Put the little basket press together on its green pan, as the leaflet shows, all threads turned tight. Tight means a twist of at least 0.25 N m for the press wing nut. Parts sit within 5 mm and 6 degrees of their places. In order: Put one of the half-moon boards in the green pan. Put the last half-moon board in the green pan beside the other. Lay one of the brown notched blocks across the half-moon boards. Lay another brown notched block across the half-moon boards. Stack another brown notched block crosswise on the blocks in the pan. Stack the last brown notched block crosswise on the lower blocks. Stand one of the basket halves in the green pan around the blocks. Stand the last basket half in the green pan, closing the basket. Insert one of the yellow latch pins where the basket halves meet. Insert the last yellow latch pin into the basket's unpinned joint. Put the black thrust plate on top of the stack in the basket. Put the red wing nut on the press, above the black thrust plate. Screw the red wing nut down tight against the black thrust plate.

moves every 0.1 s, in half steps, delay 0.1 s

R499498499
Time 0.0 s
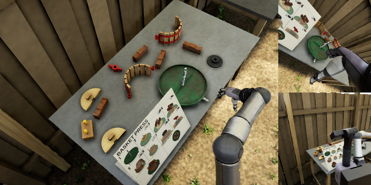C560 R591751376500600500440500580081t513490603i518589604m503590605r489590602e562691303

Re507496496
Re520490489
Re530486482
R484496493499498499500
R463492486497498497500
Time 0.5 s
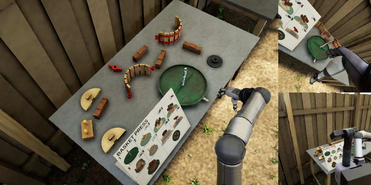C560 R591751376500600500440500580081t513490603i518589604m503590605r489590602e564690301

R432486477494494494500e449496474
R404480469492492491500e424498466
R381476463489490491500e411502459
R371474459487490490500e410506452
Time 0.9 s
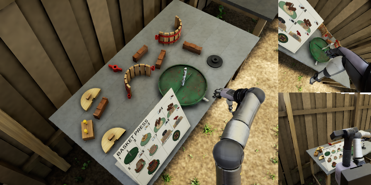C560 R583749373503600497438504579081t513490603i518589604m503590605r489590602e559689297

R367474457487490490500e420506445
R367474457487490490500e427510443
R367474463487490490500e437512447
R366472470489488491500e458508452
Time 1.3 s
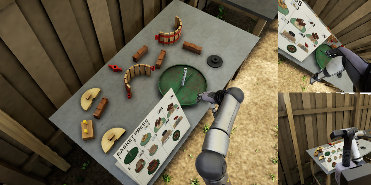C560 R562745366509599491435512575081t513490603i518589604m503590605r489590602e545689288

R364472483492488494500e479502465
R363470498496488496500e496498479
R368470518500488500500e500500503
R373470539504488504500
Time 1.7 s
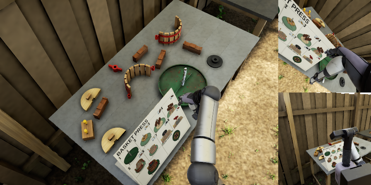C560 R541741363514598487431519569081t513490603i518589604m503590605r489590602e540690282

R384472562507488510500
R395474579510488513500
R409476593513490516500
R422478600515492518500
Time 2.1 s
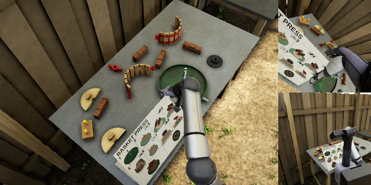C560 R522737371512599490426515565081t513490603i518589604m503590605r489590602e540693289

R439482595514494517500
R456484580513494516500
R473490555510496510500
R484492530507498507500
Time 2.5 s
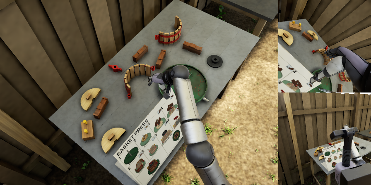C560 R510734387503600497422504563081t513490603i518589604m503590605r489590602e542699303

hold
hold
hold
hold
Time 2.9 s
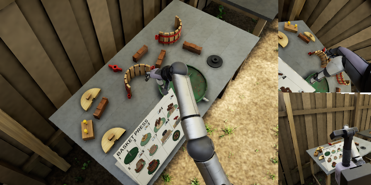C560 R508733391500600500422500562081t513490603i518589604m503590605r489590602e543701307

hold
hold
R499498496
R497496494
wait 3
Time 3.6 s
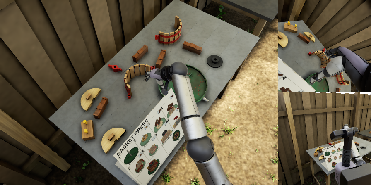C560 R508733391500600500422500562081t513490603i518589604m503590605r489590602e543701307

R500498497
Rm500498500
Ri498500500m500484499r500491501
Ri496500500m500463488r500464495
Ri496500500m501454468r502447473
Ri497500500m502466464r502458456
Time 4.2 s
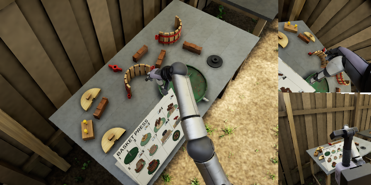C560 R508733390500600500422500562072t513490603i515589604m503560598r489564601e543701306

Rm501486474r502482464
Rr501497482
Rm500499494r500499494
Rr500500496
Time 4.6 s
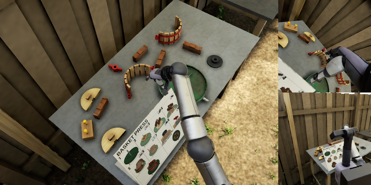C560 R508733390500600500422500562061t513489603i513589604m505537566r492533559e543701306

R500494497
R500482497e494490500
R500466497e494472500
R499448496e496456501
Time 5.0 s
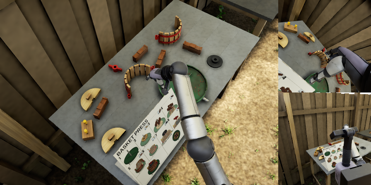C560 R508731391500600500422500562061t513489603i513589604m505536563r491534556e543701307

R499434496e501448504
R499432496e503446503
R500436497e503446503
R500442497e500446503
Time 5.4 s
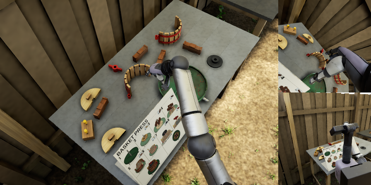C560 R508722390500600500422500562061t513489603i513589604m505536563r491534556e543694307

R500446497e499446501
R500446497e497446500
R500446497e499446501
R500446497e500446500
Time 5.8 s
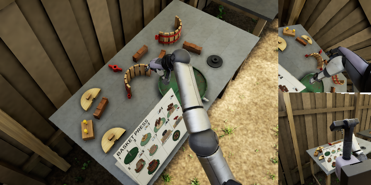C560 R508713390500600500422500562061t513489603i513589604m505536563r491534556e543685307

R500446497e500446500
R499452496e499446499
R497462497e497452497
R497478497e497468497
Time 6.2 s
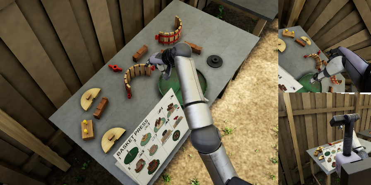C560 R508705390500600500422500562061t513489603i513589604m505536563r491534556e543676307

hold
hold
hold
hold
B500496506
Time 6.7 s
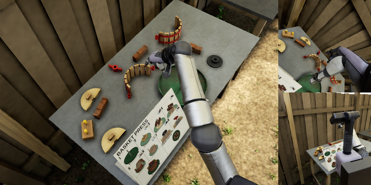C560 R508704391500600500422500562061t513489603i513589604m505536563r491534556e542672306

B500489518
B500480534
B500472548
R504500501 B501465560
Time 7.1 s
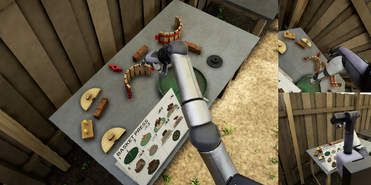C560 R503703390500600500419500558061t513489603i513589604m505536563r491534556e542672308

B501459568
B502456573
B502456574
B502458572
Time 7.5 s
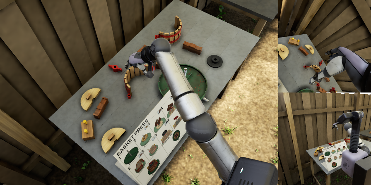C560 R486704389500600500409500541061t513489603i513589604m505536563r491534556e539672315

B501461566
B501467557
B500474545
B500482531
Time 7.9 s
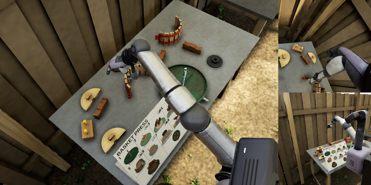C560 R469704384500600500403500523061t513489603i513589604m505536563r491534556e535672322

B500491516
B502495507
B506490509
B513480519
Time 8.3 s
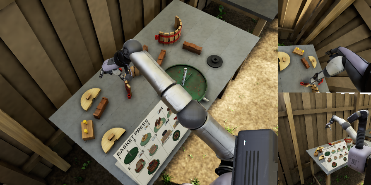C560 R463704382500600500401500517061t513489603i513589604m505536563r491534556e533672324

B520470529
B526462538
B530455545
B534450551
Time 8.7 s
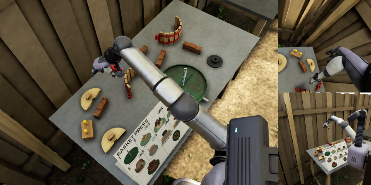C560 R452703385500600500400500509061t513489603i513589604m505536563r491534556e526672334

B537447554
B539445556
B539445557
B538446556
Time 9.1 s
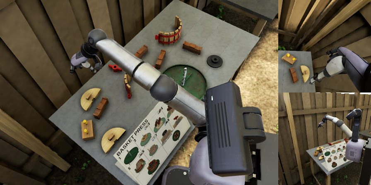C560 R429703391500600500400500493061t513489603i513589604m505536563r491534556e510672351

B536449553
B532453547
B527459541
B522467534
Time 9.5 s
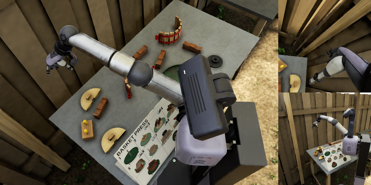C560 R404704392500600500402500478061t513489603i513589604m505536563r491534556e491672365

B516476525
B510485515
hold
hold
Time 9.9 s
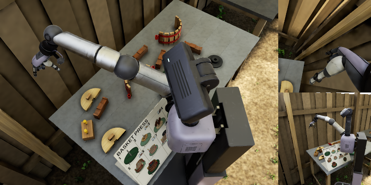C560 R392704391500600500404500470061t513489603i513589604m505536563r491534556e482672371

hold
hold
hold
hold
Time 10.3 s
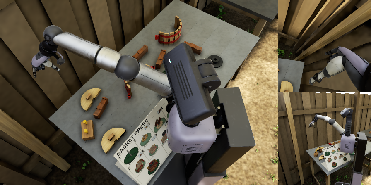C560 R393703390500600500405500470061t513489603i513589604m505536563r491534556e481672371

hold
hold
R508520503500494500500t500505501i500496501
R511546511501488501500t500512501i500489501
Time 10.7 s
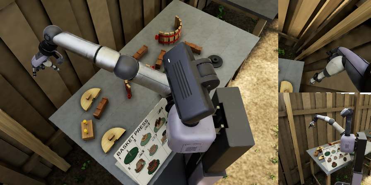C560 R393704391500600500404500470061t513489603i513589604m505536563r491534556e481672371

R517578523501480501500t500508501i500492501
R521602530503476500500t500505500i500494500
R523618534504472501500t500505500i500496500
R524626535504468501500t500510501i500489501m500500499r500500499e490512532
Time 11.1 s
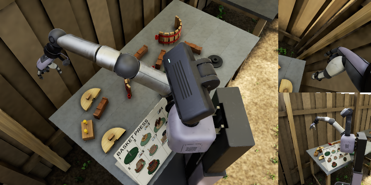C560 R394714394499600501407500462046t513499605i513579605m505536563r491534556e482672373

R525628537503468503500t500503500i500498500e484518541
R525630537503468503500t500511500i500489500m500500499e481526547
R527630535503468503500t500498499i500503499e479532552
R528630537504468501500i500504500
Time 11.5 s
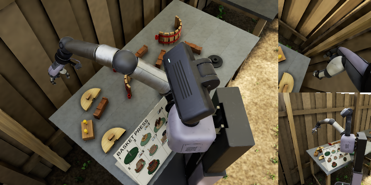C560 R398734400498600502415500447034t513507605i513571606m505536562r491534555e480674379

R528630537504468501500m500500501r500500501
R525630537503466503500t500497500
R525630537503466503500
R527628538503468503500e472572559
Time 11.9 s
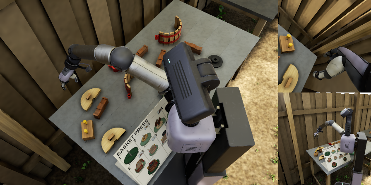C560 R402756406497600504426500432039t513504604i513575606m505536563r491533556e476681388

R527628538503468503500e474580554
R527628538503468503500e474590551
R527628538503468503500e479598552
R525626537503470503500e481604547
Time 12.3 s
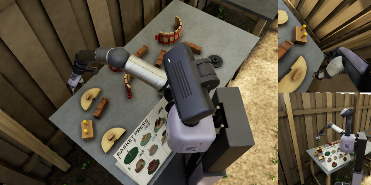C560 R405777413495600504440500420040t513503604i513575606m505536563r491534556e472693397

R523614531501474504500e487600538
R517596523500480503500
R513562513
R507532504501494501500
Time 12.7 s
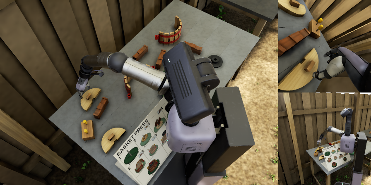C560 R409796418493600504453500412040t513503604i513575606m505536563r491534556e469709404

R504510501
hold
hold
hold
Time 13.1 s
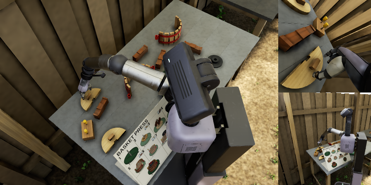C560 R409800419492600504455500411040t513503604i513575606m505536563r491534556e469713405

R503512497t500509500i500493500
R504526496t500513500i500489500
R506536497t500512500i500490500
R506536497t500510500i500489500
R503526497t500508500i500494500
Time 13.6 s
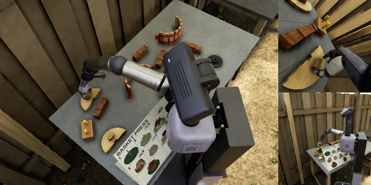C560 R410803419492600504455500411024t513514604i513565606m505536563r491534556e469715405

R503514497t500500499i500496499
Rt501507498i501489497m500500498r500500498
Rt502515496i502482495m500500497
Rt502519496i502481495r500500497
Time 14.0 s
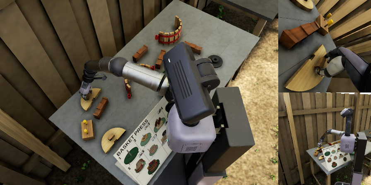C560 R410807419492600504455500411021t512515604i513562605m505536562r491534555e469718406

Rt502520495i503481495m500500497
Rr500500498
Ri502481495m501500497r500500498
Rr500500498
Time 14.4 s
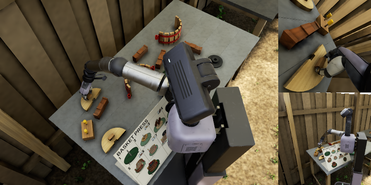C560 R410807419492600504455500411020t513516604i514561605m505536559r491534552e469718406

Rm500500497r500500498
hold
R501498499i503480495m500500498r500501498
R501486499
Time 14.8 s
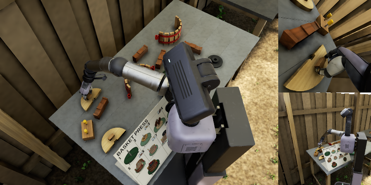C560 R410807419492600504455500411020t513516604i512561605m505536555r492534550e469718406

R501470499t501519496m500501498r500501498
R500452497
R500442497
R501454496
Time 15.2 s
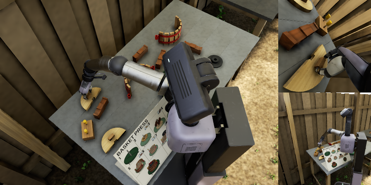C560 R410804419492600504455500411021t513516604i513561605m505537553r491535548e469715406

R501472499t502520495r500501499
hold
hold
hold
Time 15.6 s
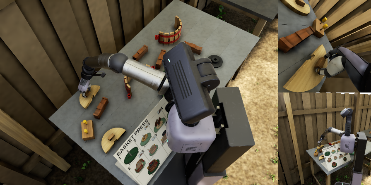C560 R410798419492600504455500411021t513516604i513561605m505537553r491536547e469710405

R503496497
hold
hold
Re490506487
Re482512467
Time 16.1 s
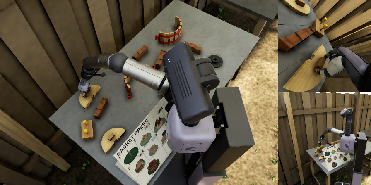C560 R410798419492600504455500411021t513516604i513561605m505537553r491536547e470710405

Re475520452
R500496497500502500500e475526446
Re475534446
Re478540446
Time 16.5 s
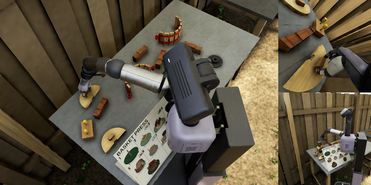C560 R410798419493600504454500411021t513516604i513561605m505537553r491536547e466713399

Re480546449
Re483550452
Re489556458
Re493560459
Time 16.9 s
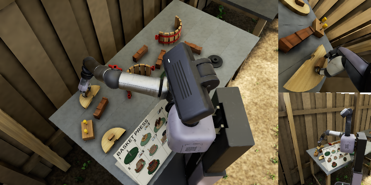C560 R410798419493600504454500411021t513516604i513561605m505537553r491536547e463719391

Re496562467
Re502562470
hold
hold
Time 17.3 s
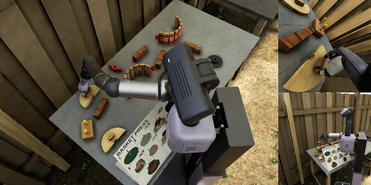C560 R410798419493600504454500411021t513516604i513561605m505537553r491536547e463729385

hold
hold
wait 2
R503496500
R506494503500502500500
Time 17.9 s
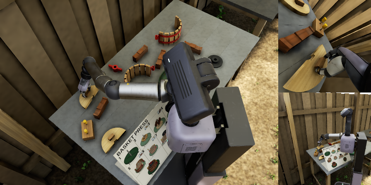C560 R410798419492600504454500411021t513516604i513561605m505537553r491536547e463732383

R510492507500504500500
R517490511500508500500e497482500
R524488516500512500500e496470501
R530484518500516500500e497454497
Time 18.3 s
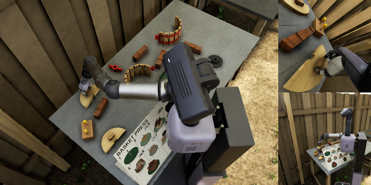C560 R411798421493600504452500412021t513516604i513561605m505537553r491536547e463731383

R537482520500520500500e496448501
R542478520500522500500
R547476516501522499500
R547474510501520499500
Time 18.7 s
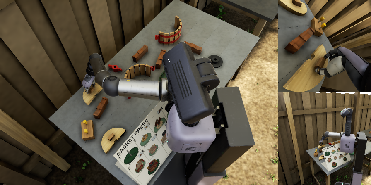C560 R417795424493600505443500418021t513516604i513561605m505537553r491536547e462723383

R545472503501518499500e515384533
R544470496500516500500e528358551
R541464487500512500500e542348565
R538462479500506500500e554372560
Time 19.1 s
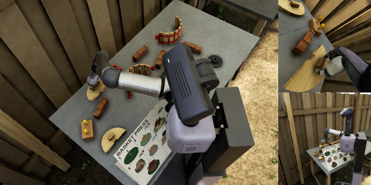C560 R424791426494600506434500425021t513516604i513561605m505537553r491536547e463709385

R534456475e565384565
R530452470e578392575
R527446468499496499500t503520495e593402585
R523440466499494499500e604418591
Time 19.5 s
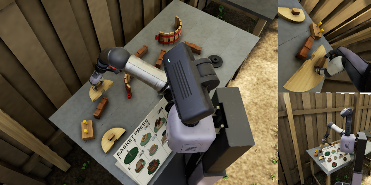C560 R429785422494600506432501427021t513516604i513561605m505537553r491536547e473690395

R517436466500490500500e609436589
R511434469500486503500e604456582
R507430473500484503500e596472574
R503428477500484500500e587486565
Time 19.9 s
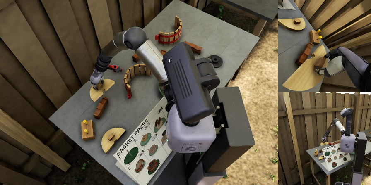C560 R432776417494600505436500423021t514516604i513561605m505537553r491536547e489678410

R500426480500484500500e579496560
R496422484500484500500e572506555
R494418489500484500500e568516554
R492412494501486499500e561528555
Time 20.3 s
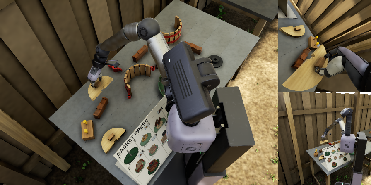C560 R432764414493600504443499418021t514516604i513561605m505537553r491536547e502676420

R489406500503490500500e554540557
R484398507503494500500e546550555
R482392515e534558551
R483392523e520558542
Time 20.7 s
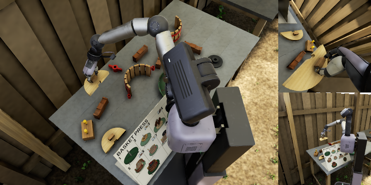C560 R429749414492600504448500414021t514516604i513561605m505537553r491536547e512681428

R486396525500504500500e508550534
R487402527500508500500e500538523
R490408527500512500500e493526513
R493412527500512500500e491518506
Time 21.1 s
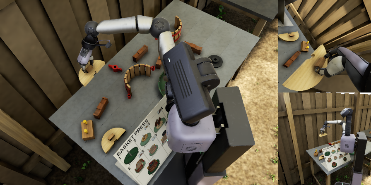C560 R427732418492600504447500415021t514516604i513561605m505537553r491536547e514689434

R494416525500512500500e489510500
R497420525500512500500t500520495i502481495e486502497
R499426524500512500500e486496494
R500434523500512500500e489494494
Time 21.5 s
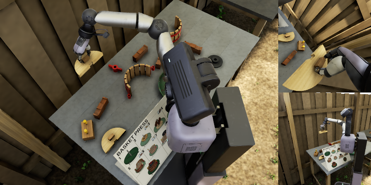C560 R426719423493600505441499419021t514516604i513561605m505537553r491536547e512691435

R501446518500510500500e492494494
R501458513500508500500e492494494
R501472507501506499500
hold
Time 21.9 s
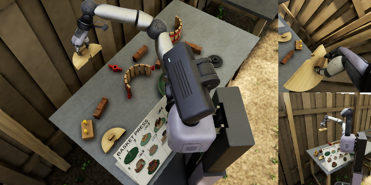C560 R426711426493600505437499423021t513516604i513561605m505537553r491536547e511690434

hold
hold
hold
B499501499
R503498497 B496502491
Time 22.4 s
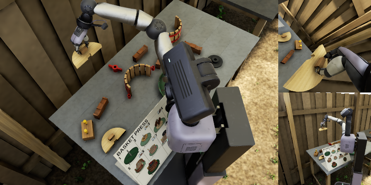C560 R426710427494600505436500423021t513516604i513561605m505537553r491536547e510690433

B489506477
B481510462
R511494497500500503500 B475514449
B470517438
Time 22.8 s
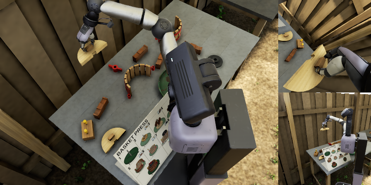C560 R434711432495600506431500427021t513516604i513561605m505537553r491536547e521690434

B467519430
B465520427
B466520427
B467519430
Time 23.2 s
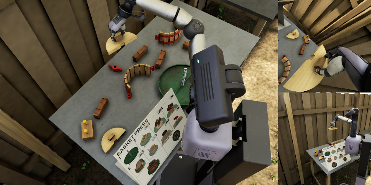C560 R470710445495600507418499442021t513516604i513561605m505537553r491536547e554690430

B471517437
B475514447
B481511460
B488506475
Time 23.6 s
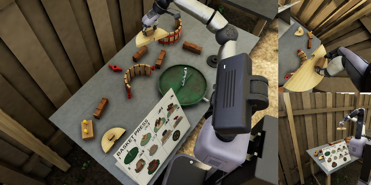C560 R506710450496600508409499458021t513516604i513561605m505537553r491536547e584690421

B495502489
B498500490
B495500478
B490500462
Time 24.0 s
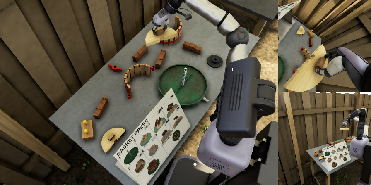C560 R515710452496600508407499463021t513516604i513561605m505537553r491536547e593690417

B486500448
B484500437
B482501430
B481501427
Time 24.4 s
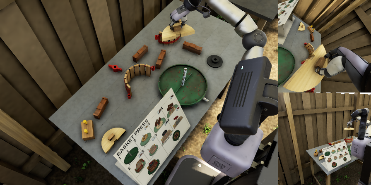C560 R540710457497600508403499477021t513516604i513561605m505537553r491536547e612690412

B481501427
B482500430
B484500437
B487500448
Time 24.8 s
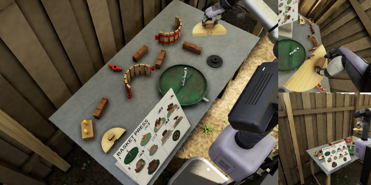C560 R578710459499600509400499498021t513516604i513561605m505537553r491536547e639690399

B490501462
B494500477
hold
hold
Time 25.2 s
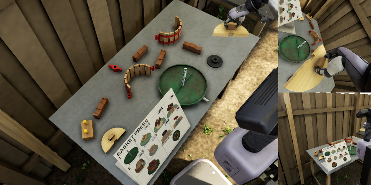C560 R600710455500600509401499510021t513516604i513561605m505537553r491536547e653690389

Rt503520495
hold
hold
R490518490500516500500e518518496
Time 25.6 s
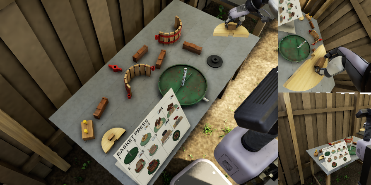C560 R600710456500600509401500510021t514516604i513561605m505537553r491536547e653690389

R477542483500534500500e538536490
R462574476499556499500e552564490
R451592467500570500500e552580493
R442604462503580500500e541582499
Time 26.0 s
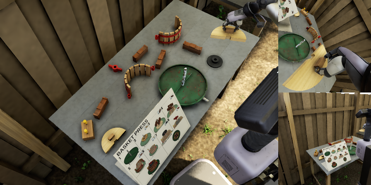C560 R598716454502600508403500525021t514516604i513561605m505537553r491536547e658694388

R438608460503586500500e528576503
R438610460503590503500e511554509
R438612460503590503500e490522516
R439612462503590503500
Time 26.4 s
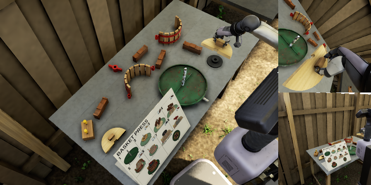C560 R589734448507600506424501565021t514516604i513561605m505537553r491536547e663706389

R438614460503590503500t500520495
R438614460501590501500
R438616463501592501500
R438616463501592501500
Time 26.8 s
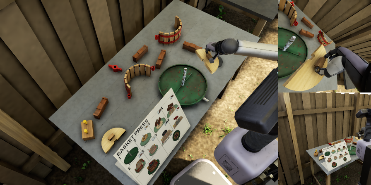C560 R579752442509600503463500593020t513516604i513561605m505537553r491536547e655702393

R441616463503592503500
R439616462503590503500
R441616460501590501500
R442612462501588501500e343550532
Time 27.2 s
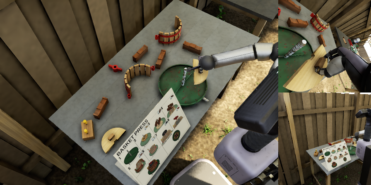C560 R570771436509600499513500599020t513516604i513561605m505537553r491536547e631695402

R446606463501582501500e361566522
R456592470501564501500e397566512
R472574477501542501500
R486546486501522501500
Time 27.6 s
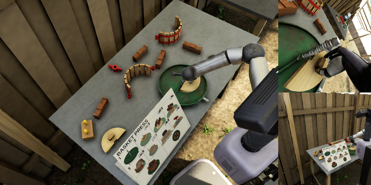C560 R561789431507600495555500584020t513516604i513561605m505537553r491536547e608704406

hold
R499506496
hold
hold
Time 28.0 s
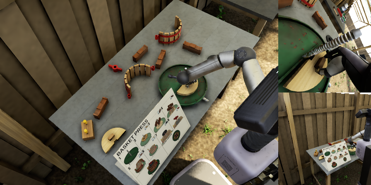C560 R559795429506600495563500578020t513516604i513561605m505537553r491536547e603708406

hold
R499500499
R497502500
R497506500501500499500
R497510500
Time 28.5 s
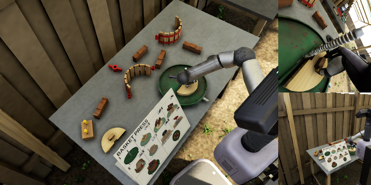C560 R559796430506600495563500578020t513516604i513561605m505537553r491536547e603708406

R496510499
R494510500
R493508501
R496510501
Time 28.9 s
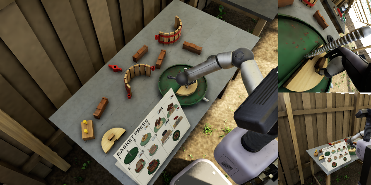C560 R559798430507600495563499578020t513516604i513561605m505537553r491536547e602709406

R497508500
hold
hold
hold
Rt501510498i501490498
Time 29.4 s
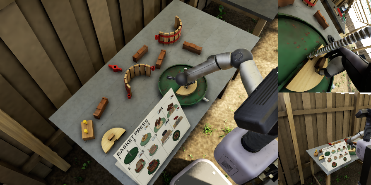C560 R558799430507600495563499578021t513516604i513561605m505537553r491536547e601710406

Rt501500500i500499500
R499498499t500499500i500501500
R500494497t500498500i500503500
R499474493t500497500i500504500
R497450486t500493500i500508500m500499502r500499502
R494426466t500490500i500511500m500500505r500499504e518460496
R492408443i500508500m500499506r500500505e520448492
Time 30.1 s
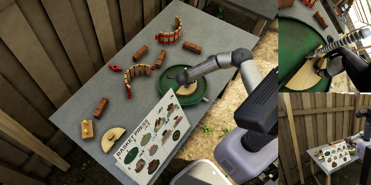C560 R558796430506600495563500578028t513511604i513567606m505537553r491536547e601708406

R489398426m500500505r500499505e517444489
R488394417m500500504r500499504e513440484
R488394417m500500503r500499503e510442482
R489400418e506446480
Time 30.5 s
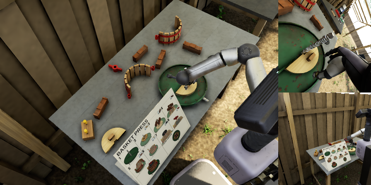C560 R556779419506600496563500578040t513503604i513575606m505537561r492534554e605697404

R490414431r500500501
R492432443
R496458465
R497478480
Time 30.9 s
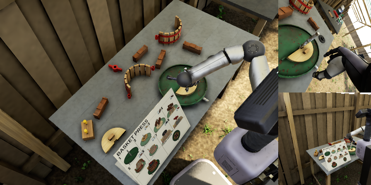C560 R555767409506600496563499578040t513503604i513575606m505536562r492534555e605692402

hold
hold
hold
hold
hold
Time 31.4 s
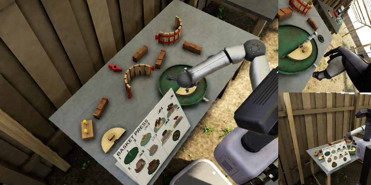C560 R555764407507600495563499578040t513503604i513575606m505536562r492534555e605690401

R499500499
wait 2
R499500499 B503501500
B513504500
R497500500 B527507501
B540511501
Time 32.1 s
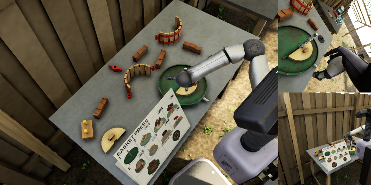C560 R553764408506600496563499578040t513503604i513575606m505536562r492534555e603690402

B550514501
B557517501
B560517501
B559517501
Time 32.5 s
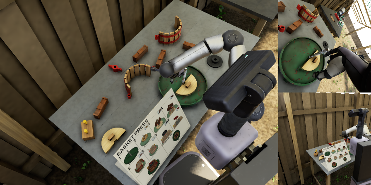C560 R534765422507600495562499578040t513503604i513575606m505536562r492534555e586690415

B555515501
B547513501
B537510501
B524507500
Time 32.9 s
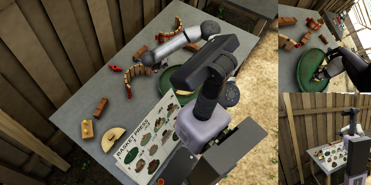C560 R515765437507600495562499578040t513503604i513575606m505536562r492534555e567690429

hold
hold
hold
hold
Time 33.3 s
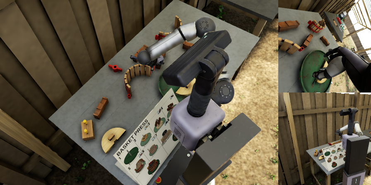C560 R512764439507600496562499578040t513503604i513575606m505536562r492534555e562690433

hold
hold
hold
hold
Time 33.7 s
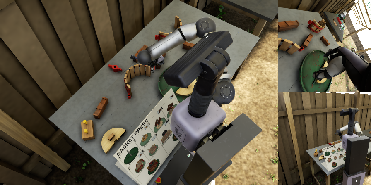C560 R512765439507600495562499578040t513503604i513575606m505536562r492534555e562690433

R482504487499484501500
R462510479497468503500
R436520464494444503500
R418524454492430503500e458510494
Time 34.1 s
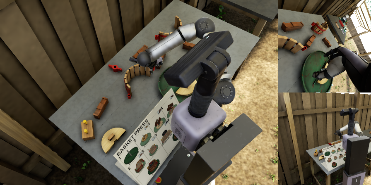C560 R509766437506600495554501584040t513503604i513575606m505536562r492534555e561690433

R405530447489418503500e452516494
R400532445489414503500e452520494
R398532443489410503500e451520493
R398532443489410500500e449524491
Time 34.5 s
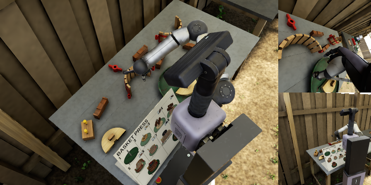C560 R494770429508599492513506599040t513503604i513575606m505536562r492534555e553692432

R397530442489410500500e451524490
R397532442489410497500e451530490
R396532443489410497500
R397532444490410496500
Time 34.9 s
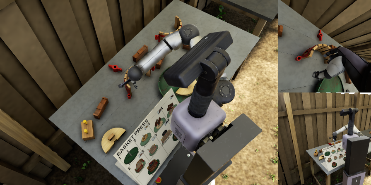C560 R478776420513599491465513593040t513503604i513575606m505536562r492534555e545696430

R396532443490412496500
R397532442492412494500e442546479
R400532439493410493500e442550476
R405532436494410494500e441554472
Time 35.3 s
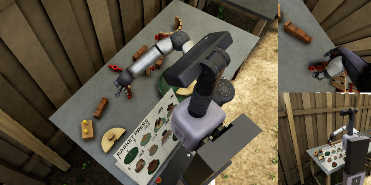C560 R462781411521598494426519564040t513503604i513575606m505536562r492534555e536702427

R414532428496410496500e442554467
R425532419499410499500e451552467
R442532408500410503500
R457530397501408507500
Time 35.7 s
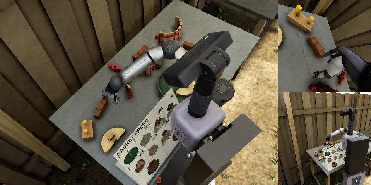C560 R449786400524597504405523521040t513503604i513575606m505536562r492534555e527710422

R474530385500410511500
R489530376497410517500e482540484
R505532368493410518500e487546490
R515530364490412521500e493546493
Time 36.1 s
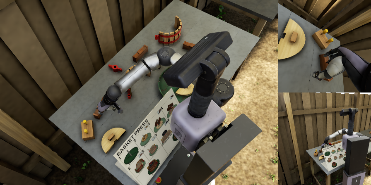C560 R444791382514598513406517472040t513503604i513575606m505536562r492534555e521716418

R522528366487416521500e493552490
R522528374487424518500
R517530401489440514500
R510532431490458510500
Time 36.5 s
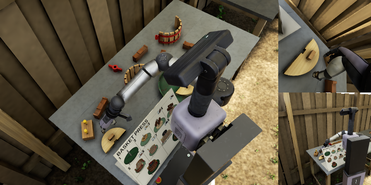C560 R447796361498600509427505432040t513503604i513575606m505536562r492534555e520724416

R506524460494476506500
hold
hold
hold
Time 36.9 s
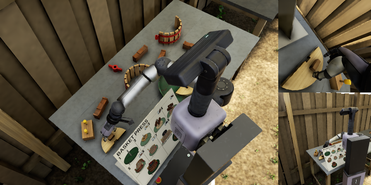C560 R447800355493600506437500422040t513503604i513575606m505536562r492534555e519730414

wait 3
R501500501
hold
R503500500
hold
hold
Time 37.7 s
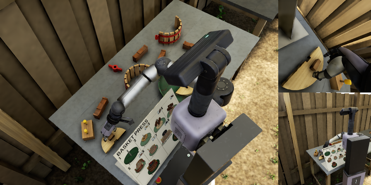C560 R448800355493600506437500422040t513503604i513575606m505536562r492534555e519730414

hold
R500512503t500505500i500497500
R500526503t500512500i500489500
R500538503t500512500
R501538501t500511500i500489500
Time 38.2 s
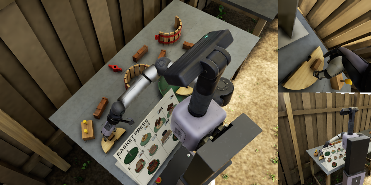C560 R448802355493600506437500422033t513508604i513571606m505536562r492534555e519731414

R501528501t500508500i500495500
Rt500498500i500498499
R501506499t500504499i500491498
Rt501512497i501484496m500500498r500500498
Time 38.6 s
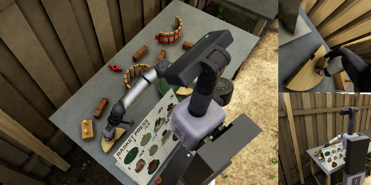C560 R448806355493600505437500422022t513516605i513564606m505536562r492534555e519733413

Rt501519496i502480495m500500497
Rt502519496i503482496r500500497
Rt502520495i503481495m500500497
Rr500500498
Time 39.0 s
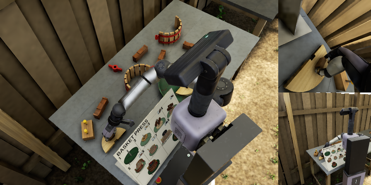C560 R448807355493600506437500422020t513515604i513560605m505536559r492534553e519734412

Rm500500497r500500498
hold
Rm500500497r500500498
R500498500
R500486500r500501498
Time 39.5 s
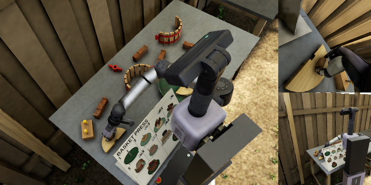C560 R448807355493600506437500422020t513516604i513561605m505536555r492534550e519734412

R500470500m500501499r500501498
R500452497e501474510
R500446497e501472510
R501456499m500501499r500501499e504480510
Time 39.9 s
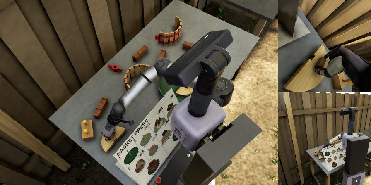C560 R448802355493600506437500422021t513516604i513561605m505537553r492535548e519731413

R501474499
hold
hold
hold
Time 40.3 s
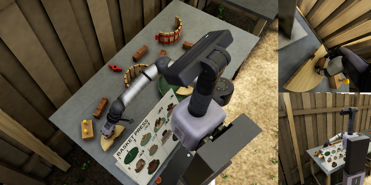C560 R448798355493600506437500422021t513516604i513561605m505538553r491536547e519729414

hold
R504478504
R508460511
R521454535
R538462561
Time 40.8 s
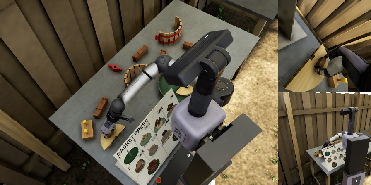C560 R448795356493600506437500422021t513516604i513561605m505538553r491536547e520727415

R553474591e568482568
R565480611e587488577
R573484622e602498577
R576486625499500499500e610498571
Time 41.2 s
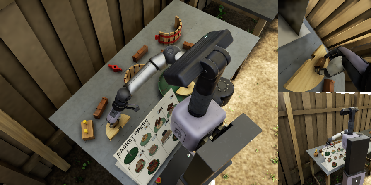C560 R456791371493600506437500422021t513516604i513561605m505538553r491536547e529723425

R579488625e616502563
R582488622e613502551
R584488619e619504543
R592488615e622502534
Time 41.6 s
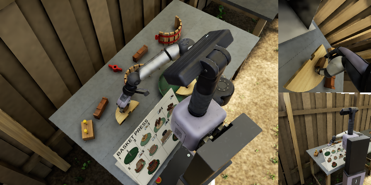C560 R469789391493600505437500422021t513516604i513561605m505538553r491536547e547723436

R597488609e624498526
R603486604e623498516
R609484598e626496508
R614486592e627498498
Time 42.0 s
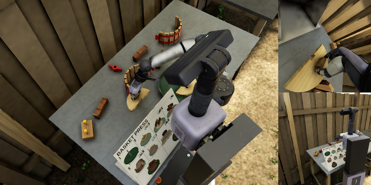C560 R484787409493600505437500422021t513516604i513561605m505538553r491536547e567723441

R620488584500500497500e629500488
R623486578
R627488571
R631488567
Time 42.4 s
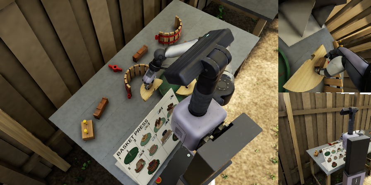C560 R503785423494600505437500423021t513516604i513561605m505538553r491536547e587723440

R633486563
R633488560
R628492558e596498447
R621500554e581504448
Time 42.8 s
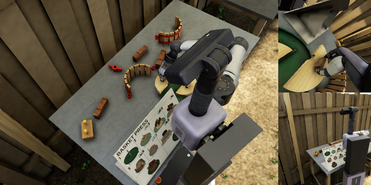C560 R524783434494600505437500423021t513516604i513561605m505538553r491536547e606721433

R602522546
R576546534
R548566520
R524568510
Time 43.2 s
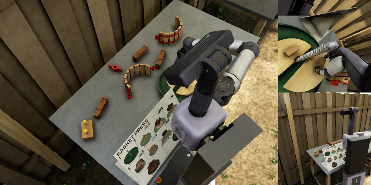C560 R540788441494600505437500423021t513516604i513561605m505538553r491536547e617722426

R508550503
hold
hold
hold
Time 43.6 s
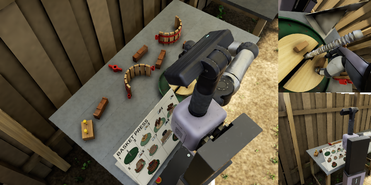C560 R542796442494600505437500423021t513516604i513561605m505538553r491536547e617724427

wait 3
R497498497
R494496497
hold
hold
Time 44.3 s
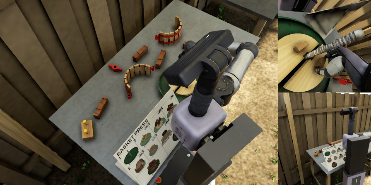C560 R542796442494600505437501423021t513516604i513561605m505538553r491536547e617724427

R499498499
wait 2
R499500499
R500504500500498500500
R500508500
R501512501
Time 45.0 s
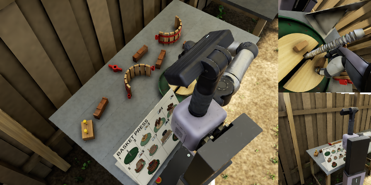C560 R542796442494600505437501422021t513516604i513561605m505538553r491536547e616724427

R501512499
R503512497
R503510494
R503510494
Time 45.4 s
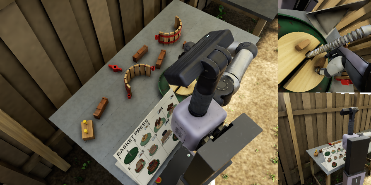C560 R542798443494600505438501422021t513516604i513561605m505538553r491536547e616724427

R501510496
hold
hold
R499498499
hold
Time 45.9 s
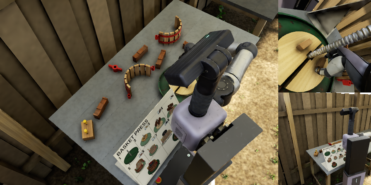C560 R543799442494600505437500422021t513516604i513561605m505538553r491536547e616725427

R499498499500500500500
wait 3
Rt500511498i501489498
R500496500t500501500i500499500
Rt500499500i500501500
R500494500t500498500i500502500
R499484499t500497500i500503500
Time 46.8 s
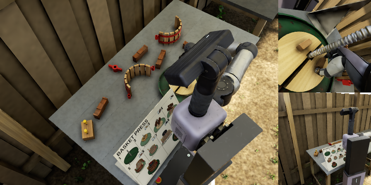C560 R543799442494600505437500422024t513514604i513563605m505538553r491536547e616725427

R500474497t500493500i500507500m500499502r500499502
R499466499t500488500i500513500m500499505r500499504
R499466499m500498506r500498505
R499476499t500494500m500499506r500499505
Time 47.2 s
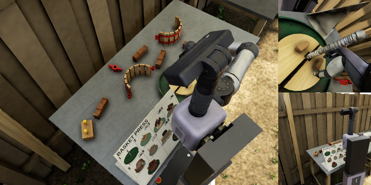C560 R543795442494600505437500422038t513505604i513573606m505537556r492535550e617724427

Rm500500505r500499504
Ri500501500r500500503
hold
hold
hold
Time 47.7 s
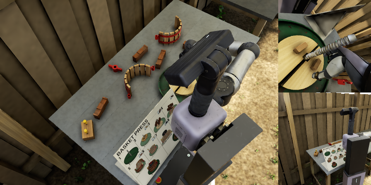C560 R543793442494600505437500422043t513501604i513577605m505537562r492534555e618723426

Ri500501500m500500501
Rt500498500i502504500m499501510
Rt500493500i504508500m499508527
Rt500490499i505510499m499531539
Rt500491499i505507499m501550531
Rm501539514
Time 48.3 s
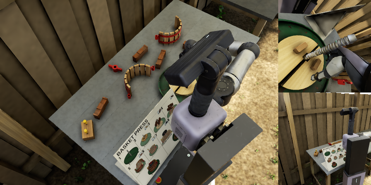C560 R543793442494600505437500422059t513494604i516586605m504546591r492534555e618723426

Rm501524502
Rm500510499
hold
hold
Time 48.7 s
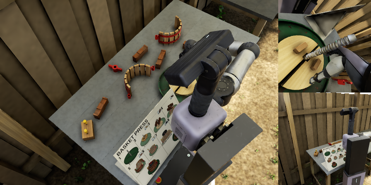C560 R543793442494600505437500422081t513490603i520589604m505588606r492534555e618723426

R499480501500502500500t500513501i500492501m500491500
R494464506500506500500t500516501i500488501m500488500
R489460520501516499500t500514500i500488500m500488500
R481472535503528494500t500505500i500491500
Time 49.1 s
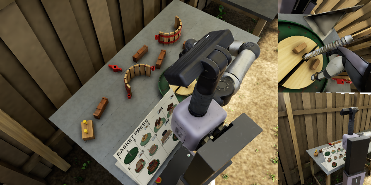C560 R543791443494600505437500423069t513500605i519581606m505582605r492534555e618723426

R470492561504544490500t500502500i500496500m500495500
R460506582504558487500t500503500i501500500m500499500
R453512597504570484500t500501500i500499500m500497500
R450514606503578483500i500499500
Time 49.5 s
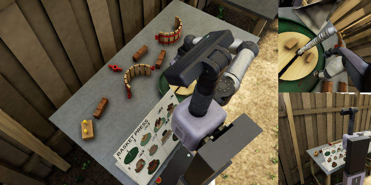C560 R539788451500600508423504437055t513506604i520573605m505575605r492534555e615722428

R449516610503580483500
R446516613501582482500e423502539
R447516614501582482500
R446516613499582482500
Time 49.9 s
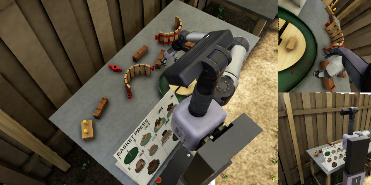C560 R532791468512599506404513475053t513507604i520572605m505572605r492534555e605721434

R452516607497576483500
R456516597497570486500
R466520573497554489500
R477524551499538493500
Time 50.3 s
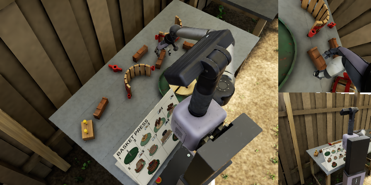C560 R524794485522597496404523516053t513507604i520572605m505572605r492534555e590722440

R487520527
hold
hold
hold
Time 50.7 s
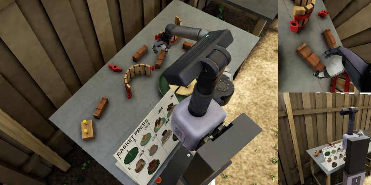C560 R521797492524597491409526532053t513507604i520572605m505572605r492534555e581724441

hold
R501518496500502500500t500504500i500496500m500496500
R503536494500504500500t500512500i500489500m500488500
R503550494t500512500i500489500m500488500
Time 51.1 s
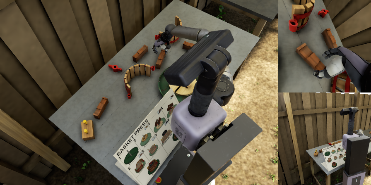C560 R521799492524597491409526532049t513509604i520570606m505570605r492534555e581724441

R501550496t500511500i500488500m500488500
R500536497t500510500i500494500m500495500
Rt500497500m501500500
Rt501507498i500496499m500496498
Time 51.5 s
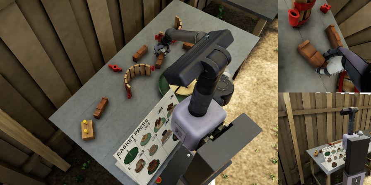C560 R521806491524597491409526533029t513518605i520559606m505559606r492534555e579727441

Rt501516496i499492498m500492497r500500498
R500500497t502524493i499490497m499490496
Rr500500498
Rt502523493i499489497m500489497r500500498
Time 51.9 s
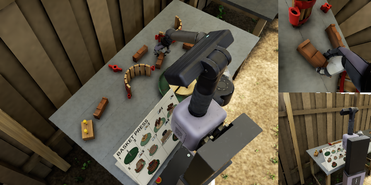C560 R521807491524597491409526533026t513519604i520558605m505558605r492534553e579728441

Rr500500498
Rr500500498
hold
Rm499489496r500500498
R500498497
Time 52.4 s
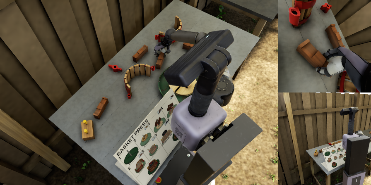C560 R521806491524597491409526533026t513519604i520557605m506558605r492534550e579728441

R500486497e510500499
R500470497t503523493r500501498
R499452499
R499444499
R499456499
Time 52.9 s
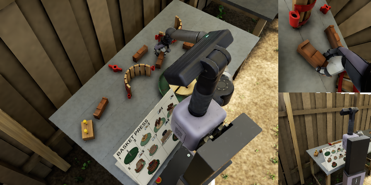C560 R521803491524597491409526533026t513519604i520558605m505558605r492535548e581727441

R500474497r500501499
hold
R500494497
hold
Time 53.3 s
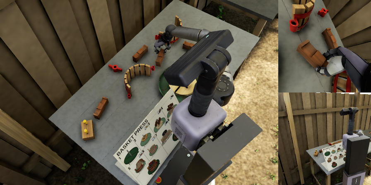C560 R521798491524597491409526533026t513519604i520558605m505558605r492536547e582724441

hold
hold
R499470499
R499440496
R497404489500496500500
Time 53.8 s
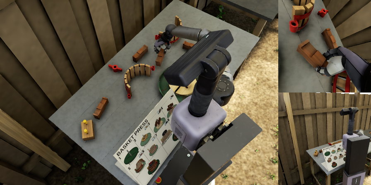C560 R521796491524597491409526533026t514519604i520558605m505558605r492536547e582724441

R494386475500490500500
R486398449500478500500e537464492
R479424422499464501500e538476490
R472460392497448503500
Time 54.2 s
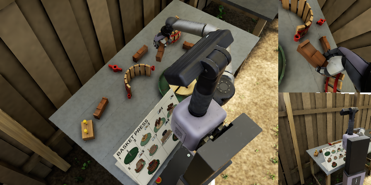C560 R520781487525597492407526527026t514519604i520558605m505558605r492536547e587716440

R468488371497436503500
R478506356496426504500
R493514349494420503500
R522516352494418503500
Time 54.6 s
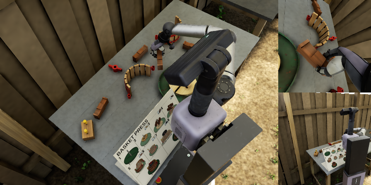C560 R516778467524597500403524493026t514519604i520558605m505558605r492536547e592715439

R550518357494416503500
R577518370493418501500e572520473
R595516383493422501500
R599514399494430500500
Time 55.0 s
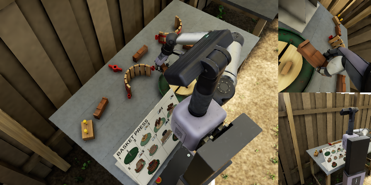C560 R524781446521597508416523451026t514519604i520558605m505558605r492536547e600716436

R594514413494438500500
R571522435496454499500
R547528456496470499500t501522493
R523524477499484499500
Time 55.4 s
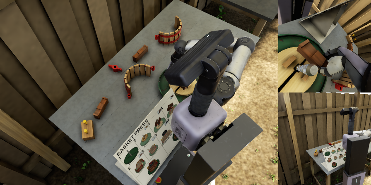C560 R538784433518598513436521426026t514519604i520558605m505558605r492536547e611719431

hold
hold
R500500497
hold
hold
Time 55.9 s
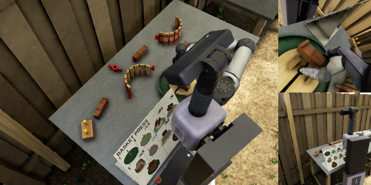C560 R540787431518598513440521423026t513520604i520558605m505558605r492536547e613720430

R500500500499500499500
R503504503497500497500
R503506503
R503510503
R501510501499500499500
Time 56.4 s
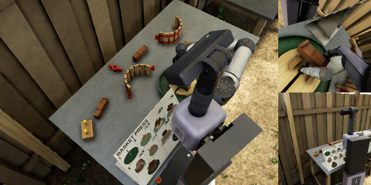C560 R540788432518598512440521423026t513520604i520558605m505558605r492536547e613720430

R500512500
R499512499
R499512499
R499512499
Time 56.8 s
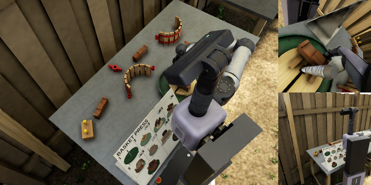C560 R541790432519598511440521423026t513520604i520558605m505558605r492536547e612720430

R499512499
R499512499
R499514499
R499514499
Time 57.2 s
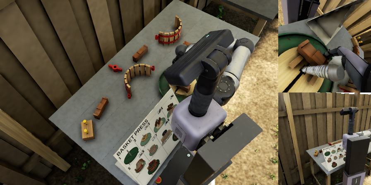C560 R541792432519598511440521422026t513520604i520558605m505558605r492536547e612721430

R500514497
R500510497
hold
R499498499
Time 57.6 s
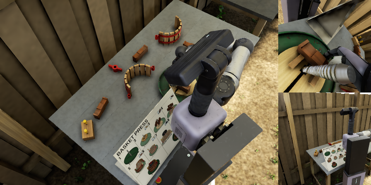C560 R541794432519598511440521423026t513519604i520557605m505557605r492536547e611721431

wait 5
Rt501516496i499492498m500492498
R499496499t500505499i500498499m500498499
Rt500499500i500501500m500501500
R499492499t500498500i500502500m500502500
R497470497t500497500i500503500m500503500
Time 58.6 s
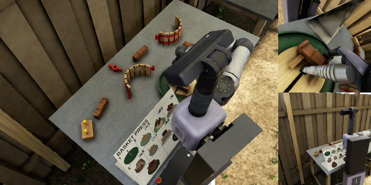C560 R541794432519598511440521422029t513517604i520559605m505559605r492536547e611721431

R494446497500502500500t500496500i500505500m500504500
R477428494499508501500t500489500i500512500m500511500r500499504
R455424489499516501500t500491500m500510500
R421440483499526504500r500500505
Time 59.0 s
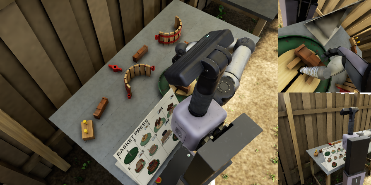C560 R539786432519598511438520424045t513510605i520568605m505567606r492535549e612719430

R391462476497536506500r500499505
R370480471497544508500
R362488468497548508500e407490539
R357492467497550508500r500500501e402492535
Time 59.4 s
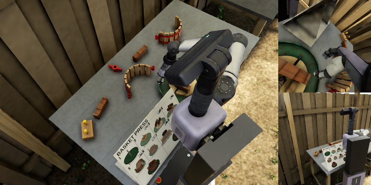C560 R522780428518598506424517437053t513506604i520572605m505571605r492534554e604716435

R354494464499550510500t500501500r500500501e392488531
R353494466499550510500e387486525
R353492466501550510500e383484518
R353494466501550510500
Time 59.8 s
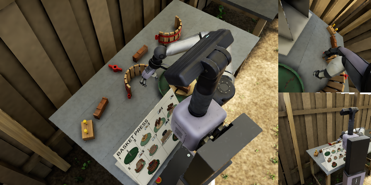C560 R500779423514599501409513460052t513507604i520572605m505571605r492534555e587714440

R353494463501550510500
R353494463503550511500
R354492464503550511500e367488480
R353492466504550510500e364494468
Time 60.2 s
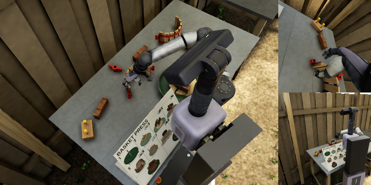C560 R476778417510600498401509486052t513507604i520572605m505571605r492534555e567711441

R353494466504550510500e366502459
R352494464504550510500e364504446
R354496464506550509500e367512434
R364508466506548509500
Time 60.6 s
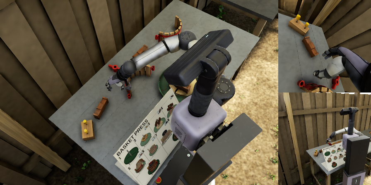C560 R453777412505600497401505513052t513507604i520572605m505571605r492534555e545710435

R380530470506542509500
R407564477506532506500
R436594484504522504500
R465608493503514503500e458572457
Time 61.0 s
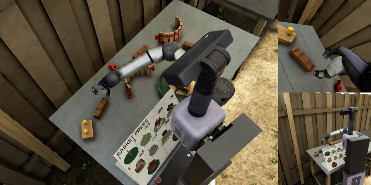C560 R435782407501600499406502534052t513507604i520572605m505571605r492534555e527715423

R484602496e473568470
R496572499e490550484
R500538500501500501500
R501514499
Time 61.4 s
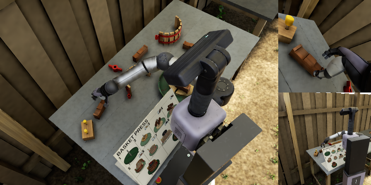C560 R431797407500600499408501539052t513507604i520572605m505571605r492534555e521725417

hold
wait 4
R503498500
hold
hold
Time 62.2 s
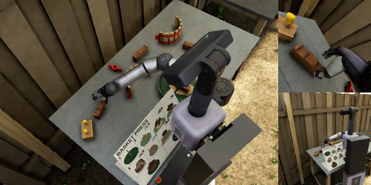C560 R431798406500600500408500538052t513507604i520572605m505571605r492534555e521726417

hold
hold
R504516496t500509500i500491500m500491500
R506534494t500512500i500488500m500488500
R506546492t500512500i500488500m500488500
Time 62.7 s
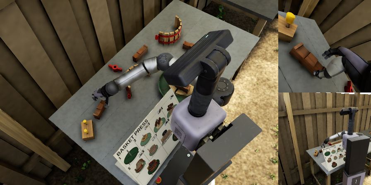C560 R432799407500600500408500538048t513509604i520570605m505569605r492534555e521726417

R503546494t500510500i500488500m500489500
R501532496t500509500i500495500m500494500
R501520499t500502499i499498499m500498499
Rt501512496i498495498m500495497r500500498
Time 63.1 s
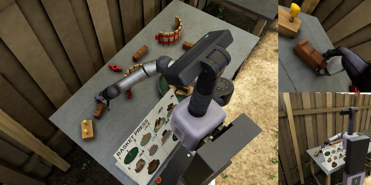C560 R432805406500600500408500538026t513518605i521557606m505557606r492534555e520730415

Rt502520494i498491498m499491496
Rt502522493i499490497m499490496r500500497
Rt502523493i499489497m500489496
Rr500500498
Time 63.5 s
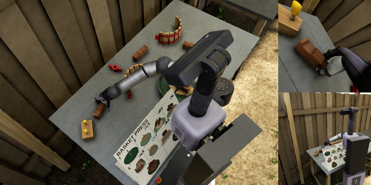C560 R432806406500600500408500538025t513520604i520557605m505557605r492534553e520731415

Rr500500498
Rr500500498
hold
Rr500500498
R500498500
R500486500
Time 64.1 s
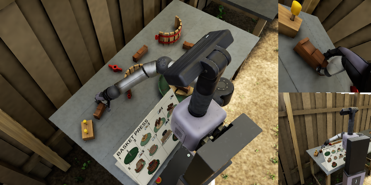C560 R432806406500600500408500538025t513520604i520557605m506557605r492534549e520731415

R500470500r500501498
R500454500
R501446499
R501456499
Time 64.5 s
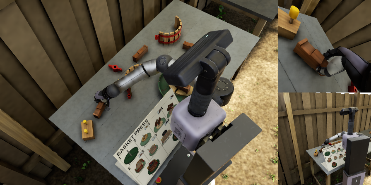C560 R432802406500600500408500538025t513520604i520557605m506557605r492535547e520728416

Rr500501500
hold
hold
hold
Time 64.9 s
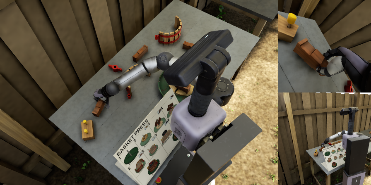C560 R432798406500600500408500538025t513520604i520557605m506557605r492536547e521725417

R503472497e504490507
R507444499e514474517
R523418506500494500500
R542406514500488500500
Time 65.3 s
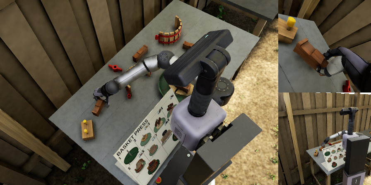C560 R433794406500600500408500538025t513520604i520557605m506557605r492536547e522723418

R575412524500476500500
R602424531499468501500e607440577
R623438539497462500500e628450578
R631446541497460500500e640460570
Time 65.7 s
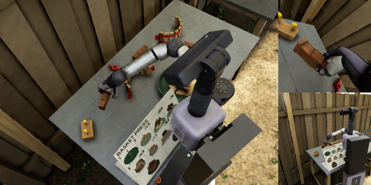C560 R444780410500600500404500526025t513520604i520557605m506557605r492536547e532713427

R634450541497460500500e644464557
R634452541497458500500e648472544
R634452541496458499500e650480532
R634452541496458499500e653492520
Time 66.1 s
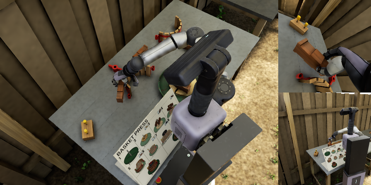C560 R465772417500600499400500504025t513520604i520557605m506557605r492536547e554707437

R634452541496458499500e650504509
R633450543497458500500e644512498
R633452543499458499500e640520488
R631450541499458499500e629524479
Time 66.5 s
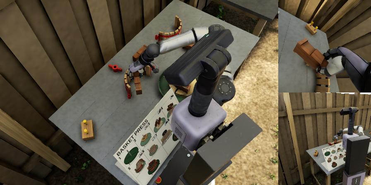C560 R486765425500600497402500482025t513520604i520557605m506557605r492536547e578707440

R633452540497458497500
R633452540496456499500t503523493m499489497
R633452543496456499500
R633450543496456499500
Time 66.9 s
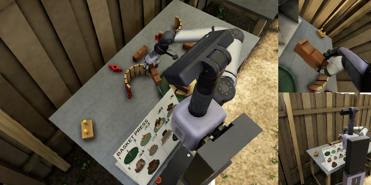C560 R508757432502600497408500460025t513520604i520557605m506557605r492536547e598710436

R633450543497458497500
R633450543497458497500
R631452544497458497500
R630458543497458497500
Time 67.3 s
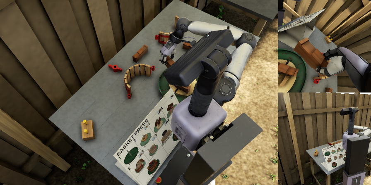C560 R529750439503600496420500440025t513520604i520557605m506557606r492536547e611712430

R617478539497462497500
R600506533497468497500
R573550523500476497500
R549590516500484497500
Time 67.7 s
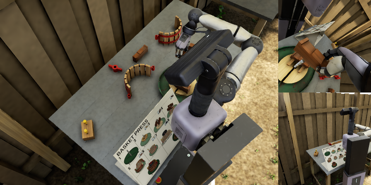C560 R547747445504600496433500426025t513520604i520557605m506557606r492536547e618714426

R525620509
R511636503
R503640500
R501636499
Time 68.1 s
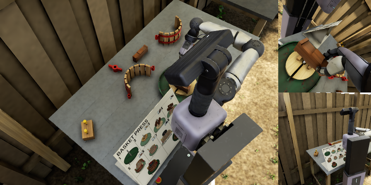C560 R552766447506600496437501422025t513520604i520557605m506557606r492536547e620717424

R500618497
R501592499
R500558497
hold
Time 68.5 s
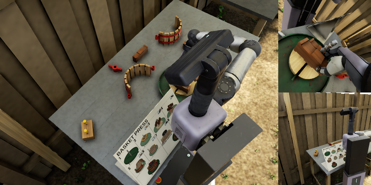C560 R552784447506600496437501422025t513520604i520557605m506557606r492536547e618720426

R499508499
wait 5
R496496499
hold
hold
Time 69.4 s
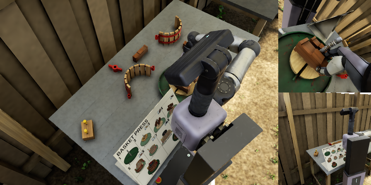C560 R552787447506600497437501422025t513520604i520557605m506557606r492536547e617720427

hold
hold
R499500499500498500500
R497504497500494503500
R496508499500492503500
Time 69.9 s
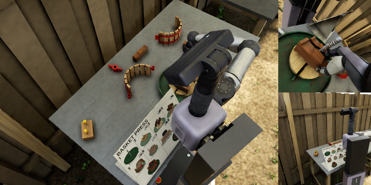C560 R551787447506600497437501422025t513520604i520557605m506557606r492536547e617720427

R496512499
R497512500
R499512499t501522493i499490497
R499512499
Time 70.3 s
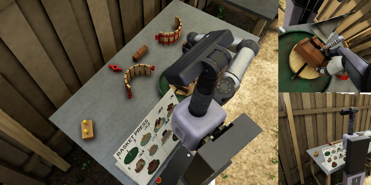C560 R551788447505600497440500420025t513520604i520557605m506557606r492536547e616720428

R500512497
R500512497
R500512497
R499512499
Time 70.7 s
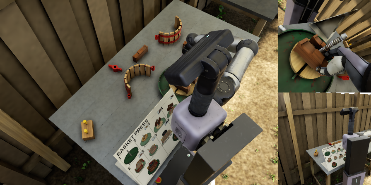C560 R551791447504600497440500420025t513520604i520557605m506557606r492536547e615720428

R499512499
R499512499e497510500
R499512499e499510499
R499510499
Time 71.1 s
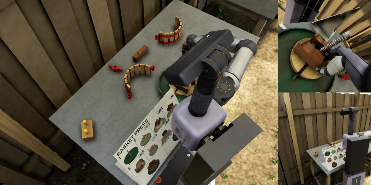C560 R551793447504600497440500420025t513520604i520557605m506557606r492536547e615721428

hold
hold
R499498499
hold
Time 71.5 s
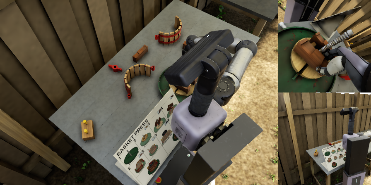C560 R551794447504600497440500420025t513520604i520557605m506557605r492536547e615722428

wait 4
Rt501516496i500493498m499492497
R499498499t500505499i500498499m500498499
R499496499t500499500i500501500m500501500
R499490499t500498500i499502500m500502500
R499468499t500497500i500503500m500503500
R500446500500504500500t500496500i500504500m500505500
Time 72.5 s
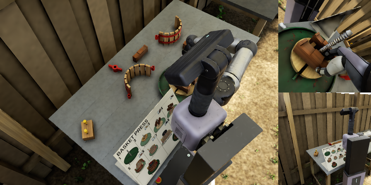C560 R551793447505600497440500420029t513517604i520559605m505559606r492536547e615722428

R503430511501518501500t500489500i500512500m500513500r500499504
R507432524501534501500t500491500m500511500r500498505
R511454540501556501500r500498506
R514482551500574500500r500499504
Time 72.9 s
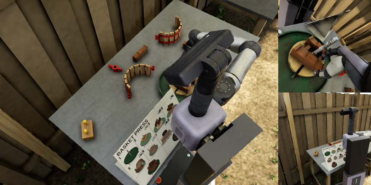C560 R552783450504600497432500427050t512508605i520570605m506571606r492534551e618720426

R518502561500586500500r500500503
R520512565501590501500
R518514567503592500500
R518516567503592500500
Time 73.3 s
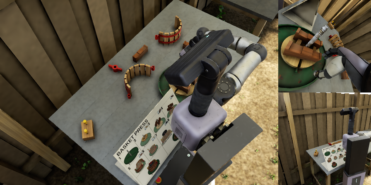C560 R554783459502600496406500465052t512507604i520571605m506572606r492534555e623721421

R518516567503592500500
R520516565503592500500
R520516565503592500500
R518514567503594500500
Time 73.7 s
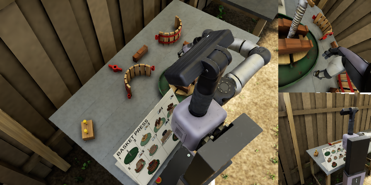C560 R557786470500600496401501515052t512507604i520571605m506572606r492534555e627722417

R518514567503594500500
R518514567503594500500
R517514565503594500500
R515514567503594500500
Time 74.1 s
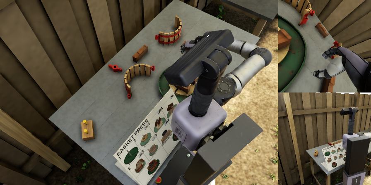C560 R561789481499600498422501562052t512507604i520571605m506572606r492534555e628722416

R515514567503594500500
R517514568503594500500
R517514568504594499500
R518514569503594497500
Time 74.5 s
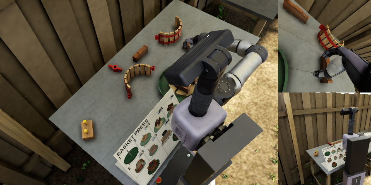C560 R563791492499600499462501592052t512507604i520571605m506572606r492534555e624722420

R517514568503594497500e438502551
R517512568501594499500
R517512565501590499500
R517512559501584499500
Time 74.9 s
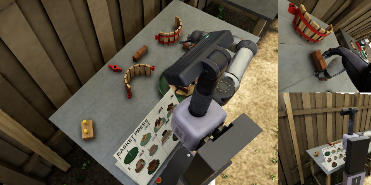C560 R566794503499600499512501599052t512507604i520571605m506572606r492534555e615722428

R513518547501568499500
R508524531501550499500e441516528
R504520518e463520517
R501512507501514499500e482514507
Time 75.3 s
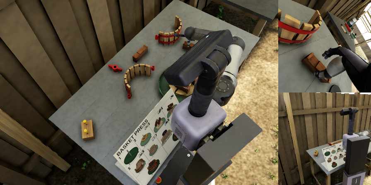C560 R568797511500600500547500588052t512507604i520571605m506572606r492534555e603723435

Re493504501
hold
hold
hold
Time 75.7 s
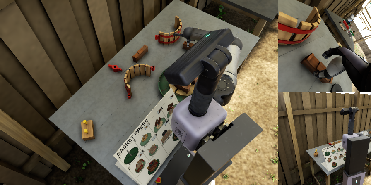C560 R569798511500600500550500586052t512507604i520571605m506572606r492534555e601724436

hold
R500514497500498500500t500509500i500491500m500491500e504516499
R501532496t500512500i500487500m500488500
R501544496t500512500i500488500m500487500
R500542497t500511500i500489500m500488500
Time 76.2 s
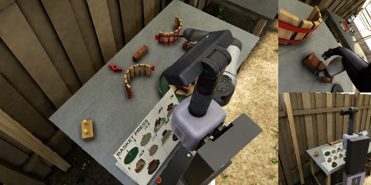C560 R569801511500600500550500587038t513513605i520564605m506565606r492534555e601726436

R500532497t500509500i500495500m500494500
Rt500502499i499499499m500498498
Rt502512497i499496499m499495497r500500499
Rt502520494i498491498m499491496r500500497
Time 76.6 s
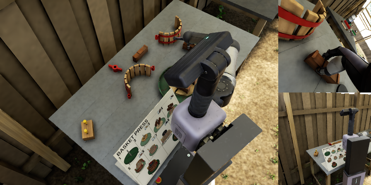C560 R569806511500600500550500587027t512518605i520557605m506557606r492534555e599728436

Rt502522493i499490497m499490496
Rt502523493i499488497m500488496r500500498
Rr500500498
Rr500500498
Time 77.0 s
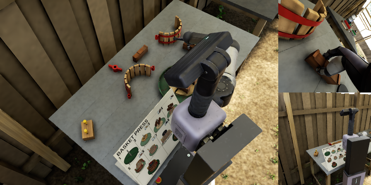C560 R569806511500600500550500587025t513520604i520557605m505557605r492534552e599728436

Rr500500498
hold
Rr500501498
R499498499
R499486499
R499470499r500501498
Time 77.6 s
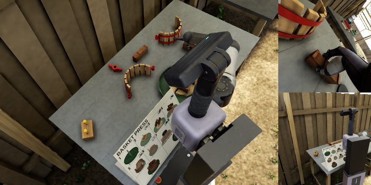C560 R569806511500600500550500587025t512519604i520556605m506556605r492535549e599728436

R499454499
R497444497
R499456496
R500472497
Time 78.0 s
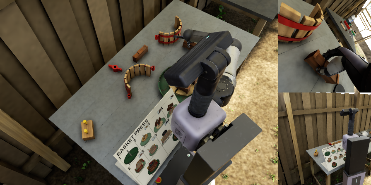C560 R569801511500600500550500587025t512519604i520556605m506557605r492536547e601726436

hold
hold
hold
R492476483500510500500
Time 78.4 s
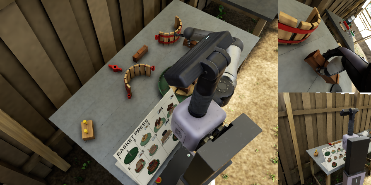C560 R569798511500600500550500587025t512519604i520556605m506557605r492536547e602725436

R482456465500522500500
R469428443500538500500
R462410425500548500500
R455396415499556499500e499476501
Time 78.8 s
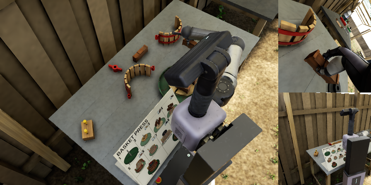C560 R566791506500600500560500580025t512519604i520556605m506557605r492536547e603723435

R455390409499560499500
R455388409499560499500
R455392412499558499500
R461406423499550499500e470462510
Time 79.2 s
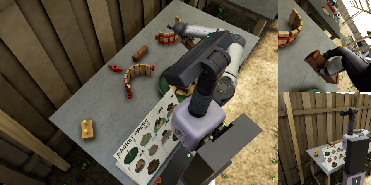C560 R559775492499600500582500557025t512519604i520556605m506557605r492536547e602719435

R468424439497540497500e473462507
R480452460499526499500e482470504
R490474479499514499500
hold
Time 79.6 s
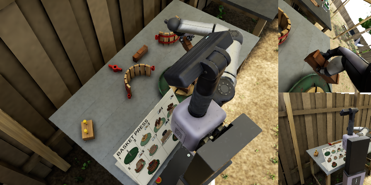C560 R555763483500600500592500538025t512519604i520556605m506557605r492536547e598713437

hold
hold
hold
B499496504
B497489512
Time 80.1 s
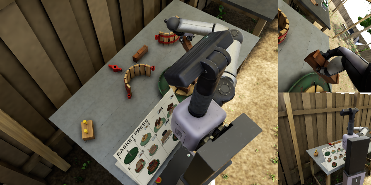C560 R555763483500600499593500537025t512519604i520556605m506557605r492536547e598712437

Rt503523492m499489496r500501500 B495481520
B494473528
B492465536
B491457544
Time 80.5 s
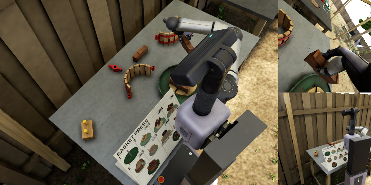C560 R553763485500600499591500542025t513520604i520557606m506557605r492536547e599712442

B490451551
B489446557
B488441562
B487437567
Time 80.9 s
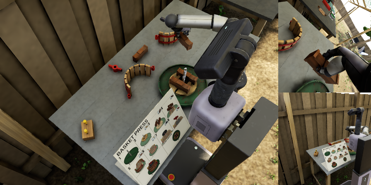C560 R550763493500600499584500554025t513520604i520557606m506557605r492537547e601712456

B487433570
B487430573
B487428575
B486428576
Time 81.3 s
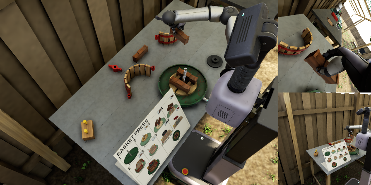C560 R543763502501600499571500570025t513520604i520557606m506557605r492537547e600712477

B486429575
B486430573
B487432571
B488434569
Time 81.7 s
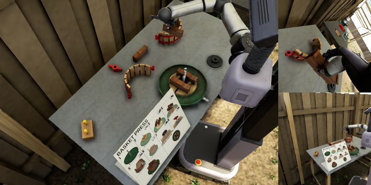C560 R533763510501600499554500584024t513520604i520557606m506557605r492537547e595712499

Rt503522493i498488496 B488438565
B488444559
B489450553
B491455547
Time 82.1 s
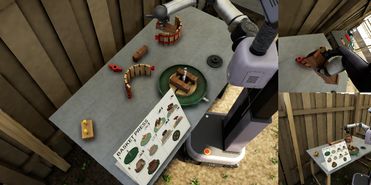C560 R523763516501600499537500593025t513520604i520557605m506557605r492537547e586712516

B492462540
B493469532
B494477524
B496485516
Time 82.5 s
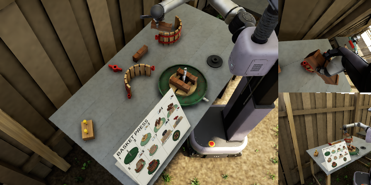C560 R516763519501600500525500597025t514520604i520557605m506557605r492537547e579712526

B498494508
hold
Rt501523493
hold
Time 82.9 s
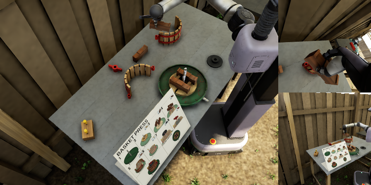C560 R515763519501600500522500598025t514520604i520557605m506557605r492537547e577712528

hold
R503496486500484500500e504490501
R503492466500466500500e507478501
R504488445500442500500e517468506
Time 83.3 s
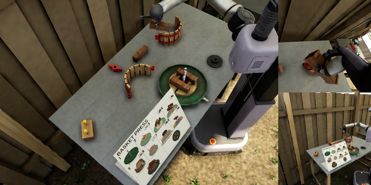C560 R515763518501600500521500598025t513519604i520556605m506557605r492537547e577712528

R506486432500426500500e520476509
R506486424500414500500
R507486419499410499500
R507486417501408499500
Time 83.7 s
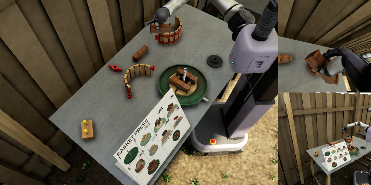C560 R515761509501600500485500599025t513519604i520556605m506557605r492537547e580708529

R507486417501408499500
R506486415500408500500
R506486415500408500500
R506484415500408500500
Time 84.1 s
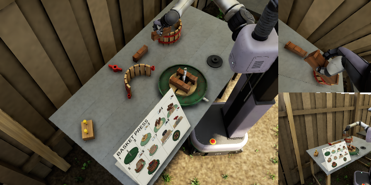C560 R516760496501600501439500579025t513519604i520556605m506557605r492537547e583707531

R507486417500408500500e518506510
R507484417500408500500e516510510
R506486418500408500500
R506486418500408500500
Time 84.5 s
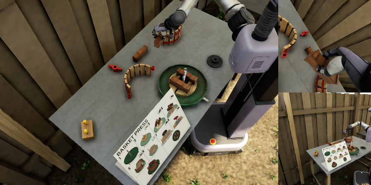C560 R517758483501600502408500539025t512519604i520556605m506557605r492537547e586708533

R505486417500406500500
R506486415500406500500
R506484415501406501500
R506484418501408501500
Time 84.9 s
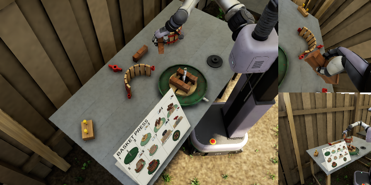C560 R518756470500600502401500488025t512519604i520556605m506557605r492537547e586708533

R507484419501408501500
R512486421499408501500e472498483
R517486424499408501500e468500479
R529486429499408501500e469504480
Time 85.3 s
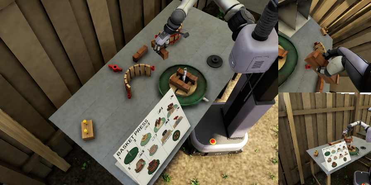C560 R519754457498600503419500441025t512519604i520556605m506557605r492537547e582706531

R537484435500406503500e469504480
R550484439500406503500e470506482
R560486446499406501500e472510483
R571486452499406501500
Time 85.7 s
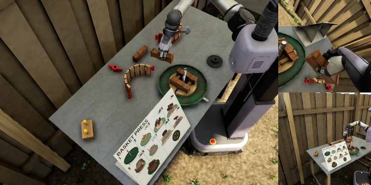C560 R524752447497600501458500409025t512519604i520556605m506557605r492537547e577706527

R582486458499406501500
R593486464499406501500
R602486469500406500500
R605486472500406500500
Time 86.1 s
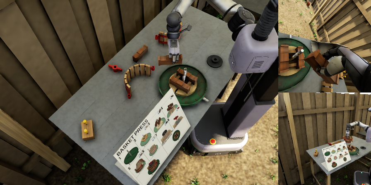C560 R536750440496600499508499400025t512519604i520556605m506557605r492537547e574707525

R605488475500408500500e472502474
R599502475499414501500e470506473
R589522479499424501500e470512473
R568560483500442500500e472524477
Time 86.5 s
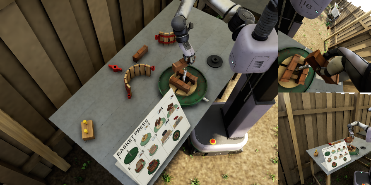C560 R553748436497600497556500417025t512519604i520556605m506557605r492537547e570708521

R548596489500460500500e475540480
R527624493500478500500e482550490
R513632496e484556490
R506618497
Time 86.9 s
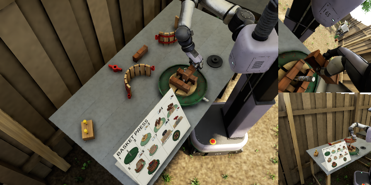C560 R562761434497600496576500435025t512519604i520556605m506557605r492537547e565713518

R503594497
R503560497500500500500m499490497
hold
hold
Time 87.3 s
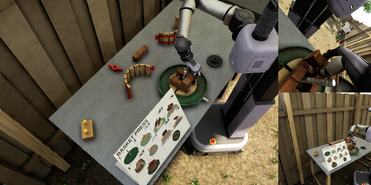C560 R562778434497600496577499436025t512519604i520556605m505557606r492537547e564719517

hold
hold
hold
R500500503496498501500
R499504507494496503500
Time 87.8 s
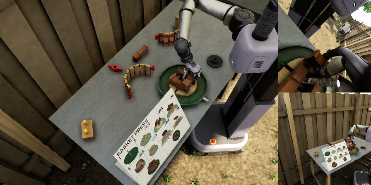C560 R562779434498600496577499436025t512519604i520556605m505557606r492537547e564720517

R499508507493496501500
R499510504494496503500
R499510501
R500510500
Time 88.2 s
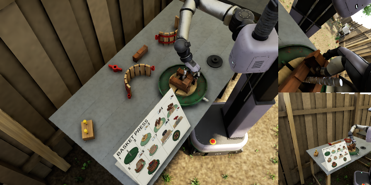C560 R562780435497600493578498438025t512519604i520556605m505557606r492537547e565721518

R501512499500500500500
R501512499
R501512499
R501512499
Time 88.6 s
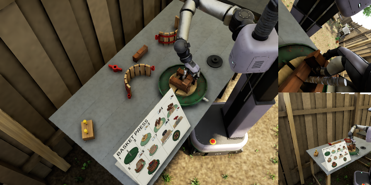C560 R562782435496600492579498438025t512519604i520556605m505557606r492537547e565722518

hold
hold
hold
Rt502517495i499491497m500492497
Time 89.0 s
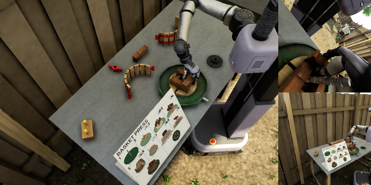C560 R562784435496600492579498438025t512519604i520557605m505557606r492537547e565722518

R500498497t500506499i500497499m500497499
Rt500499500i500501500m500501500
R501492499t500498500i500502500m500502500
R501470499t500497500i500503500m500503500
R501442499t500496500i500504500m500504500
R500406497t500490500i500511500m500512499r500499504e508466509
R500380497500502500500t501491500i500511500m500512499r500497505e510460507
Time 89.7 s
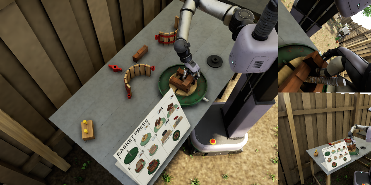C560 R562780435496600492579498438032t512515604i520560605m505560606r492537547e565721519

R494370503500508500500r500498506
R486380511500518500500m500503500r500499504
R470416524501536499500r500500503
R456456535501554499500r500500502
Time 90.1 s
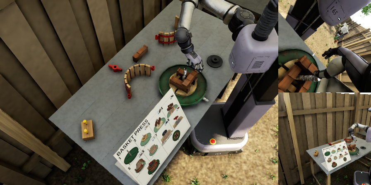C560 R561761435496600492576498435052t513507604i520571605m505572605r492534553e568714521

R440496545501572499500
R429522553501584499500t500501500
R425536558503590497500
R422542558503592497500
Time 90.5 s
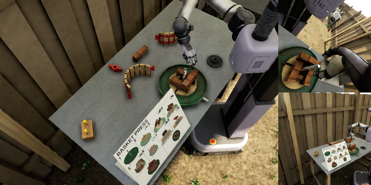C560 R552757442494600494550498413053t513506604i520571605m505572605r492534555e576712528

R422544558501592499500e554524534
R421544559501592499500
R422544561501592499500
R422544561501592499500
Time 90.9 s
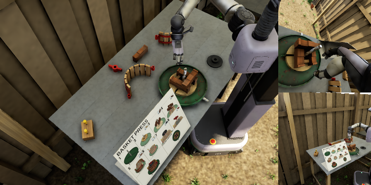C560 R539764452494600498501498400052t513507604i520571605m505572605r492534555e585716533

R422544561501592499500
R421544559499592499500
R419544561499594499500
R421544559499594499500
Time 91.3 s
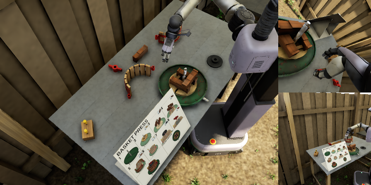C560 R527772462496600502452499412052t513507604i520571605m505572605r492534555e588717535

R421544559500594500500
R422544561500592500500e475510489
R419544561499592501500e463516483
R421544562497594500500
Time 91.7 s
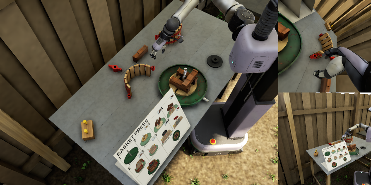C560 R514779472498600502415500447052t513507604i520571605m505572605r492534555e586718534

R419544561497594500500
R421544559499594501500
R421544559499594501500
R421542559499594501500
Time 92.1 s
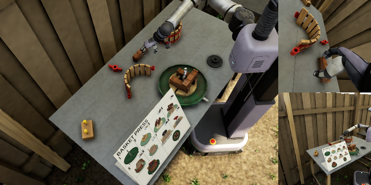C560 R501786482500600501400500496052t513507604i520571605m505572605r492534555e579720530

R425542558499590501500
R429540553499584501500
R446540542499566501500e448528447
R462538530500548500500e465528459
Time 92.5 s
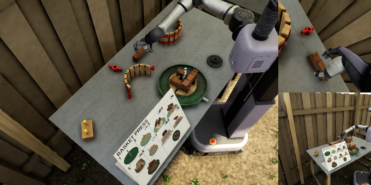C560 R488793491500600500410500544052t513507604i520571605m505572605r492534555e568723522

R482526515501528501500
R491514506
hold
R501500499
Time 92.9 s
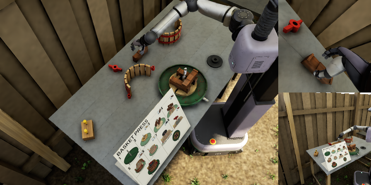C560 R483798495500600500421500562052t513507604i520571605m505572605r492534555e564727516

hold
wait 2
R504514499t500505500i500495500m500496500
R507530499499500499500t500513500i500488500m500488500
R507542499i500488500m500488500
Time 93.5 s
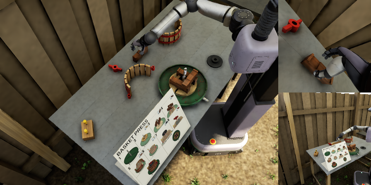C560 R483799495500600500422500562050t513508604i520570605m505571605r492534555e563727516

R504542499t500511500i500488500m500488500
R503530497t500509500i500495500m500495500
Rt500498500i499499500m500499500
Rt501507498i499496499m500496498
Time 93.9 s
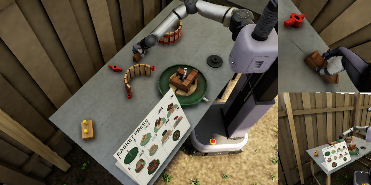C560 R484805495500600500422501562027t513519605i521558606m505558606r492534555e563729515

Rt502516496i499492498m500492497r500500497
Rt502523493i499489497m500490496
R501500499
Rt502523493i498488497m499489497r500500498
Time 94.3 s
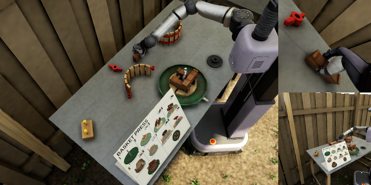C560 R484806495500600500422501562025t513520604i520557605m506557605r492534552e563730515

Rm499489496r500500498
Rr500500498
hold
Rr500500498
R501498499
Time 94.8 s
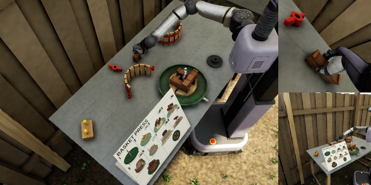C560 R484806495500600500422501562025t513520604i519557605m505557605r492534549e563730515

R501486499
R500470497r500501498
R500452497
R501444499
R501456499
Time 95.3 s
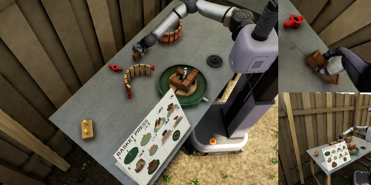C560 R484802495500600500422501562025t513520604i519557605m505557605r492535547e563728515

R501472499r500501500
hold
hold
hold
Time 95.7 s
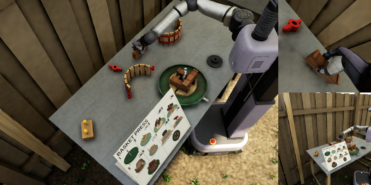C560 R484798495500600500422501562025t513520604i519557605m505557605r492536547e564726517

hold
R523488489e510502513
R544480479
R575470465
R598462456
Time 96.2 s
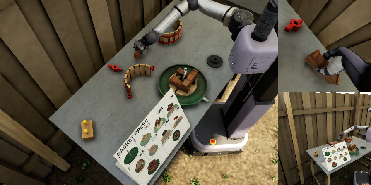C560 R488796494500600500422501562025t513520604i519557605m505557605r492536547e565725518

R612456448501500499500
R619454444
R619454438e531486528
R618454434501498499500e524490518
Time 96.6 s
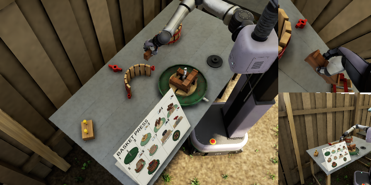C560 R505790486500600500422500562025t513520604i519557605m505557605r492536547e571722524

R613454427e511494509
R609456420503500497500
R601458408503500497500
R591458398t501523493m500490497
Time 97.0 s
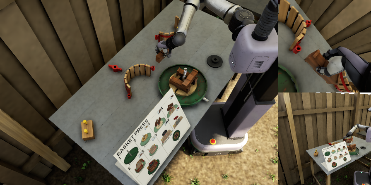C560 R523783475501600501421500562025t513520604i519557605m505557605r492536547e574721527

R575462389
R561464377e418474406
R547468371e414450382
R539472374e423432368
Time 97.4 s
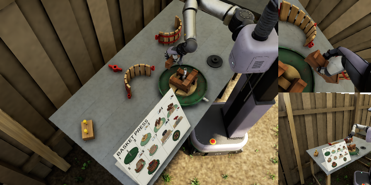C560 R534777457501600501421500562025t512520604i520557605m506557606r492536547e564718517

R530482391501500499500e441434375
R524496411e459446394
R517516441
R509532466
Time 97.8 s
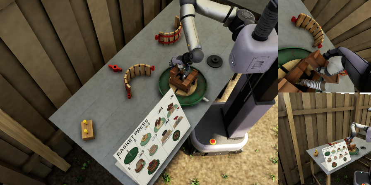C560 R539775440502600502421500562025t512520604i520557606m506558606r492536547e554708498

R504528484500500500500
R503518494
hold
hold
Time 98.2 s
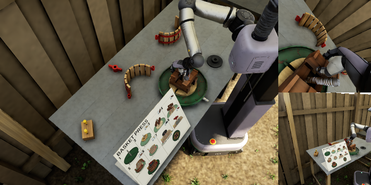C560 R540779438502600502421500562025t512520604i520557606m506558606r492536547e551708492

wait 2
R501500499503502500500
R503504497507506499500t503523493m499489496e494494480
R503510497508508497500
R503512497e496488473
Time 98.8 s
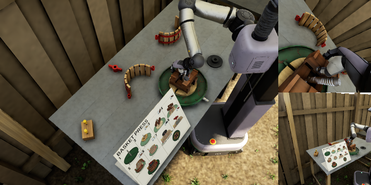C560 R540780438502600503422500563025t512520604i520557606m506558606r492536547e551708491

R501514499e497492480
R501512499e499492487
R501512499
R501514499
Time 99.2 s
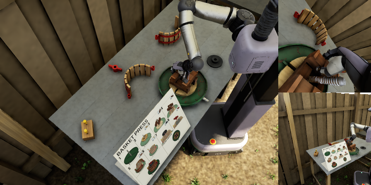C560 R540782437503600506424499565025t512520604i520557606m505557606r492536547e550707487

R501512499
hold
hold
hold
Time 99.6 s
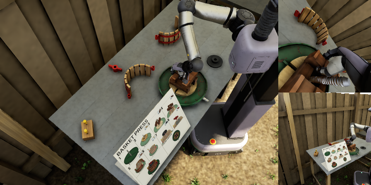C560 R540784437503600506424499565025t512520604i520557606m505557606r492536547e550708487

Rt502512497i500494498m500494498
R501500499t500499500i500499500m500499500
R501498499t500499500i500502500m500501500
R501494499t500498500i499503500m500503500
R500474497t500497500i500504500m500504500
R496450499t500494500i500507500m500507500r500499502
R482436504t501495500i500505500r500499504e514466523
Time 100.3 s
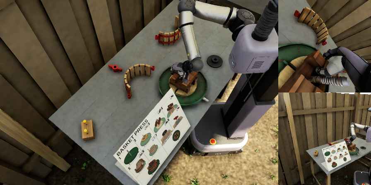C560 R540783437503600506424499565031t512517604i519560606m505561606r492536547e550707487

R462434510t501498500m500503499r500498505e517468528
R432456517499500501500r500499505e515482533
R405480524r500499504e511496531
R384502528497500503500e506508525
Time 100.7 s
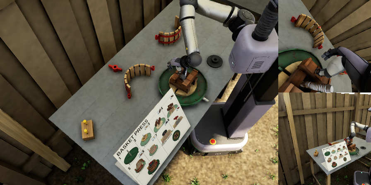C560 R535774439503600505424499565040t512513604i519565606m505566605r492534552e553702491

R373514531497498503500e501516518
R368520532497498503500r500500501e497522508
R367522533497498503500e493526499
R366524532e492530494
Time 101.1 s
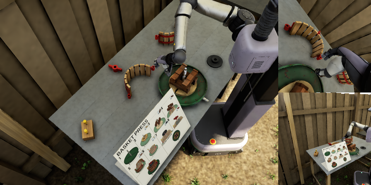C560 R516775443502600504423499564040t513513604i519565606m505566605r492533555e553704494

R366524532497498503500
R366524532497498503500
R367522531496498504500
R374522529
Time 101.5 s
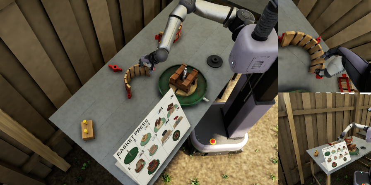C560 R494779448502600502423500564040t513513604i519565606m505566605r492534555e551709492

R388522526e483548455
R414524521499500504500
R442528513
R469522506
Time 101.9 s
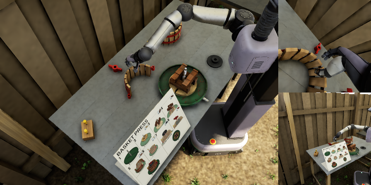C560 R475782453501600501423500564040t513513605i519565606m505566605r492534555e549715485

hold
hold
hold
hold
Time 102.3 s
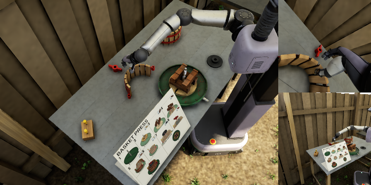C560 R471785454500600500423500564040t513513604i519565606m505566605r492534555e548718482

R501516496t500504500i500495500m500496500
R501532496499498499500t500505500m500495500
R501544496t500505500i500495500
R503544497t500505500i500494500m500495500
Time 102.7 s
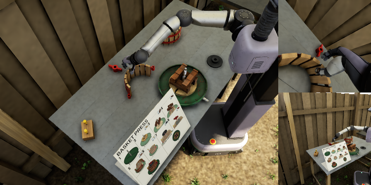C560 R471788453500600500423500563032t513517605i519561606m505562605r492534555e548719481

R504532499t500504500i500494500m500495500
Rt500504500i500494500m500495500
Rt500504500i500494500m500495500
R501500499t500505500i500494500m500495500
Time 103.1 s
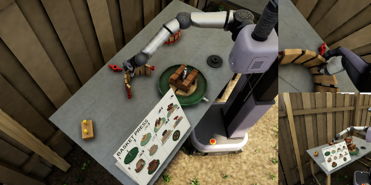C560 R471793453501600500422501563021t513521605i519554606m505556605r492534555e548722480

Rt500505500i500494500m500495500
Rt500505500i500493500m500495500
Rt500505500i500499499m500495500
Rt500505500m500495500
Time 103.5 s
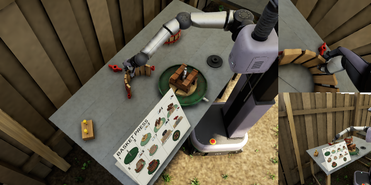C560 R471794454500600500422501563010t513527605i520549607m505550605r492534555e548723480

Rt500501500i500499499m500499500
Rt501510497i499491498m500496498r500500499
Rt502519492i498486496m499492495r500500498
Rt503526488i497484494m499488493r500500497
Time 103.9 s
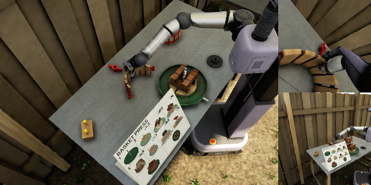C560 R471794453500600500422501563007t513528605i520548606m506549605r492534555e548723480

Rm499489494
R501496499r500500498
R501482499496500496500m499490495r500500498
R500468500490500490500r500500498
R500450500486500486500
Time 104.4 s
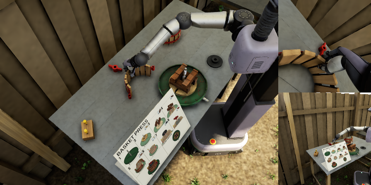C560 R471793453501600499422501563005t513529604i522546606m505548604r492534552e548723480

R501444501485500482500r500500498
R500452500
R501468499493500490500
Rt505525488r500501498
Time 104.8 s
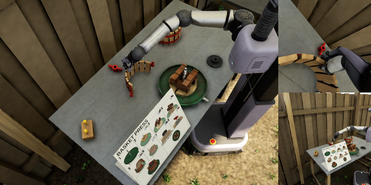C560 R471786453509599492423512563005t512528605i522545605m505547604r492534549e548720481

hold
hold
hold
Rt505526489m499491496r500501500
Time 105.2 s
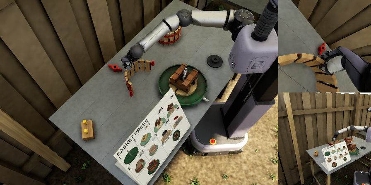C560 R471785453511599491423514562005t512528604i522545605m505547604r492535547e548719481

hold
R503496500
hold
hold
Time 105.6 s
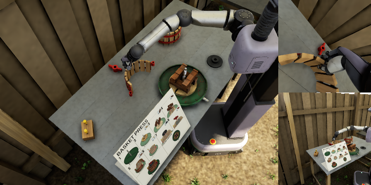C560 R471785453511599491423514562006t512528605i522545605m504547604r492535547e548719481

R525492514e507494538
R549486533500502500500
R583480553497502500500t506526488i495486494m500492496r500501499
R609476564497504500500
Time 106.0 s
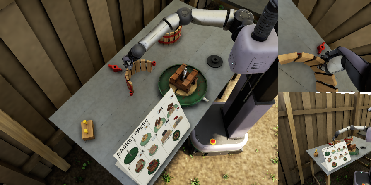C560 R473785455511599491423514563006t513528605i522545605m504547604r492535547e549718486

R628474561
R638472551499504499500i492485493e566466618
R646470530499504499500e566474601
R648470505499504499500e559480579
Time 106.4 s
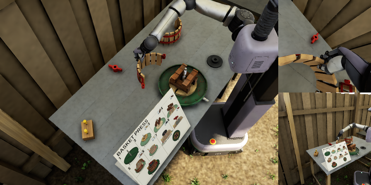C560 R491781465510599490424514564005t513528605i524544605m505547604r492536546e557711506

R643470471499504499500e541482550
R635474445499504499500
R616482435
R594492441
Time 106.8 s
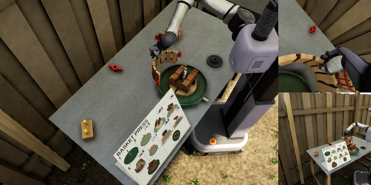C560 R514777464509599489426514565005t513528605i523545605m505547604r492536546e564708516

R565514458500502497500
R540532475
R520532486
Rt506527488i493484492
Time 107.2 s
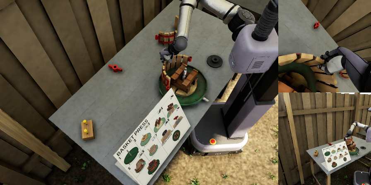C560 R526778456509599489427515566005t513528605i523545605m505547604r492536546e563707513

hold
hold
hold
Ri496484492m500494497
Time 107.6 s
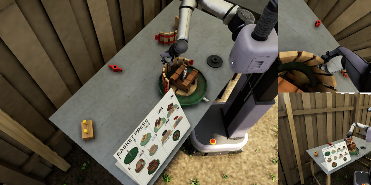C560 R527781455510599489427515566006t514528605i520546606m505546604r492536546e562708512

hold
Ri497485493
hold
Rt504527488i500485494
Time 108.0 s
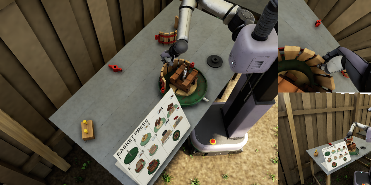C560 R527781455510599489427515566006t515528605i517547606m505546604r492536546e562708512

hold
Rt503527488i497484493m500495498
Ri494482491
Ri497484493m500493497
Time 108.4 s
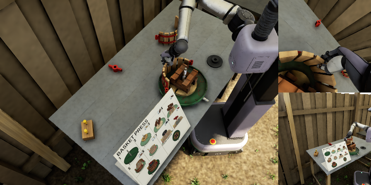C560 R527781455510599489427515566006t514529605i520547606m505547604r492536546e562708512

R501498496t504526488i502486495
R501502496499496501500i499484493
R503506494497490503500t501526488i496483492
R504510496496488501500
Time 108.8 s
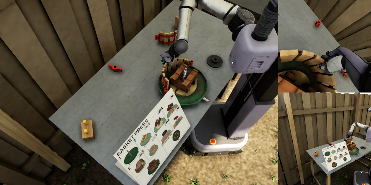C560 R527781455510599489426515566006t515529605i522547606m506547604r492536546e562708512

R504510496497488500500
R504512496i501486494
R501510496
R504510496
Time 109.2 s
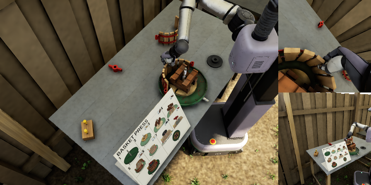C560 R527784455510599488422515561006t513529604i515547606m505547605r492536546e562709513

R504508496i498484494
R507506493
R510502490
R513500487i502485494e496508496
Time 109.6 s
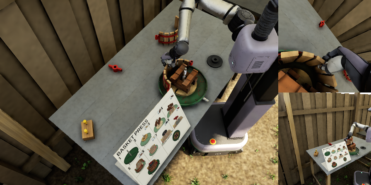C560 R527786454510599488422515561006t512529604i515547606m506547605r492536546e561710513

R514498489
R514498489
R513496490t502526488i497484493
R514496489
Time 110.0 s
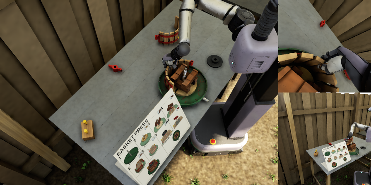C560 R529786453510599488422515561006t513529604i521546606m506548605r492536546e561711512

R514496489
R513498490
R510500490
R507500493
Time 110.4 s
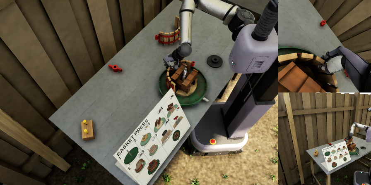C560 R531786452510599488422515561006t512529604i520547606m506548605r492536546e560711511

R506500494
hold
hold
hold
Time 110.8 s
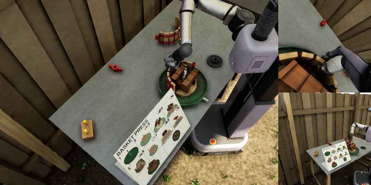C560 R532786451510599488422515561006t513529604i520547606m506548605r492536546e560711511

hold
R503498497
R503496497
R503496497500500500500
R503496497500504500500
R503498497500506500500
R503502497
hold
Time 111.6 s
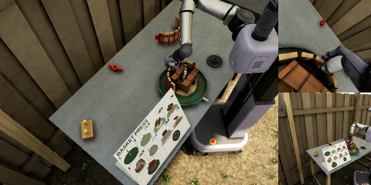C560 R532786451510599488424515563006t513529604i520547606m506548605r492536546e560711510

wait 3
R503500497
R503498497
R503498497499502499500
R503500497500504497500
R500502497
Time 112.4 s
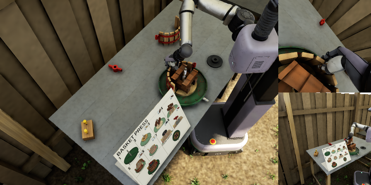C560 R532786451510599487424515564006t513529604i520547606m506548605r492536546e559711510

R500504497
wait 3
R501502499
R501500499
R500500497500502500500t504526488i497485493
R500502497
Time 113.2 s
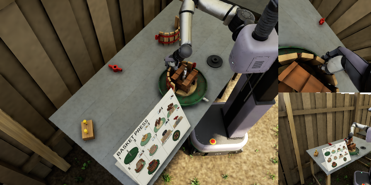C560 R532786451510599488425516565006t512529604i520546606m506547605r492536546e559711510

R500504497
hold
R501506499
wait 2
R501506499501502499500t504520492i499489496m499494498
Rt501507498i500496499m500498499
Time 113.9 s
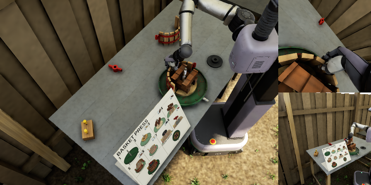C560 R532786451509599487426515565006t512529604i518546606m506547605r492536546e559711509

R501504499t500499500i500501500m500501500
R500498500499500499500t500498500i499502500m500502500
R500476500494500494500t500497500i499503500m500503500
R500448503489496489500t500497500i499504500m500504500
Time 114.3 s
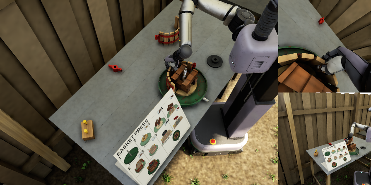C560 R532787451510599488426516566010t512526605i518548606m506549605r492536546e559711509

R501430513486484483500t501490499i500513499m500512500r500499504e542480551
R506428525485468479500t501487499i501516499m500514500r500497505
R510450544487448482500t501491500i502512499r500498506
R513474558492430486500r500499505
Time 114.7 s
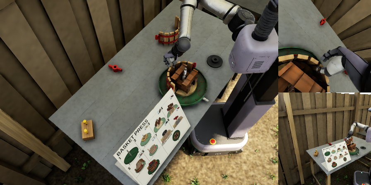C560 R532778453519597482424526559030t512517604i518560606m506560605r492535550e564708516

R515494569496418490500
R517504574497410492500r500500502
R518508575500408492500
R520508574501408493500r500500501
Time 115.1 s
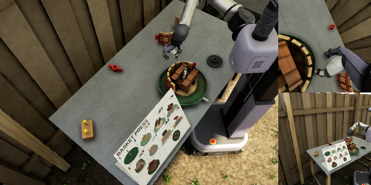C560 R535775463532594489409533523040t513513604i519566605m506565605r492534555e577710528

R520508574501408493500e576536543
R520508574501406493500
R521510575501406496500
R522510576501406499500
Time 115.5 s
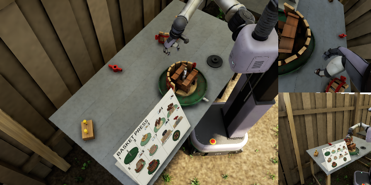C560 R538776476537593507410537477040t513513605i520566605m506565605r492534555e590715536

R524508575499406501500
R524508575497406503500
R524508575494408506500
R524508578493408507500
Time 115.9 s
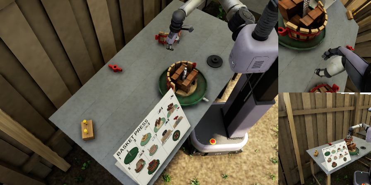C560 R541778489529593524433537436040t513513605i520566605m506565605r492534555e601719540

R524508578489408508500
R524508578484408507500
R524508578480408506500
R522506579477410503500
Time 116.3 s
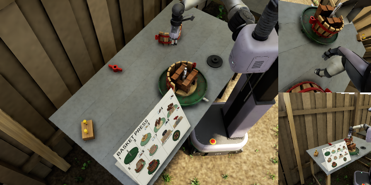C560 R544780502511595529471531409040t513513605i520566605m506565605r492534555e610723541

R521506578476410501500
R520506579475410500500
R520508579476410496500
R520508579476410493500
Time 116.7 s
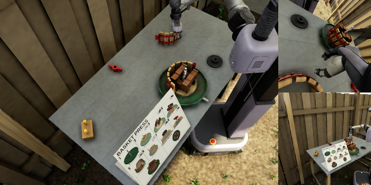C560 R547781514498598519518519403040t513513605i520566605m506565605r492534555e612724541

R518506575479414490500
R515508569480420489500
R513514555486436489500
R510520538490454493500
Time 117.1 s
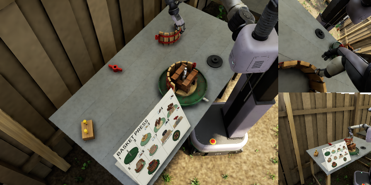C560 R550783527497600505562505421040t513513605i520566605m506565605r492534556e606721541

R504518521496474496500
hold
hold
R501500499
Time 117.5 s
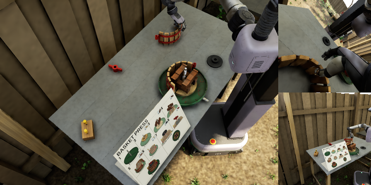C560 R551785532500600500576500435040t513513605i520566605m506565605r492534556e601720540

hold
hold
R500514497500498500500t500505500i500495500m500496500
R499530496
R499544496t500505500m500496500
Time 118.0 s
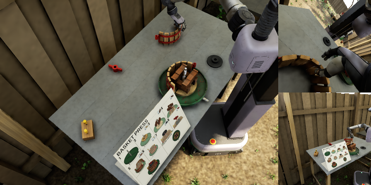C560 R551786532501600500577500436038t513514605i520564605m506564605r492534555e600720540

R497544497t500505500i500496500m500496500
R499532499t500504500i500496500m500496500
R500516497500500503500t500504500i500496500m500496500
Rt500505500i500496500m500496500
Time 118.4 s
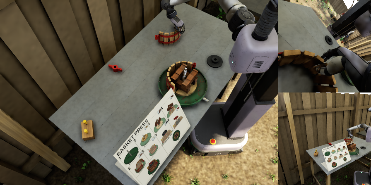C560 R551793532501600500577499436026t513520605i520559605m506559605r492534555e597721539

Ri500496500m500496500
Rt500504500i500496500m500496500
Rt500505500i500496500m500496500
Rt500505500i500496500m500496500
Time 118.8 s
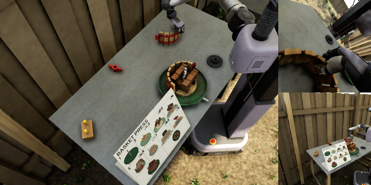C560 R551794531500600500577500436016t513525605i520554605m506554605r492534556e598721539

Rt500505500i500496500m500496500
Ri500496500m500496500
Rt500505498i500499499m500499499
Rt501514495i499494498m499495498r500500498
Rt502523490i498490496m499491495
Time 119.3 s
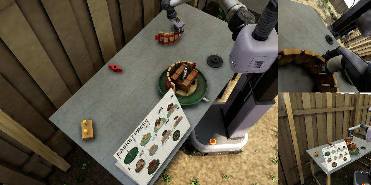C560 R551793531500600500577500436009t513528605i520550605m506550605r492534556e598721539

Rt503525489i498488496m499489495r500500497
Ri498488495m499489494
Rr500500498
R501496499r500500498
R501484499504500504500m500489495r500500498
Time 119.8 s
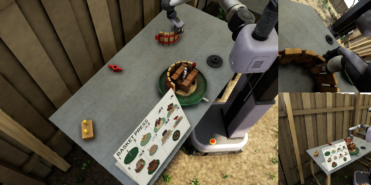C560 R551794531500600500577500436006t512531604i519549605m504549604r492534552e598721539

R501468499510500510500
R501452496514500517500r500500498
R504446496515500518500
R504454496513500516500
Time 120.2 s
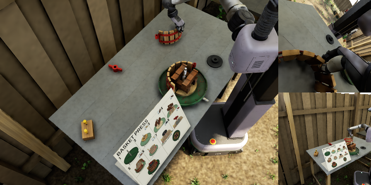C560 R551789532494600505577508437006t513530604i519549605m505548604r492534549e602721540

Rr500501498
R500486497
hold
R500494497
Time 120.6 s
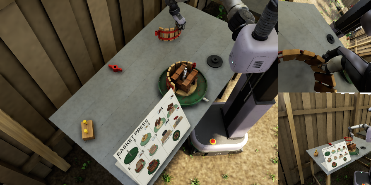C560 R551785532489599509576514437006t513530604i519549605m505548604r492535547e607722541

Rm500491496r500501500
R504488484
R509478463
R514462435501498501500
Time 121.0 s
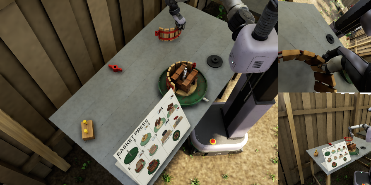C560 R551784531489599509576514437006t513530604i519549605m505549604r492536547e607722541

R520446407
R523436387
R526428376503498500500
R527426371
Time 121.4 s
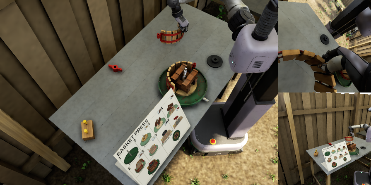C560 R554776517488599509577515438006t513530604i519549605m505549604r492536547e609722541

R529426370
R527426369501498501500
R529426370
R527426369501498501500
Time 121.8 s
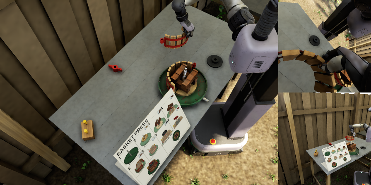C560 R558765496488599510578516439006t513530604i519549605m505549604r492536547e607720541

R527426369500498500500e434458481
R527426369500498500500e427448474
R527426369500498500500
R527426369
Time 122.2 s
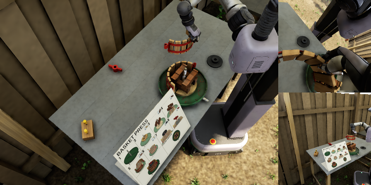C560 R562754476488599511578516440006t513530604i519549605m505549604r492536547e597713538

R529426367500498500500
R529426367
R529426367500498500500
R527426366501498501500t502525489
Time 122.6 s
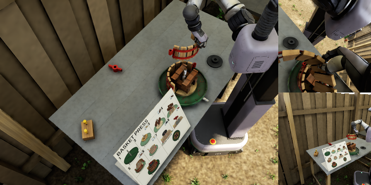C560 R567742456488599511579517441006t513530604i519549605m505549604r492536547e584701530

R527426366
R527428366
R527434369500498500500e449434390
R526454378
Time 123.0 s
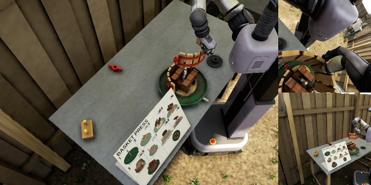C560 R571731435487598512579517442006t513530605i519549605m505549604r492536547e573688515

R523486395
R517530421
R511574449
R506610472
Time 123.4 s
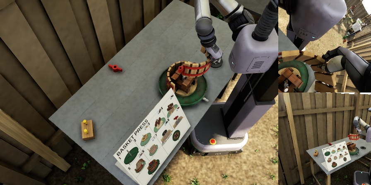C560 R575730419488598512580517442006t513530605i519549605m505549604r492536547e567681500

R503632489
R501642496
R501644499e462548476
R504644499500498503500e462550470
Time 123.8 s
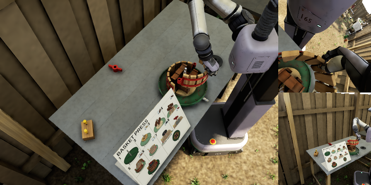C560 R575751417488599512580517442006t513530605i519549605m505549604r492536547e561685495

R504642499
R504628499
R503604500
R503572500
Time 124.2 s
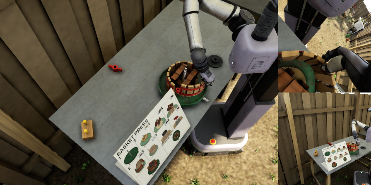C560 R575774417487598512580517443006t513530605i519549605m505549604r492536547e555693490

R503540500
hold
hold
hold
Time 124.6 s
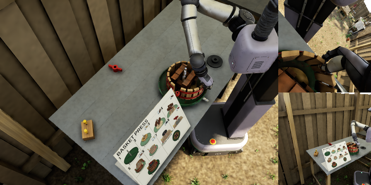C560 R575781417487599511580517443006t513530605i519549605m505549604r492536547e553697487

hold
R500500500501502501500
R500504500501504501500
R499508501500504503500
R499510501499504501500
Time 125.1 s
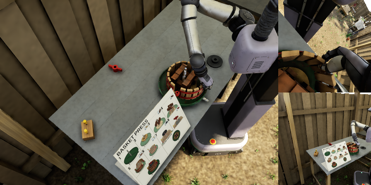C560 R575782417487598512580518442006t513530605i519549605m505549604r492536547e553697487

R500510500499504501500
R501512501
R501512501
R499510501
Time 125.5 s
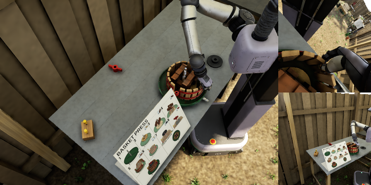C560 R575784418487599511578517440006t513530605i519549605m505549604r492536547e553698487

R496508501
R493504504
R490500507
R489498508
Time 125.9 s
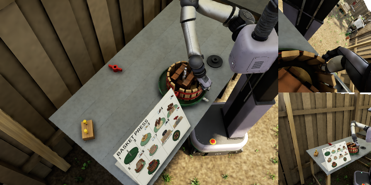C560 R574786418487599511578517440006t513530605i519549605m505549604r492536547e552699487

R490498510
R491498508
R491498508
R490496507
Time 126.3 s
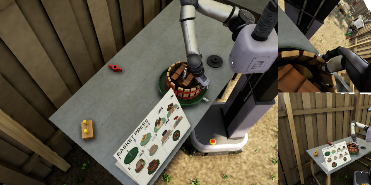C560 R572786420487599511578517440006t513530605i519549605m505549604r492536547e553699489

R490498507
R491500506
R494502506
R497500503
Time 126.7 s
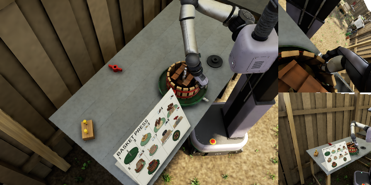C560 R570786421487599511578517440006t513530605i519548605m505549604r492536547e553700490

hold
hold
hold
hold
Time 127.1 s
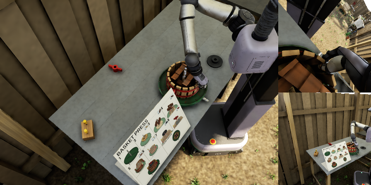C560 R570786422487598511578517440006t513530605i519548605m505549604r492536547e553700491

hold
R501498499
R501496499
R500496497
R500498497500498497500
R500500497
R500502497
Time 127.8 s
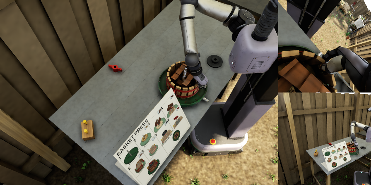C560 R570786422487599511578517440006t513530605i519548605m505549604r492536547e553700491

hold
hold
hold
hold
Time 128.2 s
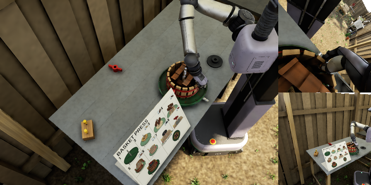C560 R569786421488599511579516441006t513530605i519548605m505548604r492536547e553701491

R501498499
R501498499500498500500
R501500499499498499500
R501502499497498497500
R501504499
hold
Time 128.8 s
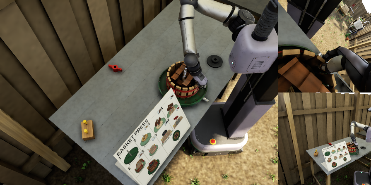C560 R569786421489599510579515441006t513530605i519548605m505548604r492536547e553701492

Rt502525488i498490496
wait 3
R501500499
R501500499501498499500
R501502499500498497500
hold
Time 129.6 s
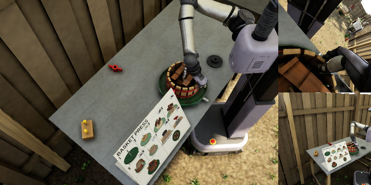C560 R569786422489599509580514442006t513530604i518549605m505548604r492536547e553702492

R501506499
hold
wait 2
R501502499500498500500
R501500499500496500500
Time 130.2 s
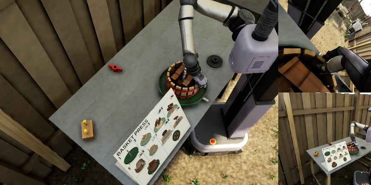C560 R569786422490599509580513442006t513530604i518549605m505548604r492536547e553702492

hold
hold
hold
R501496499
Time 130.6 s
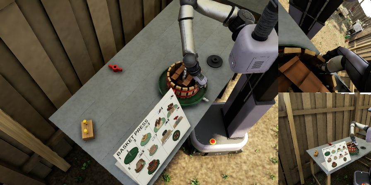C560 R569786422490599508581513443006t513530604i518549605m505548604r492536547e553703492

R501494499
hold
Rt501525488
hold
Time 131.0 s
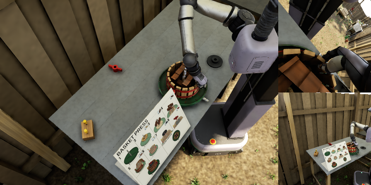C560 R569786422490599509581513443006t513530604i518549605m505549605r492536547e553703492

hold
R501498499500500500500t500513495i500495498m500495498
R503496497t501500500i500500501m500499500
Rt500499500i500501500m500501500
R501490499t500498500i499503500m500503500
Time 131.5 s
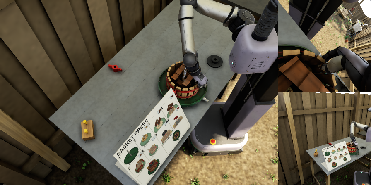C560 R570786422491599508581512443008t512529605i519550605m505549605r492536547e553703493

R501470499t500497499i499503499m500504499e506492509
R499444499t500491500i500508500m500508500r500499502e513480518
R492412500500504500500t500485500i501514500m500513500r500499504e521470527
R480392503500510500500t500488500i501511500r500499505
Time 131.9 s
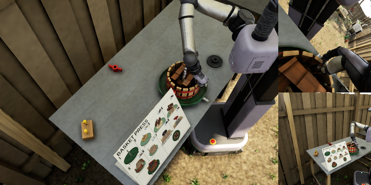C560 R570782421490599508581513443017t512525604i518554605m505554605r492535548e554701494

R456396507499524499500i501506500m500507500r500499505
R429416511499538499500r500499504
R398446517497554497500
R374470518497566497500
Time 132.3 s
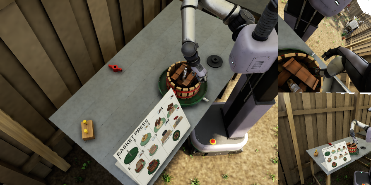C560 R564766422492599509575512435039t512513604i519565605m505565605r492534554e558695500

R360486512497576497500r500500501
R356492500496580499500
R357494475496584499500e487502479
R363494453494586500500
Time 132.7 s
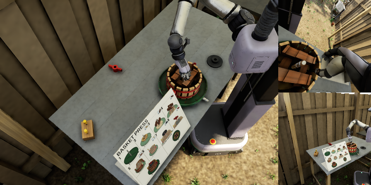C560 R543762424497600509545509411040t512513604i519565605m505566605r492534555e561695504

R372496430496586501500
R383496413494584503500
R393494401496582504500
R406494396496576504500
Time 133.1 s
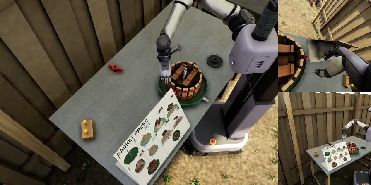C560 R522762416502600507500507400040t512513604i519565605m505566605r492534556e557694495

R423494405496564504500
R442496422496550504500
R465496448496532504500
hold
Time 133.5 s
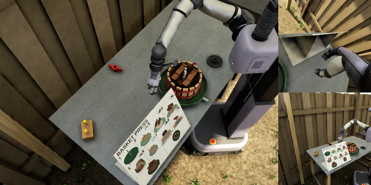C560 R508761401503600504463505407040t512513604i519565605m505566605r492534556e555689477

hold
hold
hold
hold
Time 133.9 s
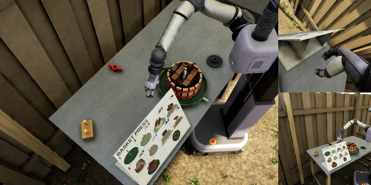C560 R506761398502600502456503410040t512513604i519565605m505566605r492534556e555689473

hold
hold
R503500500
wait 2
R503500500 B501502499
B503507496
B506515491
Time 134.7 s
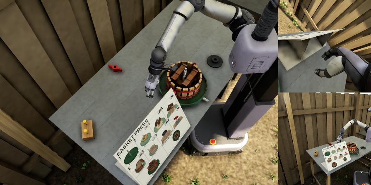C560 R506761398502600502456503410040t512513604i519565605m505566605r492534556e555688473

B510523487
B514531483
R499500496501500499500 B517538478
B520545474
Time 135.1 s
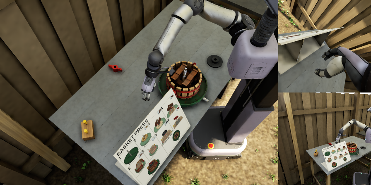C560 R500761392502600502452503412040t512513604i519565605m505566605r492534556e553688467

B523550471
R500500497 B525555469
B527559466
B529562464
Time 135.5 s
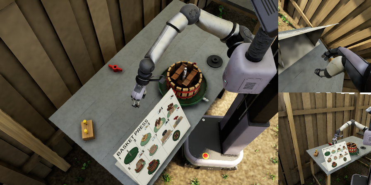C560 R488761383503600502445503417040t512513604i519565605m505566605r492534556e547689453

B530564463
B531565462
B531565462
B530565462
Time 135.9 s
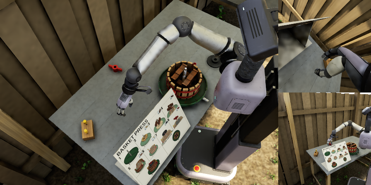C560 R471761372503600502436504423040t512513604i519565605m505566605r492534556e538689435

B529563464
B528560465
B526556467
B524552470
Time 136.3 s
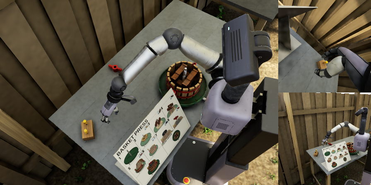C560 R454761363503600502428504430040t512513604i519565605m505566605r492534556e527689419

B522547473
B519541476
B515534480
B511526485
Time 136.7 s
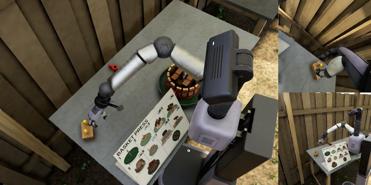C560 R440761358503600502423504436040t512513604i519565605m505566605r492534556e517689408

B508519490
B505511494
hold
hold
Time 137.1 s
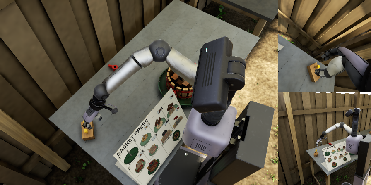C560 R435761356503600502421504438040t512513604i519565605m505566605r492534556e513689403

hold
hold
hold
R483518500500510500500
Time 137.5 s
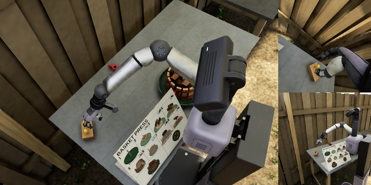C560 R436761357503600502421504438040t512513604i519565605m505566605r492534556e513689403

R467540504500522503500
R446568508500536503500
R429588511499546504500
R421600514499554504500
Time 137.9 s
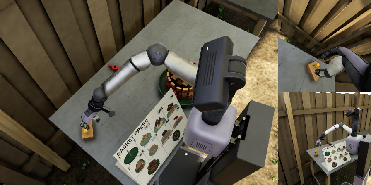C560 R430768358503600501414503448040t512513604i519565605m505566605r492534556e510691399

R419602512500554506500
R433592510500546506500
R450576507501534504500
R472550503501520504500
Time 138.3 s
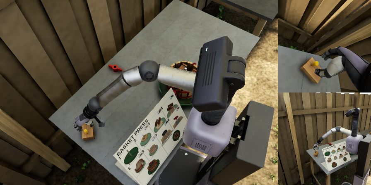C560 R418784360501600500403501474040t512513604i519565605m505566605r492534556e502701387

hold
hold
hold
hold
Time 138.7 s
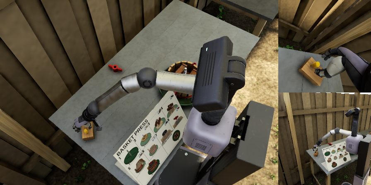C560 R416789360500600500402500480040t512513604i519565605m505566605r492534556e500706382

hold
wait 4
R500512500t500505500i501495500m500496500
R500526500
R501536499t500505500i500495500m500496500
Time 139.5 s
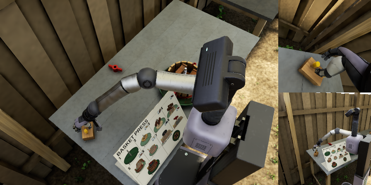C560 R415790360500600500402500480036t512515604i520563605m505564605r492534556e500707382

R501536499t500504500i500495500m500496500
R501526499t500504500i500496500m500496500
Rt500504500i500496500m500496500
Rt500504500i500495500m500496500
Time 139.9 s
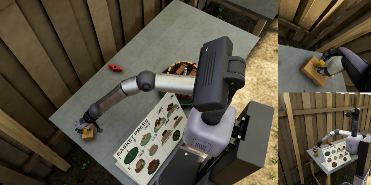C560 R415795360500600500402500480025t513520604i520557605m505559605r492534556e499711381

Rt500504500m500496500
R501498499t500504500i500495500m500496500
Rt500504500i500495500m500496500
Rt500504500i500495500m500496500
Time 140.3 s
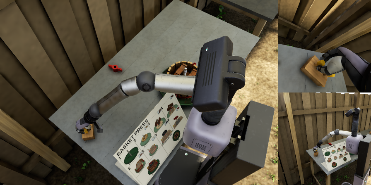C560 R415795360500600500402500480016t513524604i520552605m505554605r492534556e499712381

Rt500499500i499500500m500496500
Ri499501500m500496501
R501496499m500496500
R501486499t501506499i500496499m500500499
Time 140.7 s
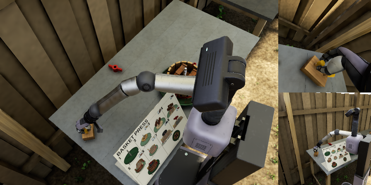C560 R415795360500600500402500480015t512523605i520551606m505549606r492534556e499711381

R501470499t501512497i500494498m500499498r500500498
R501454499t500509498i500495499m500500499
R501442499t501508498i499495498m500498499r500500497
R501436499t501509498i498493498m500497499
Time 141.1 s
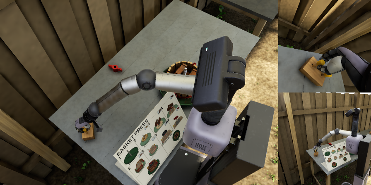C560 R415791360500600500402500480012t512526604i521551606m505550605r492534554e499709381

R501440499r500500498
R501456499t502510497r500500498
Rr500500498
Ri499492498r500500498
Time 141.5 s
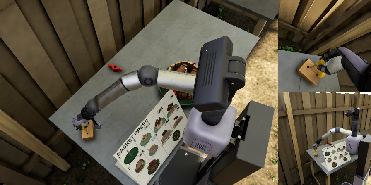C560 R415783360500600500402500480011t512526604i520551606m505549605r492534551e501703382

Rt502510497i499492497m500497498r500500498
Rr500500498
Rt502511497i498492497r500501498
R513496510500494500500
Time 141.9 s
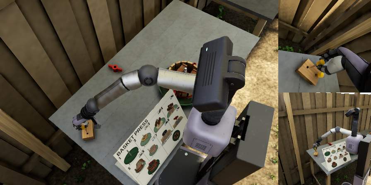C560 R415782360500600500402500480011t512526604i520550606m505549604r492534549e501702382

R531494526500482500500t502512497m500496499
R556488548499466499500i499491497r500501499
R579484568497450500500t502512496
R597478581497440500500t502513496i498491497r499501499
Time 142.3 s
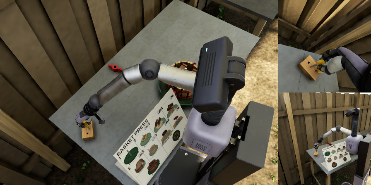C560 R420781365501600500405501470011t512527604i520550606m505549605r492535547e503700388

R606476589496432501500
R611474592496430501500i498490497
R613474594497428500500e601558645
R613474594497428500500e599554616
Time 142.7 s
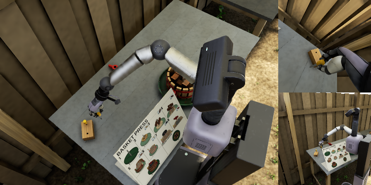C560 R437778379500600498421499438010t512527604i520550606m505549605r491536546e514701415

R616476594497426500500
R618476588497426500500
R624478580497426497500
R628476573497426497500
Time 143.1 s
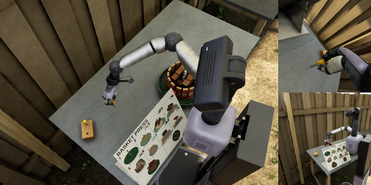C560 R454774394501600498451498413010t512527604i521550606m505549605r491536546e530709432

R633476563499424496500
R637476553499424496500
R641476543499424496500
R644476534499426496500e575506524
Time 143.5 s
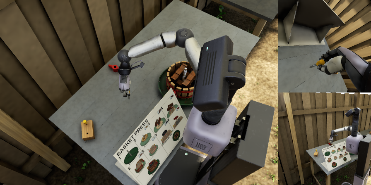C560 R475771404502600498490498400010t512527604i521550606m505549605r491536546e543710439

R646478527499426496500t503513496i497490496
R647478520499428496500
R647478517500428494500
R647476515500428494500
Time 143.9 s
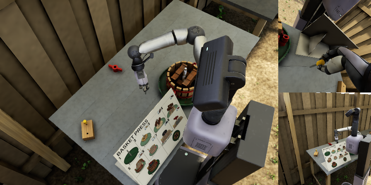C560 R498767409504600499530497405010t513527604i520550606m505549605r491536546e556711442

R647476515500428494500
R640478513501430496500
R629480513501436496500
R605490509501448496500
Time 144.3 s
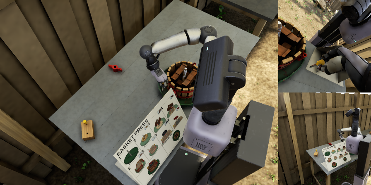C560 R521764412505600501564497423010t513527604i520550606m505549605r491536546e570712444

R574506506501464496500
R545514503501478496500
R521514501
hold
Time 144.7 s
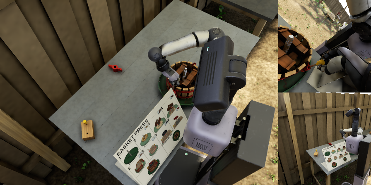C560 R533764413506600503578497437010t513527604i520550606m505549605r491536546e580716443

hold
hold
R500498497
hold
hold
R497498497
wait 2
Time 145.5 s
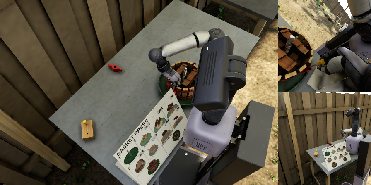C560 R533765413507600503578496438010t513527604i520550606m505549605r491536546e580716443

hold
hold
R499500493497500503500
R500500489496502504500
R500498489
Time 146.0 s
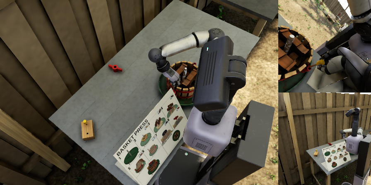C560 R533765413506600502578497438010t513527604i520550606m505549605r491536546e580716443

hold
R499498496500500503500
hold
hold
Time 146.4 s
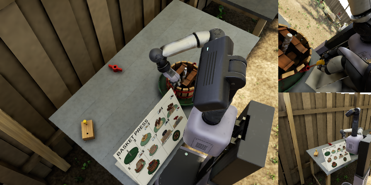C560 R533765412505600501578497437010t513527604i520550606m505549605r491536546e581716443

R499498499500500500500
R500502497
R500506497
R500510497
R499512499
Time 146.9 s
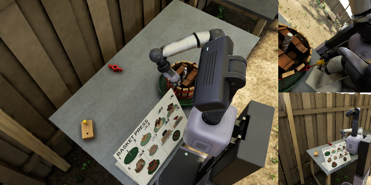C560 R533765412504600501578497437010t513527604i520550606m505549605r491536546e581716443

R500512500
R500514500
R501514499
R500514497
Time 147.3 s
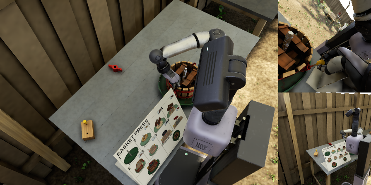C560 R533767412504600501578497437010t513527604i520550606m505549605r491536546e581717443

R500512497
R500512497
R499512499
R499514499
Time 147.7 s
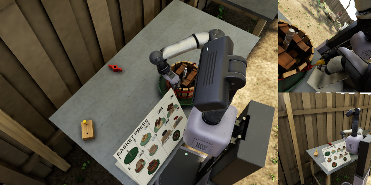C560 R533770412504600501578497437010t513527604i520550606m505549605r491536546e581717443

R499514499
R500514497
R500512497
R500512497
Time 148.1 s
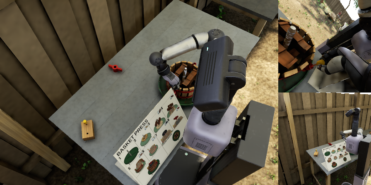C560 R533772412504600501578497437010t513527604i520550606m505549605r491536546e580717443

R499512499
R499514499
hold
R500506497
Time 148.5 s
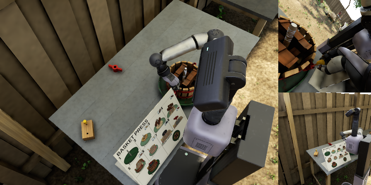C560 R533774412504600501578497437010t513527604i520550606m505549605r491536546e580718443

R500502497
hold
hold
Rt502515495i498488495m500495498
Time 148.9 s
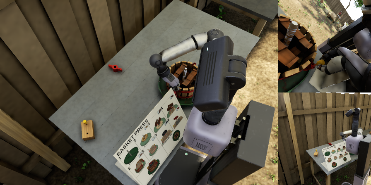C560 R533775412504600501578497437010t513527604i520550606m505549605r491536546e580718443

R499498501t502520493i498486494m499493497
R499498504t502521492i498485494
R499498507t503521492
R499500507
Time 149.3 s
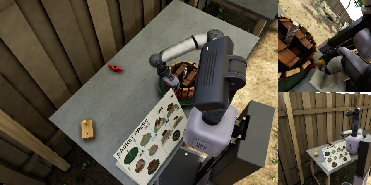C560 R533775412504600501578497437009t511527604i521549605m504548604r491536546e580718443

hold
hold
hold
hold
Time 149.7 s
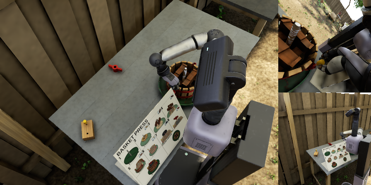C560 R533775413504600501578497437008t511528604i522550605m504548604r491536546e580718443

R499498499
R499500499t506519493i495485494
R499504499
R499510499
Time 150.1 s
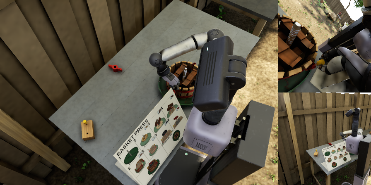C560 R533776413504600501578497437009t512528604i521550606m504548604r491536546e580718443

R500512500
R500514500
R500514500
R500514497t502520492i498483493m501496498
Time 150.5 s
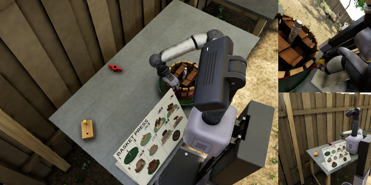C560 R533778414504600501578497437009t514527604i519551606m504547604r491536546e579718443

R500514497
R500514497
R500514500
R500512500
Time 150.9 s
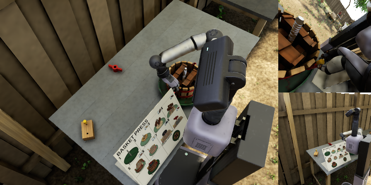C560 R533780413504600501578497437008t513528604i523550606m505548604r491536546e579718444

R500512500i494483492m500494497
R499510499
Rt504516494i494485493m500496498
Rt504513496i495487495m500497499
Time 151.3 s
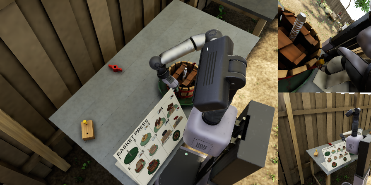C560 R533782414504600501578497437008t512528604i522550605m505548604r491536546e578718444

Rm500498499
R501500499
hold
Rt502511497i497490496
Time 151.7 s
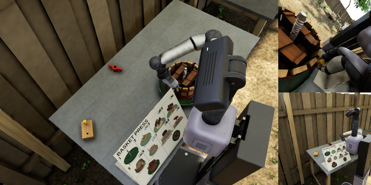C560 R533782414504600501578497437010t513527604i521550606m505548604r491536546e578718444

R499498499t501504499i499497499m500499500
R499496499t500499500i500501500m500501500
Rt500498500i501502500m500502500
R497492497t500497500i500503500m500504500
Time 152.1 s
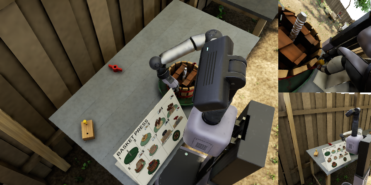C560 R533782414504600501578497437013t513525605i521552606m505549604r491536546e578718444

R494478494501504501500t500496500i500504500m500505500
R489466489503508503500t500490500i499512500m500513501r500499504
R472468477507522507500t500490500i499512500m500513501
R452482460511536511500r501499504
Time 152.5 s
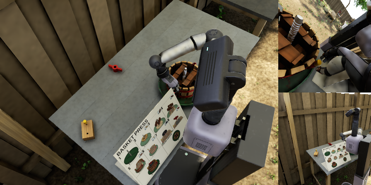C560 R532779413503600502576499435029t513518605i521560606m505559605r491535549e579718444

R427496443517554514500r501499505e466492506
R408504428523568517500t500499500m500502500e445486504
R396508418525576517500r500499503e426482503
R389510413528580517500r500500502
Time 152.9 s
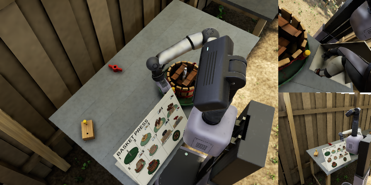C560 R521778405498599512554511417040t513513605i520566606m505565605r492534554e574716444

R387510412531582514500
R384512412534584511500
R383510413533584507500
R380512416530586504500e349462444
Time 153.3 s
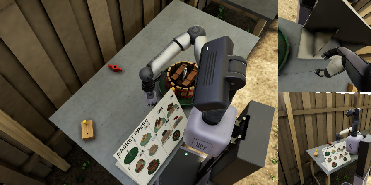C560 R503780392500595530512530405040t513513605i520566606m505566606r492534555e557711443

R374512422524586501500e355472433
R370512429520588500500
R364512440511590500500
R360510453504590504500
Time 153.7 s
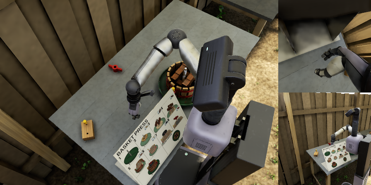C560 R484782380517590539469543415040t513513605i520566606m505566606r492534555e533705433

R359510466497590508500e422510436
R359510477491588514500e438518446
R359510488487588521500e448524453
R359508497486586525500
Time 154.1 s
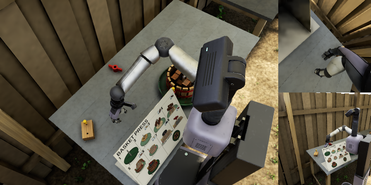C560 R462783374530592525431539439040t513513605i520566606m505566606r492534555e519706422

R360508501486586531500
R363508504490584532500
R364508502496584535500e452512432
R366508501498584535500
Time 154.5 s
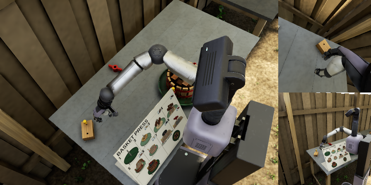C560 R440785374523597505406524476040t513513605i520566606m505566606r492534556e512708414

R370508500501580535500
R380510498504574533500
R405514498506558525500
R434518498506542520500
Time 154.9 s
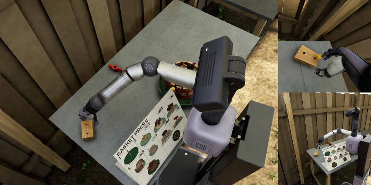C560 R419787373507600499402507518040t513513605i520566606m505566606r492534556e504712400

R463516500504526513500
hold
hold
hold
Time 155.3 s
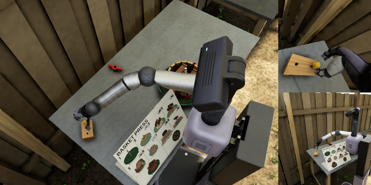C560 R412789373500600500405500533040t513513605i520566606m505566606r492534556e500717391

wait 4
R503500500
hold
hold
R501498501
hold
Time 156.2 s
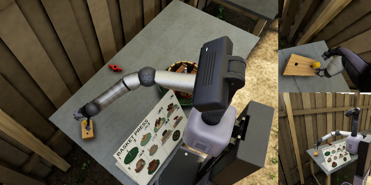C560 R412790373500600500406500533040t513513605i520566606m505566606r492534556e500717391

hold
R503510497500498500500t500505500i500494500m500495500
R504522496
R506532494t500505500i500493500m500494500
R504532496500498500500t500505500i500493500m500494500
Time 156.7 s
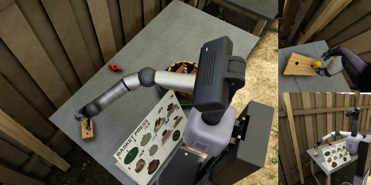C560 R413792373500600500405500532032t513517605i520561606m505561606r492534556e500718391

R503522497t500504500i500493500m500494500
Rt500505500i500493500m500494500
Rt500505500i500493500m500494500
Rt500505500i500493500m500494500
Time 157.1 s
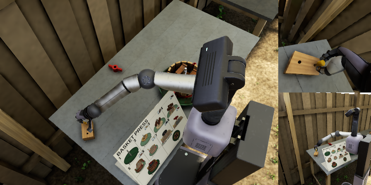C560 R413795373500600500405500532017t513523605i520551606m505553606r492534556e500720390

Rt500505500i500492500m500494500
Rt500501500i500497499m500494500
Rt500506499i499496498m500498499
Rt501512496i498494497m499496497r500500498
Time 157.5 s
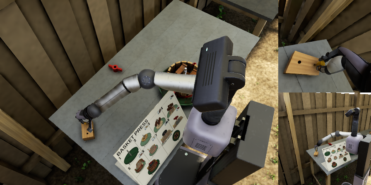C560 R413795373500600500405500532012t513523605i521547607m506549606r492534556e500720390

Rt502519494i498494497m499495496
R501496499t502514496i499497498m500497498r500500497
R501486499i499497497m500496498
R501470499r500500498
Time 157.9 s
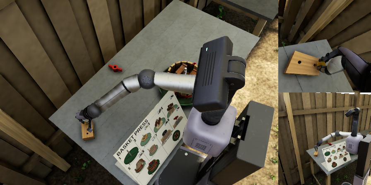C560 R413795373500600500405500532010t511524605i520545606m505549605r492534553e500720390

R501452499t503512497i499495497r500500498e507474516
R501442499
R501438499t502511497r500500498
R501440499
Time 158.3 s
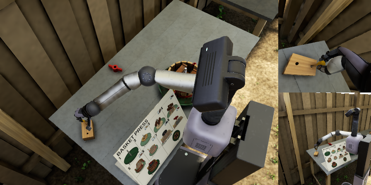C560 R413788373500600500405500532011t513526605i520547606m505550605r492534551e500717391

R501456499r500500498
hold
hold
Rr500501499
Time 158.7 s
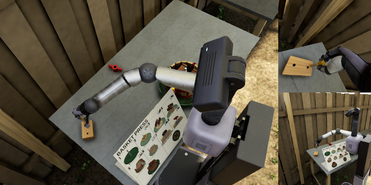C560 R413782373500600500405500532011t513525605i520547606m505550605r492534549e501712393

hold
hold
R521490516r499501499
R539480534500498500500
R565468560501496499500
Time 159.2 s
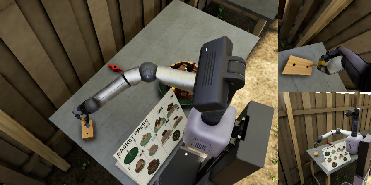C560 R414782374500600500405500531011t513525605i520547606m505550605r491535547e501712393

R580462572501494499500e556434591
R578464570501494499500
R568470557t502512496i498493497
R544480536t502513496i498492497m500493497
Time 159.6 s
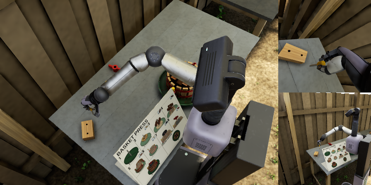C560 R425776385500600501404500529011t513525605i520547606m505550605r491536547e509702406

Rt502510497i498494498m500495498
hold
hold
hold
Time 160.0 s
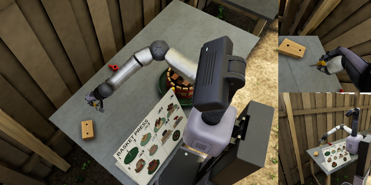C560 R429775388501600501404500528011t513525604i520547606m505550605r491536547e513698411

R501498499500498500500 B500500499
B497499492
B493497480
R503496497500500500500 B487495465
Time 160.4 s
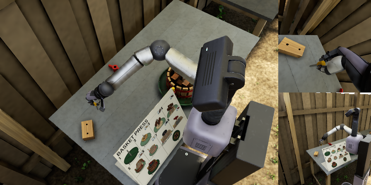C560 R430775391501600501404501529011t513525604i520547606m505550605r491536547e514698412

B483493451
B478492440
B476492432
B474492427
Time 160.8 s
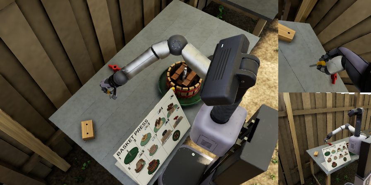C560 R449774410501600501410501543011t513525604i520547606m505550605r491536547e532698418

B474491425
Rt500510497 B474491427
B476492432
B479493440
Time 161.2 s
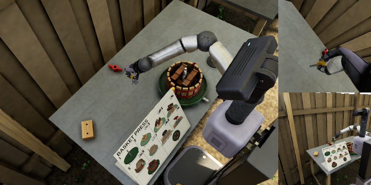C560 R481774432501600500421501561011t512525604i520547606m505550605r491536547e563698422

B483494451
R497500497 B487495464
B493497479
hold
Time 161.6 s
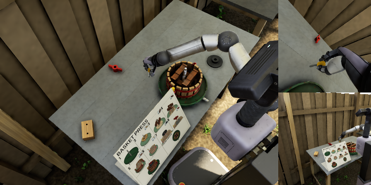C560 R502774442501600500430501571011t512525604i520547606m505550605r491536547e585698421

hold
hold
hold
hold
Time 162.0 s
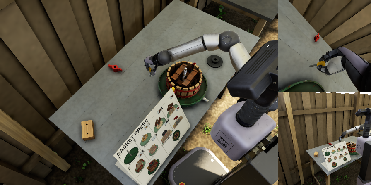C560 R502775443502600500430501572011t512525604i520547606m505550605r491536547e587698420

R503472497
R504446499
R523422503500498500500t502511497i499494498
R547416507
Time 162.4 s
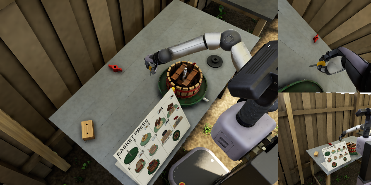C560 R503770443501600500430501572011t512525604i520547606m505550605r491536547e588696420

R581428516501496499500e590458512
R610446523500494497500e614468516
R630464529501492496500e631478516
R640472530501492496500t502512497m500494498e640488510
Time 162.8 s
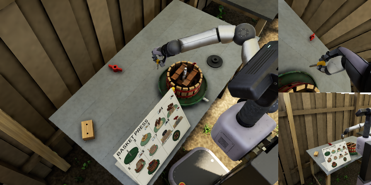C560 R516759446502600501429501570011t512525604i520547606m505550605r491536547e600690422

R641476529501492496500t502514496i499493497m500493497e643498505
R641478529501492496500t503515495i498492497
R641478529500492497500
R640480530500492497500
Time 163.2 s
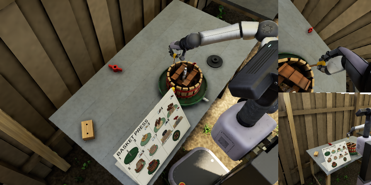C560 R538755451504600502426501567010t512526604i520547606m506550605r491536547e622688423

R636484529500492497500
R627494526501492496500e623556471
R605520520
R578546516500496497500
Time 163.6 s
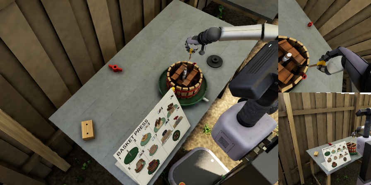C560 R560753457505600503423502563010t513526604i520547606m506550605r491536547e644694419

R545562509t501510498i499494498m499494498
R521566504m499494497
R507548499t501510497
R501528499
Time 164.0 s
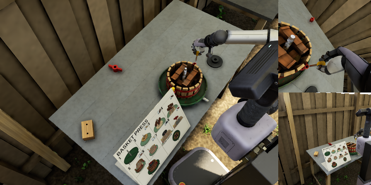C560 R568763459505600503422503562011t513525605i520547606m505550605r491536547e653701418

hold
hold
hold
hold
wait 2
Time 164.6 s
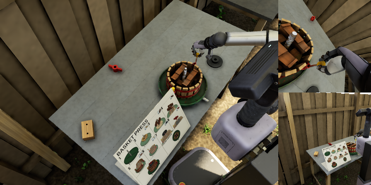C560 R568765459506600503422503563010t513525604i520547606m505549605r491536547e653702418

R497498497
R496498499
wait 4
R499500499
R499504499
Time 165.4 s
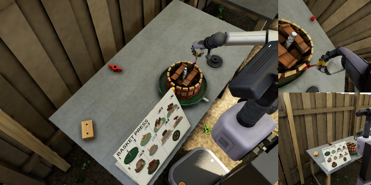C560 R568765459506600503422503563010t513525604i520547606m505549605r491536547e652702418

R497508500500500503500
R499512501
R499512501
R499512501t501511497m500496498
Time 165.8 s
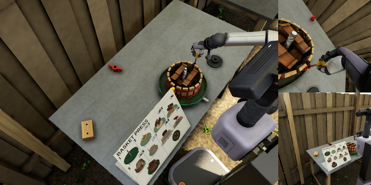C560 R568767459505600503422502563010t513525604i520547606m505549605r491536547e652702418

R499512499
R499514499
R499514499
R499514499
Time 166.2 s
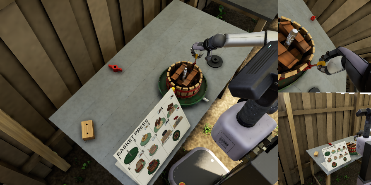C560 R568769459504600503422502562011t512525604i520547606m505550605r491536547e652703419

R499512499
R499512499
R499512499
R499512499
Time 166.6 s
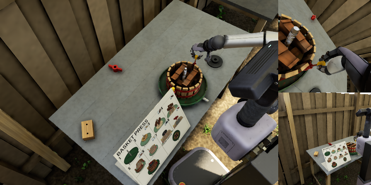C560 R568771459504600503422502563011t512525604i520547606m505550605r491536547e651703419

R499512499
R499512499
R500514497
R500514497
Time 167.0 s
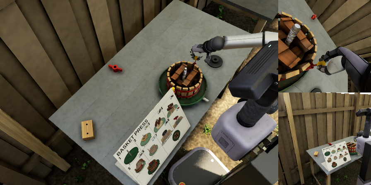C560 R568773459504600503422502562011t512525604i520547606m505550605r491536547e650703420

R500512497
hold
hold
hold
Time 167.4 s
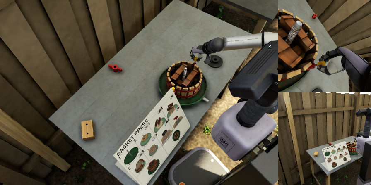C560 R568775459504600503422502562011t512525604i520547606m505550605r491536547e650704420

hold
Rt502515495i498492497m500493497
R501498496t502516495i498491497m500492497
R504498496t502516495
R506498494
hold
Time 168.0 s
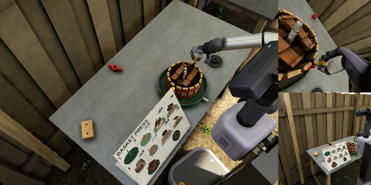C560 R568775459504600503422502562010t512526604i520546606m505550605r491536547e651704420

R503498497
hold
hold
hold
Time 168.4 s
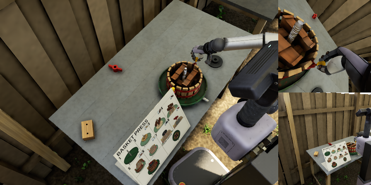C560 R569775459504600503422502562010t512526604i520546606m505550605r491536547e651704420

R501498499
R506498497
hold
hold
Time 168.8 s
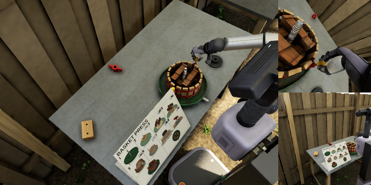C560 R569775459504600503422502563010t512526604i520546606m505550605r491536547e652705419

hold
hold
R500500497
R500504497
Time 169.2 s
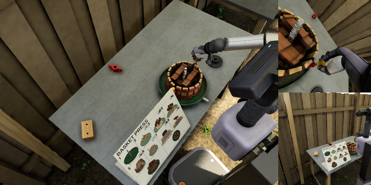C560 R570775459504600503422502562010t512526604i520546606m505550605r491536547e652705419

R500508497
R500512497
R500514500500498500500
R500516500
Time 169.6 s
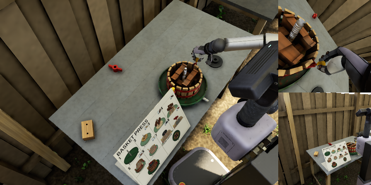C560 R570777459504600503422501562010t512526604i520546606m505550605r491536547e652705419

R501516499
R501514499
R501514499
R499514499
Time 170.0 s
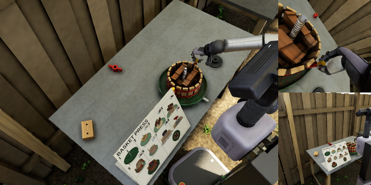C560 R570779459504600503421501562010t512526604i520546606m505550605r491536547e652706420

R500516497t502518494i497490496m500491496
R500516497t502520493i497489495m500490495
R501514499t503522491i497488494m499489494
hold
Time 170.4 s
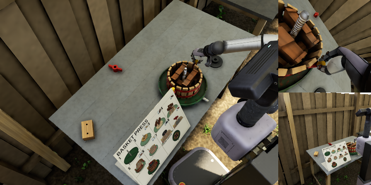C560 R570781459504600503421501562010t512526604i520547606m506550605r491536547e651706420

Ri497488495
Rm500488494
hold
hold
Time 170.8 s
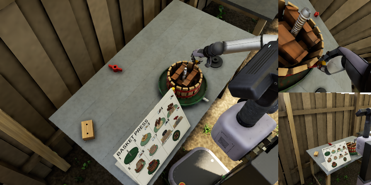C560 R570783459504600503421501562009t513527604i519547606m504550605r491536547e650706421

Rt501511497i499493498m501494498
R500498497t499500500i500499500m500499500
Rt500499500i500501500m500501500
R499492499t500498499i499502499m499502499
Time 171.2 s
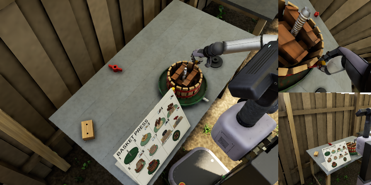C560 R570783459504600503421501562011t513526604i520548606m504551606r491536547e650706421

R499474499t500497499i500503499m499504499
R501454499t500492500i500511499m500508499r500499502e516500490
R508444503500496500500t500485501i500520499m501515500r500499504
R520448511500492500500t500479501i500524500m501521501r501498505
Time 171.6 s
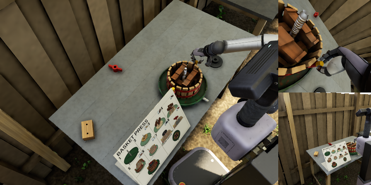C560 R570780459504600503421502562020t513522604i520553605m503555605r491535547e651706420

R535474521499484501500m501517500r501499505
R551506531499478501500m501510500r500500504
R566538541497472503500r500500503
R578560550497468503500
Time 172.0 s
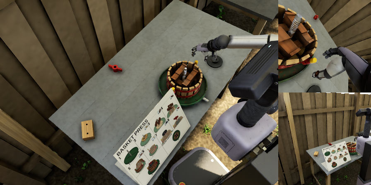C560 R575775462504600502417502556062t513502605i520577605m505576605r492534554e657708417

R586574555499466501500
R589578558500464503500
R589580558500462503500
R590578557500462503500
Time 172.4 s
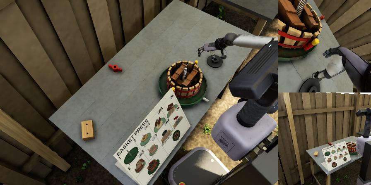C560 R588785470502600501409502541064t513501605i520577605m505577605r492534555e660714416

R586574555499464501500
R578570550500466503500
R559562540500474503500
R541554527500480503500
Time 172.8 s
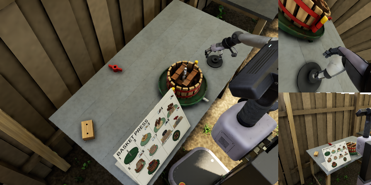C560 R602798479501600499402501522064t513501605i520577605m505577605r492534555e655719419

R521536516
hold
R503506500
hold
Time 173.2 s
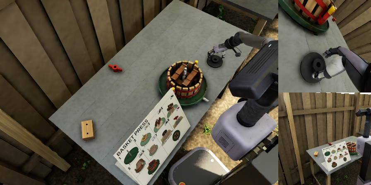C560 R607805483500600499401500514064t513501605i520577605m505577605r492534555e650723423

hold
hold
hold
R499510499503500500500t500504500i500496500m500496500
R499520499m500495500
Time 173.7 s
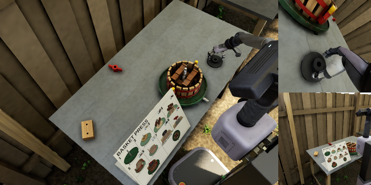C560 R607805483500600499401500513064t513501605i520577605m505577605r492534555e650724423

R499528499t500504500i500495500m500495500
R500528500t499504500i500495500m500495500
R499520499t499504500i500495500m500495500
R499510499t500504500i500495500m500495500
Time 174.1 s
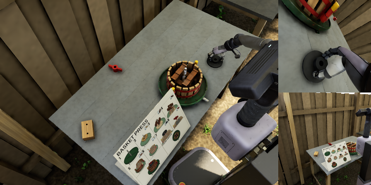C560 R607809483500600500401500514054t513505605i520571605m505571605r492534555e648725423

Rt500504500i500495500m500495500
Rt500504500i500495500m500495500
Rt500504500i500495500m500495500
Rt500504500i500495500m500495500
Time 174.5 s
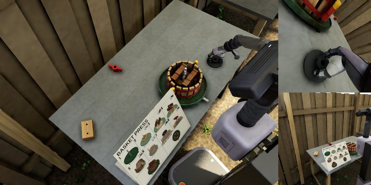C560 R607811484500600500401500513043t513510605i519565605m505565605r492534555e648726424

Rt500504500i501500500m500497500
Rt500505500i500501500m500500499
Rt501509499i500495499m500495499
Rt501517497i499488498m500490497r500500498
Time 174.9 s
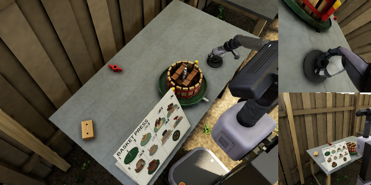C560 R607811484500600500401500513038t513514605i520564606m505563605r492534555e648726424

Rt502524493i499484496m500486495
Rr500500497
Rt502525493i498485497m500486496
Rr500500498
Rr500500498
R500496497
R500486497r500500498
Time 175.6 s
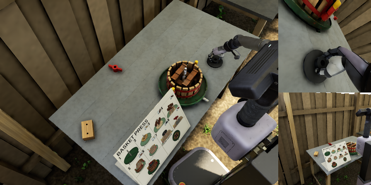C560 R607811484500600500401500514034t513515604i520562605m505561605r492534551e648726424

R500470497
R499452499t503526493r500501498
R497440497
R497446497
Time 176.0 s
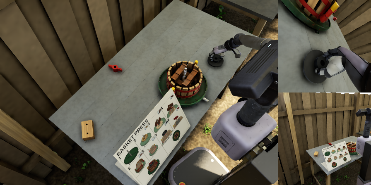C560 R607807484500600500401500513034t513515604i520562606m505561605r492534549e649725423

hold
Rr500501499
hold
hold
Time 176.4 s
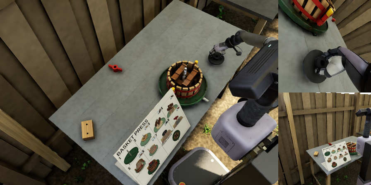C560 R607802484500600500401500514034t513515605i520562606m505561605r492535548e651722422

hold
hold
R499492496
hold
R499492496
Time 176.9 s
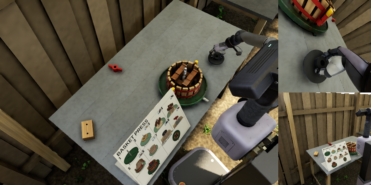C560 R607802484500600500401500513034t513515605i520562606m505561605r492536547e651722422

hold
hold
R500470497
R497444494
R484412484
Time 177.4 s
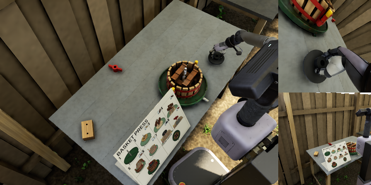C560 R607800483500600500401500513034t513515605i520562606m505561605r492536547e652721422

R466394472
R445394453
R425402439e538488470
R413414429
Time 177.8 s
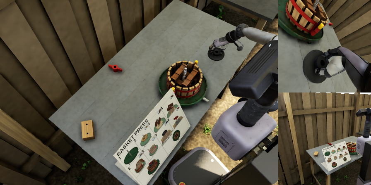C560 R602786479500600500401500513034t513514605i520562606m505561605r492536547e658717418

R407418423500502500500
R406422422
R404422420
R404424420
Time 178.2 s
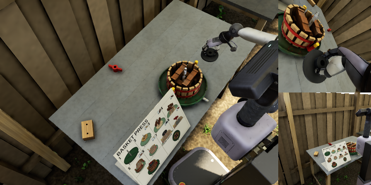C560 R588773467500600501401500514034t513514605i520562606m505561605r492536547e661716414

R404424420
R404424420
R404424420
R404424420e459450518
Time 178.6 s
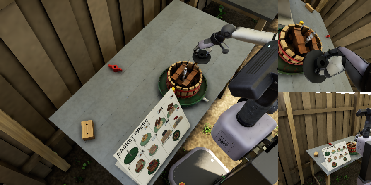C560 R572762455500600501401500514034t513514605i520562606m505561605r492536547e659711416

R406428422499502501500e453448518
R411438425e449450517
R420454433
R437486445
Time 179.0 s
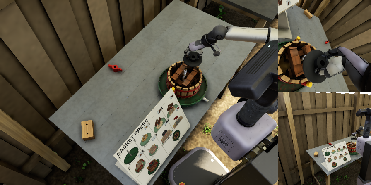C560 R558752443500600500401500515034t513514605i520562606m505561605r492536547e652702418

R455518460
R472544474
R487554487
R496542493
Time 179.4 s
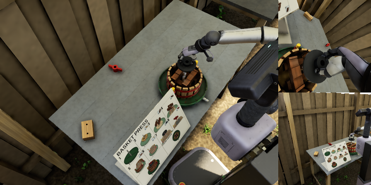C560 R550755437500600500401500515034t513514605i520562606m505561605r492536547e646698420

hold
hold
hold
hold
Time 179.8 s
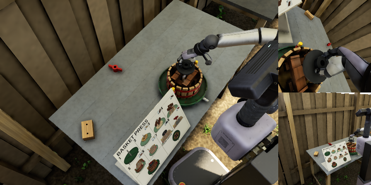C560 R550760437500600500401500515034t513514605i520562606m505561605r492536547e644699421

hold
R499498496
R499504496
R500508494
R500510497
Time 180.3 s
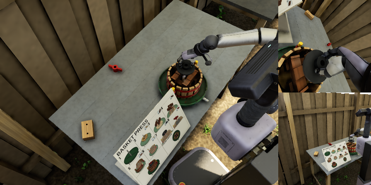C560 R550760437500600500401500515034t513514605i520562606m505561605r492536547e644699421

R500510497
R500510497
R500510497
R499510496
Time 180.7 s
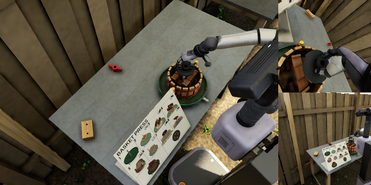C560 R550763437500600500401500515034t513514605i520562606m505561605r492536547e644699422

R499510496
R499510496
R500510497
R500508497501500501500
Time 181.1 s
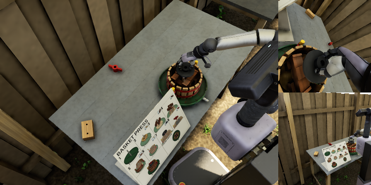C560 R550765437500600500401500515034t513514605i520562606m505561605r492536547e643700422

R500508497
R500508497
R499510499
R497510497
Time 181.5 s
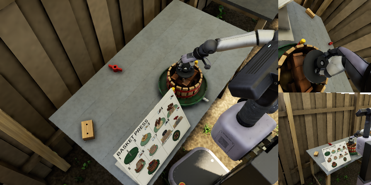C560 R550767437499600500401499515034t513514605i520562606m505561605r492536547e643700422

R497510497
R499510496
R500512497
R499512499
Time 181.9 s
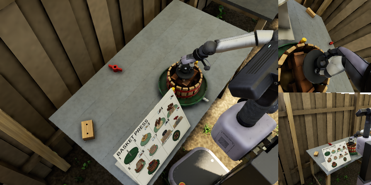C560 R550770437499600500401499515034t513514605i520561606m505561605r492536547e642700423

R499510499
R497508497e499508504
R499510496
R499510496
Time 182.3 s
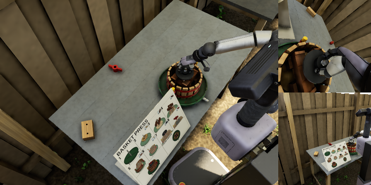C560 R550772437499600500401499515034t513514605i520561606m505560605r492536547e642701423

R500510497
R499512499
R499510499
R497510497
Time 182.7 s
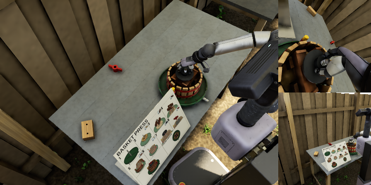C560 R550775437499600500401499515034t513514605i520561606m505560605r492536547e641702424

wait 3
R499502499t501520495i498489497m500491497
Rt500507499i499496499m500497499
R500500497t500499500i500501500m500501500
R500496497t500499500i500503500m500502500
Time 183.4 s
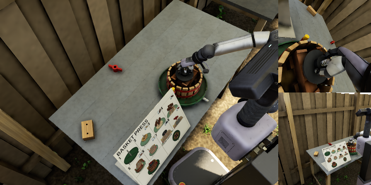C560 R550776437499600500401499515036t513513604i520561605m506561605r492536547e641702424

R501476499t500498500i500504500m500503500
R503454500t500497500i500504500m500504500
R513434507501496501500t500490500i500510500m500512500r500499504
R528428517501490504500t500492500i500509500r500498505
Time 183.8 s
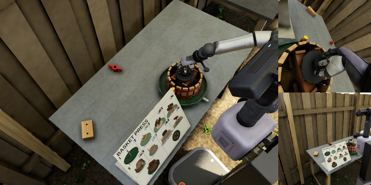C560 R550772437499600500401499515044t513510605i520566606m506565606r492536547e642702424

R551442534501484510500t500496500r500498505
R573462551500476514500r500499504
R592482564499472518500r500500503
R603496572499468521500
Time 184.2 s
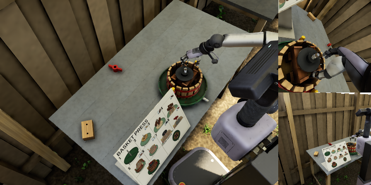C560 R558763443494600500400494506058t513504605i520574605m506575606r492533554e651705420

R606504575500466523500
R604512574500466523500r500500501
R592532567500470520500
R578554555500476517500
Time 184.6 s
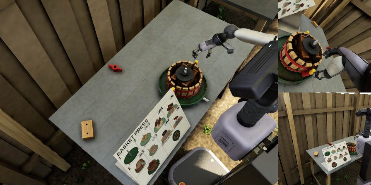C560 R575764455482598497402482489058t513504605i520574605m506575606r492534555e661715415

R554582540500484511500
R532600524500490506500
R516598510501494501500
R506584503
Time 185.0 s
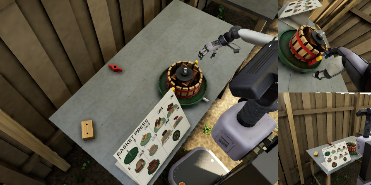C560 R583777461476597494405476480058t513504605i520574605m506575606r492534556e660717416

R501554499
hold
hold
hold
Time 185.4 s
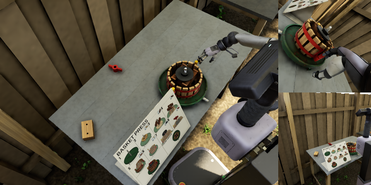C560 R584786462476597495405476479058t513504605i520574605m506575606r492534556e657719418

hold
hold
hold
hold
R500500500
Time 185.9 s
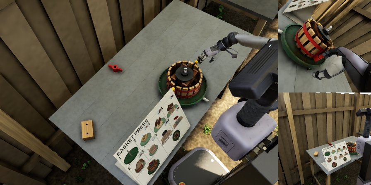C560 R584786462477597495405476479058t513504605i520574605m506575606r492534556e657719418

hold
hold
R499498499
hold
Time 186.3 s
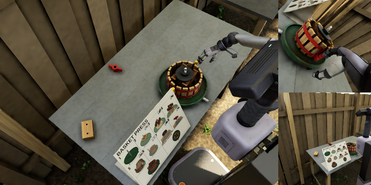C560 R584786462477597495405476479058t513504605i520574605m506575606r492534556e656719419

hold
R496498499
R493498499
R490496496
R489496497
R487494496
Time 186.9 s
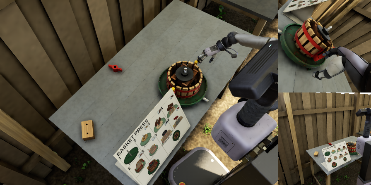C560 R583786462477597495405476479058t513504605i520574605m506575606r492534556e656719419

R487496496499500501500
R487496496
R487496496
R489496497
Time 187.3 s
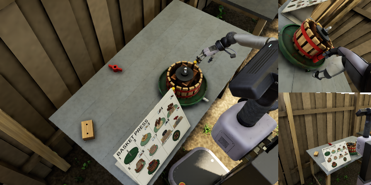C560 R582785461476597494405475479058t513504605i520574605m505574606r492534556e655718419

hold
Rm500502499
hold
Rm500503500
Rm500504500
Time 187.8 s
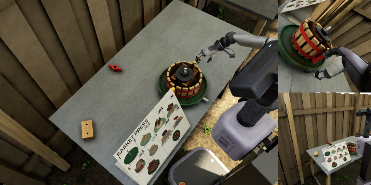C560 R581785461476597494405475479057t513504605i520574605m505573605r492534556e655718420

hold
Rm500504500
hold
R499496499
R506488500
R513474501
R513454501m501500500
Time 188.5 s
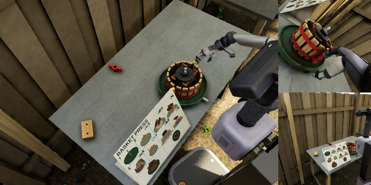C560 R581784462476597494405475479059t513504605i520574605m505577605r492534556e655718419

R506438503503500500500m500498500
R490440510506500497500
R479458521511498494500e489492508
R462490538518496490500
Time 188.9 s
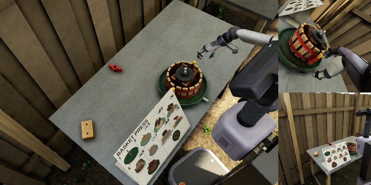C560 R581775463477597497405477478058t513504605i520574605m505575605r492534556e657716418

R449520554525494489500
R439542563531494486500
R436552566531494486500
R442548558530494487500
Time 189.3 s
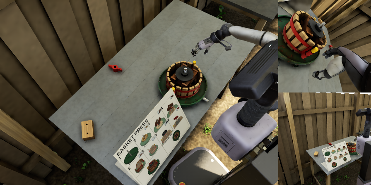C560 R574779472482598508405485473058t513504605i520574605m505575605r492534556e650715423

R455538545524494490500
R472522528
hold
R494502503
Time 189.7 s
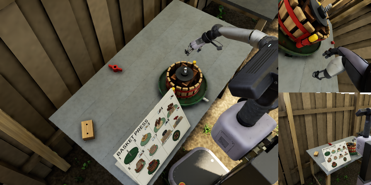C560 R567785479487597519405494469058t513504605i520574605m505575605r492534556e638716427

hold
hold
hold
B502498506
B506494516
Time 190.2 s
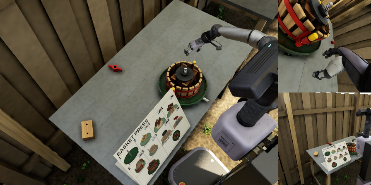C560 R567785480487597520405494469058t513504605i520574605m505575605r492534556e637716428

B510489528
B514484539
B518480550
B522477559
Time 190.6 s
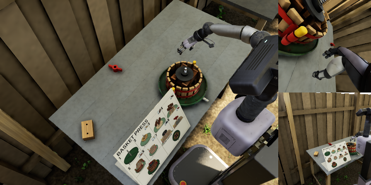C560 R554785483485597519408494460058t513504605i520574605m505575605r492534556e631716436

R497500500 B525475566
B527473572
B529472577
B530471580
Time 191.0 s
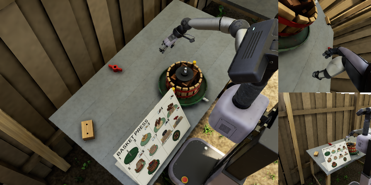C560 R525785487482597516418494443058t513504605i520574605m505575605r492534556e610716455

B530470581
B529470580
B528472577
B527474572
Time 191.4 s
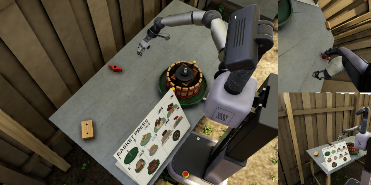C560 R490785484479597511434494425058t513504605i520574605m505575605r492534556e581716473

B525475566
B521478559
B518481550
B514485539
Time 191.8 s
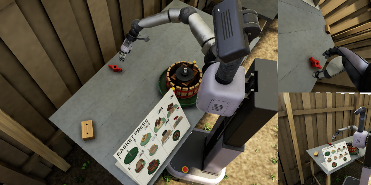C560 R463785475477597507449494414058t513504605i520574605m505575605r492534556e553716482

B510489528
B505494516
hold
hold
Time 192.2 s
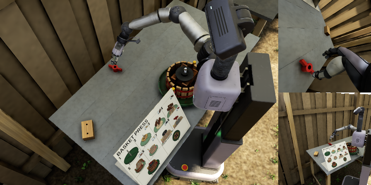C560 R453785471477597505455494411058t513504605i520574605m505575605r492534556e540716484

hold
hold
hold
R492514500504500501500
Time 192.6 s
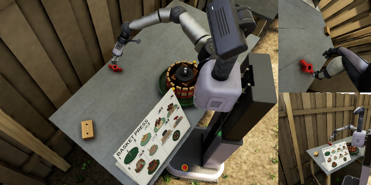C560 R454785471477597505455494411058t513504605i520574605m505575605r492534556e540716484

R483532500507498504500
R470554501511498506500
R462570504513498507500
R463574503511498506500
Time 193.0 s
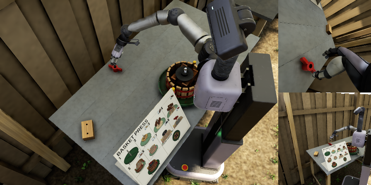C560 R451791471475596508456496410058t513504605i520574605m505575605r492534556e538718483

R473568501510498504500
R483546500
R494524500
hold
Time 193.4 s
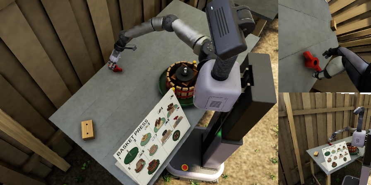C560 R446801472473595513457500410058t513504605i520574605m505575605r492534556e531724478

R501500499
hold
hold
R503514497501498501500t500505500i500496500m500495500
R506528497501496501500
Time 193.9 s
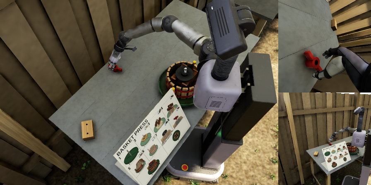C560 R446802472472595513457500410058t513504605i520574605m505575605r492534556e531725478

R506540497i500496500m500495500
R504540496t499504500i500496500m500495500
R503530497500498500500t499504500i500495500m500495500
Rt500504500i500495500m500495500
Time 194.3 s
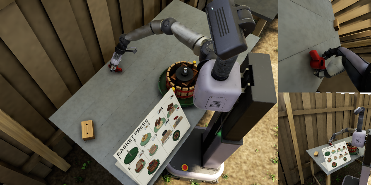C560 R447808472472595513458500409046t513510605i520569605m505568605r492534556e530729477

Rt500504500i500495500m500495500
Rt500504500i500495500m500495500
Rt500504500i500495500m500495500
Rt500504500i500494500m500495500
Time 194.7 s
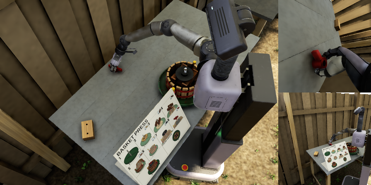C560 R447809472472595513459500409035t513514605i520562606m505562605r492534556e529730476

Rt500505500i500494500m500495500
Rt500503499i500498499m500499499
Rt501511498i499495499m500496499r500500498
Rt502518495i499492497m500493497
Rt502520495i499490497m500491497r500500497
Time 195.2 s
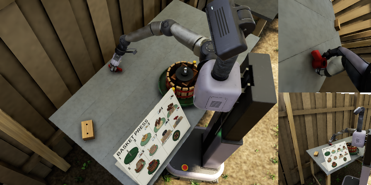C560 R447809472472595513459500409031t512516604i520560605m505559605r492534555e529730476

Rt502520495i499488497m500490497
Rt501513497i499491498m500493498r500500498
R500494497r500500498
R500482497t501514497r500500498
R500468497i499492499r500500498
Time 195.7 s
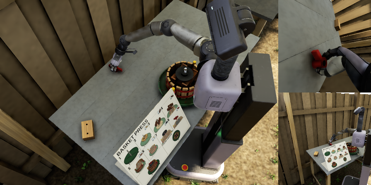C560 R447809472472595513459500409029t513517604i520559605m505558605r492534551e529730476

R501450499t501516497r500500498
R503442497t501518496i498490498m500492498r500501498
R503452497t501519495i498489497m500491497
R503470497t501520495r500501499
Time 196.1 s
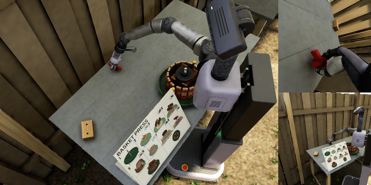C560 R447804472472595513459500409029t513517604i520559606m505559605r492534549e531726478

Rr500501499
hold
hold
hold
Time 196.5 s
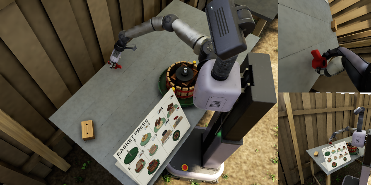C560 R447800472472595513459500409029t513517604i520559606m505558605r492535548e531724479

hold
hold
hold
R503496497
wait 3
B497501497
B490503487
B480507472
B469512457
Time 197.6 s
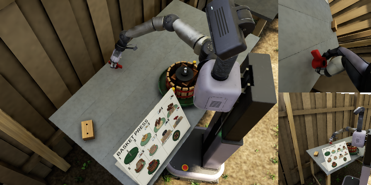C560 R449801473472595513458500409029t513517604i520559606m505558605r492535548e534724479

B460515445
B453518436
B449520429
B447521425
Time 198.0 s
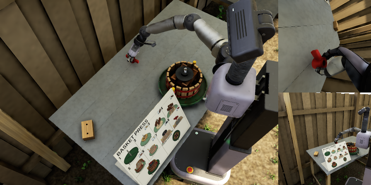C560 R480800484474595517444500417029t513517604i520559606m505558605r492535548e565724477

B447521426
B449520429
B454518436
B461515445
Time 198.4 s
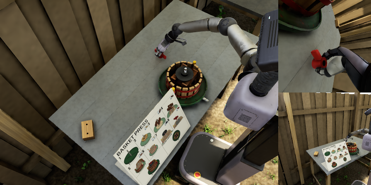C560 R525800491478595522428500431029t513517604i520559606m505558605r492535548e606724466

B470512458
B480508472
B491503486
hold
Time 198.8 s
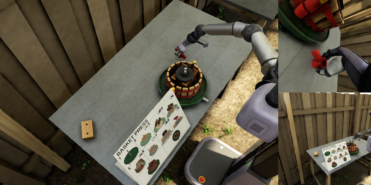C560 R553800490481595525419500441029t513517604i520559606m505558605r492535548e629724455

hold
hold
hold
hold
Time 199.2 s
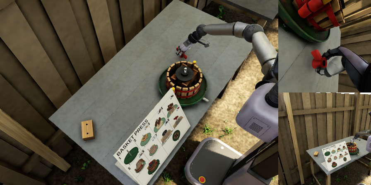C560 R553801492482595525419500441029t513517604i520559606m505558605r492535548e630724455

R501494496
hold
hold
hold
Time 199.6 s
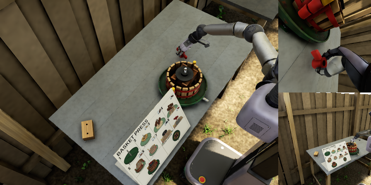C560 R553800491482595525419500441029t513517604i520559606m505558605r492535548e630724455

R501472496
R501446493500498500500
R500414480500494500500
R500398463500486500500
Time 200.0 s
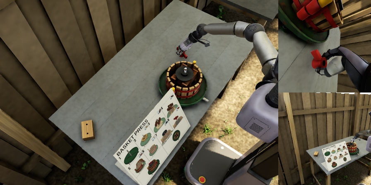C560 R553798491482595525419500441029t513517604i520559606m505558605r492535548e631722455

R497394435500474500500
R497402412499462499500
R495412395499456499500
R495418387499452499500
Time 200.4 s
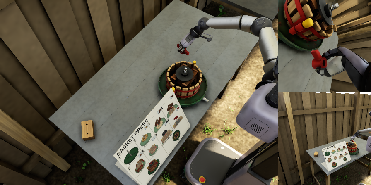C560 R553782483479595523426500432029t513517604i520559606m505558605r492535548e637713455

R493422383499450499500
R495422381499450499500
R495422381497450500500
R495422381497450500500
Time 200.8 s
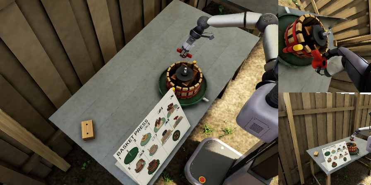C560 R552770465475595516447500415029t513517604i520559606m505558605r492535548e639707454

R493424385499450499500
R493428391499452499500
R495444407499460499500
R496464422499468499500e483490497
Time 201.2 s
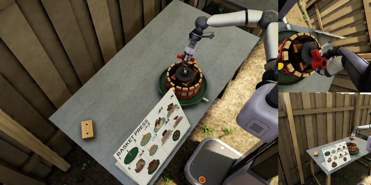C560 R551758447472596508472499404029t513517604i520559606m505558605r492535548e638701453

R499496448500478500500
R500518469
R500524486500494500500
hold
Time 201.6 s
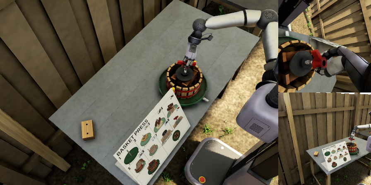C560 R551756437471596503487499401029t513517604i520559606m505558605r492535548e636701453

hold
hold
hold
hold
R500500497
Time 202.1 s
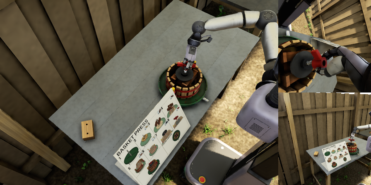C560 R550758436471596503487499401029t513517604i520559606m505558605r492535548e635701453

R499506496
R499510496
R500512497
R500512497
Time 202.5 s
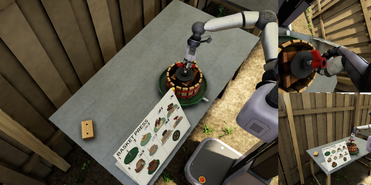C560 R550759436472596503487499401029t513517604i520559606m505558605r492535548e635702453

R500512497
R500512497
R500512497
Rt502520495m499490496r500501499
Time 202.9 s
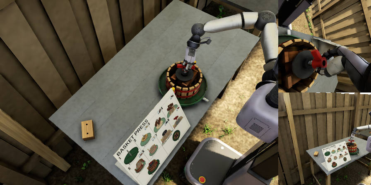C560 R550762436472596503487499401029t513517604i520559606m505558605r492535548e634703453

R500496497
hold
hold
hold
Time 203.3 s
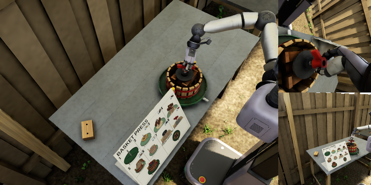C560 R550762436472596503487499401028t513517604i520559605m505558605r492536547e634703453

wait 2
Rt502518495i499490497m500492497
Rt501508499i500496499m500496499
Rt500499500i500501500m500501500
R500492497499500499500t500498500i499502500m500502500
R500474497t500497500i499503500m500503500
R501456496t500497500i500504500m500504500
R501442490500500494500t500492500i500509500m500510500r500499503
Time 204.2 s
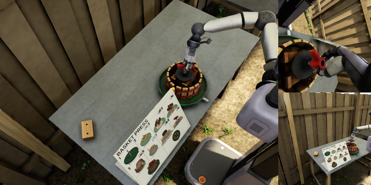C560 R550760436472596502487499401035t513514605i520562605m505561605r492536547e634702453

R503442483500500486500i500509500m500510500r500499504
R503460472499500473500r500499504
R504486462497500463500r500499505
R506508458496500459500r500499504
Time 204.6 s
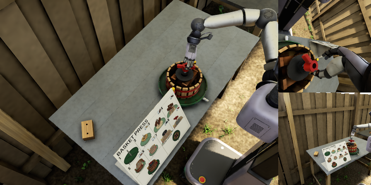C560 R551752433480598502487499401051t513507605i520571605m505571605r492535551e633698452

R506518460496500462500t499500500r500499504
R506516472
hold
hold
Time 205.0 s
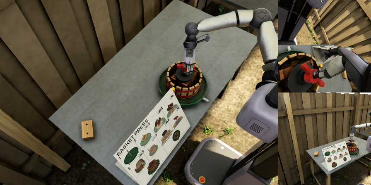C560 R553755428499600500487500401052t512507605i520572605m505571605r492534555e625696450

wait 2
R499500496
Rt504502500i500503500m501501500
Rt526516499i501516497m501510501r500499505
Rt543536489i502532490m500524501r498507528
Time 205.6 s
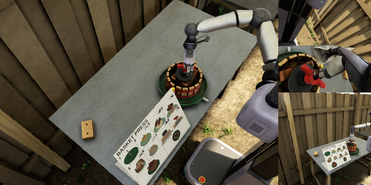C560 R553755428500600500487500401052t513507605i520572606m505571605r492534556e625696450

Rt541554473i502539481m499541492r496542544
Rt515560462i501531480m498541484r492579525
Rt493547468m498530482r495578496
Rr499547481
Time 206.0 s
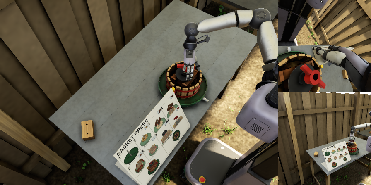C560 R553755427500600500487500401041t563560581i522613589m505613599r486574602e625696450

Rt495508493i499498502m500504496r501513491
Rt496495505i495481516m500482512r501496503
Rt493483511i492454524m500439515r502459517
Rt484471510i493434518m501417486r505426499
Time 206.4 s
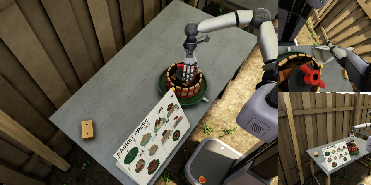C560 R553755427500600500487500401022t551583565i520614589m504622593r486617587e625696450

Rt475464501i498442505m502436462r506428467
Rt477470494m502472462r503459459
Rt484480496i501486497
Rt491491496m500499493
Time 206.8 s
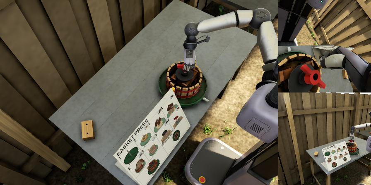C560 R553755427500600500487500401000t527547572i514545606m505538569r491535567e625696450

Rt496498498r500500495
R484506499501500499500t498498499m500500499r500500496
R458522500t499499499r500500497
R436536513
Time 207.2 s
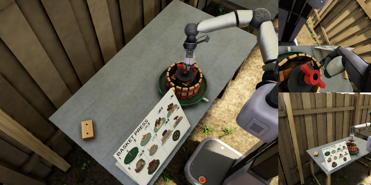C560 R553755428500600500487500401000t518538568i514541605m505537562r491534557e624696450

R431542535i500499500
R446536559
R477522579
R512510581
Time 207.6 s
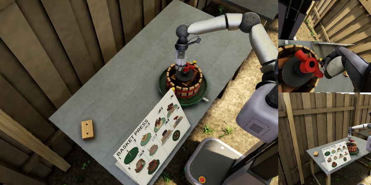C560 R543761432501600500487500401000t518538567i514540605m505537562r491534556e613700448

R546502569
R571502545
R586500513
R582500475e586490519
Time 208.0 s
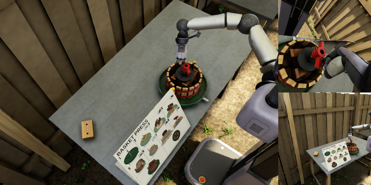C560 R547763444500600500487500401000t518537567i514541605m505537562r491534556e616702449

R568500441e575490513
R537500418e545492506
R500500409
R464500418
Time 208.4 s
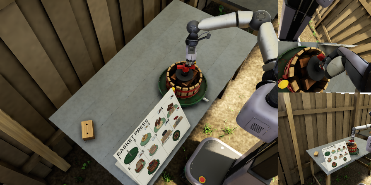C560 R558763438500600500487500401000t518537567i515539604m505537562r491534556e628700452

R434502439
R418502471
R414504510i500502501
R429502545500500500500
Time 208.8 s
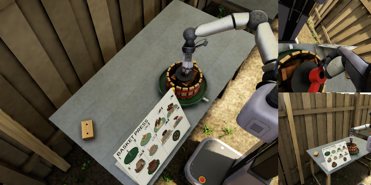C560 R551763428501600500487500401000t518537567i515538604m505537562r491534556e621699450

R455502571i499503501
R490502581
R525502579
R556500562i500498499
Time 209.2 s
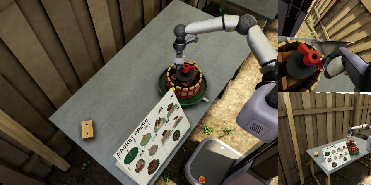C560 R542764437501600500487500401000t518537567i514543605m505537562r491534556e612702448

R579500534
R586500496i500498499
R579500461i501495498
R557500429e564490510
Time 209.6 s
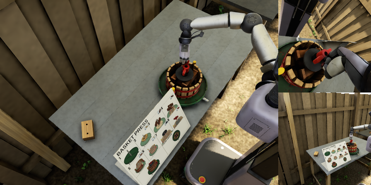C560 R551764444500600500487500401000t518537567i514542605m505537562r491534556e621702451

R523500412i500498500e531492503
R486500412
R451502425i500500501
R427502452i499503501
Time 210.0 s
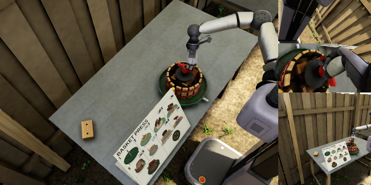C560 R558765433500600500487501401000t518537567i515537603m505537562r491534556e628700452

R414502487
R419502524i500502501
R435502556i500502501
R467502575i499503501
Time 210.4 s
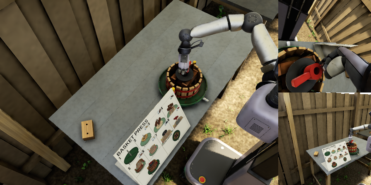C560 R546765429501600500487500401000t518537567i515539604m505537562r491534556e616701449

R504502583
R539500574
R569500553
R583500519i500497499
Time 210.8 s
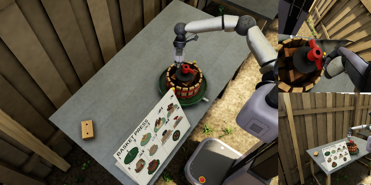C560 R543765441501600500487500401000t518537567i514543606m505537562r491534556e613704449

R586500482
R569500448i500497499e576490514
R543500421i500498499
R507500411
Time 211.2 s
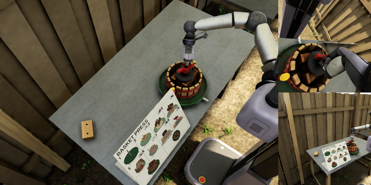C560 R556766442500600500487500401000t518537567i515540604m505537562r491534556e625702452

R471502414i500499500
R441502435
R420502464
R415502503i499504501
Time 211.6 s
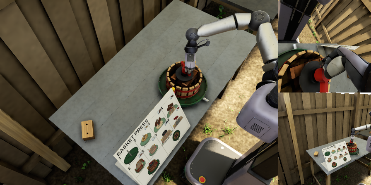C560 R555766429501600500487501401000t518537567i515537603m505537562r491534556e624701451

R423502539
R449502565
R480502582
R518502581i500501501
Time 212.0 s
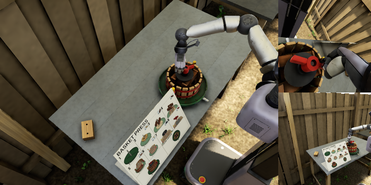C560 R543767433501600500487500401000t518537567i514541605m505537562r491534556e612703448

R552500567
R576500537i500499500
R588500503i500499500
R582500466i500498499e588494520
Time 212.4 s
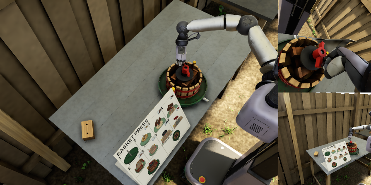C560 R547767444501600500487500401000t518537567i514544606m505537562r491534556e616704450

R562500435i500497499e569492513
R530500417i500497499
R492500409
R454502425
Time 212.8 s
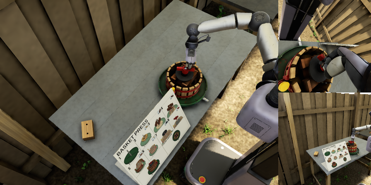C560 R558767437500600500487500401000t518537567i515538604m505537562r491534556e628703452

R420502450i500501500
R408504484
R415504517
R439502529i499504501
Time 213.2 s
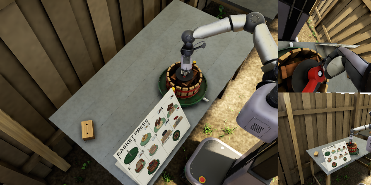C560 R549768428501600500487500401000t518537567i515537604m505537562r491534556e619702450

R467500524
Ri500502501
Ri500502501
Ri499503501
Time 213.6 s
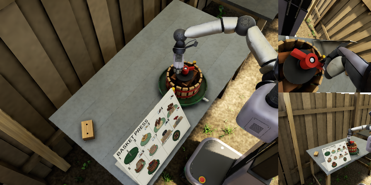C560 R542768432501600500487500401000t518537567i515539604m505537562r491534556e611704448

R499498499
Ri499500500
Ri500499500
hold
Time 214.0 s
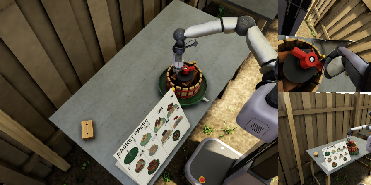C560 R541768432501600500487500401000t518537567i514541605m505537562r491534556e611704448

R499500501i500499500
R497502506
R497502511
R496500513i500499500
R497500514i500499500
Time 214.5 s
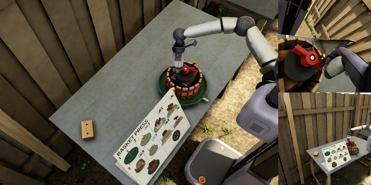C560 R541768434501600500487500401000t518537567i514541605m505537562r491534556e611704448

R497500514
R499500516i500498499
R500498514
R500498514
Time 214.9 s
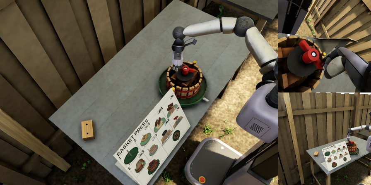C560 R540768436501600500487500401000t518537567i515540604m505537562r491534556e610705448

R503498514i500501500
R503498514
R504498516
R506500517
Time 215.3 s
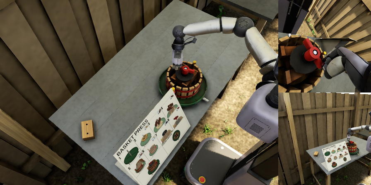C560 R541768438501600500488500401000t518537567i514542605m505537562r491534556e610706448

R507500518i500499500
R508500517i500497499
R510502518
R511502517i502490497
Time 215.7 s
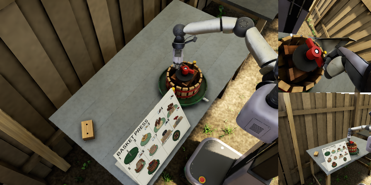C560 R541768440501600500487500401000t518537567i513548607m505537562r491534556e610706448

R511502517i502487496
R514502517i502485496
R517502520i503484495
R520502520i503482494
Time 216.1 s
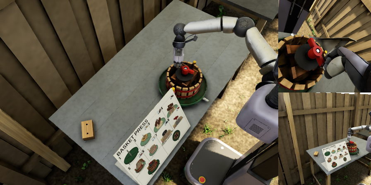C560 R542768441500600500487500401000t518537567i513552607m505537562r491534556e611706448

R503500500500500500500i503480494
Ri504477493
Ri504476492
Ri504478492
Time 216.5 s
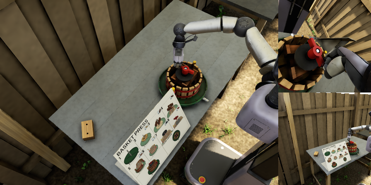C560 R542768441500600500487500401000t518537567i514549607m505537562r491534556e611706448

hold
Ri502479491
R506494509i504479491
R504480504i504478491
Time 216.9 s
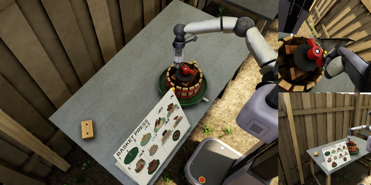C560 R542768440500600500488500401000t518537567i513546606m505537562r491534556e611706448

R506458503i504477490
R510430504i505477490
R521408510i505476489
R547402524i504482492
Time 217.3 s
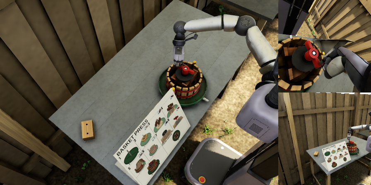C560 R542762441500600500487500401000t518537567i516533602m505537562r491534556e612704448

R569410533i500502501
R589422541t500501500i498508504
R597434544i499506502
R588450540i499505502
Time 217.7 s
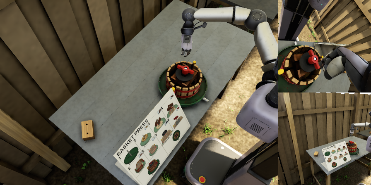C560 R553748447500600500487500401000t518536568i515536603m505537562r491534556e621697449

R569462530
R542476517i500501500
Ri500501500
hold
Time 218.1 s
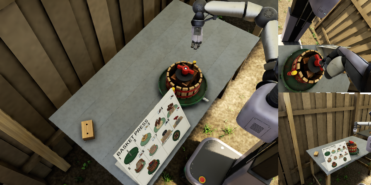C560 R564742452500600500487500401000t518537568i515539604m505537562r491534556e632695451

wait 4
R499500499
hold
hold
hold
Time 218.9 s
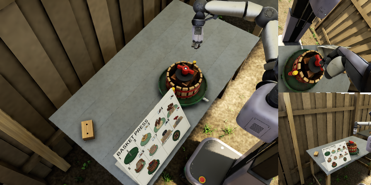C560 R564742452500600500487500401000t518537568i515540604m505537562r491534556e632695451

hold
Rt500500508i499509503m500500505r500500501
Rt498491526i499525504m499503519r500499512
Rt496470535i501539501m498522536r499510534
Rt496455526i503536498m499542535r498542544
Rt498465511i503523497m499548521r498555531
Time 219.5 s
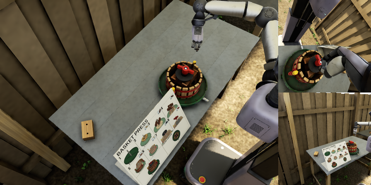C560 R564742452500600500487500401011t516528593i514562608m504541584r491533572e632695451

Rt499480499i503514496m500527506r499544510
Rt499491498m500515500r500518499
Rr500507498
hold
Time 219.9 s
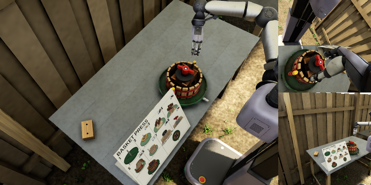C560 R564742452500600500487500401081t513492604i518585605m503585605r489587603e632695451

Ri500504499r500503500
hold
hold
hold
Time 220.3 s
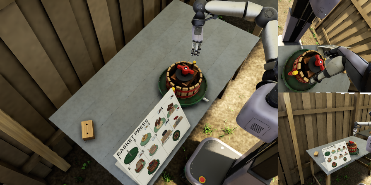C560 R564742452500600500487500401081t512489603i518588605m503589605r489590602e632695451

hold
hold
hold
hold
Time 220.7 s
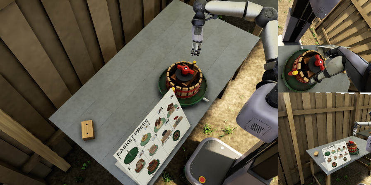C560 R564742452500600500487500401081t512489603i518589604m503589605r489590602e632695451

hold
hold
hold
hold
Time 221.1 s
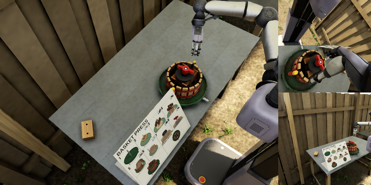C560 R564742452500600500487500401081t512489603i518589604m503589605r489590602e632695451

done
